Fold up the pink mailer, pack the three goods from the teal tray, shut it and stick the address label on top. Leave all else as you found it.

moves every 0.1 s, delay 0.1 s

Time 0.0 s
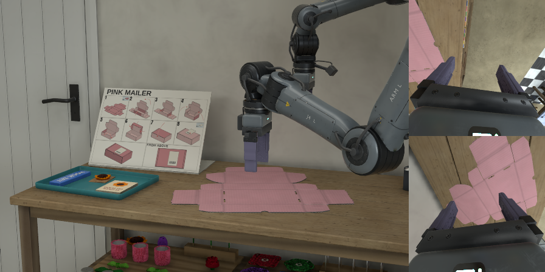C512 R575584726500600500465500406094e643488724 L531597621500600500466500406094e582571552

hold
R500498500 L500498500
R500493500e500493500 L500493500e500493500
R500487500e500486500 L500487500e500486500
R499481500e500481500 L500481501e500481500
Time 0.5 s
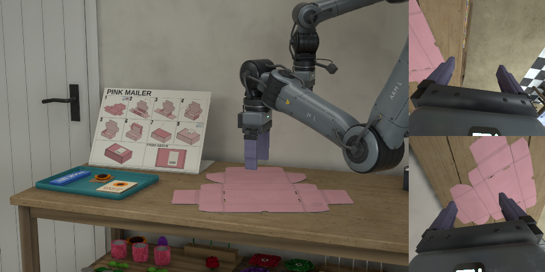C512 R575582726500600500465500406094e643486724 L531596621500600500465500406094e582570553

R500477500e501479500 L500477500e499479501
R500475500e501478500 L500475500e499478501
R500476500e500478500 L500476500e500479501
R500479500e500480500 L500479500e500480501
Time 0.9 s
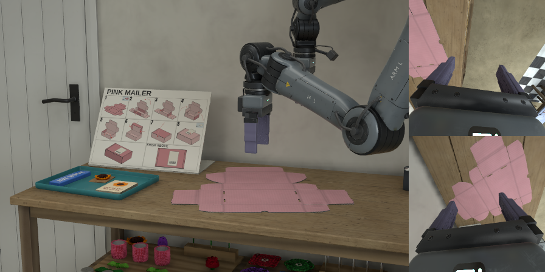C512 R575571726500600500465500406094e643477724 L531584621500600500465500406094e582561553

R500482500e500481500 L500482500e500481500
R500482500e500481500 L500482500e500481500
R500480500e500481500 L500480500e500480500
R500480500e500480500 L500480500e500480500
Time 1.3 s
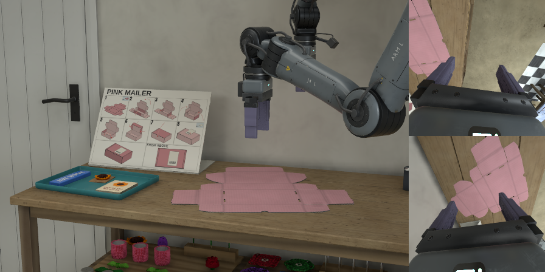C512 R575564726500600500465500406094e643468724 L531577621500600500465500406094e582552553

R500481500e500480500 L500481500e500480499
R500481500e499480500 L500481499e500480499
R500480500e500480500 L500480500e500480500
R500480500e500480500 L500481500e500480500
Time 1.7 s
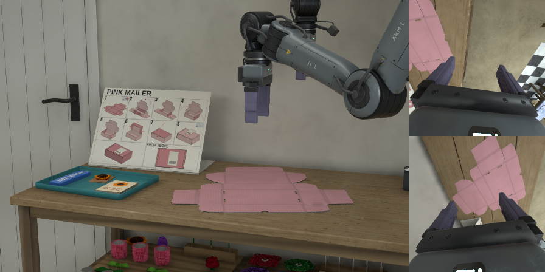C512 R575554726500600500465500406094e643460724 L531567621500600500465500406094e582543553

R500481500e500480500 L500482500e500480500
R500485500e498481500 L500485500e501481499
R500492500e498487500 L500491500e501487499
hold
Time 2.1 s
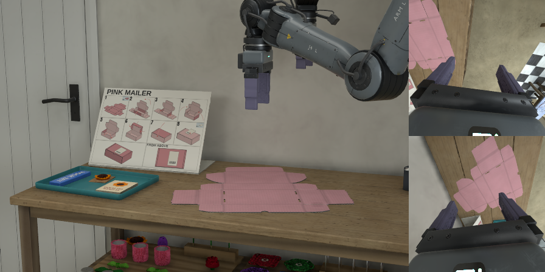C512 R575546726500600500465500406094e643451724 L531560621500600500465500406094e582535553

hold
R500499500
hold
hold
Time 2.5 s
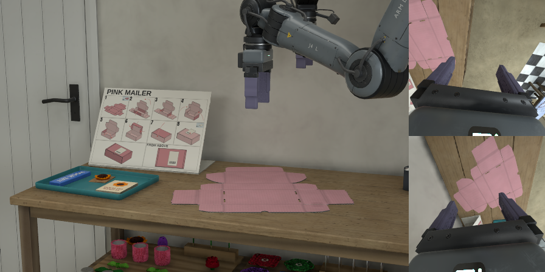C512 R575546726500600500465500406094e642450724 L531559621500600500465500406094e582533552

R499510485500500500460 L503510486500500500460
R498521469500500500460 L506521471500500500460
R499529459500500500460 L509529461500500500460
R498529458e491515501 L509529461500500500460
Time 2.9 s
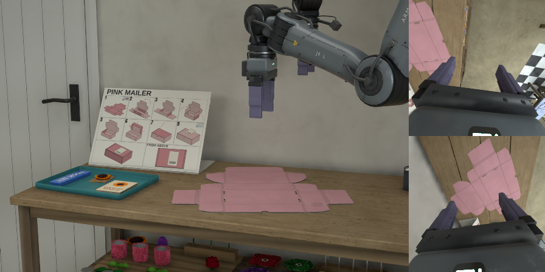C512 R575552717500600500465500406094e642451724 L534566613500600500465500406084e586536547

R497529458 L508529461500500500468
R497530457499500500467 L508530460
R498530457 L509531460
R498530457 L509530460
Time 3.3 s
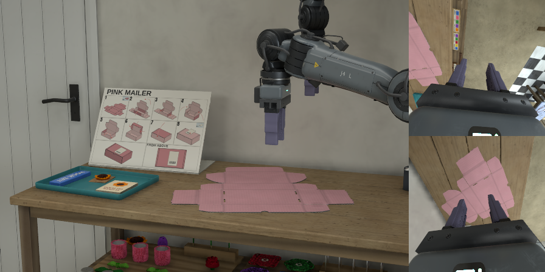C512 R577566698500600500465500406046e635457723 L540579596500600500465500406045e598541532

R497530458e472515496 L509530460
R497529458e471515495 L508530460
R498529457 L508530460
R498530457e475528491 L509529461
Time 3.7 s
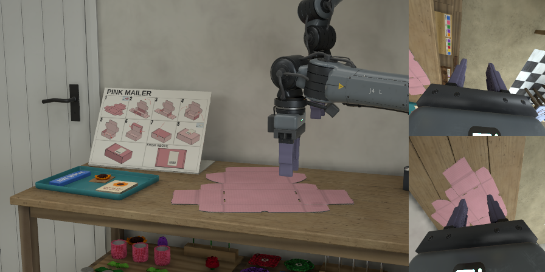C512 R578579680500600500465500406046e624464720 L546592579500600500465500406045e611542519

R497530458e476532488 L508526464
R498530458e473530485 L506522471
R497529458e471528482 L503513483
R497529459e472528480
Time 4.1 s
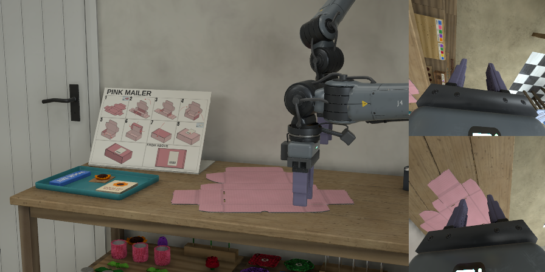C512 R580593661500600500465500406046e612477713 L551603565500600500465500406045e623540512

R497526462e478528480
R499522468e489530482
R500512481e498520489
hold
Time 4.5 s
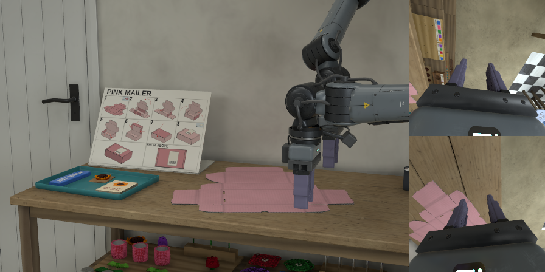C512 R581603645500600500465500406046e604490703 L551603565500600500465500406045e624540512

hold
R499500501
E502500
E516501
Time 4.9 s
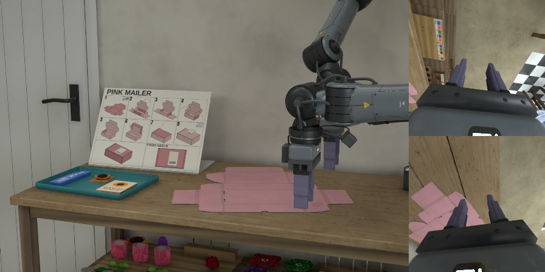C512 R581604645500600500465500406046e605492702 L551603565500600500465500406045e624540512

E543503
E577505
E608507
E630508
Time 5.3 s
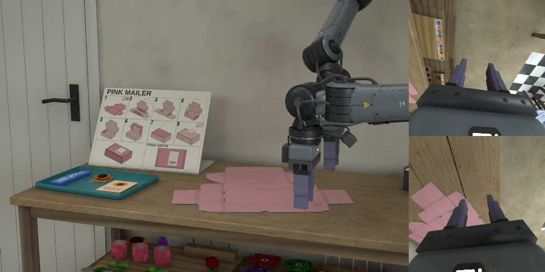C512 R581603645500600500465500406046e605492702 L551603565500600500465500406045e624540512

E640509
E637508
E622507
E595506
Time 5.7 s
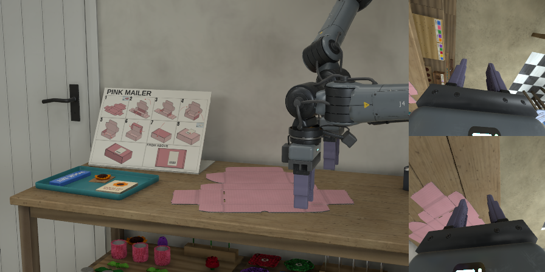C512 R581603645500600500465500406046e605492702 L551603565500600500465500406045e624540512

E560504
hold
hold
hold
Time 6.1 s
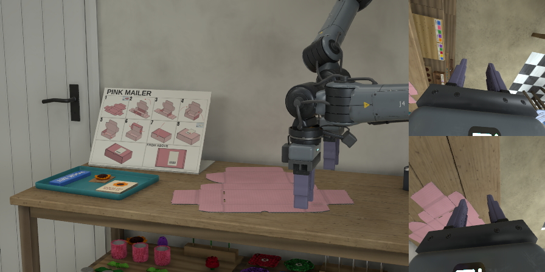C512 R581603645500600500465500406046e605492702 L551603565500600500465500406045e624540512

hold
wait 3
B502501497
B507503490
B512505482
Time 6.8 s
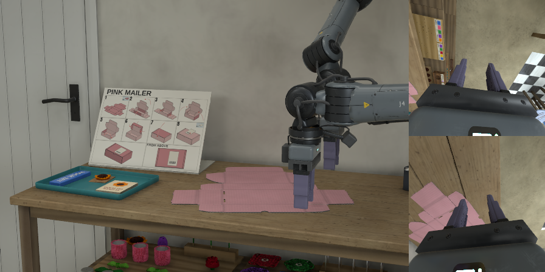C512 R581604645500600500465500406046e605492702 L551603565500600500465500406045e623540512

B518507473
B523508465
B528510458
B533512451
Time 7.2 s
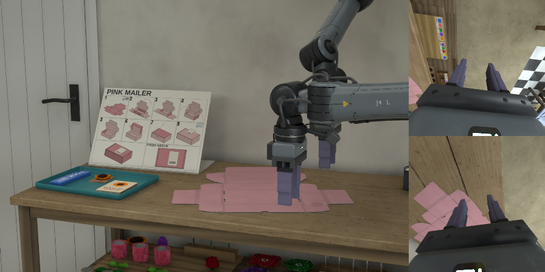C512 R578604649500600500458500409046e607492704 L542603572500600500458500409045e610540513

B538514445
B542515439
B545515434
B548516429
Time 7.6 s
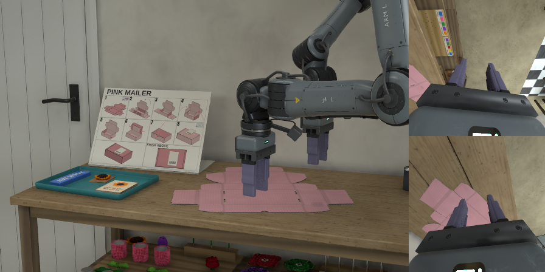C512 R573603659500600500443500418046e611492709 L525603589500600500443500418045e583540519

L501500500 B550517426
B552517423
B554517420
B555518419
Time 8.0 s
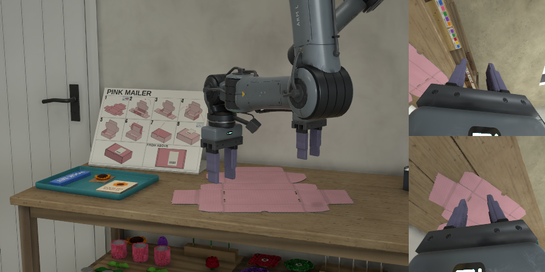C512 R570604673500600500426500433046e618492713 L507603616500600500426500432045e547540535

B555518419
B555518420
B554518421
B552517423
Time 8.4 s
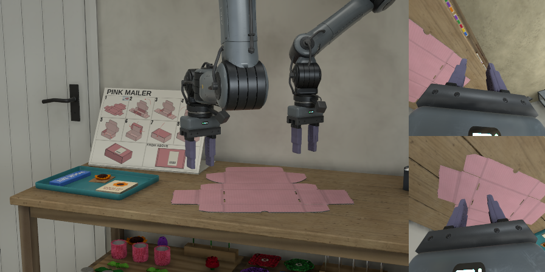C512 R570603688500600500413500450046e626492717 L496603646500600500413500450045e514540562

B550517425
B547516429
B545515434
B541514440
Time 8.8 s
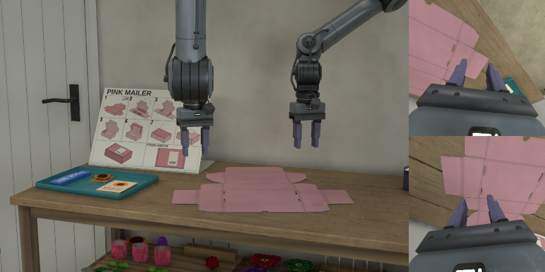C512 R574603704500600500403500475046e635492717 L492603683500600500403500475045e490540592

B537513445
B532512452
B528510459
B523508466
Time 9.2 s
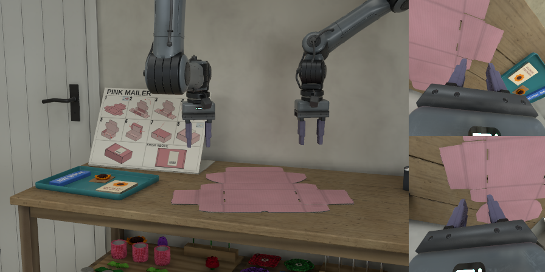C512 R579603714500600500400500492046e641492717 L495603707500600500400500492045e477540619

B517507474
B512505482
B506503490
hold
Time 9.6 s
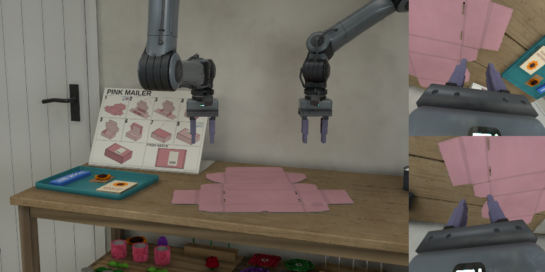C512 R582603719500600500400500500046e644492716 L497603719500600500400500500045e472540632

hold
hold
hold
R498512514 L502512514
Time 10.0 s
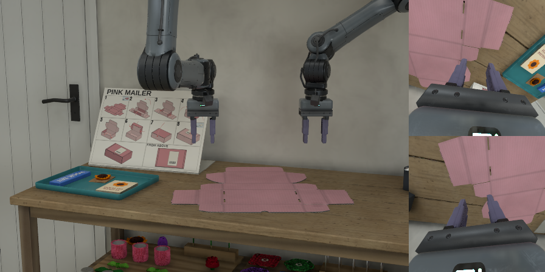C512 R583603719500600500400500501046e645492716 L498603720500600500400500501045e472540633

R497525527500500501500 L504525528500500499500
R496531537500500502500 L505531538500500498500
R496534539500500502500e476513505 L507534539500500498500
R495535540501500502500e471515506 L506535540500500498500
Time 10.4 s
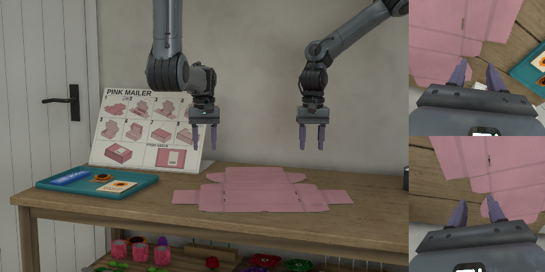C512 R582613729499600499400499501046e639496717 L499613730502600500400502501045e478542643

R495535541501500502500e467518504 L506535541501500498500
R496536541500500502500e461521502 L506536541501500498500
R496535540500500502500e455522499 L506535540500500498500
R497529535e454521496 L504529534
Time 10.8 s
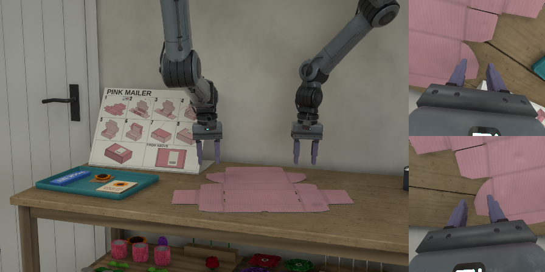C512 R580629747495600499400495501046e624504719 L502629748505600500400505501045e485541665

R498522528501501501500e457518493 L503522525500500499500
R500513515e473511493 L502513512
hold
hold
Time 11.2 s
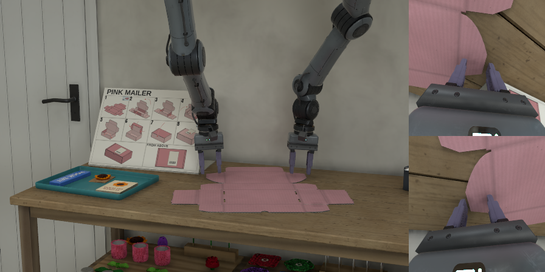C512 R578639758493600499400493501046e606512717 L504638760506600500400506501045e487536684

hold
hold
hold
hold
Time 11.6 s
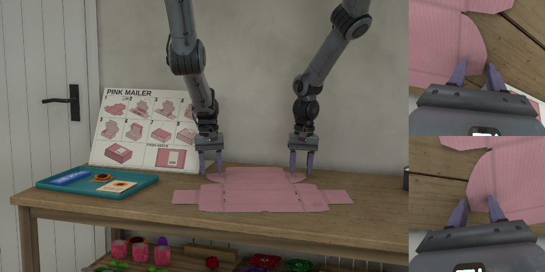C512 R578639759494600500400494501046e606512717 L504638759506600500400506501045e487536684

Le492500501
Le488500503
Le488499504
R500502500 L501502500
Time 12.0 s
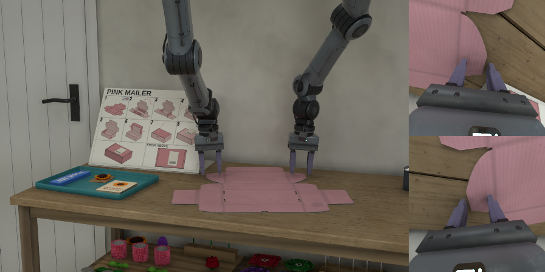C512 R578639759494600500400494501046e606511717 L504639759506600500400506501045e485536684

R500506500 L500506500
R498507499 L502507500
R496504499 L503504500
R496500501 L504501500
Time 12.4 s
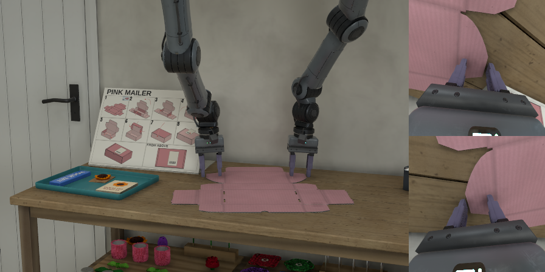C512 R578641758494600500400494501046e603513715 L505641759506600500400506501045e483535687

R495500500 L505500500
R495499500 L504498500
R496496500 L504496500
R495492500 L504493500
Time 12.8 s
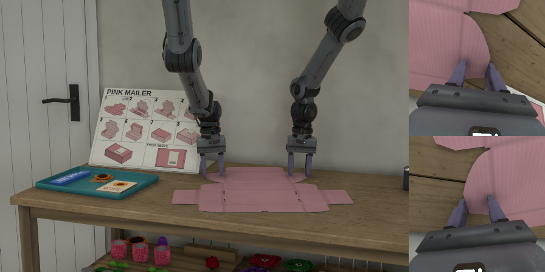C512 R577640759495600500400495501047e602513715 L506640759506600500400506500046e484534687

R495489500 L505489500
R493487500 L506487500500501499500
R490485499 L508485500
R486483500500500503500 L511484500500500498500
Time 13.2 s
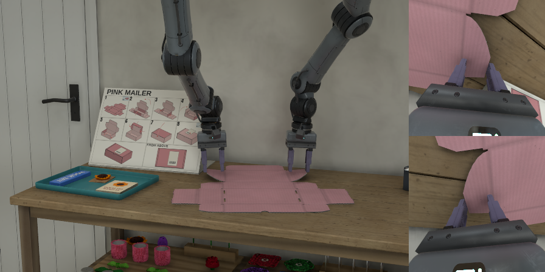C512 R577636758495600500400495502047e607510718 L506636759505600500400505501046e484536684

R485483500500500505500 L515484500500500496500
R488484500500500507500 L514484500500500493500
R484485500500500510500e518491504 L517485500500500489500e506502493
R481487500500500513500 L519487500500500487500e507501496
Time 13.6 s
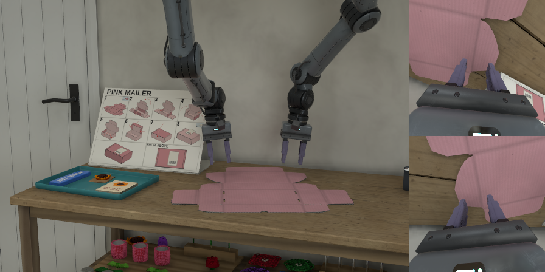C512 R570628758486599500401486501046e614506720 L513628759514599500401514501045e486537680

R479490501500500514500 L519490499500500487500
R479494500500500514500 L522494499500500486500
R479498499500500514500 L521499500500500486500
R480501500500500514500 L520502501500500486500
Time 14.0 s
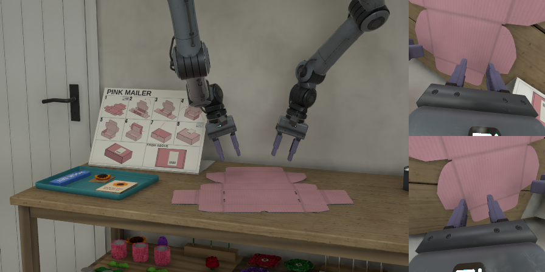C512 R561625759466594501406466501046e619505719 L522625759534594500406534501045e490537678

R481506500500500514500 L519506500500500486500
R483510500500500511500 L517509500500500489500
R487514500 L513513500
R490517501 L509517500500500499500
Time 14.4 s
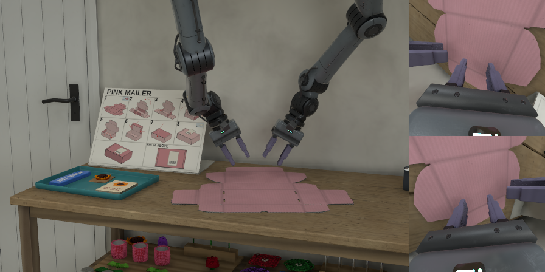C512 R553628759451587500413451501046e617511716 L530628759550587500413550501045e493535684

R493520500 L506519500
R495517499 L503516500
R498508500 L501508500
R502496500501500498500 L498497500500500502500
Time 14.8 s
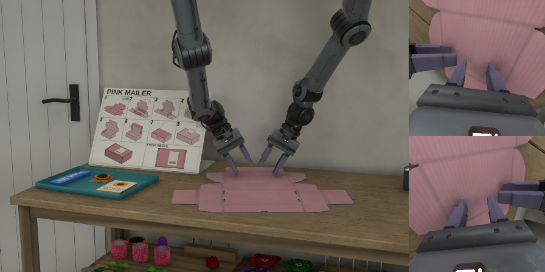C512 R550635759450587500413450501046e605516713 L532635759550587499413550501045e491532691

R506483497500500494500 L495483497500500507500e501511475
R508473496500500490500 L494474494500500511500e499515466
R512473488500500485500 L488474487500500515500
R520478476500500481500 L479479476500500519500
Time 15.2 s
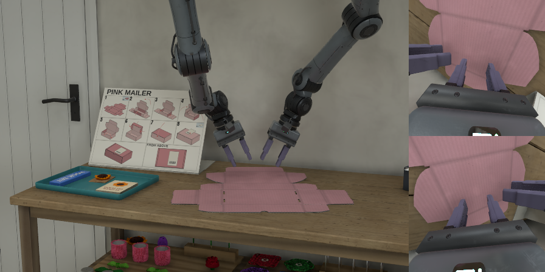C512 R553627757461592501408461501046e614511716 L530627757539592500408539501045e491535683

R527489466499500483500 L474489466500500517500
R530502462499500489500 L470501462500500511500
R531510463500500493500 L467510463499500507500
R532515463500500495500 L467515464499500505500
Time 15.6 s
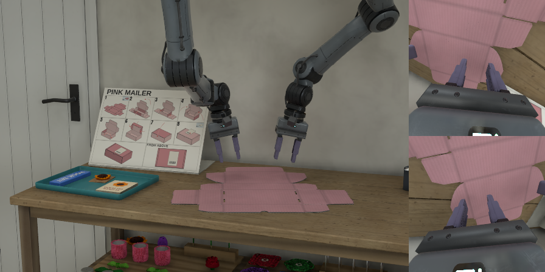C512 R563623745480598501402480501046e626506717 L519624745520598500402520501045e485541664

R531519466499500495500 L468519467500500505500
R530523469499500494500 L469523468500500506500
R525525475500499494500 L473524475500500506500
R519523483500500495500 L481523484500500505500
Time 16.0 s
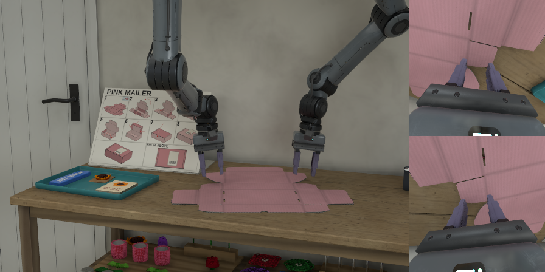C512 R578633728490599500401490501046e634509710 L504633729510599500401510501045e475542652

R511515492500500497500e495506497 L489516492500500503500
R504506498
R500501501 L499501500
hold
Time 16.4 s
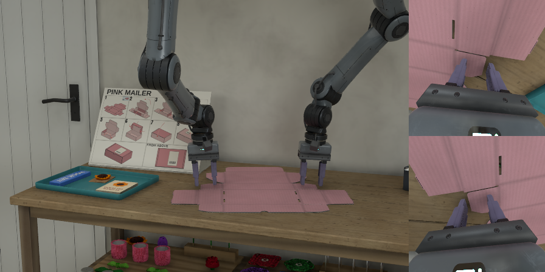C512 R582639725493600500400493501046e633512708 L500639726507600500400507501045e471542650

hold
R500502500 L500503500
R500506501 L501506501
R499507500 L503506501
R496503500 L504503500
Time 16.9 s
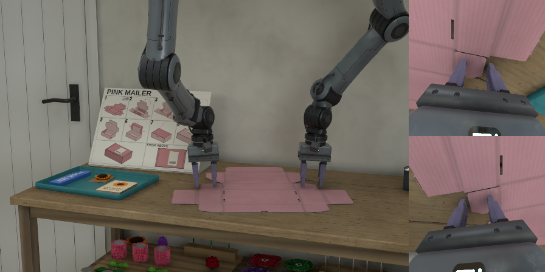C512 R582640725494600500400494501046e632513708 L500640726507600500400507501045e471542651

R496501500 L505501500
R495500500 L505500500
R496498500 L504498500
R496495500 L503494500
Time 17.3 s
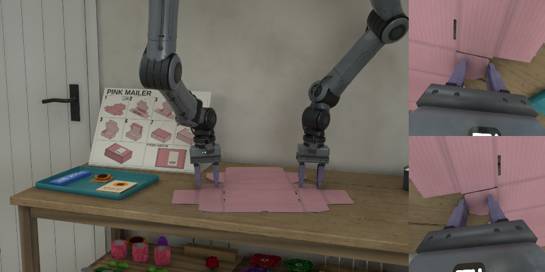C512 R581641725494600500400494501046e631514708 L501641726506600500400506501046e471542652

R495490500 L504490500
R495487500 L505488500
R493484500 L507485500
R490483500e504492506 L509483500
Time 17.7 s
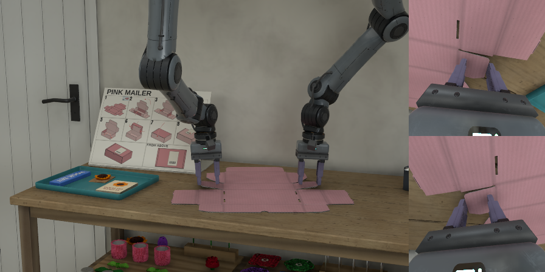C512 R581637725495600500400495501046e633512708 L502637726506600500400506501046e471542650

R486482501500500503500e504491506 L513482500500500498500
R483481500500500505500 L516482500500501496500
R479481500500500509500 L520482500500501492500
R476483500500500512500 L523484500500500487500
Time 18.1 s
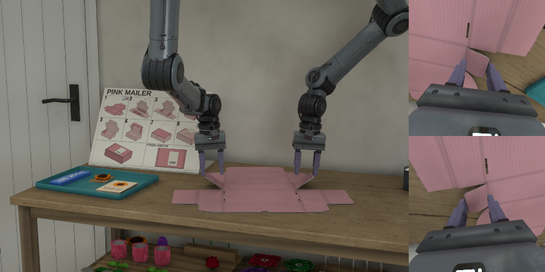C512 R577629725492600500400492501047e635508710 L506629726508600500400508501046e473542647

R473487500500500515500 L526487499500500485500
R472491500500500516500 L527492499500500485500
R471497500501500516500e504503495 L527498499500500485500
R472502500501500515500 L526502499500500485500e523498507
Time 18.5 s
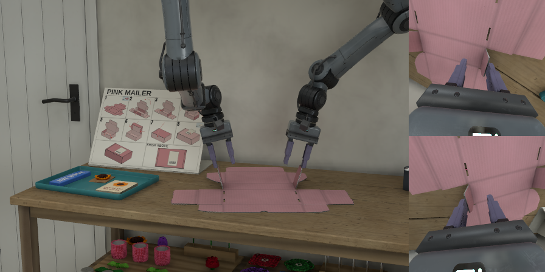C512 R567622725474597500403474502046e640507708 L516622726526597499403526501045e487541644

R476508500500500515500 L525507499500500485500e513500512
R478512500500500515500 L522512499500500485500e504501516
R480513499500500511500 L520513500500500489500e496501515
R485516501500500505500 L514516501500500495500e491501511
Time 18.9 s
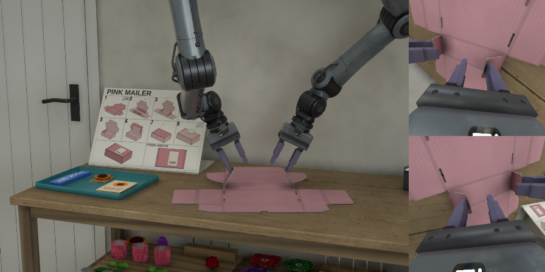C512 R556625725454589500411454501046e639511706 L526625725546589499411546501045e493541648

R489520500 L509520500
R494523500 L506524499
R498518499 L503519500
R500508500
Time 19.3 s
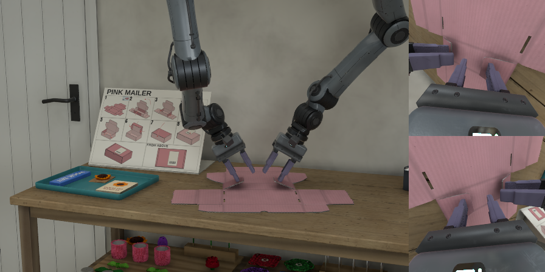C512 R551633725450587500413450501045e632517704 L531633726550586499414550501045e490541653

R503489499500500497500 L498489499500500504500
R506469498500500491500 L494469497500500509500
R510464492500500484500e512478516 L490464492500500515500
R514474484500500478500e499483516 L485473486501500521500
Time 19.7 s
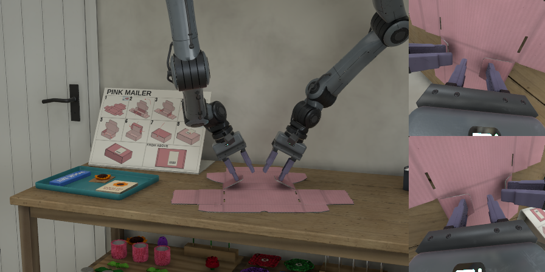C512 R552629725456590500410456501046e634514705 L530629725544590499410544501045e490541649

R518488472500500481500e499493507 L479487472500500519500
R523500461500500489500e510500494 L476500459500500511500
R529508453499500494500e518504485 L475509453500500505500
R528511452499500495500e518505483 L474512453500500504500
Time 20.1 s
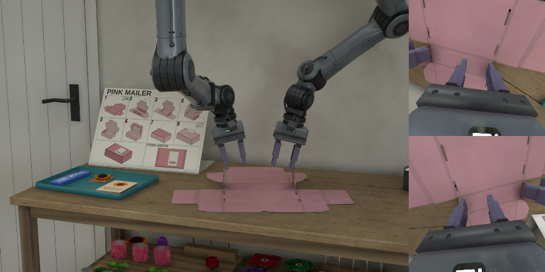C512 R560622714479598501402479501046e636510708 L521622714521598500402521501045e478540636

R525513454500499496500e515506483 L473513455500500505500
R525514455500499496500e513506482 L473514455500500505500
R526517455500500495500e510508482 L474517455500500504500
R525521456500500495500e506510482 L474521457500500504500
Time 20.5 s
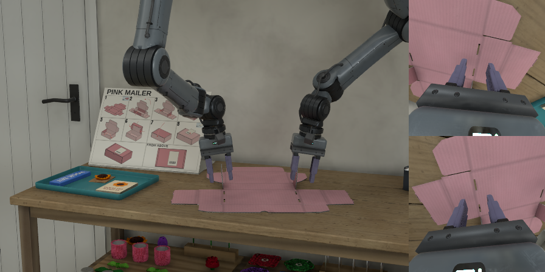C512 R572628693486599500401486501046e644513700 L510628693514599500401514501045e463535622

R521522463500500495500e501511485 L477523464500500505500
R517521473500500496500e497511488 L484522473500500504500
R510515485500500498500e497508492 L491515484500500502500
R504506494e498503497 L496506494500500501500
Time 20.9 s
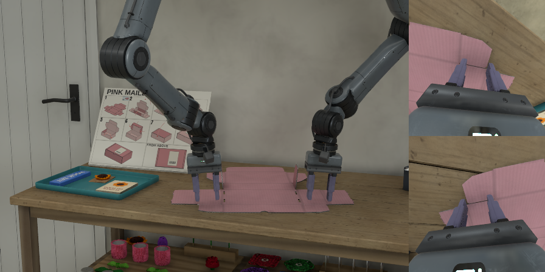C512 R581637676493600500400493501046e644517693 L500637677508600500400508501045e453530617

hold
hold
hold
hold
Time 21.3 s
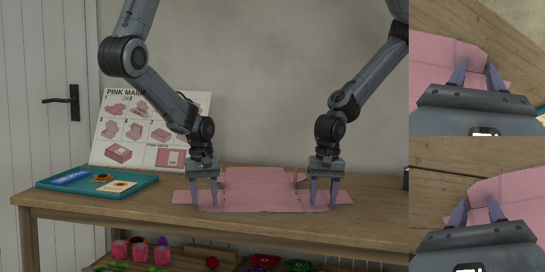C512 R582639675493600500400493501046e644518693 L499639676507600500400507501045e452530617

R499504499 L500504500
R498508499500501500500 L500508500
R497506499 L502506499
R496502500 L504502499
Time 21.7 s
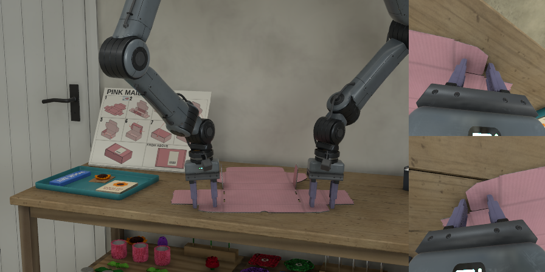C512 R581641674493600500400493502046e643519692 L499641676507600500400507501045e453530618

R496500499 L506500500
R496500499 L505500500
R496497500 L503497500
R496493500 L503493500
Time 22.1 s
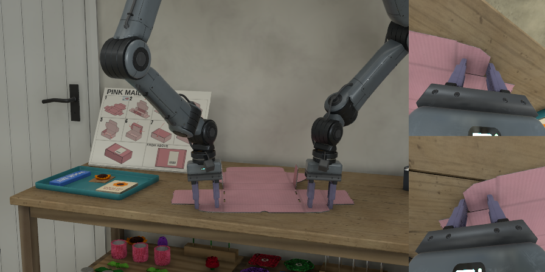C512 R580641674494600500400494502046e642520692 L501641676506600500400506501046e453531619

R496489500 L504489500
R495486500 L506486500
R492484500e503495505 L508484500
R490482500 L511483500
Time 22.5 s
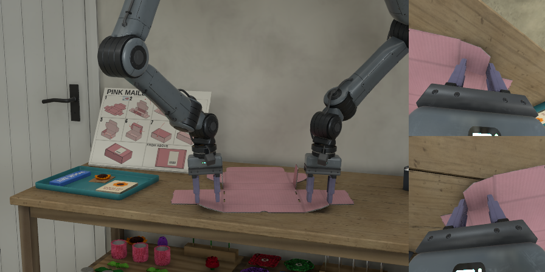C512 R579636674494600500400494502046e643519692 L501636676506600500400506501046e452530617

R485481500500500503500 L514481500500501497500
R482481500500500506500 L518481500500501494500
R478483500500500510500 L522483500500500490500
R475485500500500514500e508492503 L525485500500500486500
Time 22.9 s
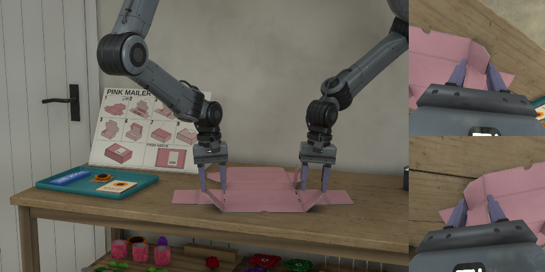C512 R574627674490599500401490502047e645516694 L507627676510599500401510502046e452528614

R473489500500500516500e505495502 L527489500500500484500
R472494500500500516500e503499499 L527495500500500484500
R472499500500500516500 L527500500500500485500
R474505500500500515500 L526505500500500485500
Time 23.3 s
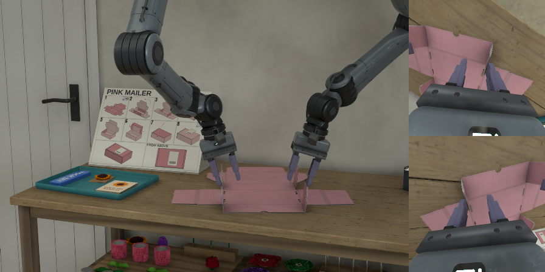C512 R563622675469595501405469502045e648514694 L518622675531595499405531502045e462527607

R477510500500500515500 L523510500500500485500
R479512500500500514500 L521512500500500486500
R483514500500500509500 L517514499500500491500
R487518501e484511500 L513518500
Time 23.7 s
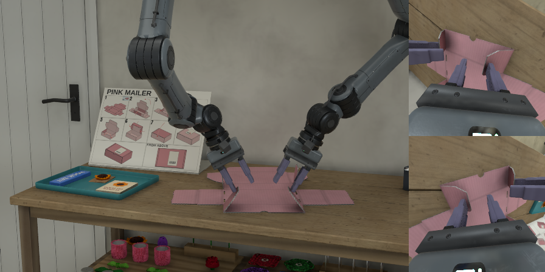C512 R554625675453588501412453502046e646517691 L526625675548588499412548502045e469530610

R492521500e482511500 L507522500
R496522501 L504522500
R499515499 L502514499
R500502499500500499500 L500501500500500501500
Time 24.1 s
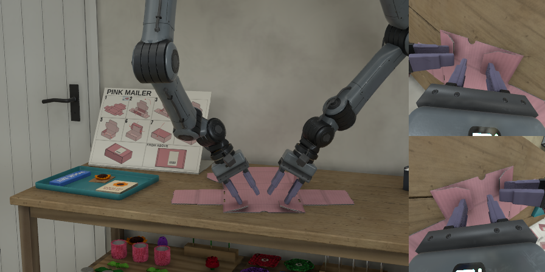C512 R550635675450587501413450502045e639522690 L531635675550586499414550502045e471533614

R503482500500500494500 L497481501500500506500
R507464503499500489500e511484515 L493464503500500512500
R514464509499500482500e505483520 L487465509500500518500
R522475516500500477500e496489519 L478476517501500522500
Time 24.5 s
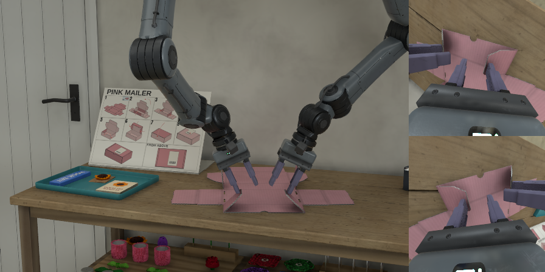C512 R552625676461592500408461502046e642519693 L528625676539592499408539502045e470530610

R531489525500500481500e500490514 L467489524500500519500
R540501530500500487500e509487509 L459501528500500513500
R547509529500500491500e516485504 L458509529500500507500
R547512525500500495500e518484500 L455513525500500505500
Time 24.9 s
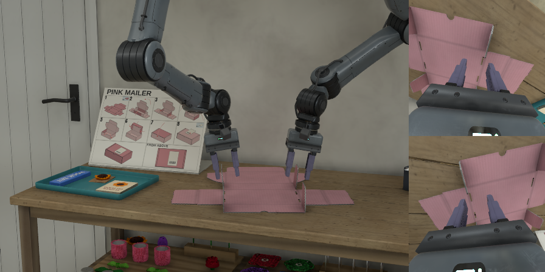C512 R565621685483599500401483502046e643514699 L516621686516599500401516502045e463532615

R547514521500500496500e519485498 L453514522500500504500
R548516520500500496500e517488496 L453516521500500503500
R547520517500500497500e514492495 L454520519500500503500
R544523515500500497500e509496495 L457523515500500503500
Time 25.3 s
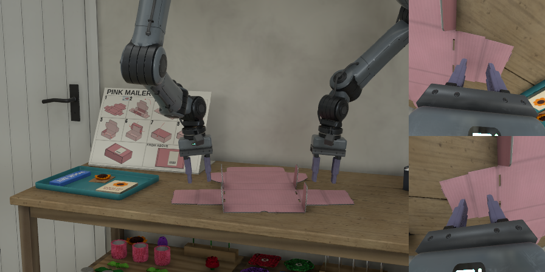C512 R586628695490600500400490502046e651508698 L495628696510599500401510502045e464534620

R534524509e503501495 L465523510500500503500
R522521504500500499500 L476521505
R512513501 L488513501
L497504500
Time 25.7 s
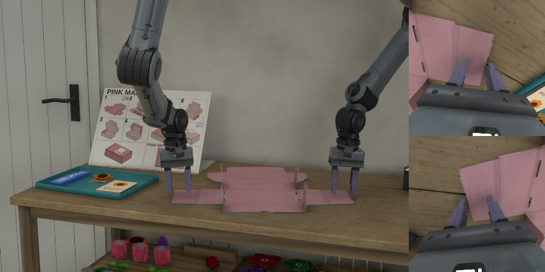C512 R602638699493600500400493502046e653508696 L479638701507600499400507502045e460536627

hold
hold
R500504500 L500504501
R500508499 L501508501
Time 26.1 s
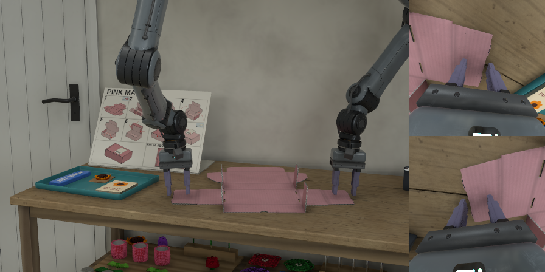C512 R602639699493600500400493502046e653508696 L479639701507600500400507502045e460536628

R498506499 L503506501
R495502500 L505502500
R494500500 L507500500
R493500500 L507500500
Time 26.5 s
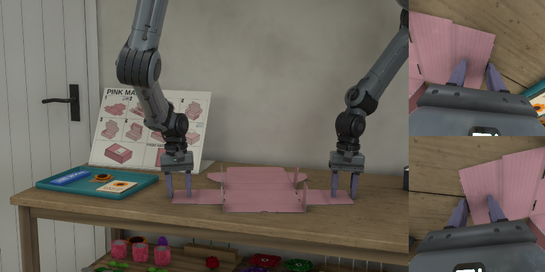C512 R601641699494600500400494502046e651510696 L481641701506600500400506502045e460537629

R495497500 L504497500
R495493500 L504493500
R495489500 L505490500
R494487500 L507487500
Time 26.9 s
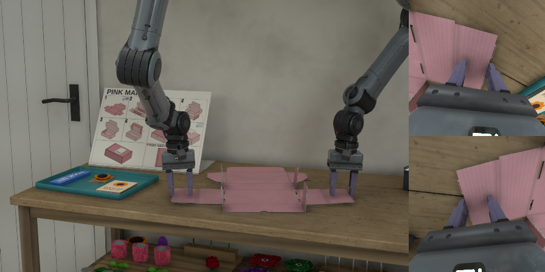C512 R600639699495600500400495502047e651509696 L481639701506600500400506502046e460537629

R491484501e504492504 L509484500
R489482501e504491505 L511483500
R485481501500500504500e506492503 L515482500500501496500
R482481500500500507500e508492500 L518481500500501494500
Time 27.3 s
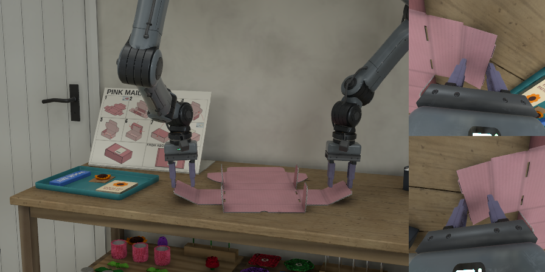C512 R598632699495600500400495502047e654506697 L483632701506600499400506502046e461536626

R478482501501500511500 L523483499500500490500
R474484501501500514500 L525486499500500486500
R471488501500500515500 L528490499500500484500
R470493501500500516500 L529494499500500484500
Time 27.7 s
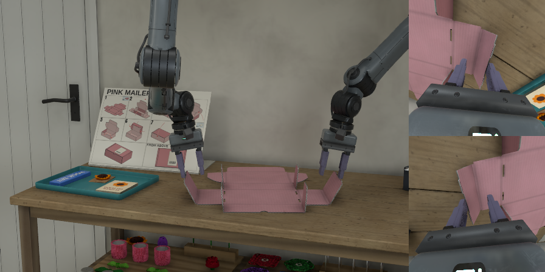C512 R590624699481598501402481502046e658502696 L492624701520598499402520502046e473536622

R471499501500500516500 L529500499500500484500
R474504501500500516500e497507497 L527505499500500484500e518504516
R477510500501500515500 L525510499500500485500e508505517
R480514500501500513500 L521514499500500486500e503505516
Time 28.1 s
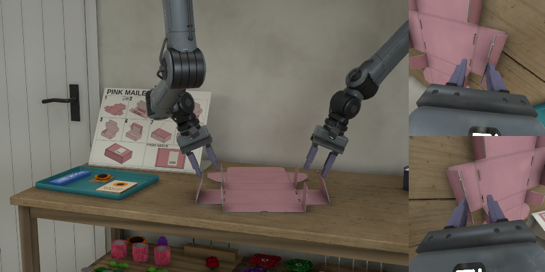C512 R579623700460591501409460502046e659503694 L503623701541591499409541501045e487538627

R482514499500500509500 L518514499500501491500e501502511
R490515500500500502530 L510515500500500499531
R507508500499500491500 L491508500500500510500
R525500499499500480500 L474499500500500520500
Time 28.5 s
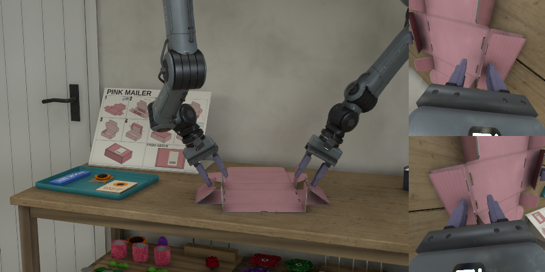C512 R573629699451587501413451502046e654509693 L509629701549587499413549502045e487539631

R527503500500500475500 L475502501501500525500
R520512499500500474500e476508518 L482511501501500525500
R509520500500500480500 L489520499501500519500
R502527502500500488500 L496527499501500511500
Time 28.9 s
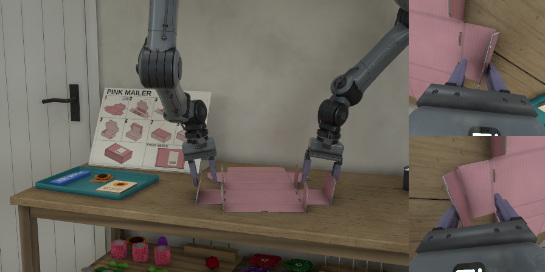C512 R583632699486599501401486502076e650509698 L499632701514599499401514502053e473537624

R498523499 L503523499500500505500
R495513499 L506513499
R494505501 L507505500
R494502501 L506502500
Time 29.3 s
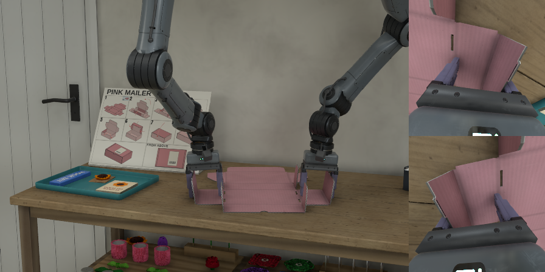C512 R582640699493600500400493502076e641515699 L500640701507600500400507503076e466538630

R495498500 L505498500
R495493500 L506493500
R495489500 L506489500
R494486500500500500500e502494506 L506485501
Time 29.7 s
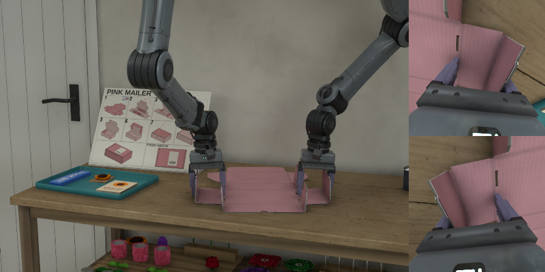C512 R580639699494600500400494502076e640516700 L502639701506600500400506502077e467538630

R492482500 L508482500
R489479501 L510480500
R485478500500500503500 L514479500500500498500
R481478501500500505500 L518479500500500495500
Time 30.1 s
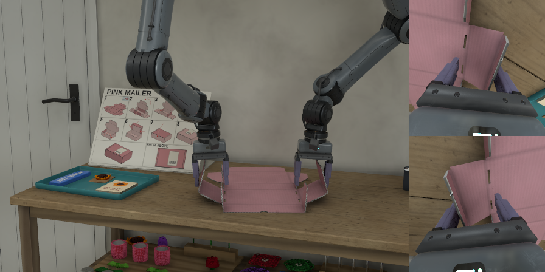C512 R577631699494600500400494502077e641513702 L505631701506600500400506502077e466538627

R477478501500500509500 L523479500500500491500
R473480501500500513500e509492501 L528480499500500487500
R470484500500500516500e508494499 L531484499500500484500
R469489500500500516500 L529489499500500484500
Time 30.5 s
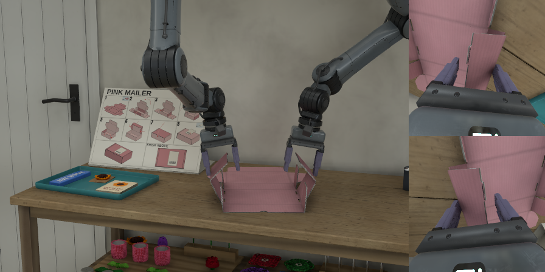C512 R568621700481598501402481502076e644510702 L515621701520598499402520502077e476536622

R491496500500500507500 L508497499500500494500
R518502499500500494500 L480502500500500507500
R531497499500500486500 L465498501500500514500
R534489499500500483500e499491509 L465488502501501516508
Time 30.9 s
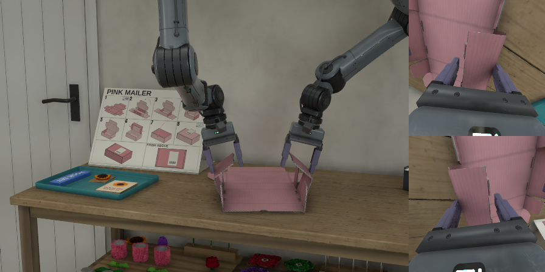C512 R568619699480598501402480502076e647509701 L513619701520598499402520502076e483536620

R528487489505500485500e500495504 L480475506502511515500
R518489475511500489500e502504494 L497466511501524511500
R510493466514500493500e503509489 L515473515501534506500
R503496468515501497500e499508493 L528487520500538502500
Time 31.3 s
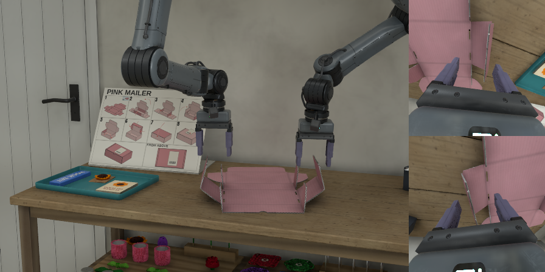C512 R578614692499599511400499502076e647508702 L507608704501600500404501526077e464537626

R499498475512501499500e491504503 L525496519500531501500
R500499485508500500500e487501510 L518500512500519500500
R499500490505500500500e486500512 L511502507500513500500
R499500491504500500500e485502511 L511502507500511499500
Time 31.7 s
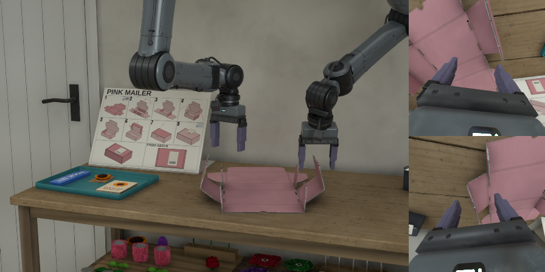C512 R578614682501596527400500502076e645510702 L517606711499600500422499563084e467540637

R498500491504500500500e484503509 L512502508500511499500
R496501490504499501500e489508499 L512503507499511500500
R497501491505500501500e496514488 L511502507500511500500
R503500493504500499500e502515482 L508502504500508500500
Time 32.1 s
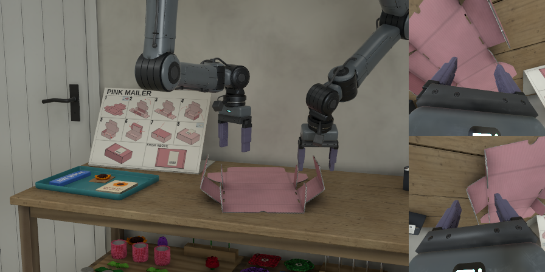C512 R577614678500594533400499502076e639512705 L522607714500600500434500575084e470541642

Re505511483 L504501502500504500500
Re508508483 L501500501
Re509508482
Re509508480
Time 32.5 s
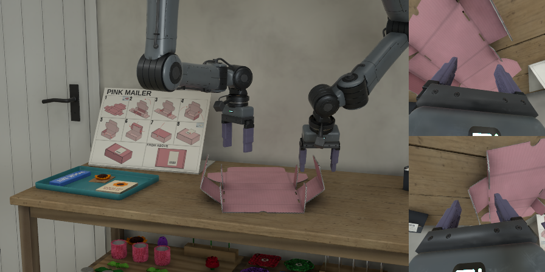C512 R578614677501594535400500502076e641517696 L524608715500600500438500579084e471541645

Re509508478
Re510508476
Re510508474
Re509507472
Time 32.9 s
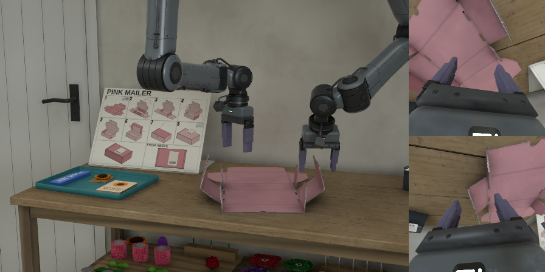C512 R578614677501594535400500502076e646521686 L524608715500600500438500579084e471541645

Re509507470
R500500500e508506469
Re507505469
Re506504468
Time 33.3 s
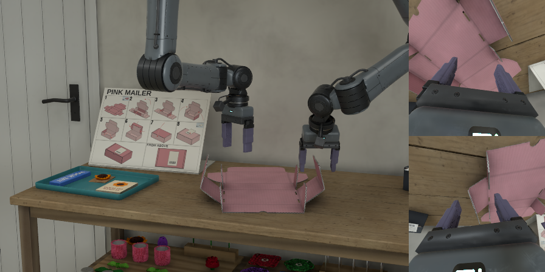C512 R578614677501594535400500502076e650523673 L524608715500600500438500579084e471542645

Re504504467
Re503503467
Re502502467
Re500501467
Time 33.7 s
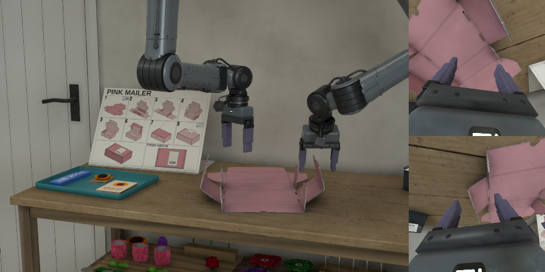C512 R578614677501594535400500502076e652525658 L524608715500600500438500579084e471542645

Re498501467
Re497501466
Re495500466
Re493499466
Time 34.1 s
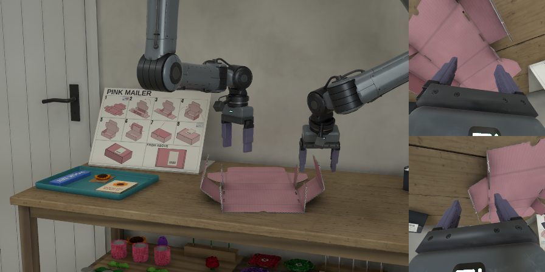C512 R578614677501594535400500502076e651525644 L524608715500600500438500579084e471542645

Re491498466
Re489498466
Re487497465
R499501493503501500464e485497468 L504504502500508500500
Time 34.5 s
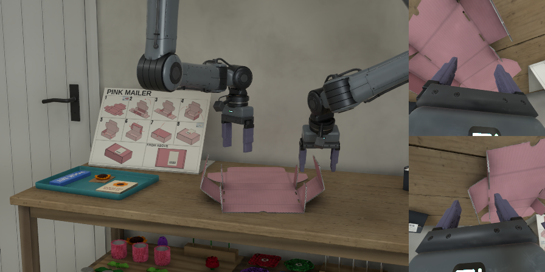C512 R578614677501594535400500502076e647525629 L524608715500600500438500579084e471541645

R496503481510501500500e485497473 L514514508500525500500
R491508475517500500500e482501478 L517524510500538500500
R486514477521500499500 L511532506500542500500
R482518481521500499500 L504539501500535500500
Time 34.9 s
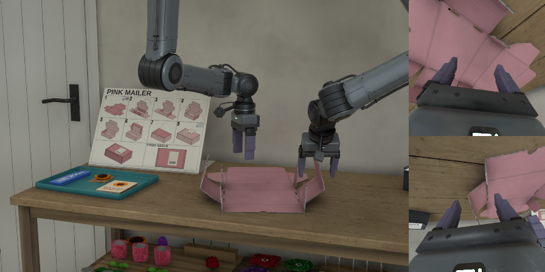C512 R575617670501586551400500502075e641524616 L529615718500600500475500597084e471542654

R482517485518500500500 L501545500500520500500
R487512490514500500500 L501544500500508499500
R494506496 L501537500
L499525500
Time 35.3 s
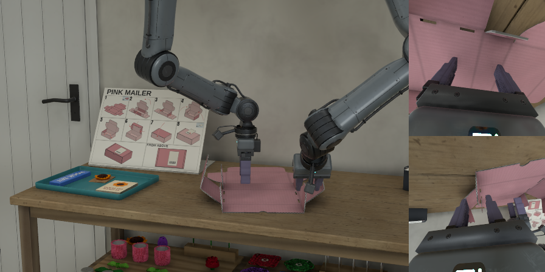C512 R569623664502571571400500502040e625528611 L530634718500600500503500600084e467540669

R501500501500500500500 L501511501
hold
hold
hold
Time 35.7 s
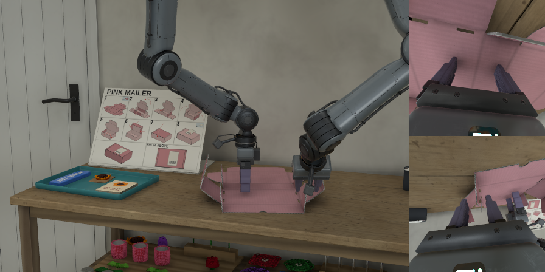C512 R569623664502571571400500503040e624528611 L530639718500600500502500600084e469540672

R497485509493500500505 L501486507500485500461
R493473521487501500500 L501472515500470500500
R494475536485501501500 L500470523500464500500
R495483546484500501500e510507523 L496474528500461500500
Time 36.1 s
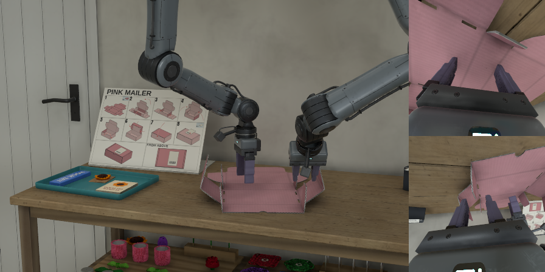C512 R567617668502577563400500503040e628527612 L530633721501600500480500598084e470540668

R498491553485500501500e506512531 L495481535500460500500
R499498557485500502500 L493489539500460501500
R500502558485500502500 L488495539500461500500
R500501558486500501500 L483498538500463499500
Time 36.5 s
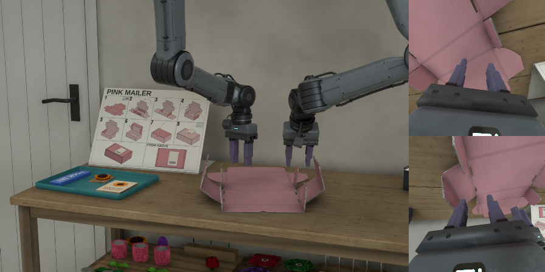C512 R566613694500591541400499503045e631532624 L527624738500600500423500563045e478541667

R499501556486499501500 L472505535499467498500
R501502556486499502500 L464511533499471497500
R503503555485500502500 L462518530500475497500
R504506554486500501500 L465523526500478497500
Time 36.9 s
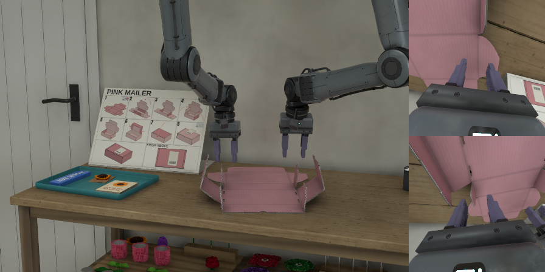C512 R567613716499597524400498503045e620538633 L517627751504600499403504524045e483539674

R508511552489500501500 L475527519500487499500
R513516549492500502500 L487527511
R517522543494499502500 L495517504
R519526539496499502500
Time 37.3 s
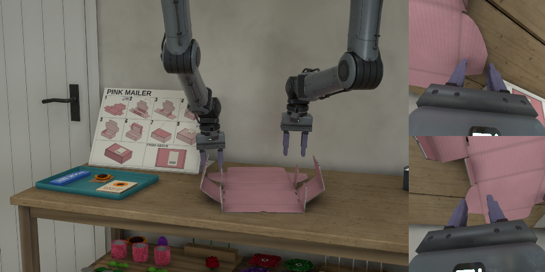C512 R571619741496600505400495504045e599542651 L505639760506600499400506503045e483535686

R520531535497500501500
R518534531498500501500
R512532521
R507529510 L500501500
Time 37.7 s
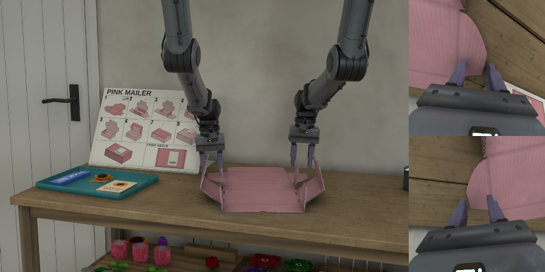C512 R579633756493600500400493503045e595539673 L505639760506600500400506503045e483535687

R504523502 L500505498
R502514501 L501508499
R500506500 L500506501
hold
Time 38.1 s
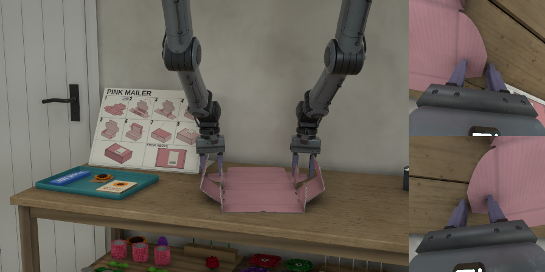C512 R580641758494600500400494503045e595536683 L505641760506600500400506503045e484534689

L500502500500500499500
hold
hold
hold
L500503501e496498505
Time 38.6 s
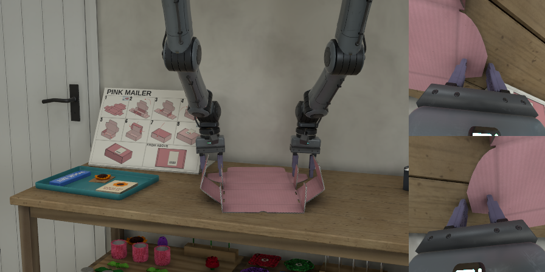C512 R580641758494600500400494503045e595536683 L505641760506600500400506503045e484534689

R500503500500500501500 Le492497508
Le491496509
Le493494510
Re504498504
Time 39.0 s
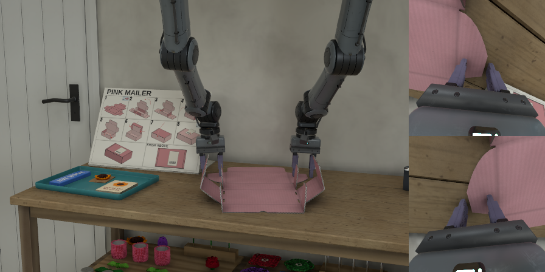C512 R580641758494600500400494504045e595536683 L505641760506600499400506503045e481533691

Re510498505
Re513498507
Re514497508
Re513497509
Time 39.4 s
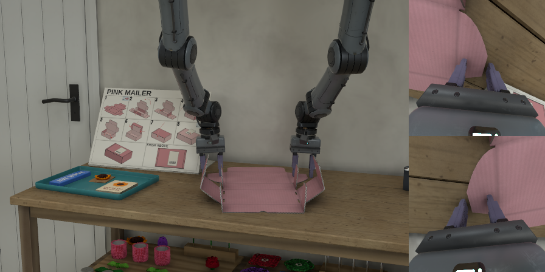C512 R580641758494600500400494504045e598535684 L505641760506600499400506503045e480532692

R498502500 L502502500
R495501499 L505501499
R492501499 L508500498
R491501499 L509500498
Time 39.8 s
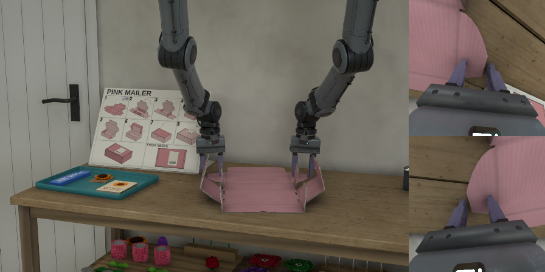C512 R580641758494600500400494504045e601535686 L505641760505600500400505503045e480533692

R494500499500499499500 L505500499500500501500
R494499499500499497500 L504498499500500503500
R494497499500499496500 L504497499500500504500
R495496499500500496500 L504495499500500505500
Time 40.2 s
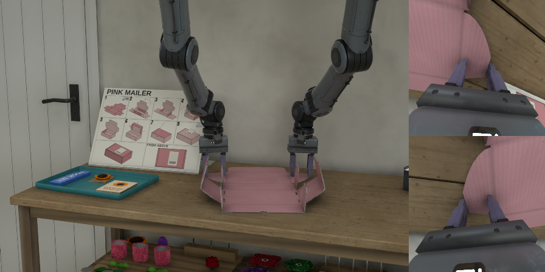C512 R579640758497600500400497503046e601535686 L507641760503600500400503503046e481533691

R495493499 L506492500
R494490499500500501500 L507490500500501498500
R492487499500499505500 L508487500500501494500
R490484500500499508500 L509485500500500492500
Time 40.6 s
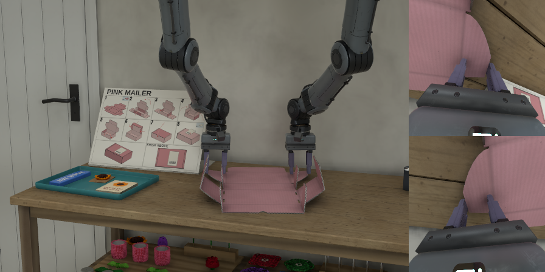C512 R578638758502600500400502504046e601536684 L508638760499600500400499503046e481534689

R487483500500500509500 L513483499500500492500
R484483500500500508500 L516483499500500492500
R480484499501499509500 L519484499500500490500e504503492
R478486499501500513500 L521486499500500487500
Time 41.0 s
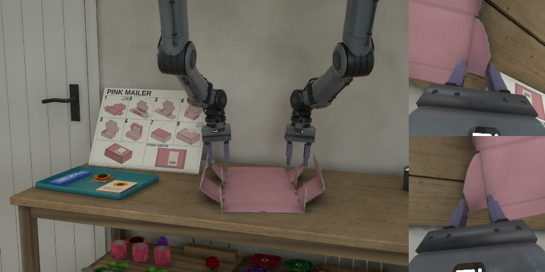C512 R574630758491600500400491504046e600537679 L511630760508600499400508503046e481536684

R478489499500500514500 L521489499500500486500
R479492499500500514500e489499501 L522492499500500486500
R478496501500500514500 L522496500500500486500
R478499501500500514500 L522499500500500486500
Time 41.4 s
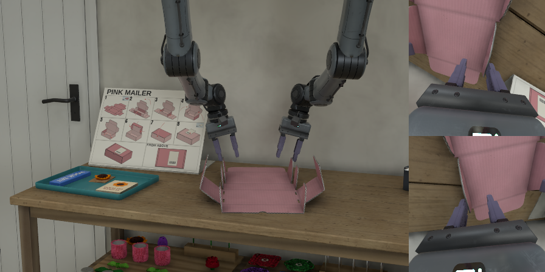C512 R565625758472596501404472503045e595538677 L520625759528596499404528503045e484536682

R479503501500500514500 L520503500500500486500
R481508500501500514500 L518507500500500486500
R486512500501500509500 L515512499499500490500
R489516499500500504500 L511516499
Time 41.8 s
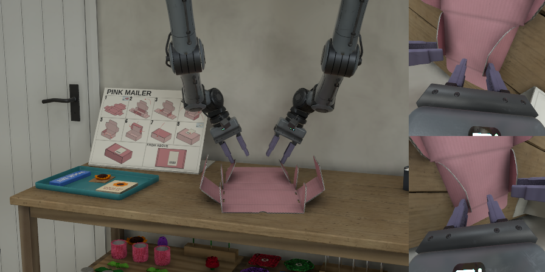C512 R556626758453588502412453503045e592536682 L529626759547588499412547503045e487534686

R492519500 L508519500
R495520500 L506520500
R498513500 L503514500
R500505499
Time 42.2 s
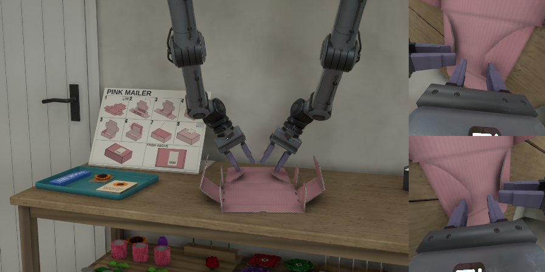C512 R552634758450586502414449503044e592533689 L534634759550586498414551503045e488530695

L499501499
hold
R501501499500500499500 L498500499500500501500
R504493498500500496500 L496493498500500504500
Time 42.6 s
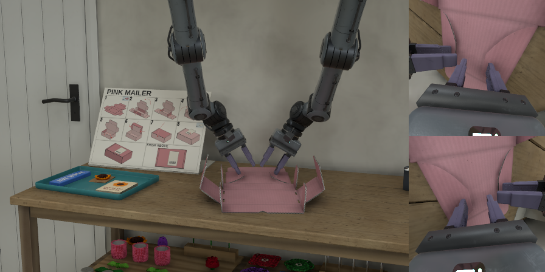C512 R552635759450586502414450503044e593532690 L534635759550586498414550503045e488529697

R506483496499500492500e502512476 L494483496500500508500e495517470
R506477493499500491500e505511475 L494477493500500510500e492516470
R507475491500500489495e505511472 L494475491501502511539e493513471
R513475479501500484500e509513460 L491477481502507516500
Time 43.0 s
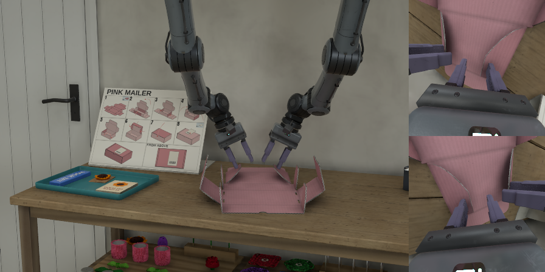C512 R554629757458591501409458503045e593536682 L531629758541591499409541503045e486535687

R517476466502500481500 L489480469503514519500
R518480456504501485500 L494487462505525516500
R516484453505501490500 L498493462506535512500
R514487451506501491500 L500498463505539510500
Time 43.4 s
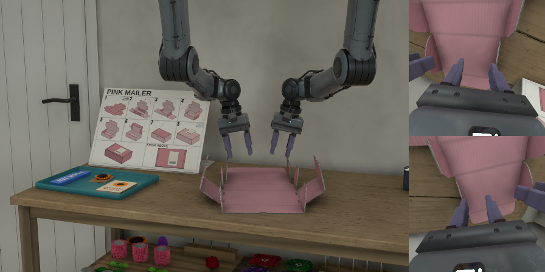C512 R559620747479598504402479503040e599542661 L528621748520598498404520519056e481539674

R512489451507501491500 L501502466504538508500
R509493452509501493500 L502506471503536506500
R505495453511500496500 L502508476502534504500
R503497456511500498500 L503508481501530502500
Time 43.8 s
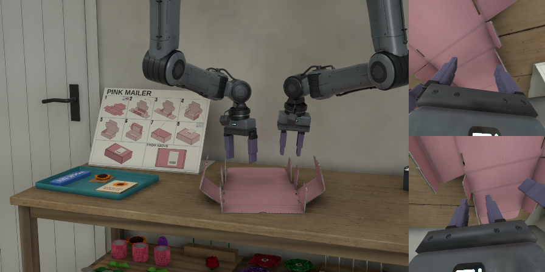C512 R565614723494598517400493503040e621539644 L528621731504600500433503575084e471540671

R501499460510500499500 L502509484500527501500
R500500463509500499500 L501510485500525501500
R499500463509501499500 L501511487500524501500
R500500462510501499500 L502515487500522501500
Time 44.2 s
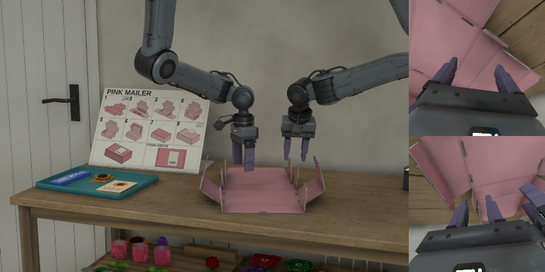C512 R566613705496595532400495502040e644531650 L529625723501600500471500596084e466538674

R501500461510500498500 L502517488500520500500
R501500457511500498500 L501520490500516500500
R500499449513501498500e475513463 L500526495500508500500
R502503445515501497500e474509436 L501524498
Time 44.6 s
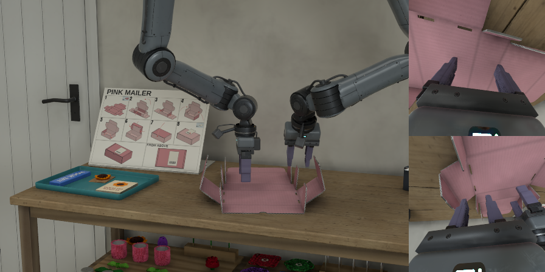C512 R566613688498589546400497502040e642532655 L530633718500600500502500600084e465537679

R503512447516501497500e474502431 L501512498500500500500
R504519459516501498500e474498441
R504523475513501499500e476497458
R503521487508500500500e482498474 L499500501
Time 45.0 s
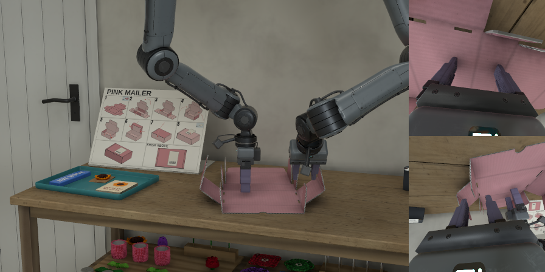C512 R567617667502576566400500503040e631533629 L530639717500600500503500600084e467537681

R502511495e491498489
Re498499497
hold
hold
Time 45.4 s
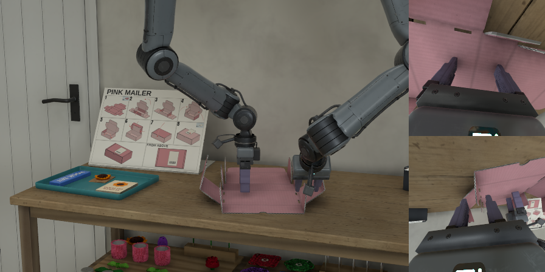C512 R568623663502570571400500503040e626533622 L530639718500600500503500600084e467536681

R498500496500501500500 L500503500
R498502496500501500492e494499492 L500507500
R498510506e493499492 L500509499
R501519518e491503500 L500509500
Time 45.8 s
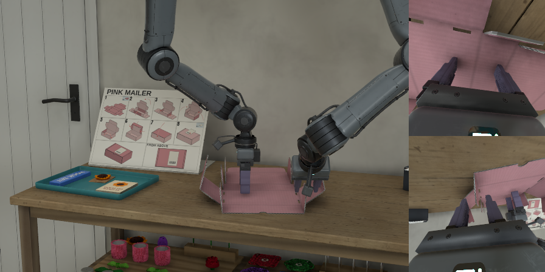C512 R568623662503571571400500504040e625532620 L530640718500600500503500600084e468536681

R502520520 L500509500
R502516517500500500468
R501509509
R501502503
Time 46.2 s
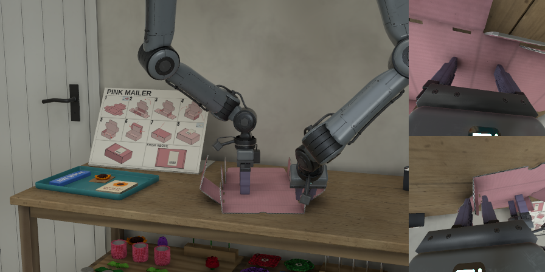C512 R568630669503570571400500504025e621534622 L530641718500600500503500600084e468536681

R502500500
R502499501498500500500
R502498503490500500500
R502496507480500500500
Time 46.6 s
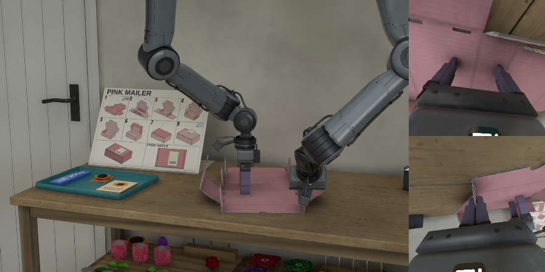C512 R568632670502571570400499504007e621534622 L530641718500600500503500600084e468536681

R502495511471500501500
R502495514467500501500
R501495516469500501500
R500497517474500501500e498500496
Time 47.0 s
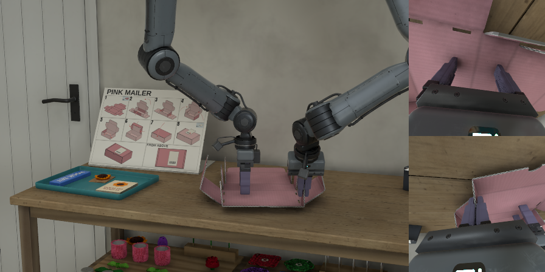C512 R568630673502593536400500504007e634532628 L530641718500600500503500600084e468536681

R500498518476501502500e475504480
R501500517476501502500e452509477
R502502516476501501500e435513487
R503504514476502500500e430514504
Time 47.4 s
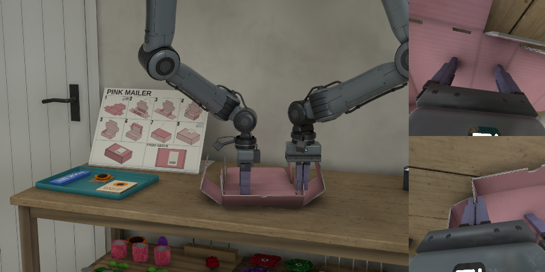C512 R568628679500600496400500503007e624534622 L530641718500600500503500600084e468536681

R502505513476501500500
R501505509482501501516
hold
R501502501
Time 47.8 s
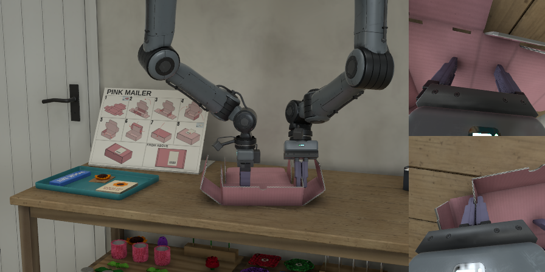C512 R568629684499592462400500503007e597539628 L530641718500600500503500600084e468536681

R501502500501500500500
hold
hold
R500491503500500500523
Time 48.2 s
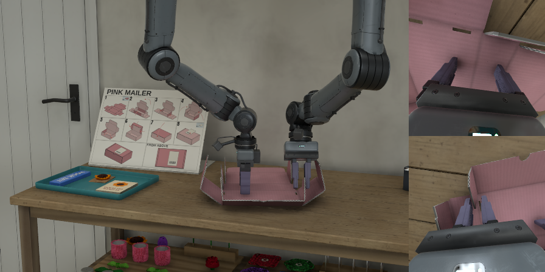C512 R568630684498592461400500504023e597539629 L530641718500600500503500600084e468536681

R498475507500499500500
R492473504505491503500
R486485493511476509500
R481497483515466512500
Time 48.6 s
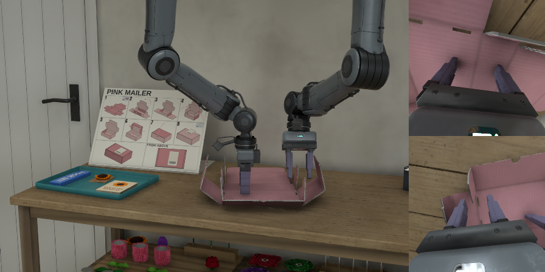C512 R566622686499593464400498498046e597538627 L530641718500600500503500600084e468536681

R476502480517464513500
R473504480516463513500
R471505480515462511500
R470507481514461509500
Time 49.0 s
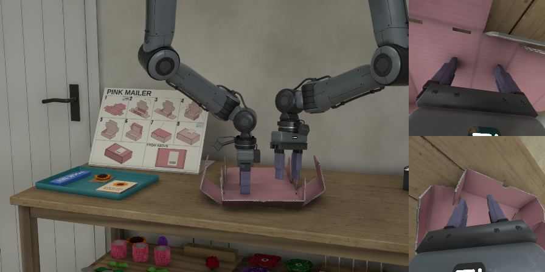C512 R556622678495599486417488445046e616536624 L530641718500600500503500600084e468536681

R470510482513460507500
R470512484513460505500
R471514486514460505500
R479521491511468504500
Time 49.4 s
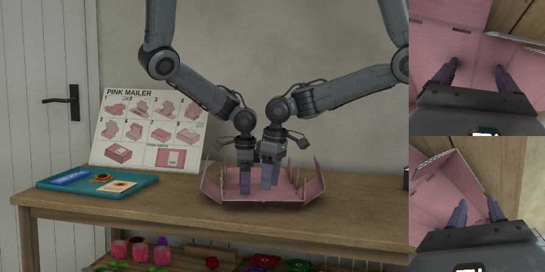C512 R541625670488599501465497406046e629537647 L530641718500600500503500600084e468536681

R489530497505483502500
R495526503501495501500
R499513508500499500500
R501499512
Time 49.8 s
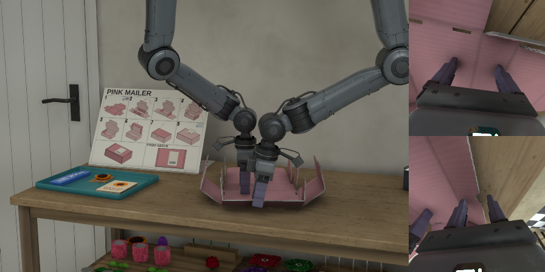C512 R535635668483598507495506400046e624539658 L530641718500600500503500600084e468536681

R502489513
R502485514
R502485516
R501487518499500500474
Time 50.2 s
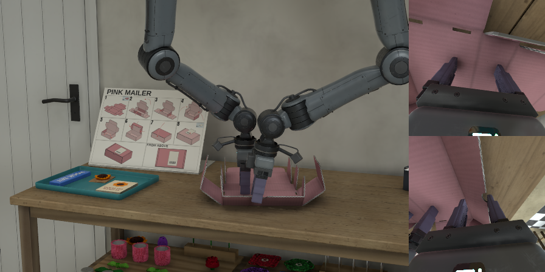C512 R535633673483598506495506400046e625538659 L530641718500600500503500600084e468536681

R501489518496500500500
R501493514495500500460
R501497508497500500460
R502499505499501500465
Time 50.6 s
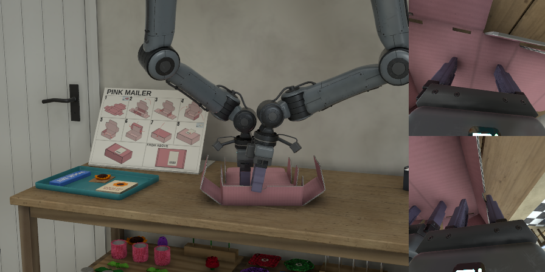C512 R535628678483598502496502400042e624539657 L530641718500600500503500600084e468536681

hold
hold
hold
R502504499
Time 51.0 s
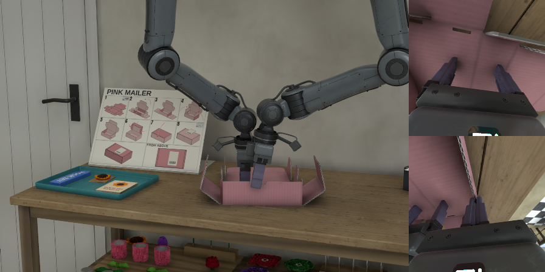C512 R535628680482598501497500400003e624539657 L530641718500600500503500600084e468536681

R502509499
R502511499
R502512499
hold
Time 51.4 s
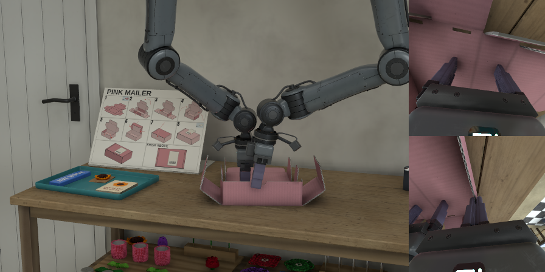C512 R535628680482598501497500400003e624539657 L530641718500600500503500600084e468536681

hold
R502512499500501499500
L498502501
L494491506
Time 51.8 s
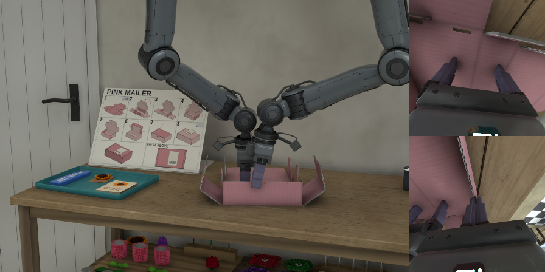C512 R535628680482598501497501400003e624539657 L530641718500600500503500600084e468536681

L484482514
L473480520
L466487517
L464495509
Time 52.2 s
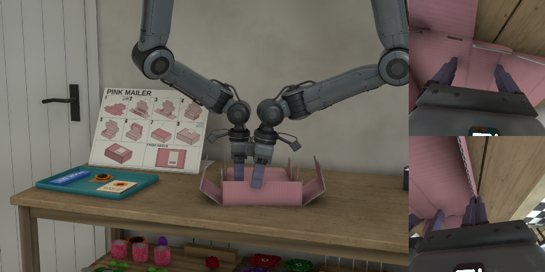C512 R535628680482598501497501400003e624539657 L523635723500600500503500600084e462535682

L473500499
L487501492
L498498489500501500500
L499493488
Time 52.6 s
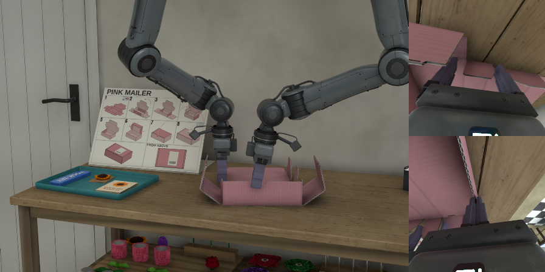C512 R535628680482598501497501400003e624539657 L512633724500600500503500600084e454534680

L498489486
L499488483
L499490479
L499491476
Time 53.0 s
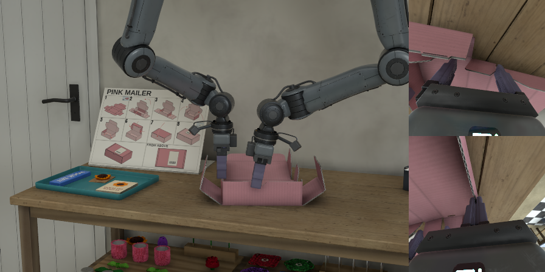C512 R535628680482598501497501400003e624539657 L512629722500600501504499600085e451534677

L499493473
L498496471
L499499471
L498502471e493500490
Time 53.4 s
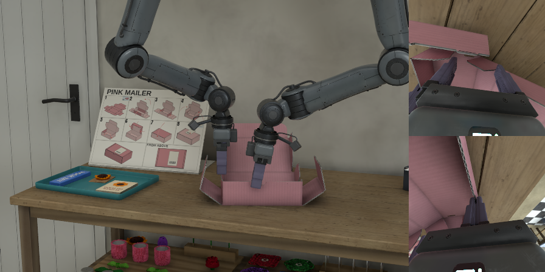C512 R535628680482598501497500400003e624539657 L512623713500600502504498600085e446534671

L498505471e493499491
L498509471
L499511476497500500493
L499513483
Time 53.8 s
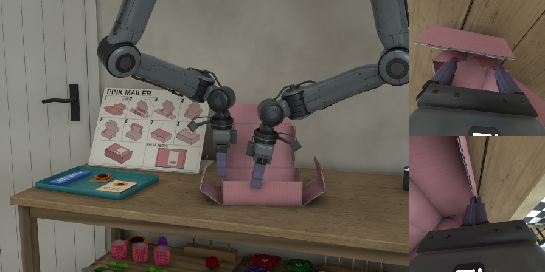C512 R535628680482598501497501400003e624539657 L512623703500600503504497600085e442533667

L498512488
hold
hold
hold
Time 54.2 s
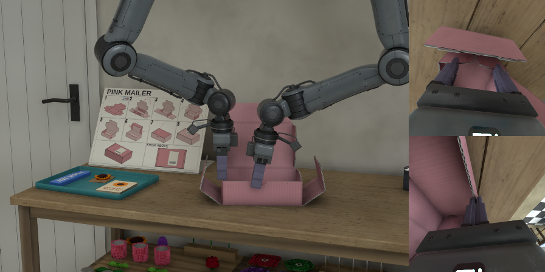C512 R535628680482598501497501400003e624539657 L512624701501600504503496600078e441532666

hold
R502507498499501499533 L498510492496500501497
R502504498 L499510491
R502503498
R503500498500502499500
R507488496501509500500
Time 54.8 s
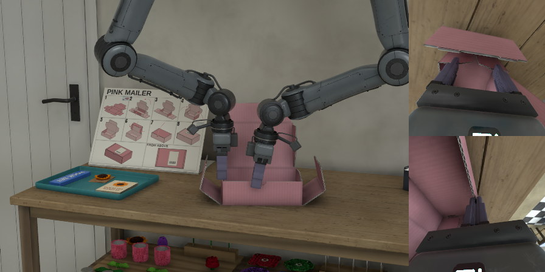C512 R535628680482598501497500400008e624539657 L512624700501600504503496600075e441532666

R514476494503516500500
R529480489503520500500
R542488485503521501500 L499509493
R550493484504522501500e546476500
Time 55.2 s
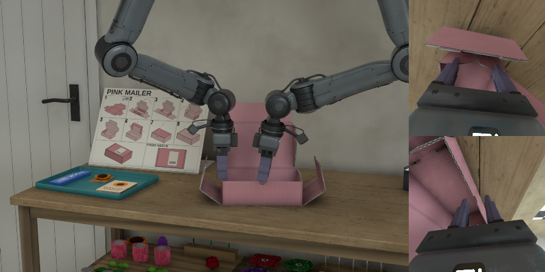C512 R542620678483598508476503403036e634536653 L512624700501600503503497600075e441532666

R550494485504522501500e542476500
R549495487504523502500
R547497489504525505500
R542500494504529512500
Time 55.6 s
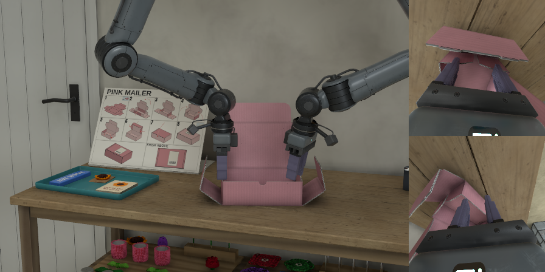C512 R564617672485597518445507417036e652525651 L512624700501600503503497600075e441533666

R537502497505533519500
R535503500505535523500
R534503502505535523500e516479486
R533503505505535523500
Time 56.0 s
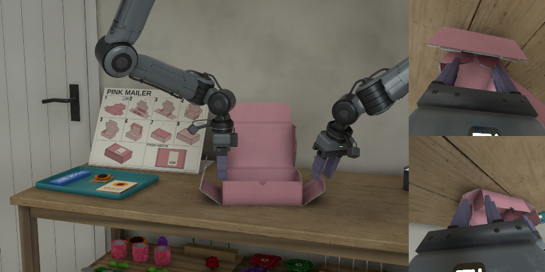C512 R581618671474590535412492453036e664513642 L512624700501600503503497600075e441533666

R531504510505534523500
R526505519504526519500
R519506530503517515500
R509506541501509510500
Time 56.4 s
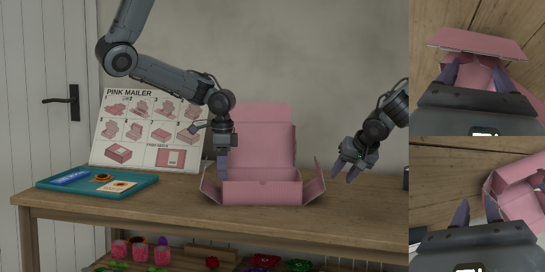C512 R594619676468577555407464496036e667509637 L512624700501600503503497600075e441532666

R500506547500503506500
R493506547
R489505541500500501513e494511520
R479502526500500503500
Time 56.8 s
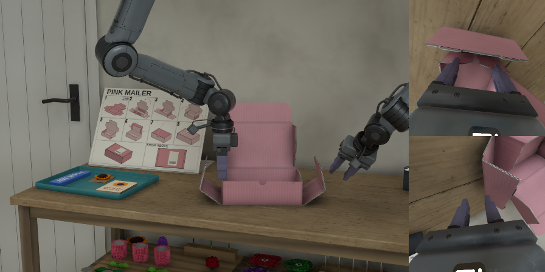C512 R596622696464572559411454503036e665512643 L512624700501600503503497600075e441532666

R471500512500500504517
R470501502
R472501501
R472499500500500496496
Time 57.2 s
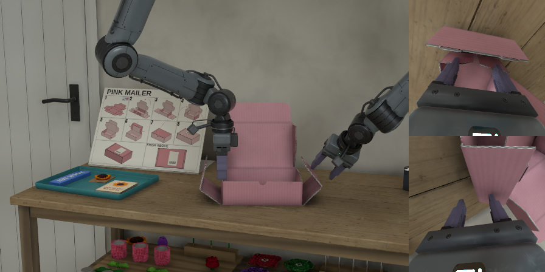C512 R585622704461571559414450503053e661518647 L512624700501600503503497600075e441533666

R470497500499500491493
R467498500499500484500
R470500500499500478500e463526502
R479505498499500477500
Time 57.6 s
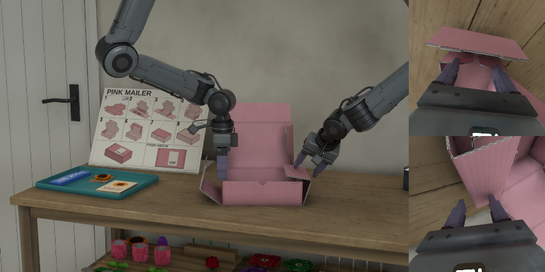C512 R572621705471576559408462504052e652525646 L512624700501600503503497600075e441533666

R490512498499500479493
R498518497499500482500
R503521497499500485493
R506521498499500491500
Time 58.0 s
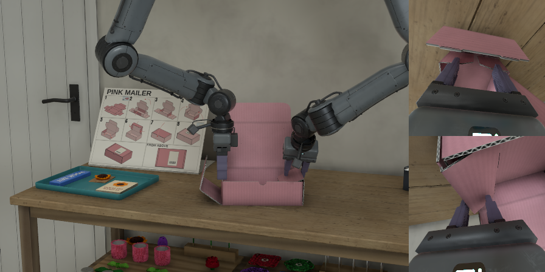C512 R566625705496581558400492504039e635535647 L512624700501600502503497600075e441533666

R506521498500500497493
R507518498
R506518497499500500493
R507515497
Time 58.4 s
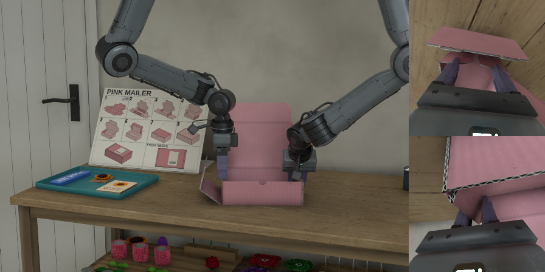C512 R567633705501581558400499503026e630537647 L512624700501600502503498600074e441533666

R504511498500501499493
R504507498
R502507498500500499493
hold
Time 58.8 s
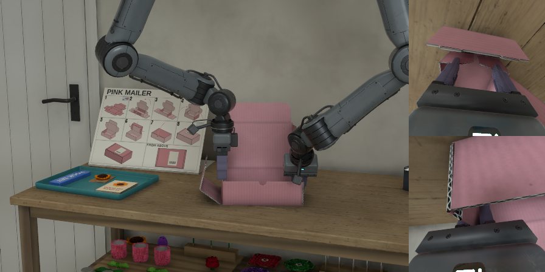C512 R568636705502582557400499505016e629537647 L512624700501600502503498600074e441532666

R502506498501499499500
hold
R501506498501500499495
hold
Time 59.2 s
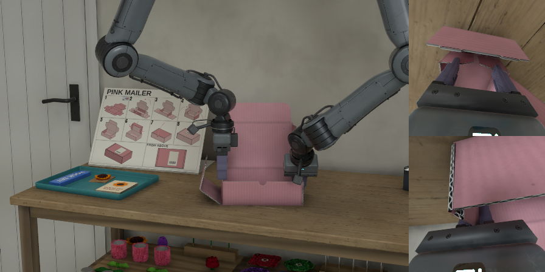C512 R569636705502582557400500504014e629537647 L512624700501600502503498600074e441533666

R501506498501500500504
hold
hold
R501507498501500499507
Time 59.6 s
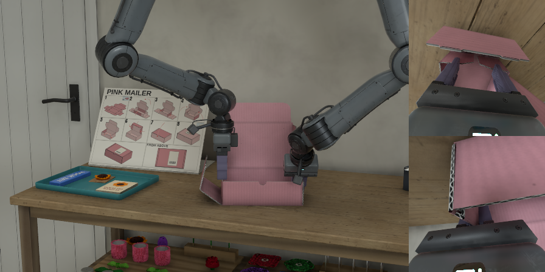C512 R569636705502582557400499504014e629537647 L512624700501600502503498600074e441533666

R501509498e495502504
R501511498
R501512498
R501513498
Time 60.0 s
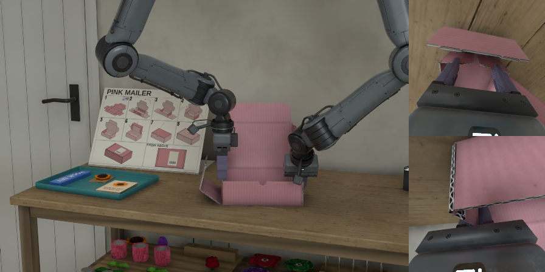C512 R569637705502583556400500504013e629537648 L512624700500600502503498600074e441532666

R500512499
R500512499503499500500
R500511499
R501511499
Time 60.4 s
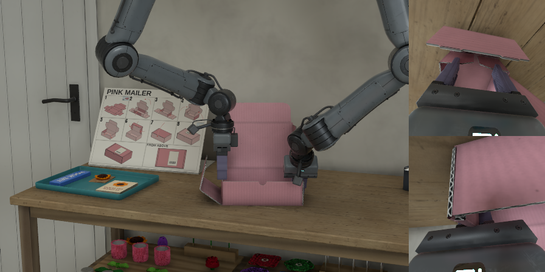C512 R569638705503584555400500505014e629537648 L512624700500600502504498600074e441533666

R501511499503499500510
R501512499503499500508
hold
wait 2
R502511500505500499500
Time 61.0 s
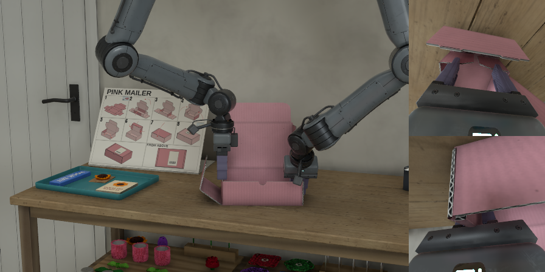C512 R569638705502584554400499504022e629537648 L512624700500600502504498600074e441533666

R502512500
hold
hold
hold
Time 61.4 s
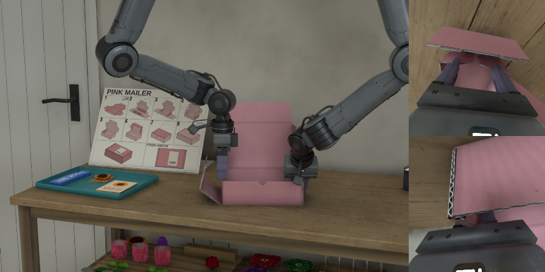C512 R568638705501584554400499504022e629537648 L512624700500600502504498600074e441533666

R502509500 L499494489500495500493
R502506500 L500480483503490499500
R502506500 L501480474506486498500
L501488464507483496500
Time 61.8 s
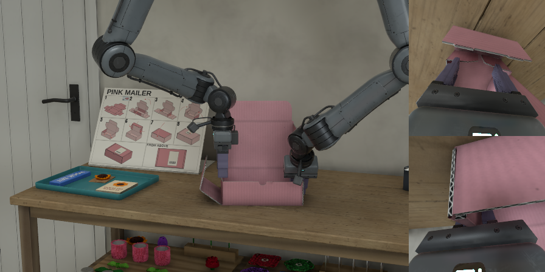C512 R568638705501584554400499504022e629537648 L512622697501600504499496600075e439532662

L497495459507480493493
L490498466507477490500e469475514
L487501469506475488493e476480509
L482502476505471484500e479482493
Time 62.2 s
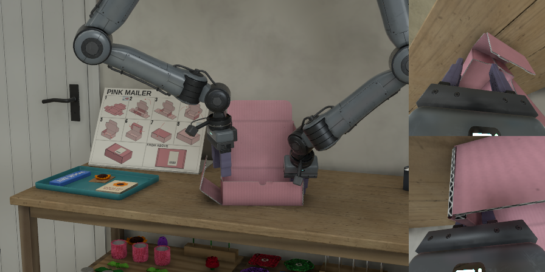C512 R569638705502584555400500504022e629537648 L511616680508598516466488593060e425523663

L475503483504466479493e476480478
L468504493504463477500e476478474
L465505502504463475493e479479478
L464505508504463474500
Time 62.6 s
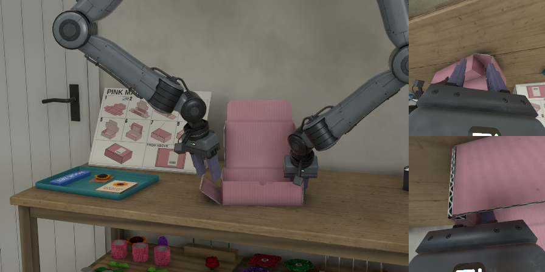C512 R569638705502584555400500504022e629537648 L501618673524592530423500564046e415514656

L464505509503463474496
L470505516502468476500
L475506526502474480500
L485507538501484485500
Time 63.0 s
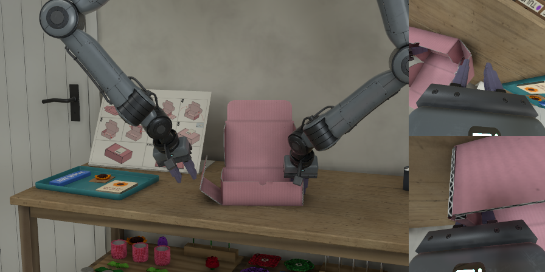C512 R569638705502583555400500504022e629537648 L486620678536579550407532517035e411509648

L497507546500494491500
L506506551500498495500e505507522
L512505548499500498513
L520503535499501499500
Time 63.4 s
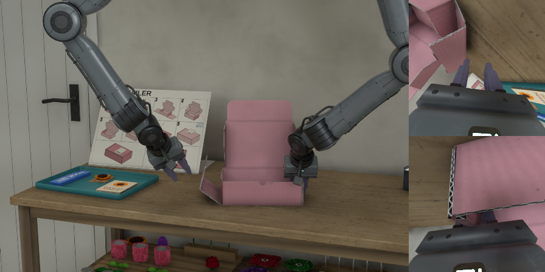C512 R569638705502584555400500504022e629537648 L483622698540572556412547503035e412511653

L530499517500500497517
L534498504500500497500
L532499499500500499509
L530499499500500502500
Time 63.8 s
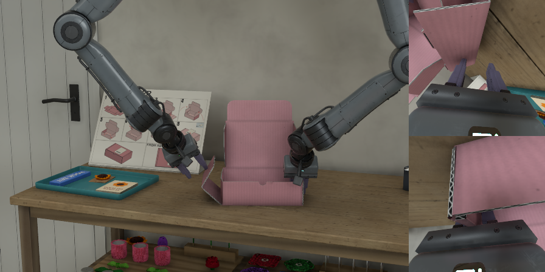C512 R569638705502583555400500504022e629537648 L495623707543571556413550504052e417516658

L530498498500500506493
L533498498500500513500e523519504
L533499498501500520493
L525503498501500523500
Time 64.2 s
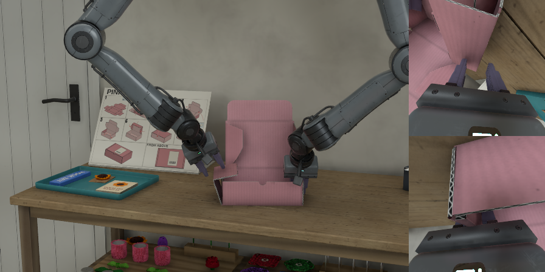C512 R569638705502584555400499504022e629537648 L506621707538573556410544503045e424523658

L514509497500500523493
L505516498500500520500
L500521498500500516493
L497522498500500511500e522510504
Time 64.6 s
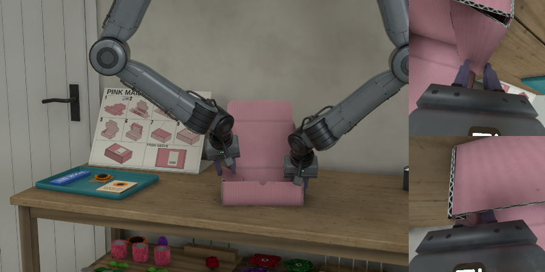C512 R569638705502584555400500504022e629537648 L515623707513581557401513504032e440533658

L497522498499500504493
L496522498
L496522498500500500493
L496518498
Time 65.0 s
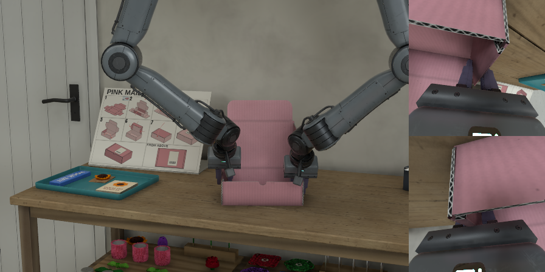C512 R569638705502584555400499504022e629537648 L514631707502582558400500503022e446535659

L498515498499500501493
L498510498
hold
L499507498500501500495
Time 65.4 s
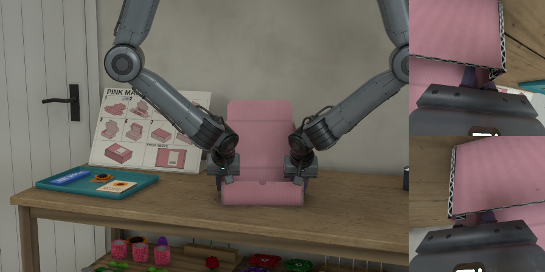C512 R569638705502584555400499504022e629537648 L513636707502582557400500503015e448536658

L499506498500501500495
L499506498500501501504
hold
L500506498
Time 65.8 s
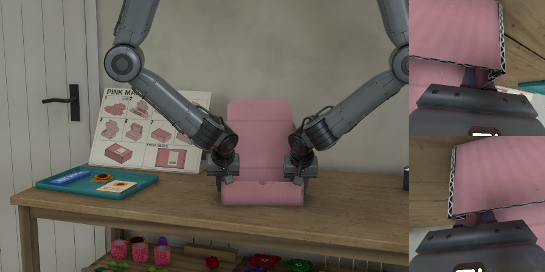C512 R569638705502584555400499504022e629537648 L513636707502582557400501503013e447536658

hold
L500506498501501500504
L500506498501501500507
L500507498
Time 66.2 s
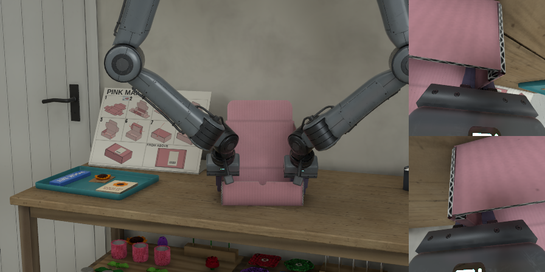C512 R568638705502584555400499504022e629537648 L513636707502582557400500503013e448536658

L500509498
L500511498
L500512498
L500512498
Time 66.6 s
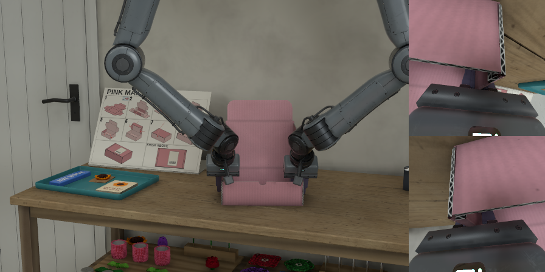C512 R568638705502584555400499504022e629537648 L513637707502582557400500503013e448536658

L500512499
L500512499502501500500
L500512499
hold
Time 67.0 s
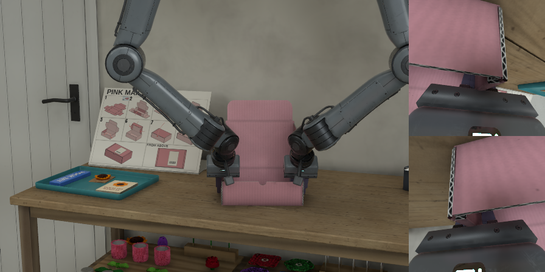C512 R568638705501584555400499504022e629537648 L513638707502583555400500502014e448536658

L500512499503501500510
L500512499503501500508
hold
hold
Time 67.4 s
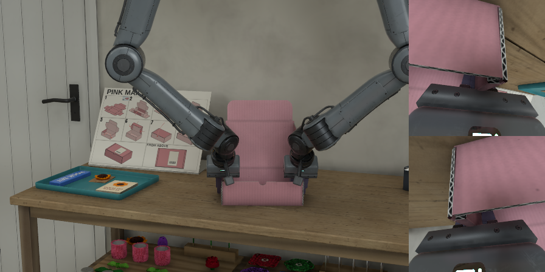C512 R568638705501584555400499504022e629537648 L513638707502583555400500503014e448536658

hold
hold
hold
L499511500
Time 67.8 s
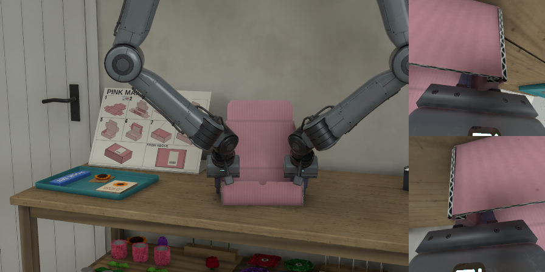C512 R568638705501584555400499504022e629537648 L513638707503584554400501503022e448536658

L499512500
hold
hold
hold
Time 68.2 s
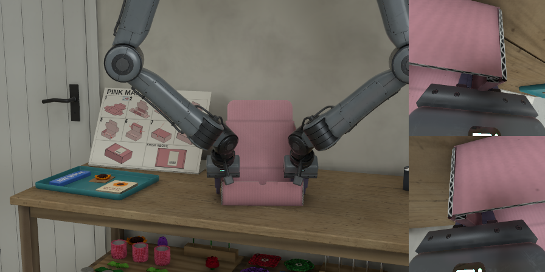C512 R568638705501584555400499504022e629537648 L513638707503584554400501504022e447536658

R502499499504500499518 L498501500505500501518
R502490497503499499500 L498490498e498499502
R500477487499495498500 L499476488501501502500
R499467478494490497500 L499466478496503502500
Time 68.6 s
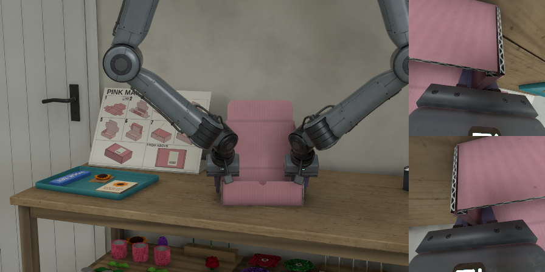C512 R569636704502583556400500503023e631537648 L513636706503584555400501504022e446536659

R501464473491486496500e531484502 L496463472493504502500
R504464473489484495530 L491464471492505502500
R519471484488483495500 L478471478492505502500
R533479495487483495500 L463480485491505502500
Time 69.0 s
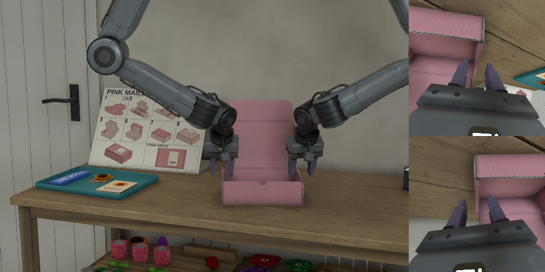C512 R569620693497590544402505483054e644531648 L511620695504589546401499510040e435531657

R540485505489485496500 L457487493491505502500e455464498
R540490508490486496500e531472490 L455492498492504502540e459463500
R542492509490486496500 L456496503492504501540
R542492508490487496500 L458499507492504501540
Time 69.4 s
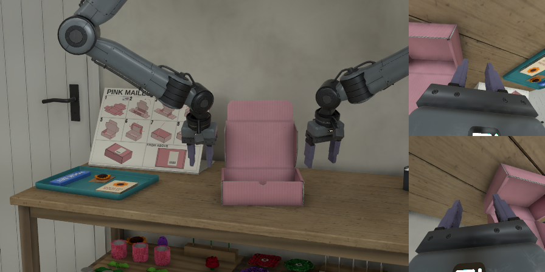C512 R583613693495596529408507462070e661517647 L497613691504593536401497517040e417516656

R543492510490487496500 L458501512492504501540
R545492510489486496500 L456502515491504502536
R545491510489486496500 L453503517490504502500
R541491509490488496500 L453503518490505502500
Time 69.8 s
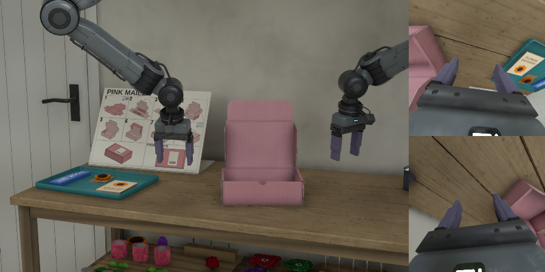C512 R604609697497599511420504440070e668510649 L475613696503597522403498524080e407504658

R530494506492491497500 L453503518491505502500
R515497503 L454504518491504502500e495488515
L457504517491504501500
L461502516492504501500
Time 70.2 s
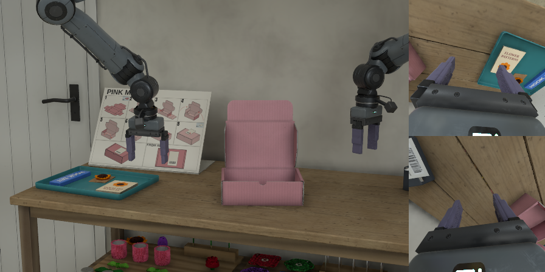C512 R617606700500600501429500430070e670506654 L455614704501600509405499530094e404497663

L471502510494503501500
L487501505
L498501501
hold
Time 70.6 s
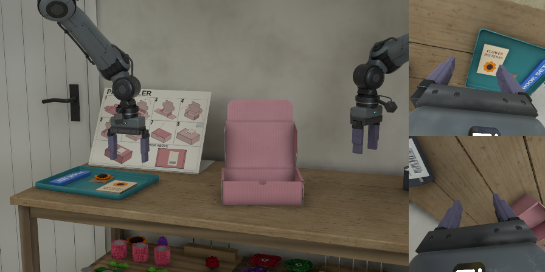C512 R617606700500600500429500430070e670507654 L442615709501600500406501534094e404496666

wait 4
L500501500
hold
hold
hold
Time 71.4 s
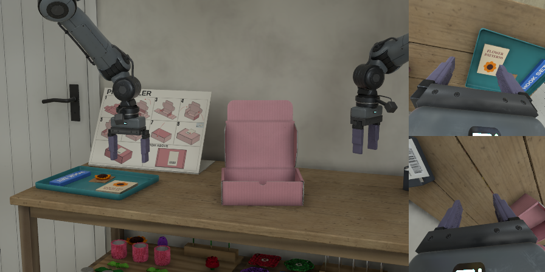C512 R617606700500600500429500430070e670507654 L442615709501600500406500534094e404496667

B502502500
B511510500
B522521500
L497498504500500501500 B528527500
L497499502 B526525500
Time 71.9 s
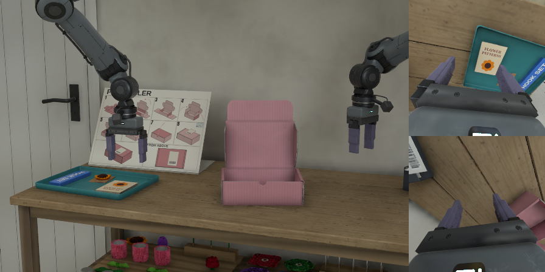C512 R613606704500600500429500430070e666506659 L439615713501600500406501534094e399496671

B516515500
hold
hold
L502501498
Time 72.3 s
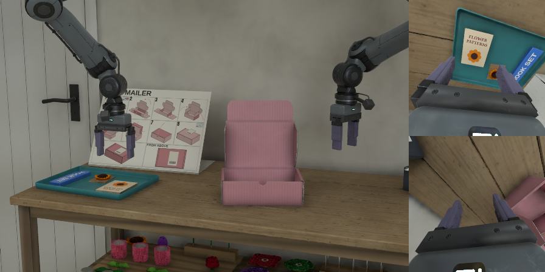C512 R605606713500600500429500430070e658507667 L430615722500600500406500534094e392496679

hold
hold
hold
L500514499500501500500
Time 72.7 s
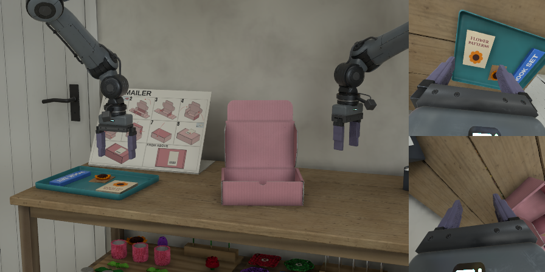C512 R605606712500600500429500430070e659507666 L431615721500600500406500534094e393496679

L499529499500502500500
L500539499500502500500
L499541500500502500500
L500536499
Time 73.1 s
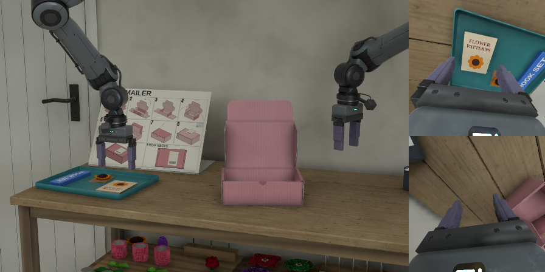C512 R605606712500600500429500430070e659507666 L431626721500600500407500536094e397503679

L500528499501500500496
L500518500501500500500
L500510500
L500504501
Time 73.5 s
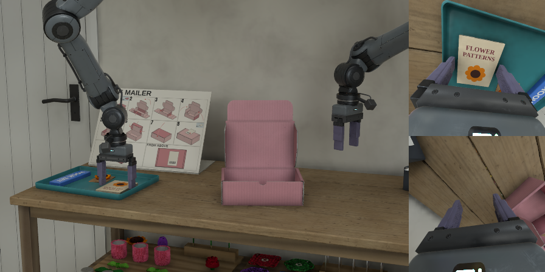C512 R605606712500600500429500430070e659507666 L431639721500600500407500537094e403511681

L500501500500500500496
hold
L500500500500500500496
hold
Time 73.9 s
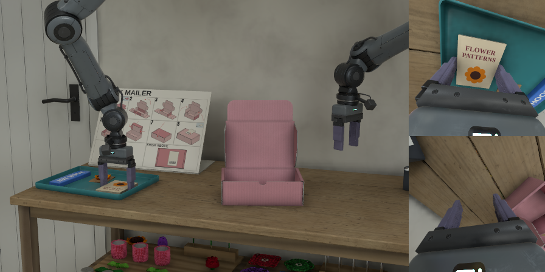C512 R605606712500600500429500430070e659507666 L431640721500600500407500537086e404511681

hold
L500481499
L503462498500500500496
L512457492500498500500
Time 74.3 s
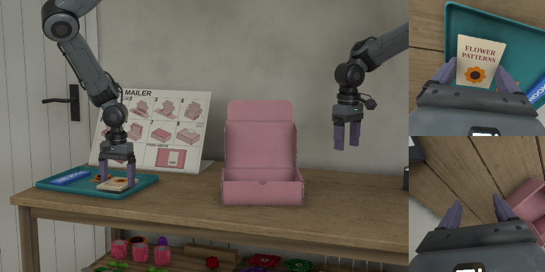C512 R606606712500600500429500430070e659507666 L431634721500600500407500538084e402510680

L527464484499497500500
L540477477499496500500e496495496
L545489474500495500500e503505497
L547494473500495500500
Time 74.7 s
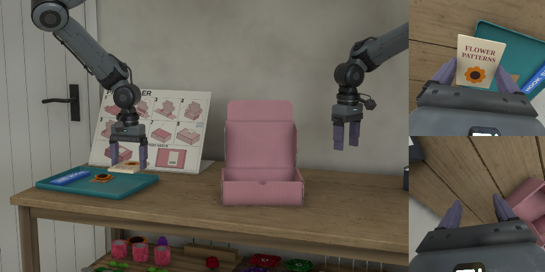C512 R605606712500600500429500430070e659507666 L444621713500600500406500533084e396503677

L548495472500495500500
L548495473500495499500
L547496473500495499500
L546496472500495500500
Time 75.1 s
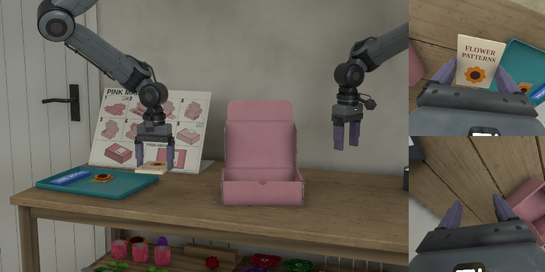C512 R605606712500600500429500430070e659507666 L462619702500600500403500526084e401509674

L548495473500495500500
L550495477500495500500e525525495
L551497481500495500500e530527496
L552498487500495500500e535529494
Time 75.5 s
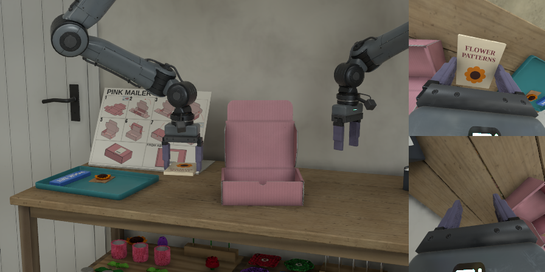C512 R605606712500600500429500430070e659507666 L486617689500600500402500518084e410520671

L553498491500495500500e540529493
L554498496500495500500e544527494
L554499501500495500500
L554500505500495500500
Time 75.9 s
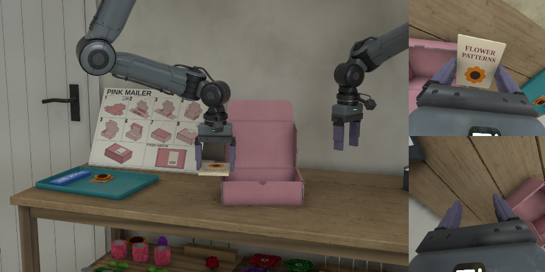C512 R605606712500600500429500430070e659507666 L510616686500600500400500510084e427532668

L551501510500495500500
L538503526500497499500
L524509539
L511527530500499500500e519502529
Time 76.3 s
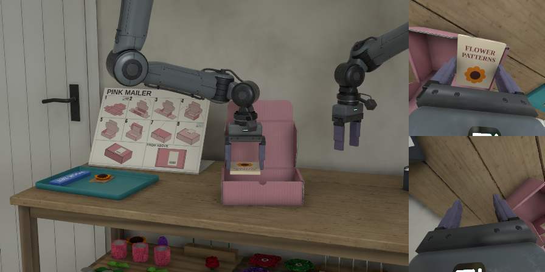C512 R606606712500600500429500430070e659507666 L529618694500600500400500504084e448540668

L505543513
L500545504
L498538501500500499510
L498525500500500499508
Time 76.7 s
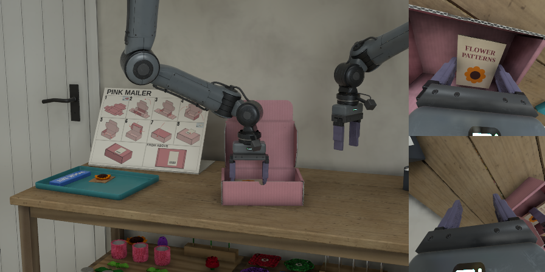C512 R605606712500600500429500430070e659507666 L531635700500600500400500503084e455540680

L499513500
L500505500501500500500
hold
hold
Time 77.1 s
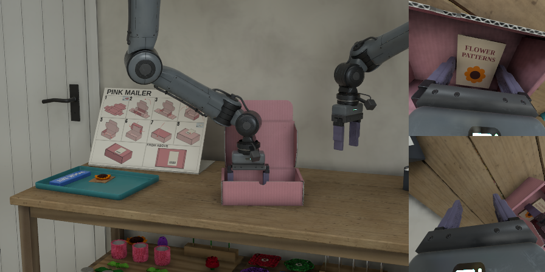C512 R605606712500600500429500430070e659507666 L531640700500600500400500503092e457540682

L499500500
hold
hold
hold
L500481497
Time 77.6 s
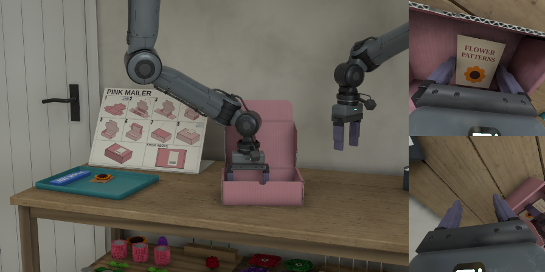C512 R605606712500600500429500430070e659507666 L531640700500600500400500503092e457540682

L500462493e486500488
L497456485e484500480
L494458478e483500472
L482467472499501500500e476498472
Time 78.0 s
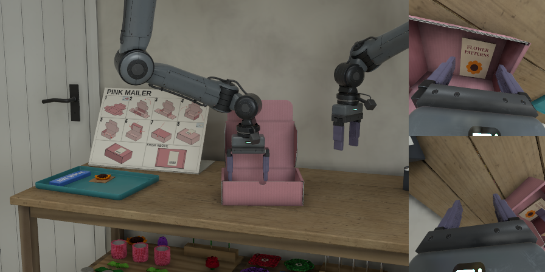C512 R605606712500600500429500430070e659507666 L530625695500600500400500503092e451540677

L468478473500502500500
L455489483500502501500
L448496492500503501500
L446500498500503500500
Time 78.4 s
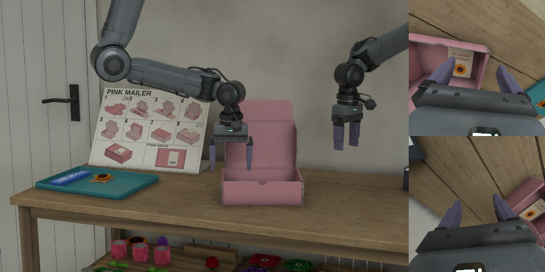C512 R605606712500600500429500430070e659507666 L515616686500600500400500506092e437537668

L446500502500503500496e455475504
L447500507499503500500e460474505
L449500514499503500500
L451500521500503500500
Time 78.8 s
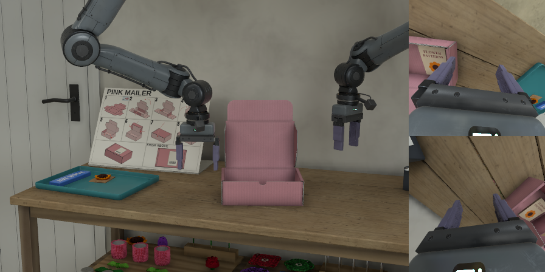C512 R605606712500600500429500430070e659507666 L491616688500600500401500511090e417526669

L454500527500503500496
L456500532500503500500
L458500534500503501496e483481513
L459500534500503501500
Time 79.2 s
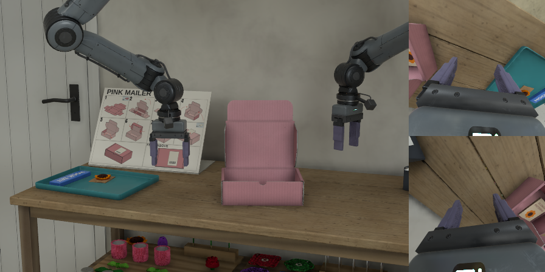C512 R605606712500600500429500430070e659507666 L474616699501600500401501515084e406516671

L459499534500503500496
L459499533500503500500
L458499534500502500496
L459500535500502500500
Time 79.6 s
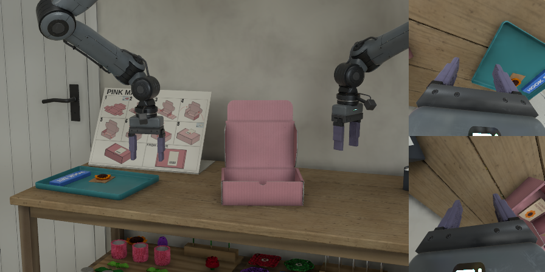C512 R605606712500600500429500430070e659507666 L453616716500600500402500520072e400508677

L459500535500503500500
L459499534500503500500
L458499534500503500500
L458499534500503501500
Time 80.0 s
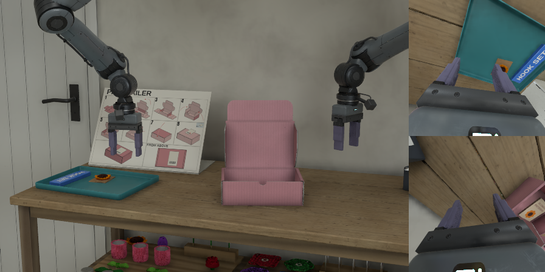C512 R605606712500600500429500430070e659507666 L435616732501600500403501524072e398504681

L460499534500503500500
L464500531500502500500
L469500525501502500500
L482499514
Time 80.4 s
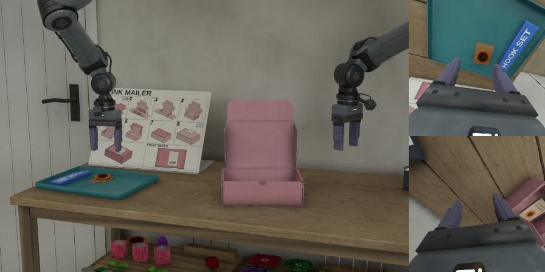C512 R605606712500600500429500430070e659507666 L418615746501600500404501528072e399503687

L494499504
L500500500500500501500
hold
hold
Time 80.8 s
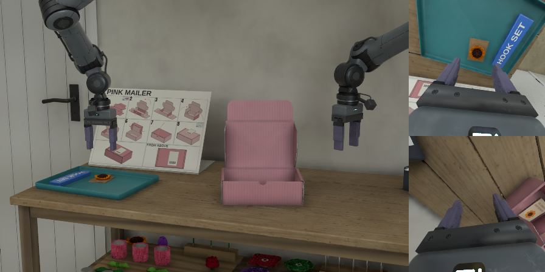C512 R605606712500600500429500430070e659507666 L415615748500600500404500529072e400503689

L499515500
L499530499
L501539498
L500541498500501500500
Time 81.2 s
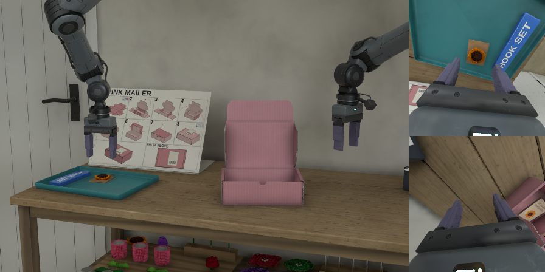C512 R605606712500600500429500430070e659507666 L415624748500600500404500529072e403506690

L499536499
L500528500500500501497
L500519501
L500511500
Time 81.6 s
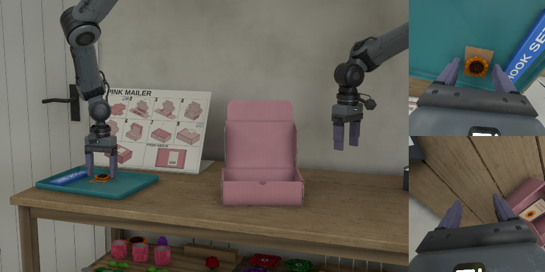C512 R605606712500600500429500430070e659507666 L415638748500600500404500529072e412515695

hold
L499501500500500500497
hold
L500500500500500500497
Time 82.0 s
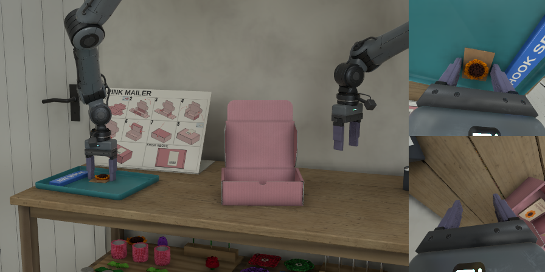C512 R605606712500600500429500430070e659507666 L414640748500600500404500529067e415516696

hold
L500500500500500500497
hold
L500500500500500500497
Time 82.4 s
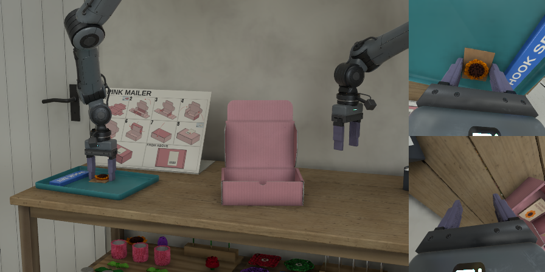C512 R605606712500600500429500430070e659507666 L414640748500600500404500529061e415516696

hold
L500500500500500500497
hold
L500489500e489492497
L501471500e475482490
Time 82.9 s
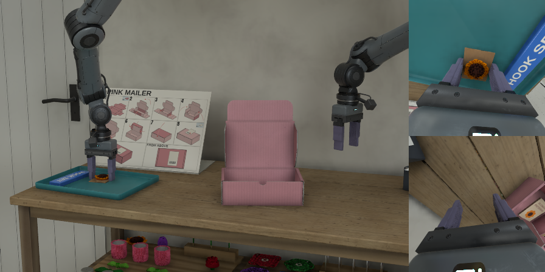C512 R606606712500600500429500430070e659507666 L415640748500600500404500529059e415516696

L506460494500499500500e470477482
L518461484
L531472475500498499500
L539486469500497500500
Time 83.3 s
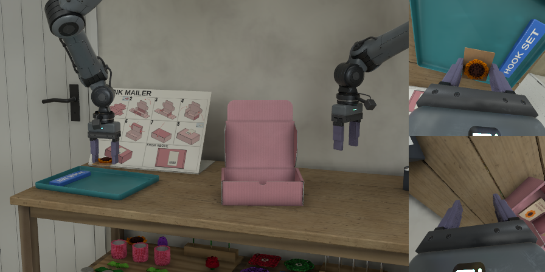C512 R605606712500600500429500430070e659506666 L420624743500600500404500528059e403508689

L542494466500497500500
L543497465500497499500
L542497466499497499500
L542497466499497500500
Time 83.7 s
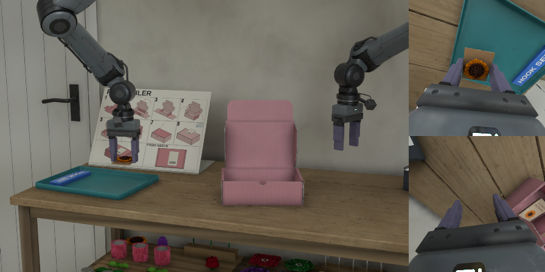C512 R605606712500600500429500430070e659506666 L438621728500600500403500524059e400506681

L543497466500498500500
L543497465500497500500
L542497466500497500500e506510492
L542497466500497500500
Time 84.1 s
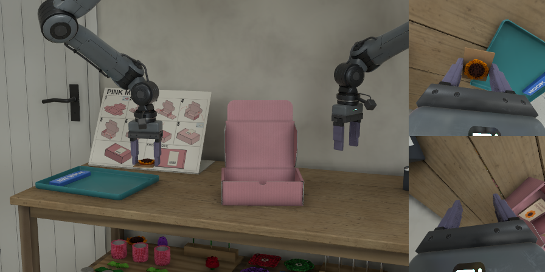C512 R605606712500600500429500430070e659506666 L457619713500600500402500519059e401510676

L542496466500497499500
L543497465500497499500
L543497467500498500500
L544497470500498500500
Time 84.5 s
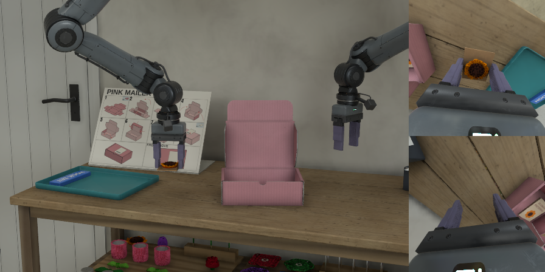C512 R605606712500600500429500430070e659507666 L475618697500600500401500515059e406516671

L547497474500497500500
L549498480500497500500e531525496
L552499487500497500500e536526498
L553499494500497500500e542526497
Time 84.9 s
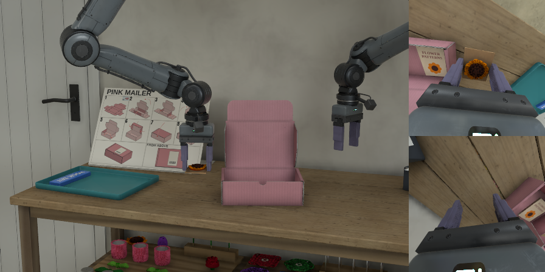C512 R605606712500600500429500430070e659507666 L496617687500600500401500511059e417526667

L554499498500497500500e545524498
L555500501500497500500e547521501
L554500504500497500500e548517503
L553500507500497499500e548514506
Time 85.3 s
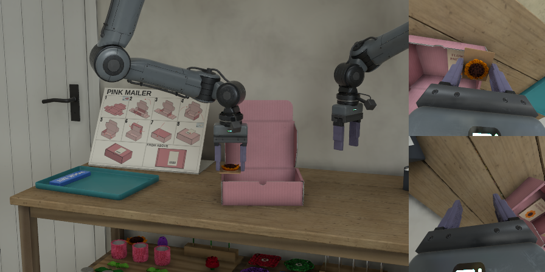C512 R605606712500600500429500430070e659507666 L521616686500600500400500506059e437537667

L551500515e548511510
L547501524500499500500e548507514
L543503531
L540505535
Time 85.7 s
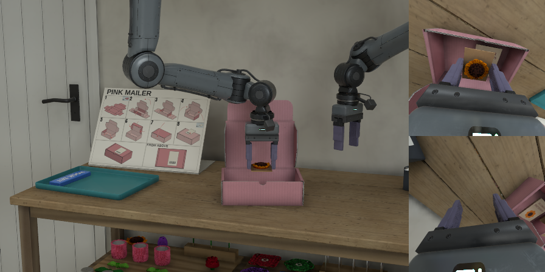C512 R605606712500600500429500430070e659507666 L542617694500600500400500503059e458541671

L531516528
L517535515
L504546505
L499543501
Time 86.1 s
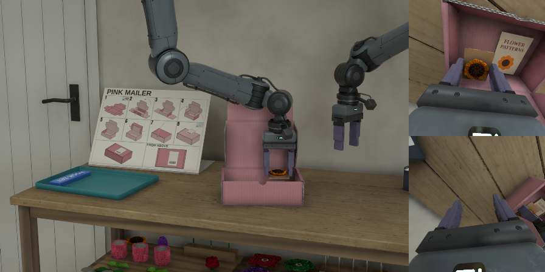C512 R606606712500600500429500430070e659507666 L554628704499600500400499503059e474540681

L499532500500500499508
L499519500
L498509500
hold
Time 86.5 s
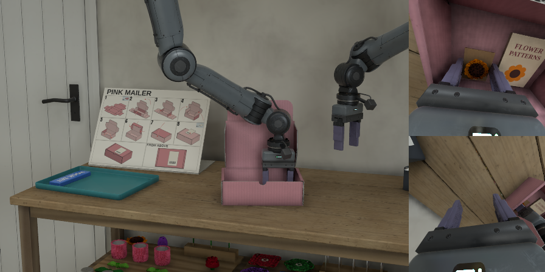C512 R605606712500600500429500430070e659507666 L554640704500600500400500503067e480538685

hold
hold
L500501499
hold
hold
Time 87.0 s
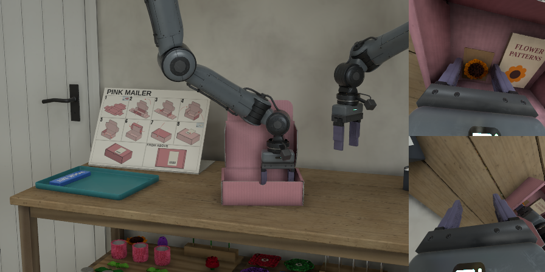C512 R605606712500600500429500430070e659507666 L553640704500600500400500503067e480538685

hold
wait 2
L500482493
L498464485e478505489
L489459479
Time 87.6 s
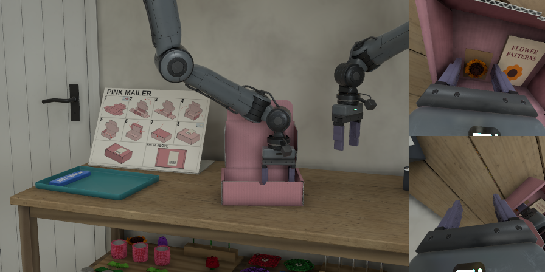C512 R606606712500600500429500430070e659507666 L554635702500600500400501503067e478539684

L480461476
L468470474
L458479475
L450486480500501501500
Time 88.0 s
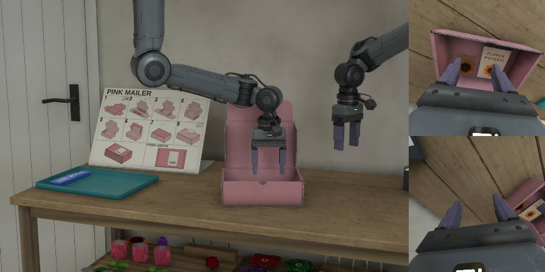C512 R606606712500600500429500430070e659507666 L543620691501600500400501503067e463541674

L447491486500502501500
L446496492500503500500e452488491
L445499496500504500500
L445500499500504501500
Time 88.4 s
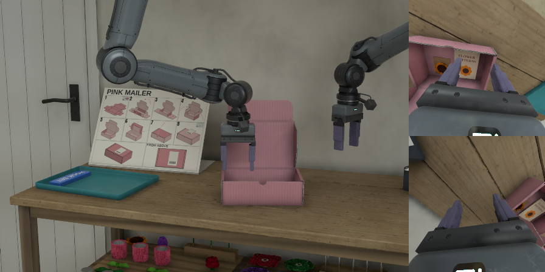C512 R605606712500600500429500430070e659507666 L520616686501600500400501507067e441538667

L445500498500504501497
L446500502500504500500e455475505
L446500507500504500500e458473508
L447500513500504500500e464472506
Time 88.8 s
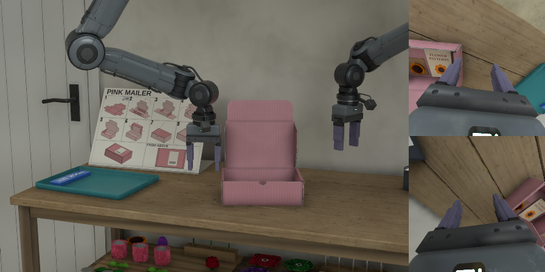C512 R605606712500600500429500430070e659507666 L496616687500600500401500513067e420528667

L449501517499504500500e469472506
L451500523500504500497
L453499527500504500500
L453499527500504500500
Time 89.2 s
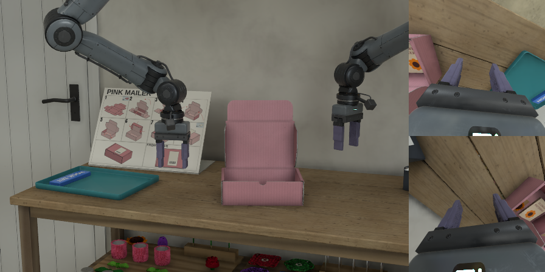C512 R605606712500600500429500430070e659506666 L476616694500600500402500519061e406516670

L453500527500504500500
L453500528500504500500
L454499528500504500500
L454499528500504500500
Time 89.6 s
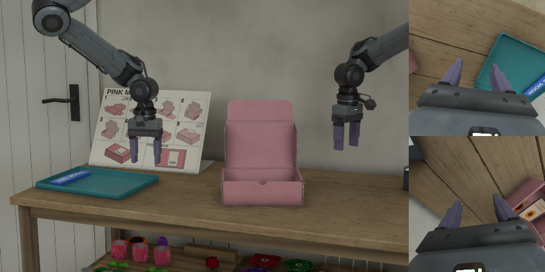C512 R605606712500600500429500430070e659506666 L453616708500600500403500526061e398506673

L453499528500504501500
L453499528500504501500
L453500528500504500500
L453500527500504500500
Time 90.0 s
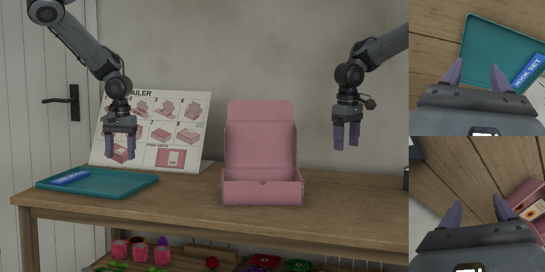C512 R605606712500600500429500430070e659506666 L432615720500600500405500532061e394499676

L453499527500504500500
L454499528500504500500
L454499528500504500500
L454499528500504500500e503499517
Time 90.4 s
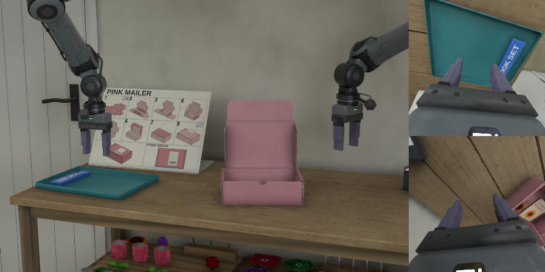C512 R605606712500600500429500430070e659506666 L411615733500600500407500537061e393496679

L455499528500504500500
L458499525500504501500
L465500520500503501500
L480500511
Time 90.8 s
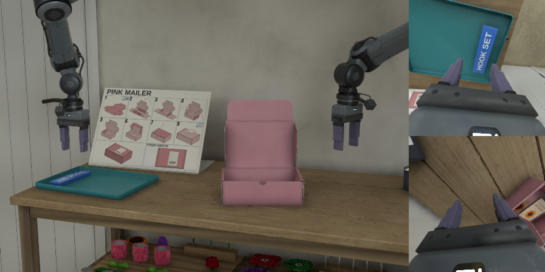C512 R605606712500600500429500430070e659507666 L392615745500600500410500543061e395497687

hold
L500500500
L500500500
hold
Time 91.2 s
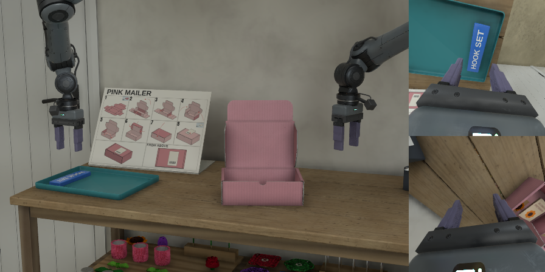C512 R605606712500600500429500430070e659507666 L389615746500600499410500544061e397498690

hold
L500514499500501500500
L500529499501502500500
L502539498
L500542498500501500500
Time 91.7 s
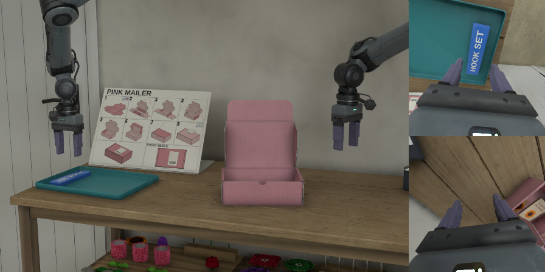C512 R605606712500600500429500430070e659507666 L389621746500600500411500545061e400502692

L500538499
L500529500500500500496
L499518500
L499510501
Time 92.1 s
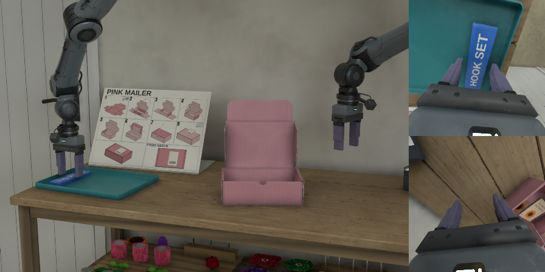C512 R606606712500600500429500430070e659507666 L389636746501600500411501546061e415513702

hold
L500501500500500501496
hold
L499500500500500500496
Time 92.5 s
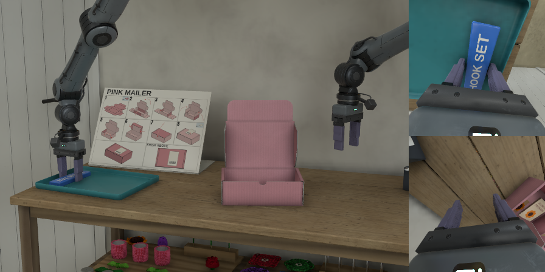C512 R606606712500600500429500430070e659507666 L389640746500600500411500546053e422515707

L500500501
L500500500500500500496
hold
L500500500500500500496
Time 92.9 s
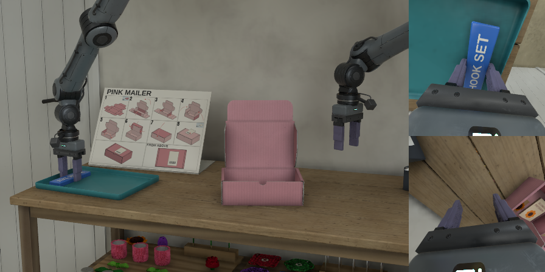C512 R605606712500600500429500430070e659507666 L389640746500600500411500546045e423516707

hold
L500500500500500500496
hold
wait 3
L501491498
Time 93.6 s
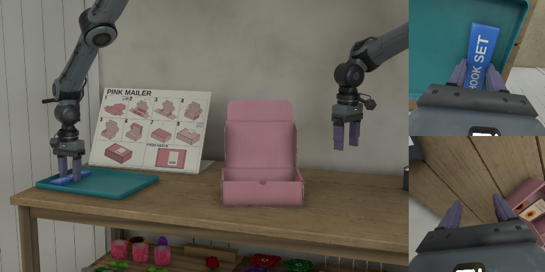C512 R605606712500600500429500430070e659507666 L389640746500600500411500546044e423516707

L501481499e458488464
L496474500e466486470
L503474500e474487475
L514473493500503499500e474486468
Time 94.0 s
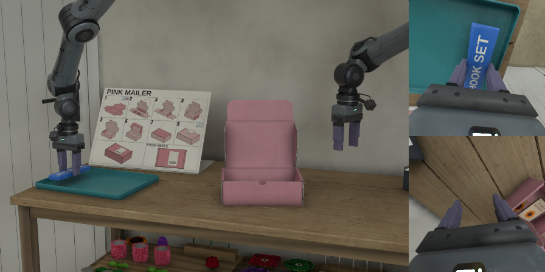C512 R605606712500600500429500430070e659507666 L389633745500600500411500545044e410511696

L522471485500506500500e473483465
L532479479500508500500
L543490476500510499500
L549497474500511499500
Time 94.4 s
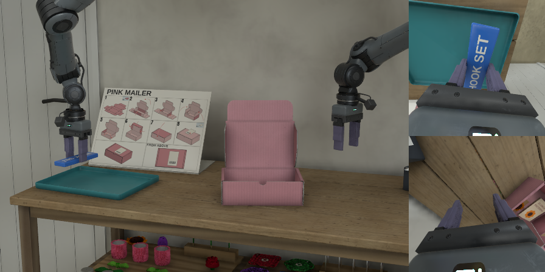C512 R605606712500600500429500430070e659506666 L398622740499600500415499552044e399504682

L548497472500511499500
L547497473500511499500
L546497473500511500500
L547498473500511500500
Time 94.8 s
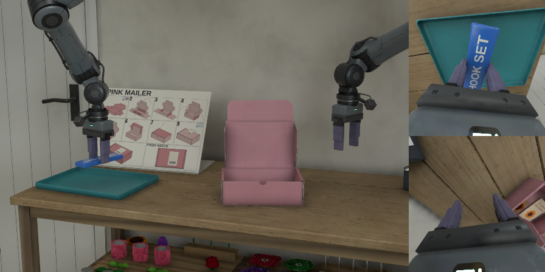C512 R605606712500600500429500430070e659507666 L419620727500600500425500566044e395502675

L547498472500511500500
L546498473500511500500
L546497473500511500500
L546497473500511499500
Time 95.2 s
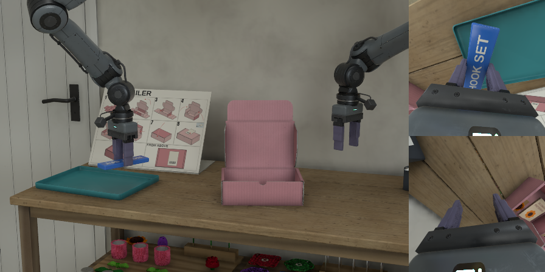C512 R605606712500600500429500430070e659507666 L439619715500600501437499578044e396504671

L546497472499511499500
L546497472500510500500
L547498473500510500500
L546498473500511500500
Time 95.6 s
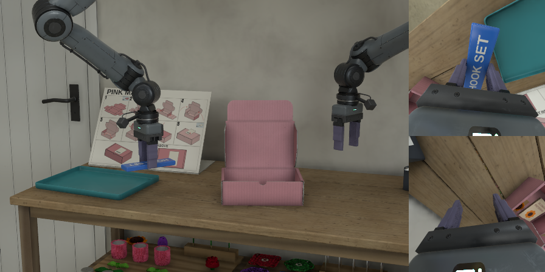C512 R605606712500600500429500430070e659507666 L460618703500600501450500587044e400510668

L546497474500511500500
L547497475500511500500e520521501
L549498479500511500500e525523504
L551498484500511500500
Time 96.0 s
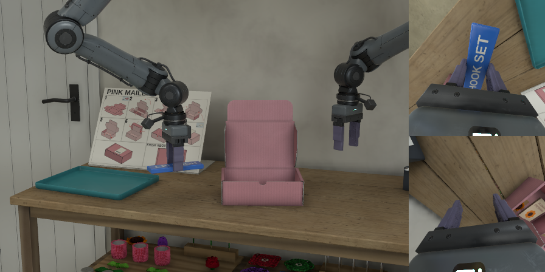C512 R605606712500600500429500430070e659507666 L480617691500600500466500594044e408518667

L553498489500511500500
L553499494500511500500
L553500498500511500500
L553500501500511500500
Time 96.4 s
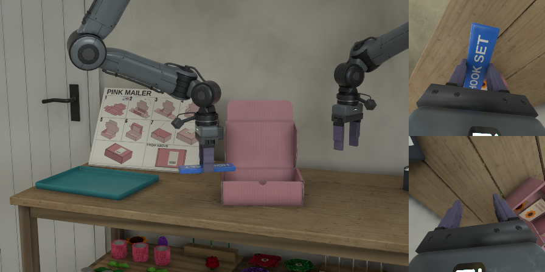C512 R605606712500600500429500430070e659507666 L503616685500600501482499598044e424530668

L554500502500511500500
L552500507500510500500
L548502513500508500500
L533518514499505499500
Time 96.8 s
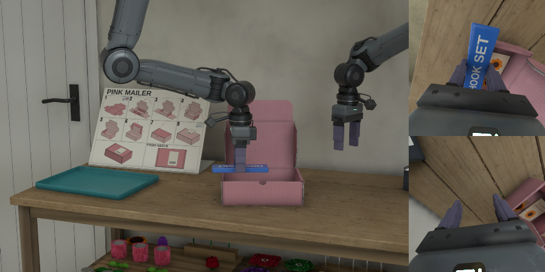C512 R605606712500600500429500430070e659507666 L527616686500600501499499600044e445539671

L516536512
L503542508500500500500
L499540504501500500510
L498528501501500500508
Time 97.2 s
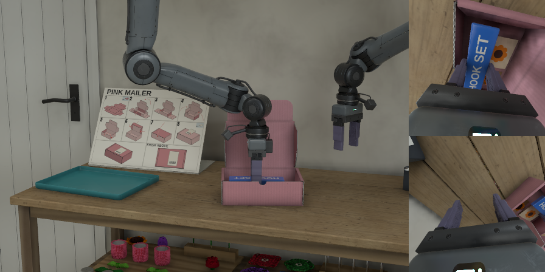C512 R605606712500600500429500430070e659507666 L536629692500600500503500600044e457540681

L498515500
L500506500
L500502500
hold
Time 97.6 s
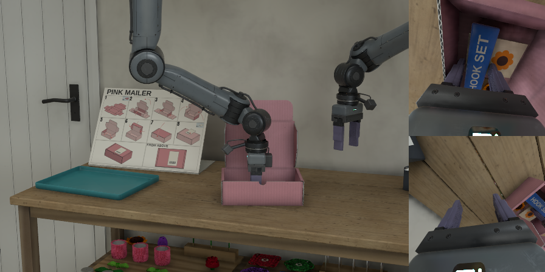C512 R605606712500600500429500430070e659507666 L536637692500600501503499600052e460539684

hold
hold
hold
R487503494502492505518 L501479500499500495500e483498501
R472506487504482510500 L502458499499500490500
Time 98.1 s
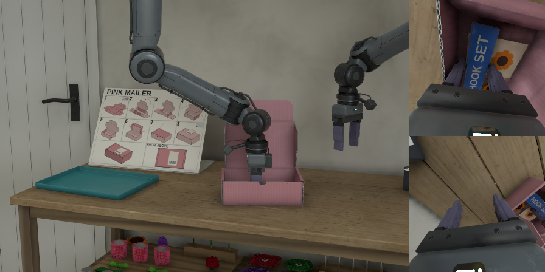C512 R605606712499600501430500429070e659507666 L536637692501600500503500600052e459539684

R461509482505477513500 L500449500500500488500
R458509480506474514500 L500447499500500488500
R457508479507473515500 L497445499500500487500
R457509478507473515500 L494444499499500487492
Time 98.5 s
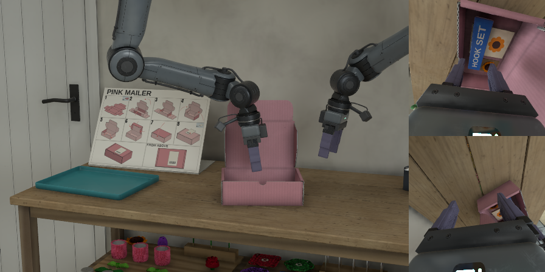C512 R588610704478598504460495408088e659506662 L537614692519598500503499600052e445538681

R461514480507474514500 L493445503499500487500
R468518484506478513500 L494446509499500486500e476491496
R480521490503487508500 L496448517498500486500e484492509
R491522496 L499450526496500487500e493494519
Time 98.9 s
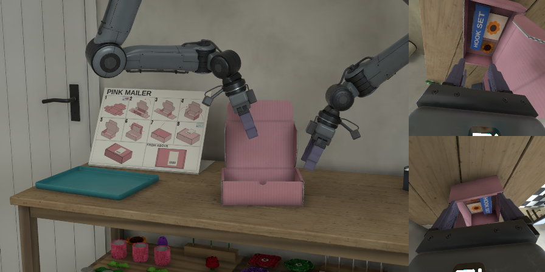C512 R572617696458591502495500400088e656511660 L534590694539592499503500600046e433534676

R499518499 L503453531495500488500e495490533
R501512500 L504457535495499489500e489480546
R500510501 L504466543495499490500e489478546
R500509501 L505476547495500491500e495483536
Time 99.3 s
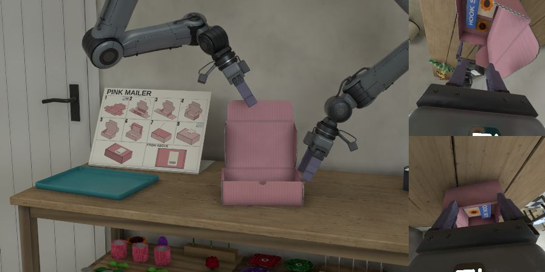C512 R571623695458591501497500400088e652515660 L535572706553585494503505600044e429529689

R502509500 L505489542496500493500e498485530
R502509500 L503498534497500496500e500488523
L501501519e501494512
hold
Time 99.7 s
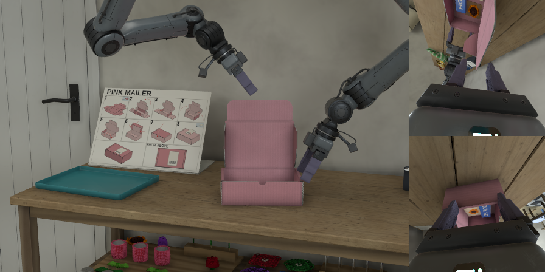C512 R571624695456590501497500400088e651516660 L537566725561578489504511599044e427522703

L499500500
hold
L499502500500500500470
L499515498
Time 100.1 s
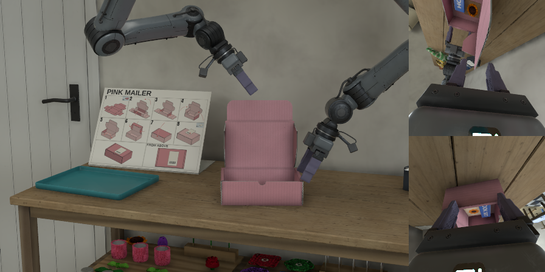C512 R571624695455590501497500400088e651516660 L537566726561578489504511599044e428521704

L498529497500501500500
L498533497
L498529497501500500500
L499520497505500500500
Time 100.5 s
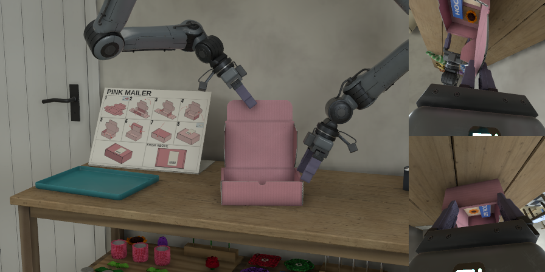C512 R571624695455589501497500400088e651516660 L536578725561578488505512599014e428523700

L499513497511500500486
L500507499521500499500
L500506499530500499500
L500507499532500499500
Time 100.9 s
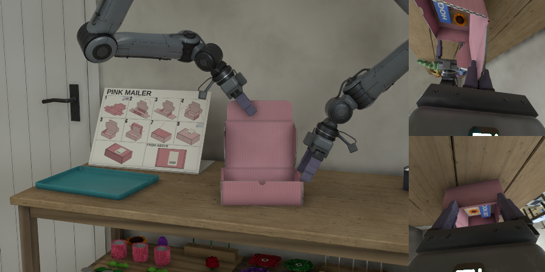C512 R570624695455590501497500400088e651515659 L536582724562578507504488599006e424525692

L500507500530500499500
L500508501530501499500
L500509502532501499500
L500510502534501499500
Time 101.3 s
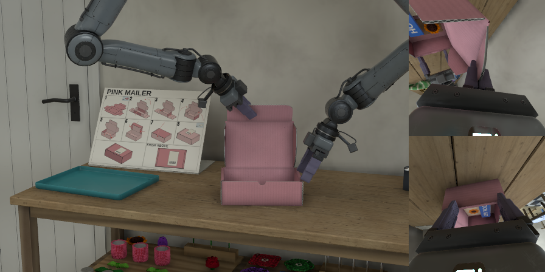C512 R571624695455589501497500400088e651516660 L536583725563568537503449586006e418526674

L500510503537500499500
L500511505538500499500
L500511506537500499500
L500509506534500499500
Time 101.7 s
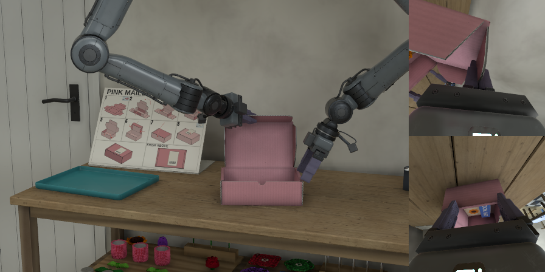C512 R571624695455590501497500400087e651516660 L536587726565531569501408540006e424530663

L500505503521499500500
L500502502
hold
hold
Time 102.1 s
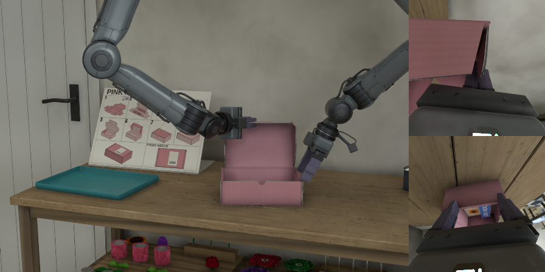C512 R571624695456590502497500400087e651516660 L536589727566512575500401515006e432534661

L500500501500499500516
hold
hold
hold
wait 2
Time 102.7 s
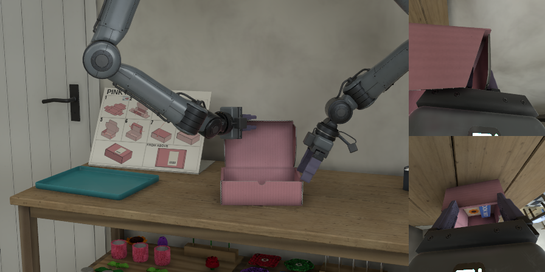C512 R571624695456590502497500400087e651516659 L536589727565512575500401515022e432534661

L500499498499500500500
L499492483493500500500
L499484466486500500540e479489488
L500478460481500501540e476486487
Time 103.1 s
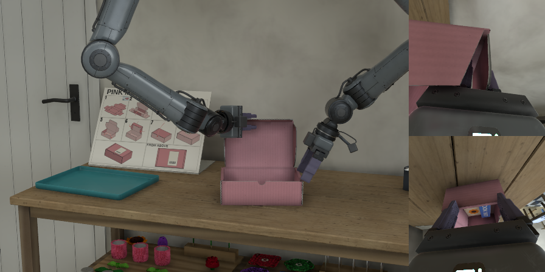C512 R571624695456590502497500400087e651516659 L536587724565515574501402520022e430533660

L504473466476500501540e478487489
L510469478468500501540e484491497
L514467490464500501540e492496509
L512474500470500501531e498500518
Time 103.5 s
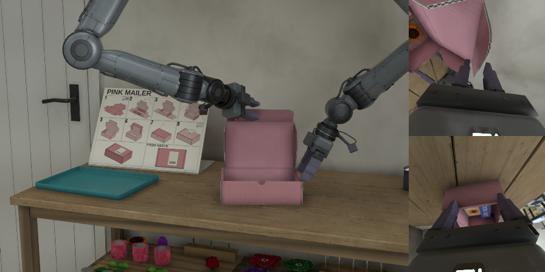C512 R571624695455590502497500400087e651516660 L538576710564543563502417555039e421528656

L509484506477500501500
L507489508481501500500
L507489509482501500500
L506492512483500501500e505500539
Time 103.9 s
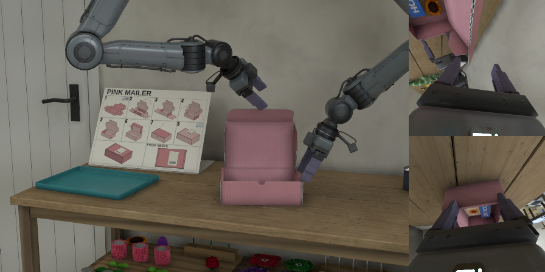C512 R571624695456590502497500400087e651516659 L543568710564563544503441581070e421528665

L506496517484500501500e510500546
L504500520485500501500e514499550
L504501521485500501500e517497550
L505502524484500501500e522494552
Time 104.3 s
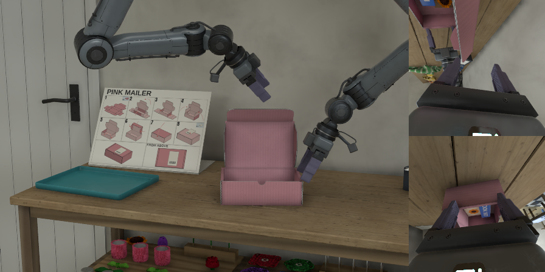C512 R571624695456590502497500400087e651516659 L546564717563573525504465593070e424528683

L508504534481500503500e533492555
L510509538480500505500
L510518529484500504500
L508524510490500503500
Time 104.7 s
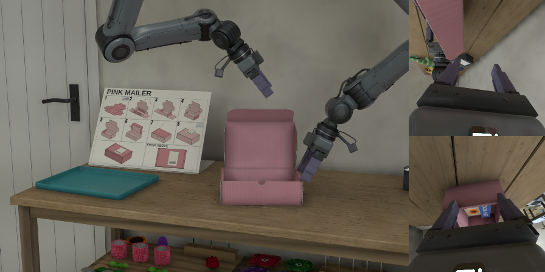C512 R571624695456590502497500400087e651516659 L549566731560580506504490599070e437525705

L503516483495500502500
L499508461
L497510449
L497515448
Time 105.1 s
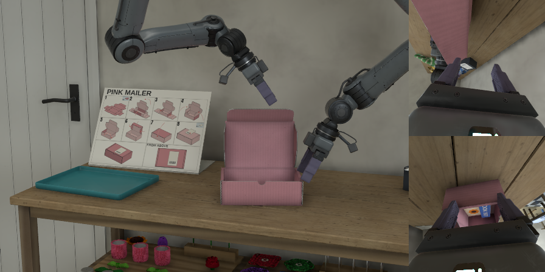C512 R571624695456590502497500400087e651516659 L551574726557582498504500600070e441527704

L498523452
L498529458
L498533467
L498535475500500500490
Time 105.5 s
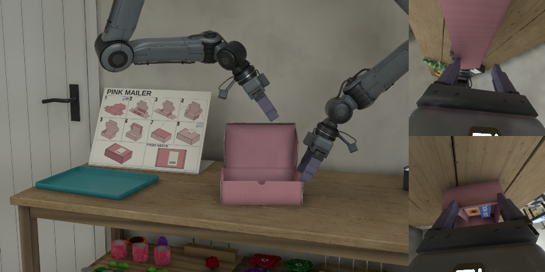C512 R571624695456590502497500400087e651516660 L550581707557582498504500600070e435532690

L498535481
L498533485503501500482
L499529487511500499500
L499526488519500499500
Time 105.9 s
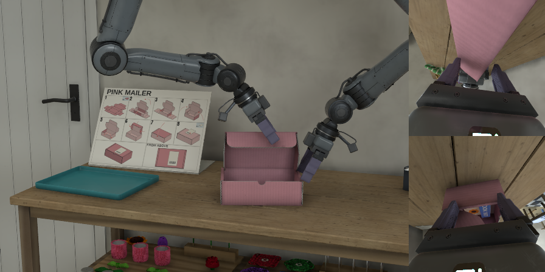C512 R571624695456590502497500400087e651516659 L550598695558582498505499600071e433533681

L499524488523500500500e500505468
L498522491525499500500e507507458
L498521492524499500497e512507463
L498520494521499500505
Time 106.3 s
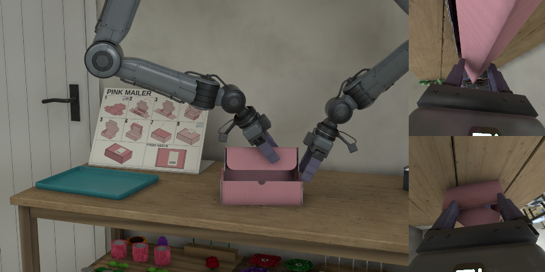C512 R571624695456590502497500400087e651516660 L550608690559577524504468595053e433535667

L498517495516499500500
L498513495508500500500
L499504494491500500500
L500497491475500501500
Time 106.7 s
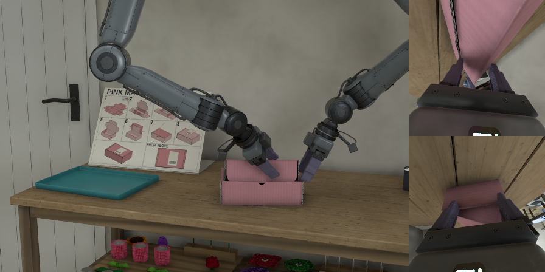C512 R571624695456590502497500400087e651516660 L550615686560569541504447585059e438537660

L500500490468500501503
L499507492470500501500
L498512495477500502500
L498514496484500501500
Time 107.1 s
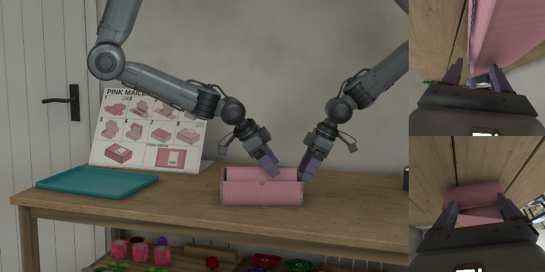C512 R571624695456590502497500400087e651516659 L550616683559580510504485599061e435536665

L498513498491500500500
L499512500
L499508500
hold
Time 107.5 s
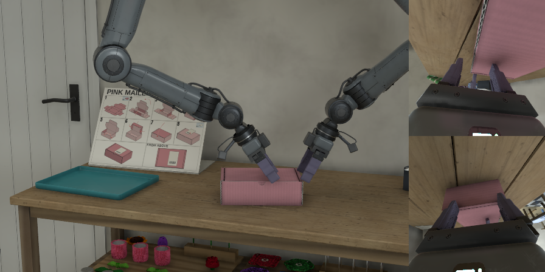C512 R571624695456590502497500400087e651516659 L549622682558582498504500600061e438537667

hold
R513493501507507491500 L489485502498495505500
R525478502515514484500 L478470505496490509461
R534475499518517483500e513476462 L468472510496487509500
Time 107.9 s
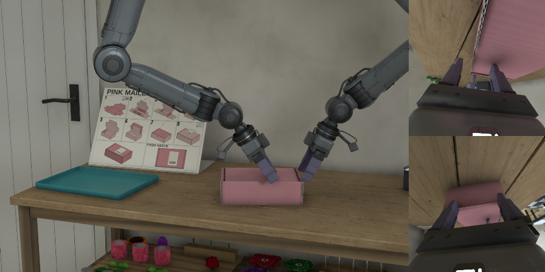C512 R573623696460591507493505400088e653514657 L547619683555583499501500600061e436537666

R545482497518518483500e503481452 L458483518497487509500
R553489494519519483500e495488455 L451491522496487510500
R559493491519519482500e490495462 L449495523496487510500
R562494490519519481500e484503467 L448497523497487510500
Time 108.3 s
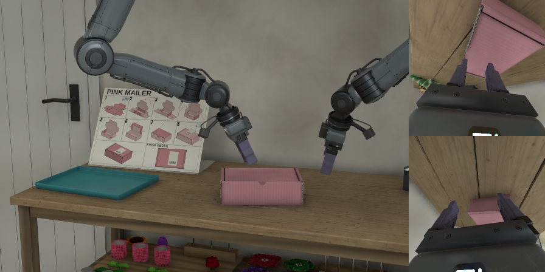C512 R591614695489591539472535410088e656505640 L530611690542590503481505598036e425531664

R561493490520519482500 L447497523496487510500
R560494490520519482500 L447497524496486510500
R560495492520519481460 L448497524496486510500e484488506
R559499498521520481460 L447497523496487510500
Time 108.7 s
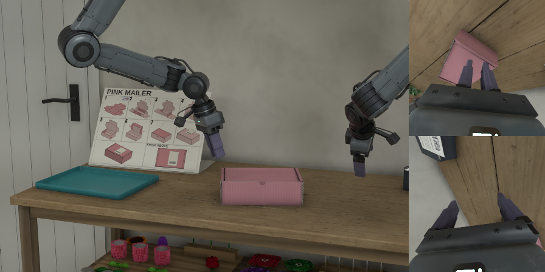C512 R614612691521578559464562430088e648507627 L509609699530595505463506593022e416525664

R557503506522520481460e445535483 L447497524496487510500
R549508512520519482500e434540491 L447497524496487510500
R538513513516517485460e433542507 L448497522496487510500
R522510511510511490463e454529513 L452497521497488509500
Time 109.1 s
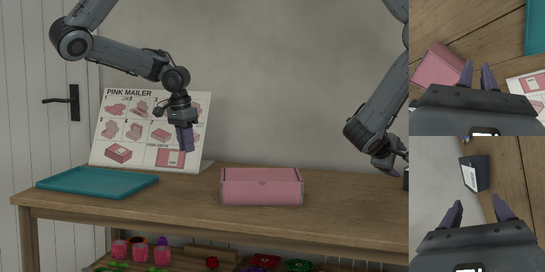C512 R639613692557546567470589465068e626521621 L486608709514599504444504583022e411521667

R508504503504505496500 L458497519497489508500
L474499510498493505500
hold
hold
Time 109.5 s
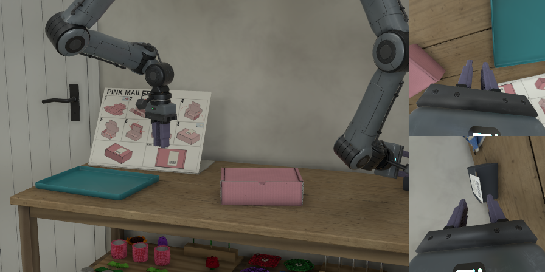C512 R647616695571530564478595479038e615528625 L465606718501600501430500571022e408518671

hold
hold
hold
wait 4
R510508508
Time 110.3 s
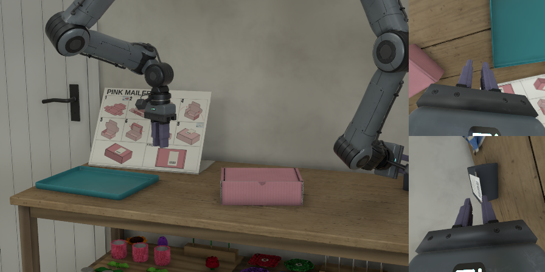C512 R647616695571531564477595479024e614528625 L465606718500600501430500571022e409519671

R520515516
R523512520500501500500 L501500502
R519507517500501501495
R514503511
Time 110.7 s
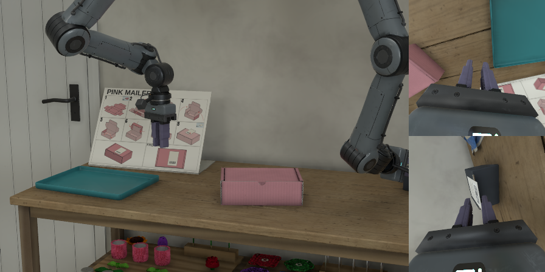C512 R654620700571530563477595480024e615531631 L466606718500600501430500571022e409519671

R508501506499500500500
R503500503
R501500501500500500495
hold
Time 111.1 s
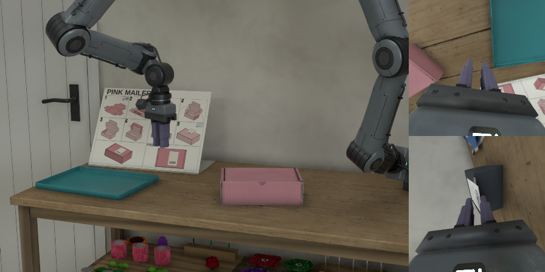C512 R658621704571531563477595479019e616532633 L466606718500600501430500571022e409519671

R500500500500500500496
hold
R500500500500500500497
hold
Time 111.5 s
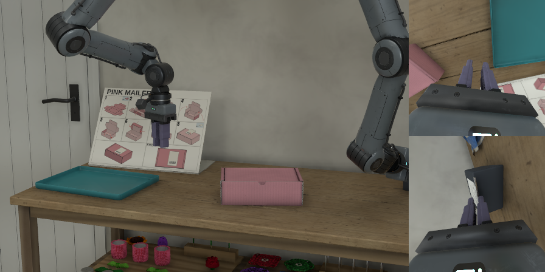C512 R658621704571531563477595480010e616532633 L466606718500600501430500571022e409519671

R500500500500500500497
hold
R499500499
R498495498
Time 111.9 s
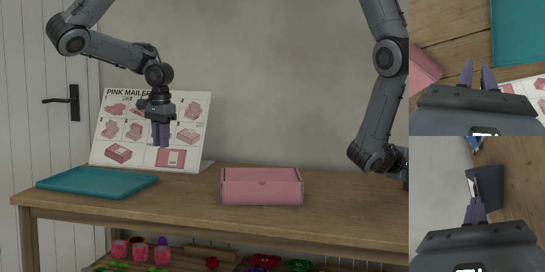C512 R658621704571531563477595480000e616532633 L466606718500600501430500571022e409519671

R495489496
R491481492
R489473489
R488465488
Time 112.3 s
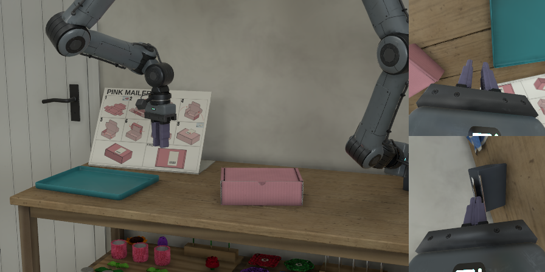C512 R656616702571531563477595479000e619529628 L466606718500600501430500571022e409519671

R486460488500499500500e506476466
R479461487499495500500e502473463
R469466486498491501500e506472470
R459477489498489501500e506480481
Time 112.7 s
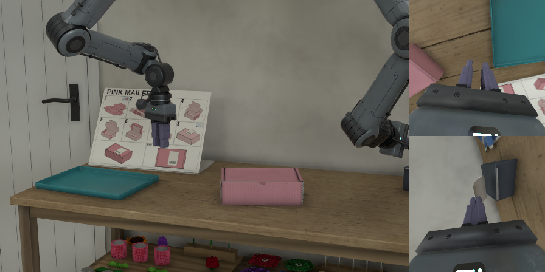C512 R649600697569533565477595477000e623518614 L466606718500600501430500571022e409519671

R453488494498488501500e499490489
R448497498498488501500e487496488 L499500500
R447501500498489501500e480500488
R447502500498490501500
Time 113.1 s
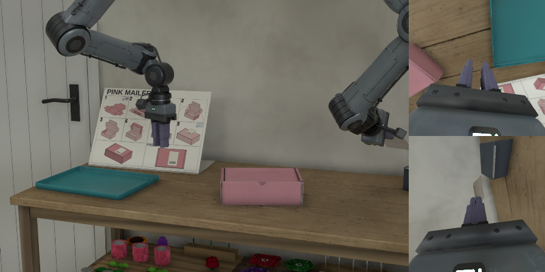C512 R632593693558536573479593471000e622512607 L466606718500600501430500571022e409519671

R448501500498490501500
R447502500497489501500
R447502500497489501500 L503500500500501500500
R447502500498489502500 L517500498500506498500
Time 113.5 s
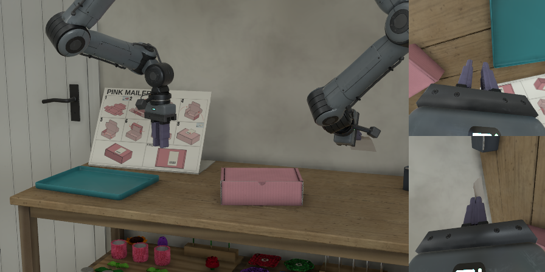C512 R605594693544540580483591463000e615513605 L466606718500600501430500571022e409519671

R448502499498490502500 L534500497501512496500
R449502499497490501500 L546500496502517495500
R448502499497489501500 L551499496502519494500
R448502499497489501500 L552499496502519494500
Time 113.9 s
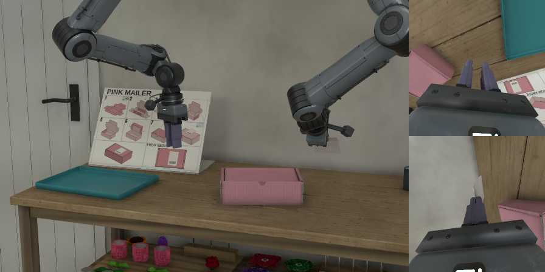C512 R582595693530545584487590457000e609516605 L478606717505600502443502582022e414523673

R447502499497490502500 L553500495502520494500
R447503499498490502500 L553500494503520494500
R450505499498490501500 L553499494503519494500
R459512499497490501500 L552499494502519493500
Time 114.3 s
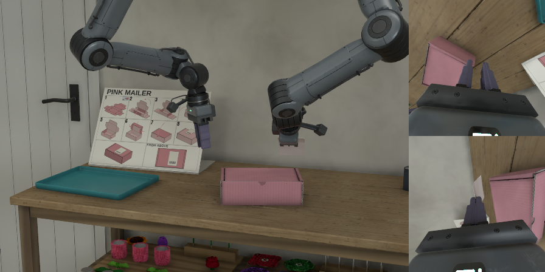C512 R558596693515548586493588452000e602519606 L502606715515599502470503595022e424530677

R471518500497490502500 L551499495502519494500
R485513500498493501500 L543499496502516495500
R496505499 L533499497501512496500
L517499497500507498500
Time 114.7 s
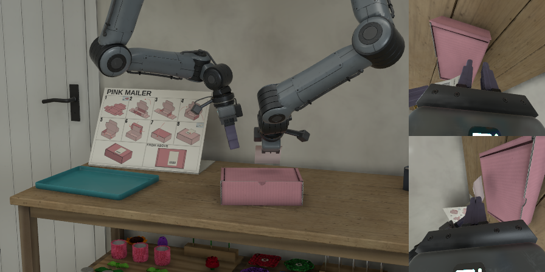C512 R545601693504551586498586449000e598522610 L524606712524597500498501600022e436534683

hold
hold
hold
hold
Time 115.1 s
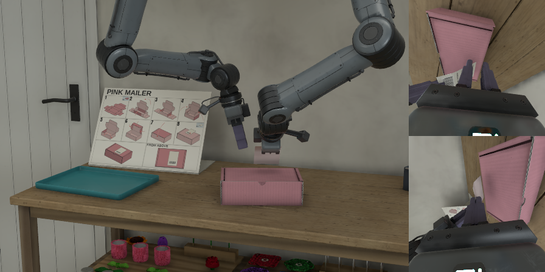C512 R545602693503552586498586448000e598522610 L528605711525597498504501600022e439535684

hold
R500512499500501500500
R500522498
R500521499
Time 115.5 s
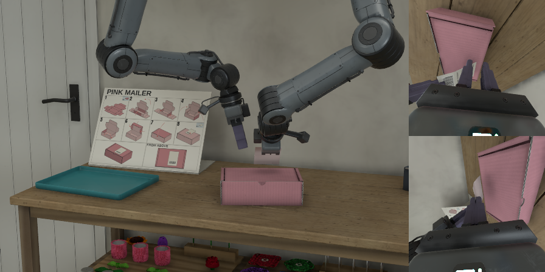C512 R545604692504552585498586448000e597523610 L528605711525597498504501600022e439535684

R500517499 L503501500
R500516496 L516506496
R500515495 L531513492
R501515495 L542519489500501499500
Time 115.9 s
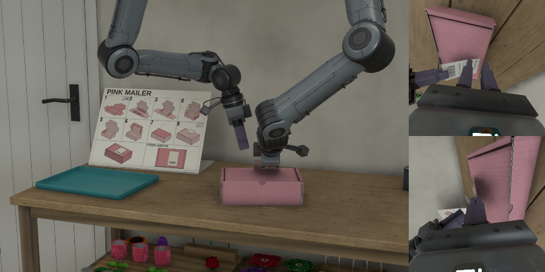C512 R545612692504552586498586449000e593525613 L531607711525597498504501600022e441536684

R500514496 L542523490
R499512497 L530526493
R500510498500500500512 L518527496501500500500
L508521498
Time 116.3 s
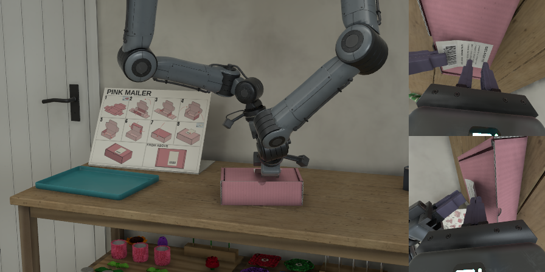C512 R545618690504552586498586448000e590526614 L547617706526597498505501600022e453538686

L502513499
L500507500
L499508500
R500500499
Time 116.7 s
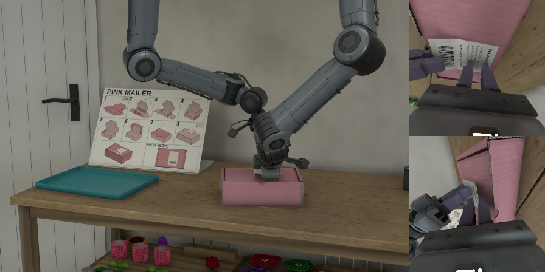C512 R545619690504551586498586449012e589527615 L549622706526597499505500600022e456538687

hold
hold
hold
hold
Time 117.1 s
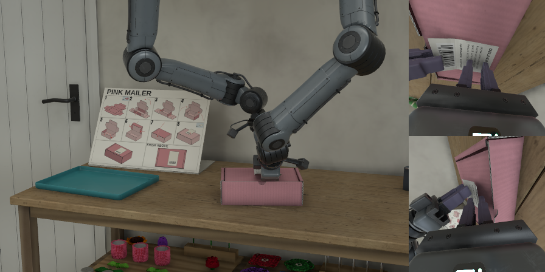C512 R545620689504551586498586449012e589527615 L549622706526597499505500600022e456538687

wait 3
R505494484499500500540
R511487470498500500540
R528485478496500500540
R543484498493500501540e551485491 L499506499
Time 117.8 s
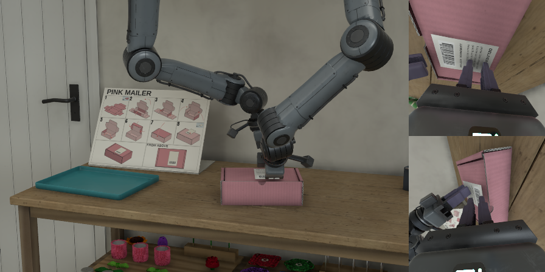C512 R548616681504554584498584446012e592524611 L549622706526597499505500600022e456538687

R550484507492500500540e557484497 L499497496
R549484506492500500540 L499488490
R548484506492500501540 L498486475
R548484507492500501538 L499493462
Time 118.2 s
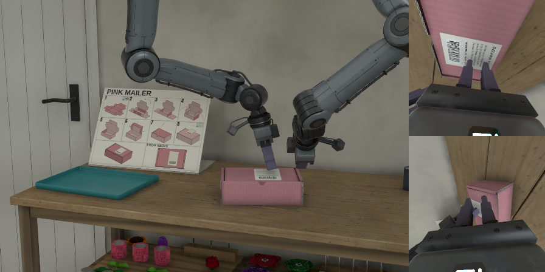C512 R570609684503564577497577436029e615516608 L549619703526597499505500600022e455539686

R541487505493500500500 L499503467
R531490504495500500500 L499510482
R516495504 L498513495
R505499502 L499511499
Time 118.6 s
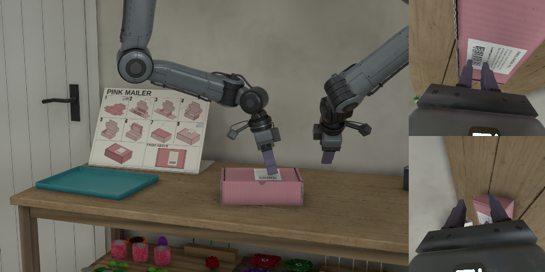C512 R586603686503571571497571429055e634507610 L548621691526597499505500600022e451539682

L499508500
L500506500
R501500500
hold
hold
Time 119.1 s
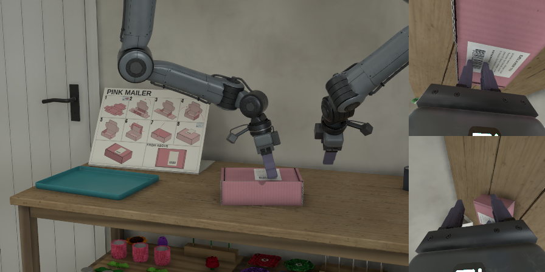C512 R586604686503571571497571429060e635506611 L548623691526597499505500600022e452539682

hold
L493490500e492498501
L485476501499500500538
L475469505
L466473506
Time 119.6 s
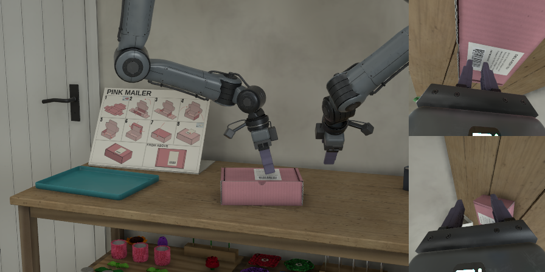C512 R586603686503571571497571430060e635506611 L545617691526597499505500600022e448538682

L460479508
L457484510
L456485511
L456486510
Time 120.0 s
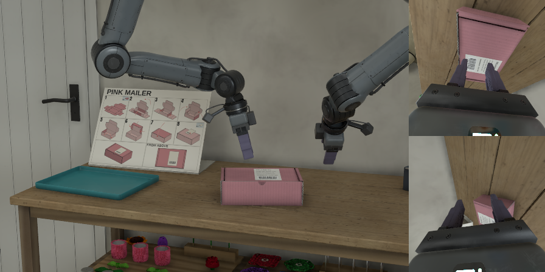C512 R586603686503571571497571430060e635506611 L529608695526597499504500600049e433534678

L457487509
L459487509
L465489508
L474492506
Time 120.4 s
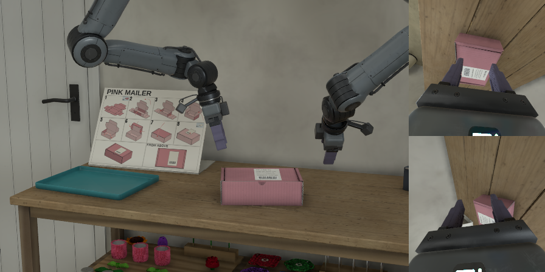C512 R586603686503571571497571430060e635506611 L510601699526597498505500600060e418526677

L487496503
hold
hold
hold
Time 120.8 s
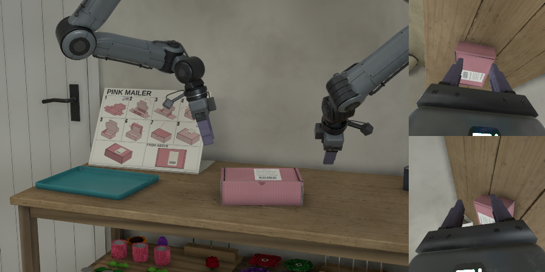C512 R586603686503571571497571430060e635506611 L503599701526597498505501600060e413522677

hold
hold
hold
hold
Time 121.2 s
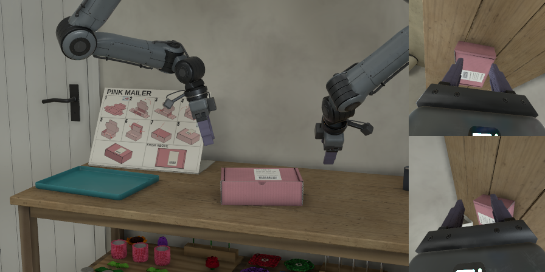C512 R586603686503571571497571430060e635506611 L503599701526597498505501600060e413522677

hold
hold
hold
hold
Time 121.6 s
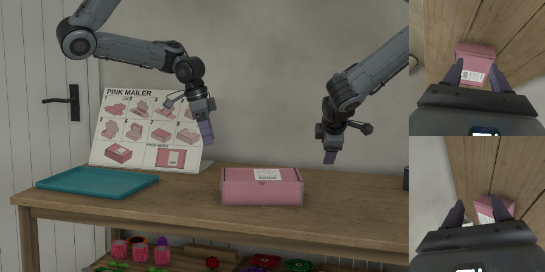C512 R586603686503571571497571430060e635506611 L503599701526597498505501600060e413522677

done
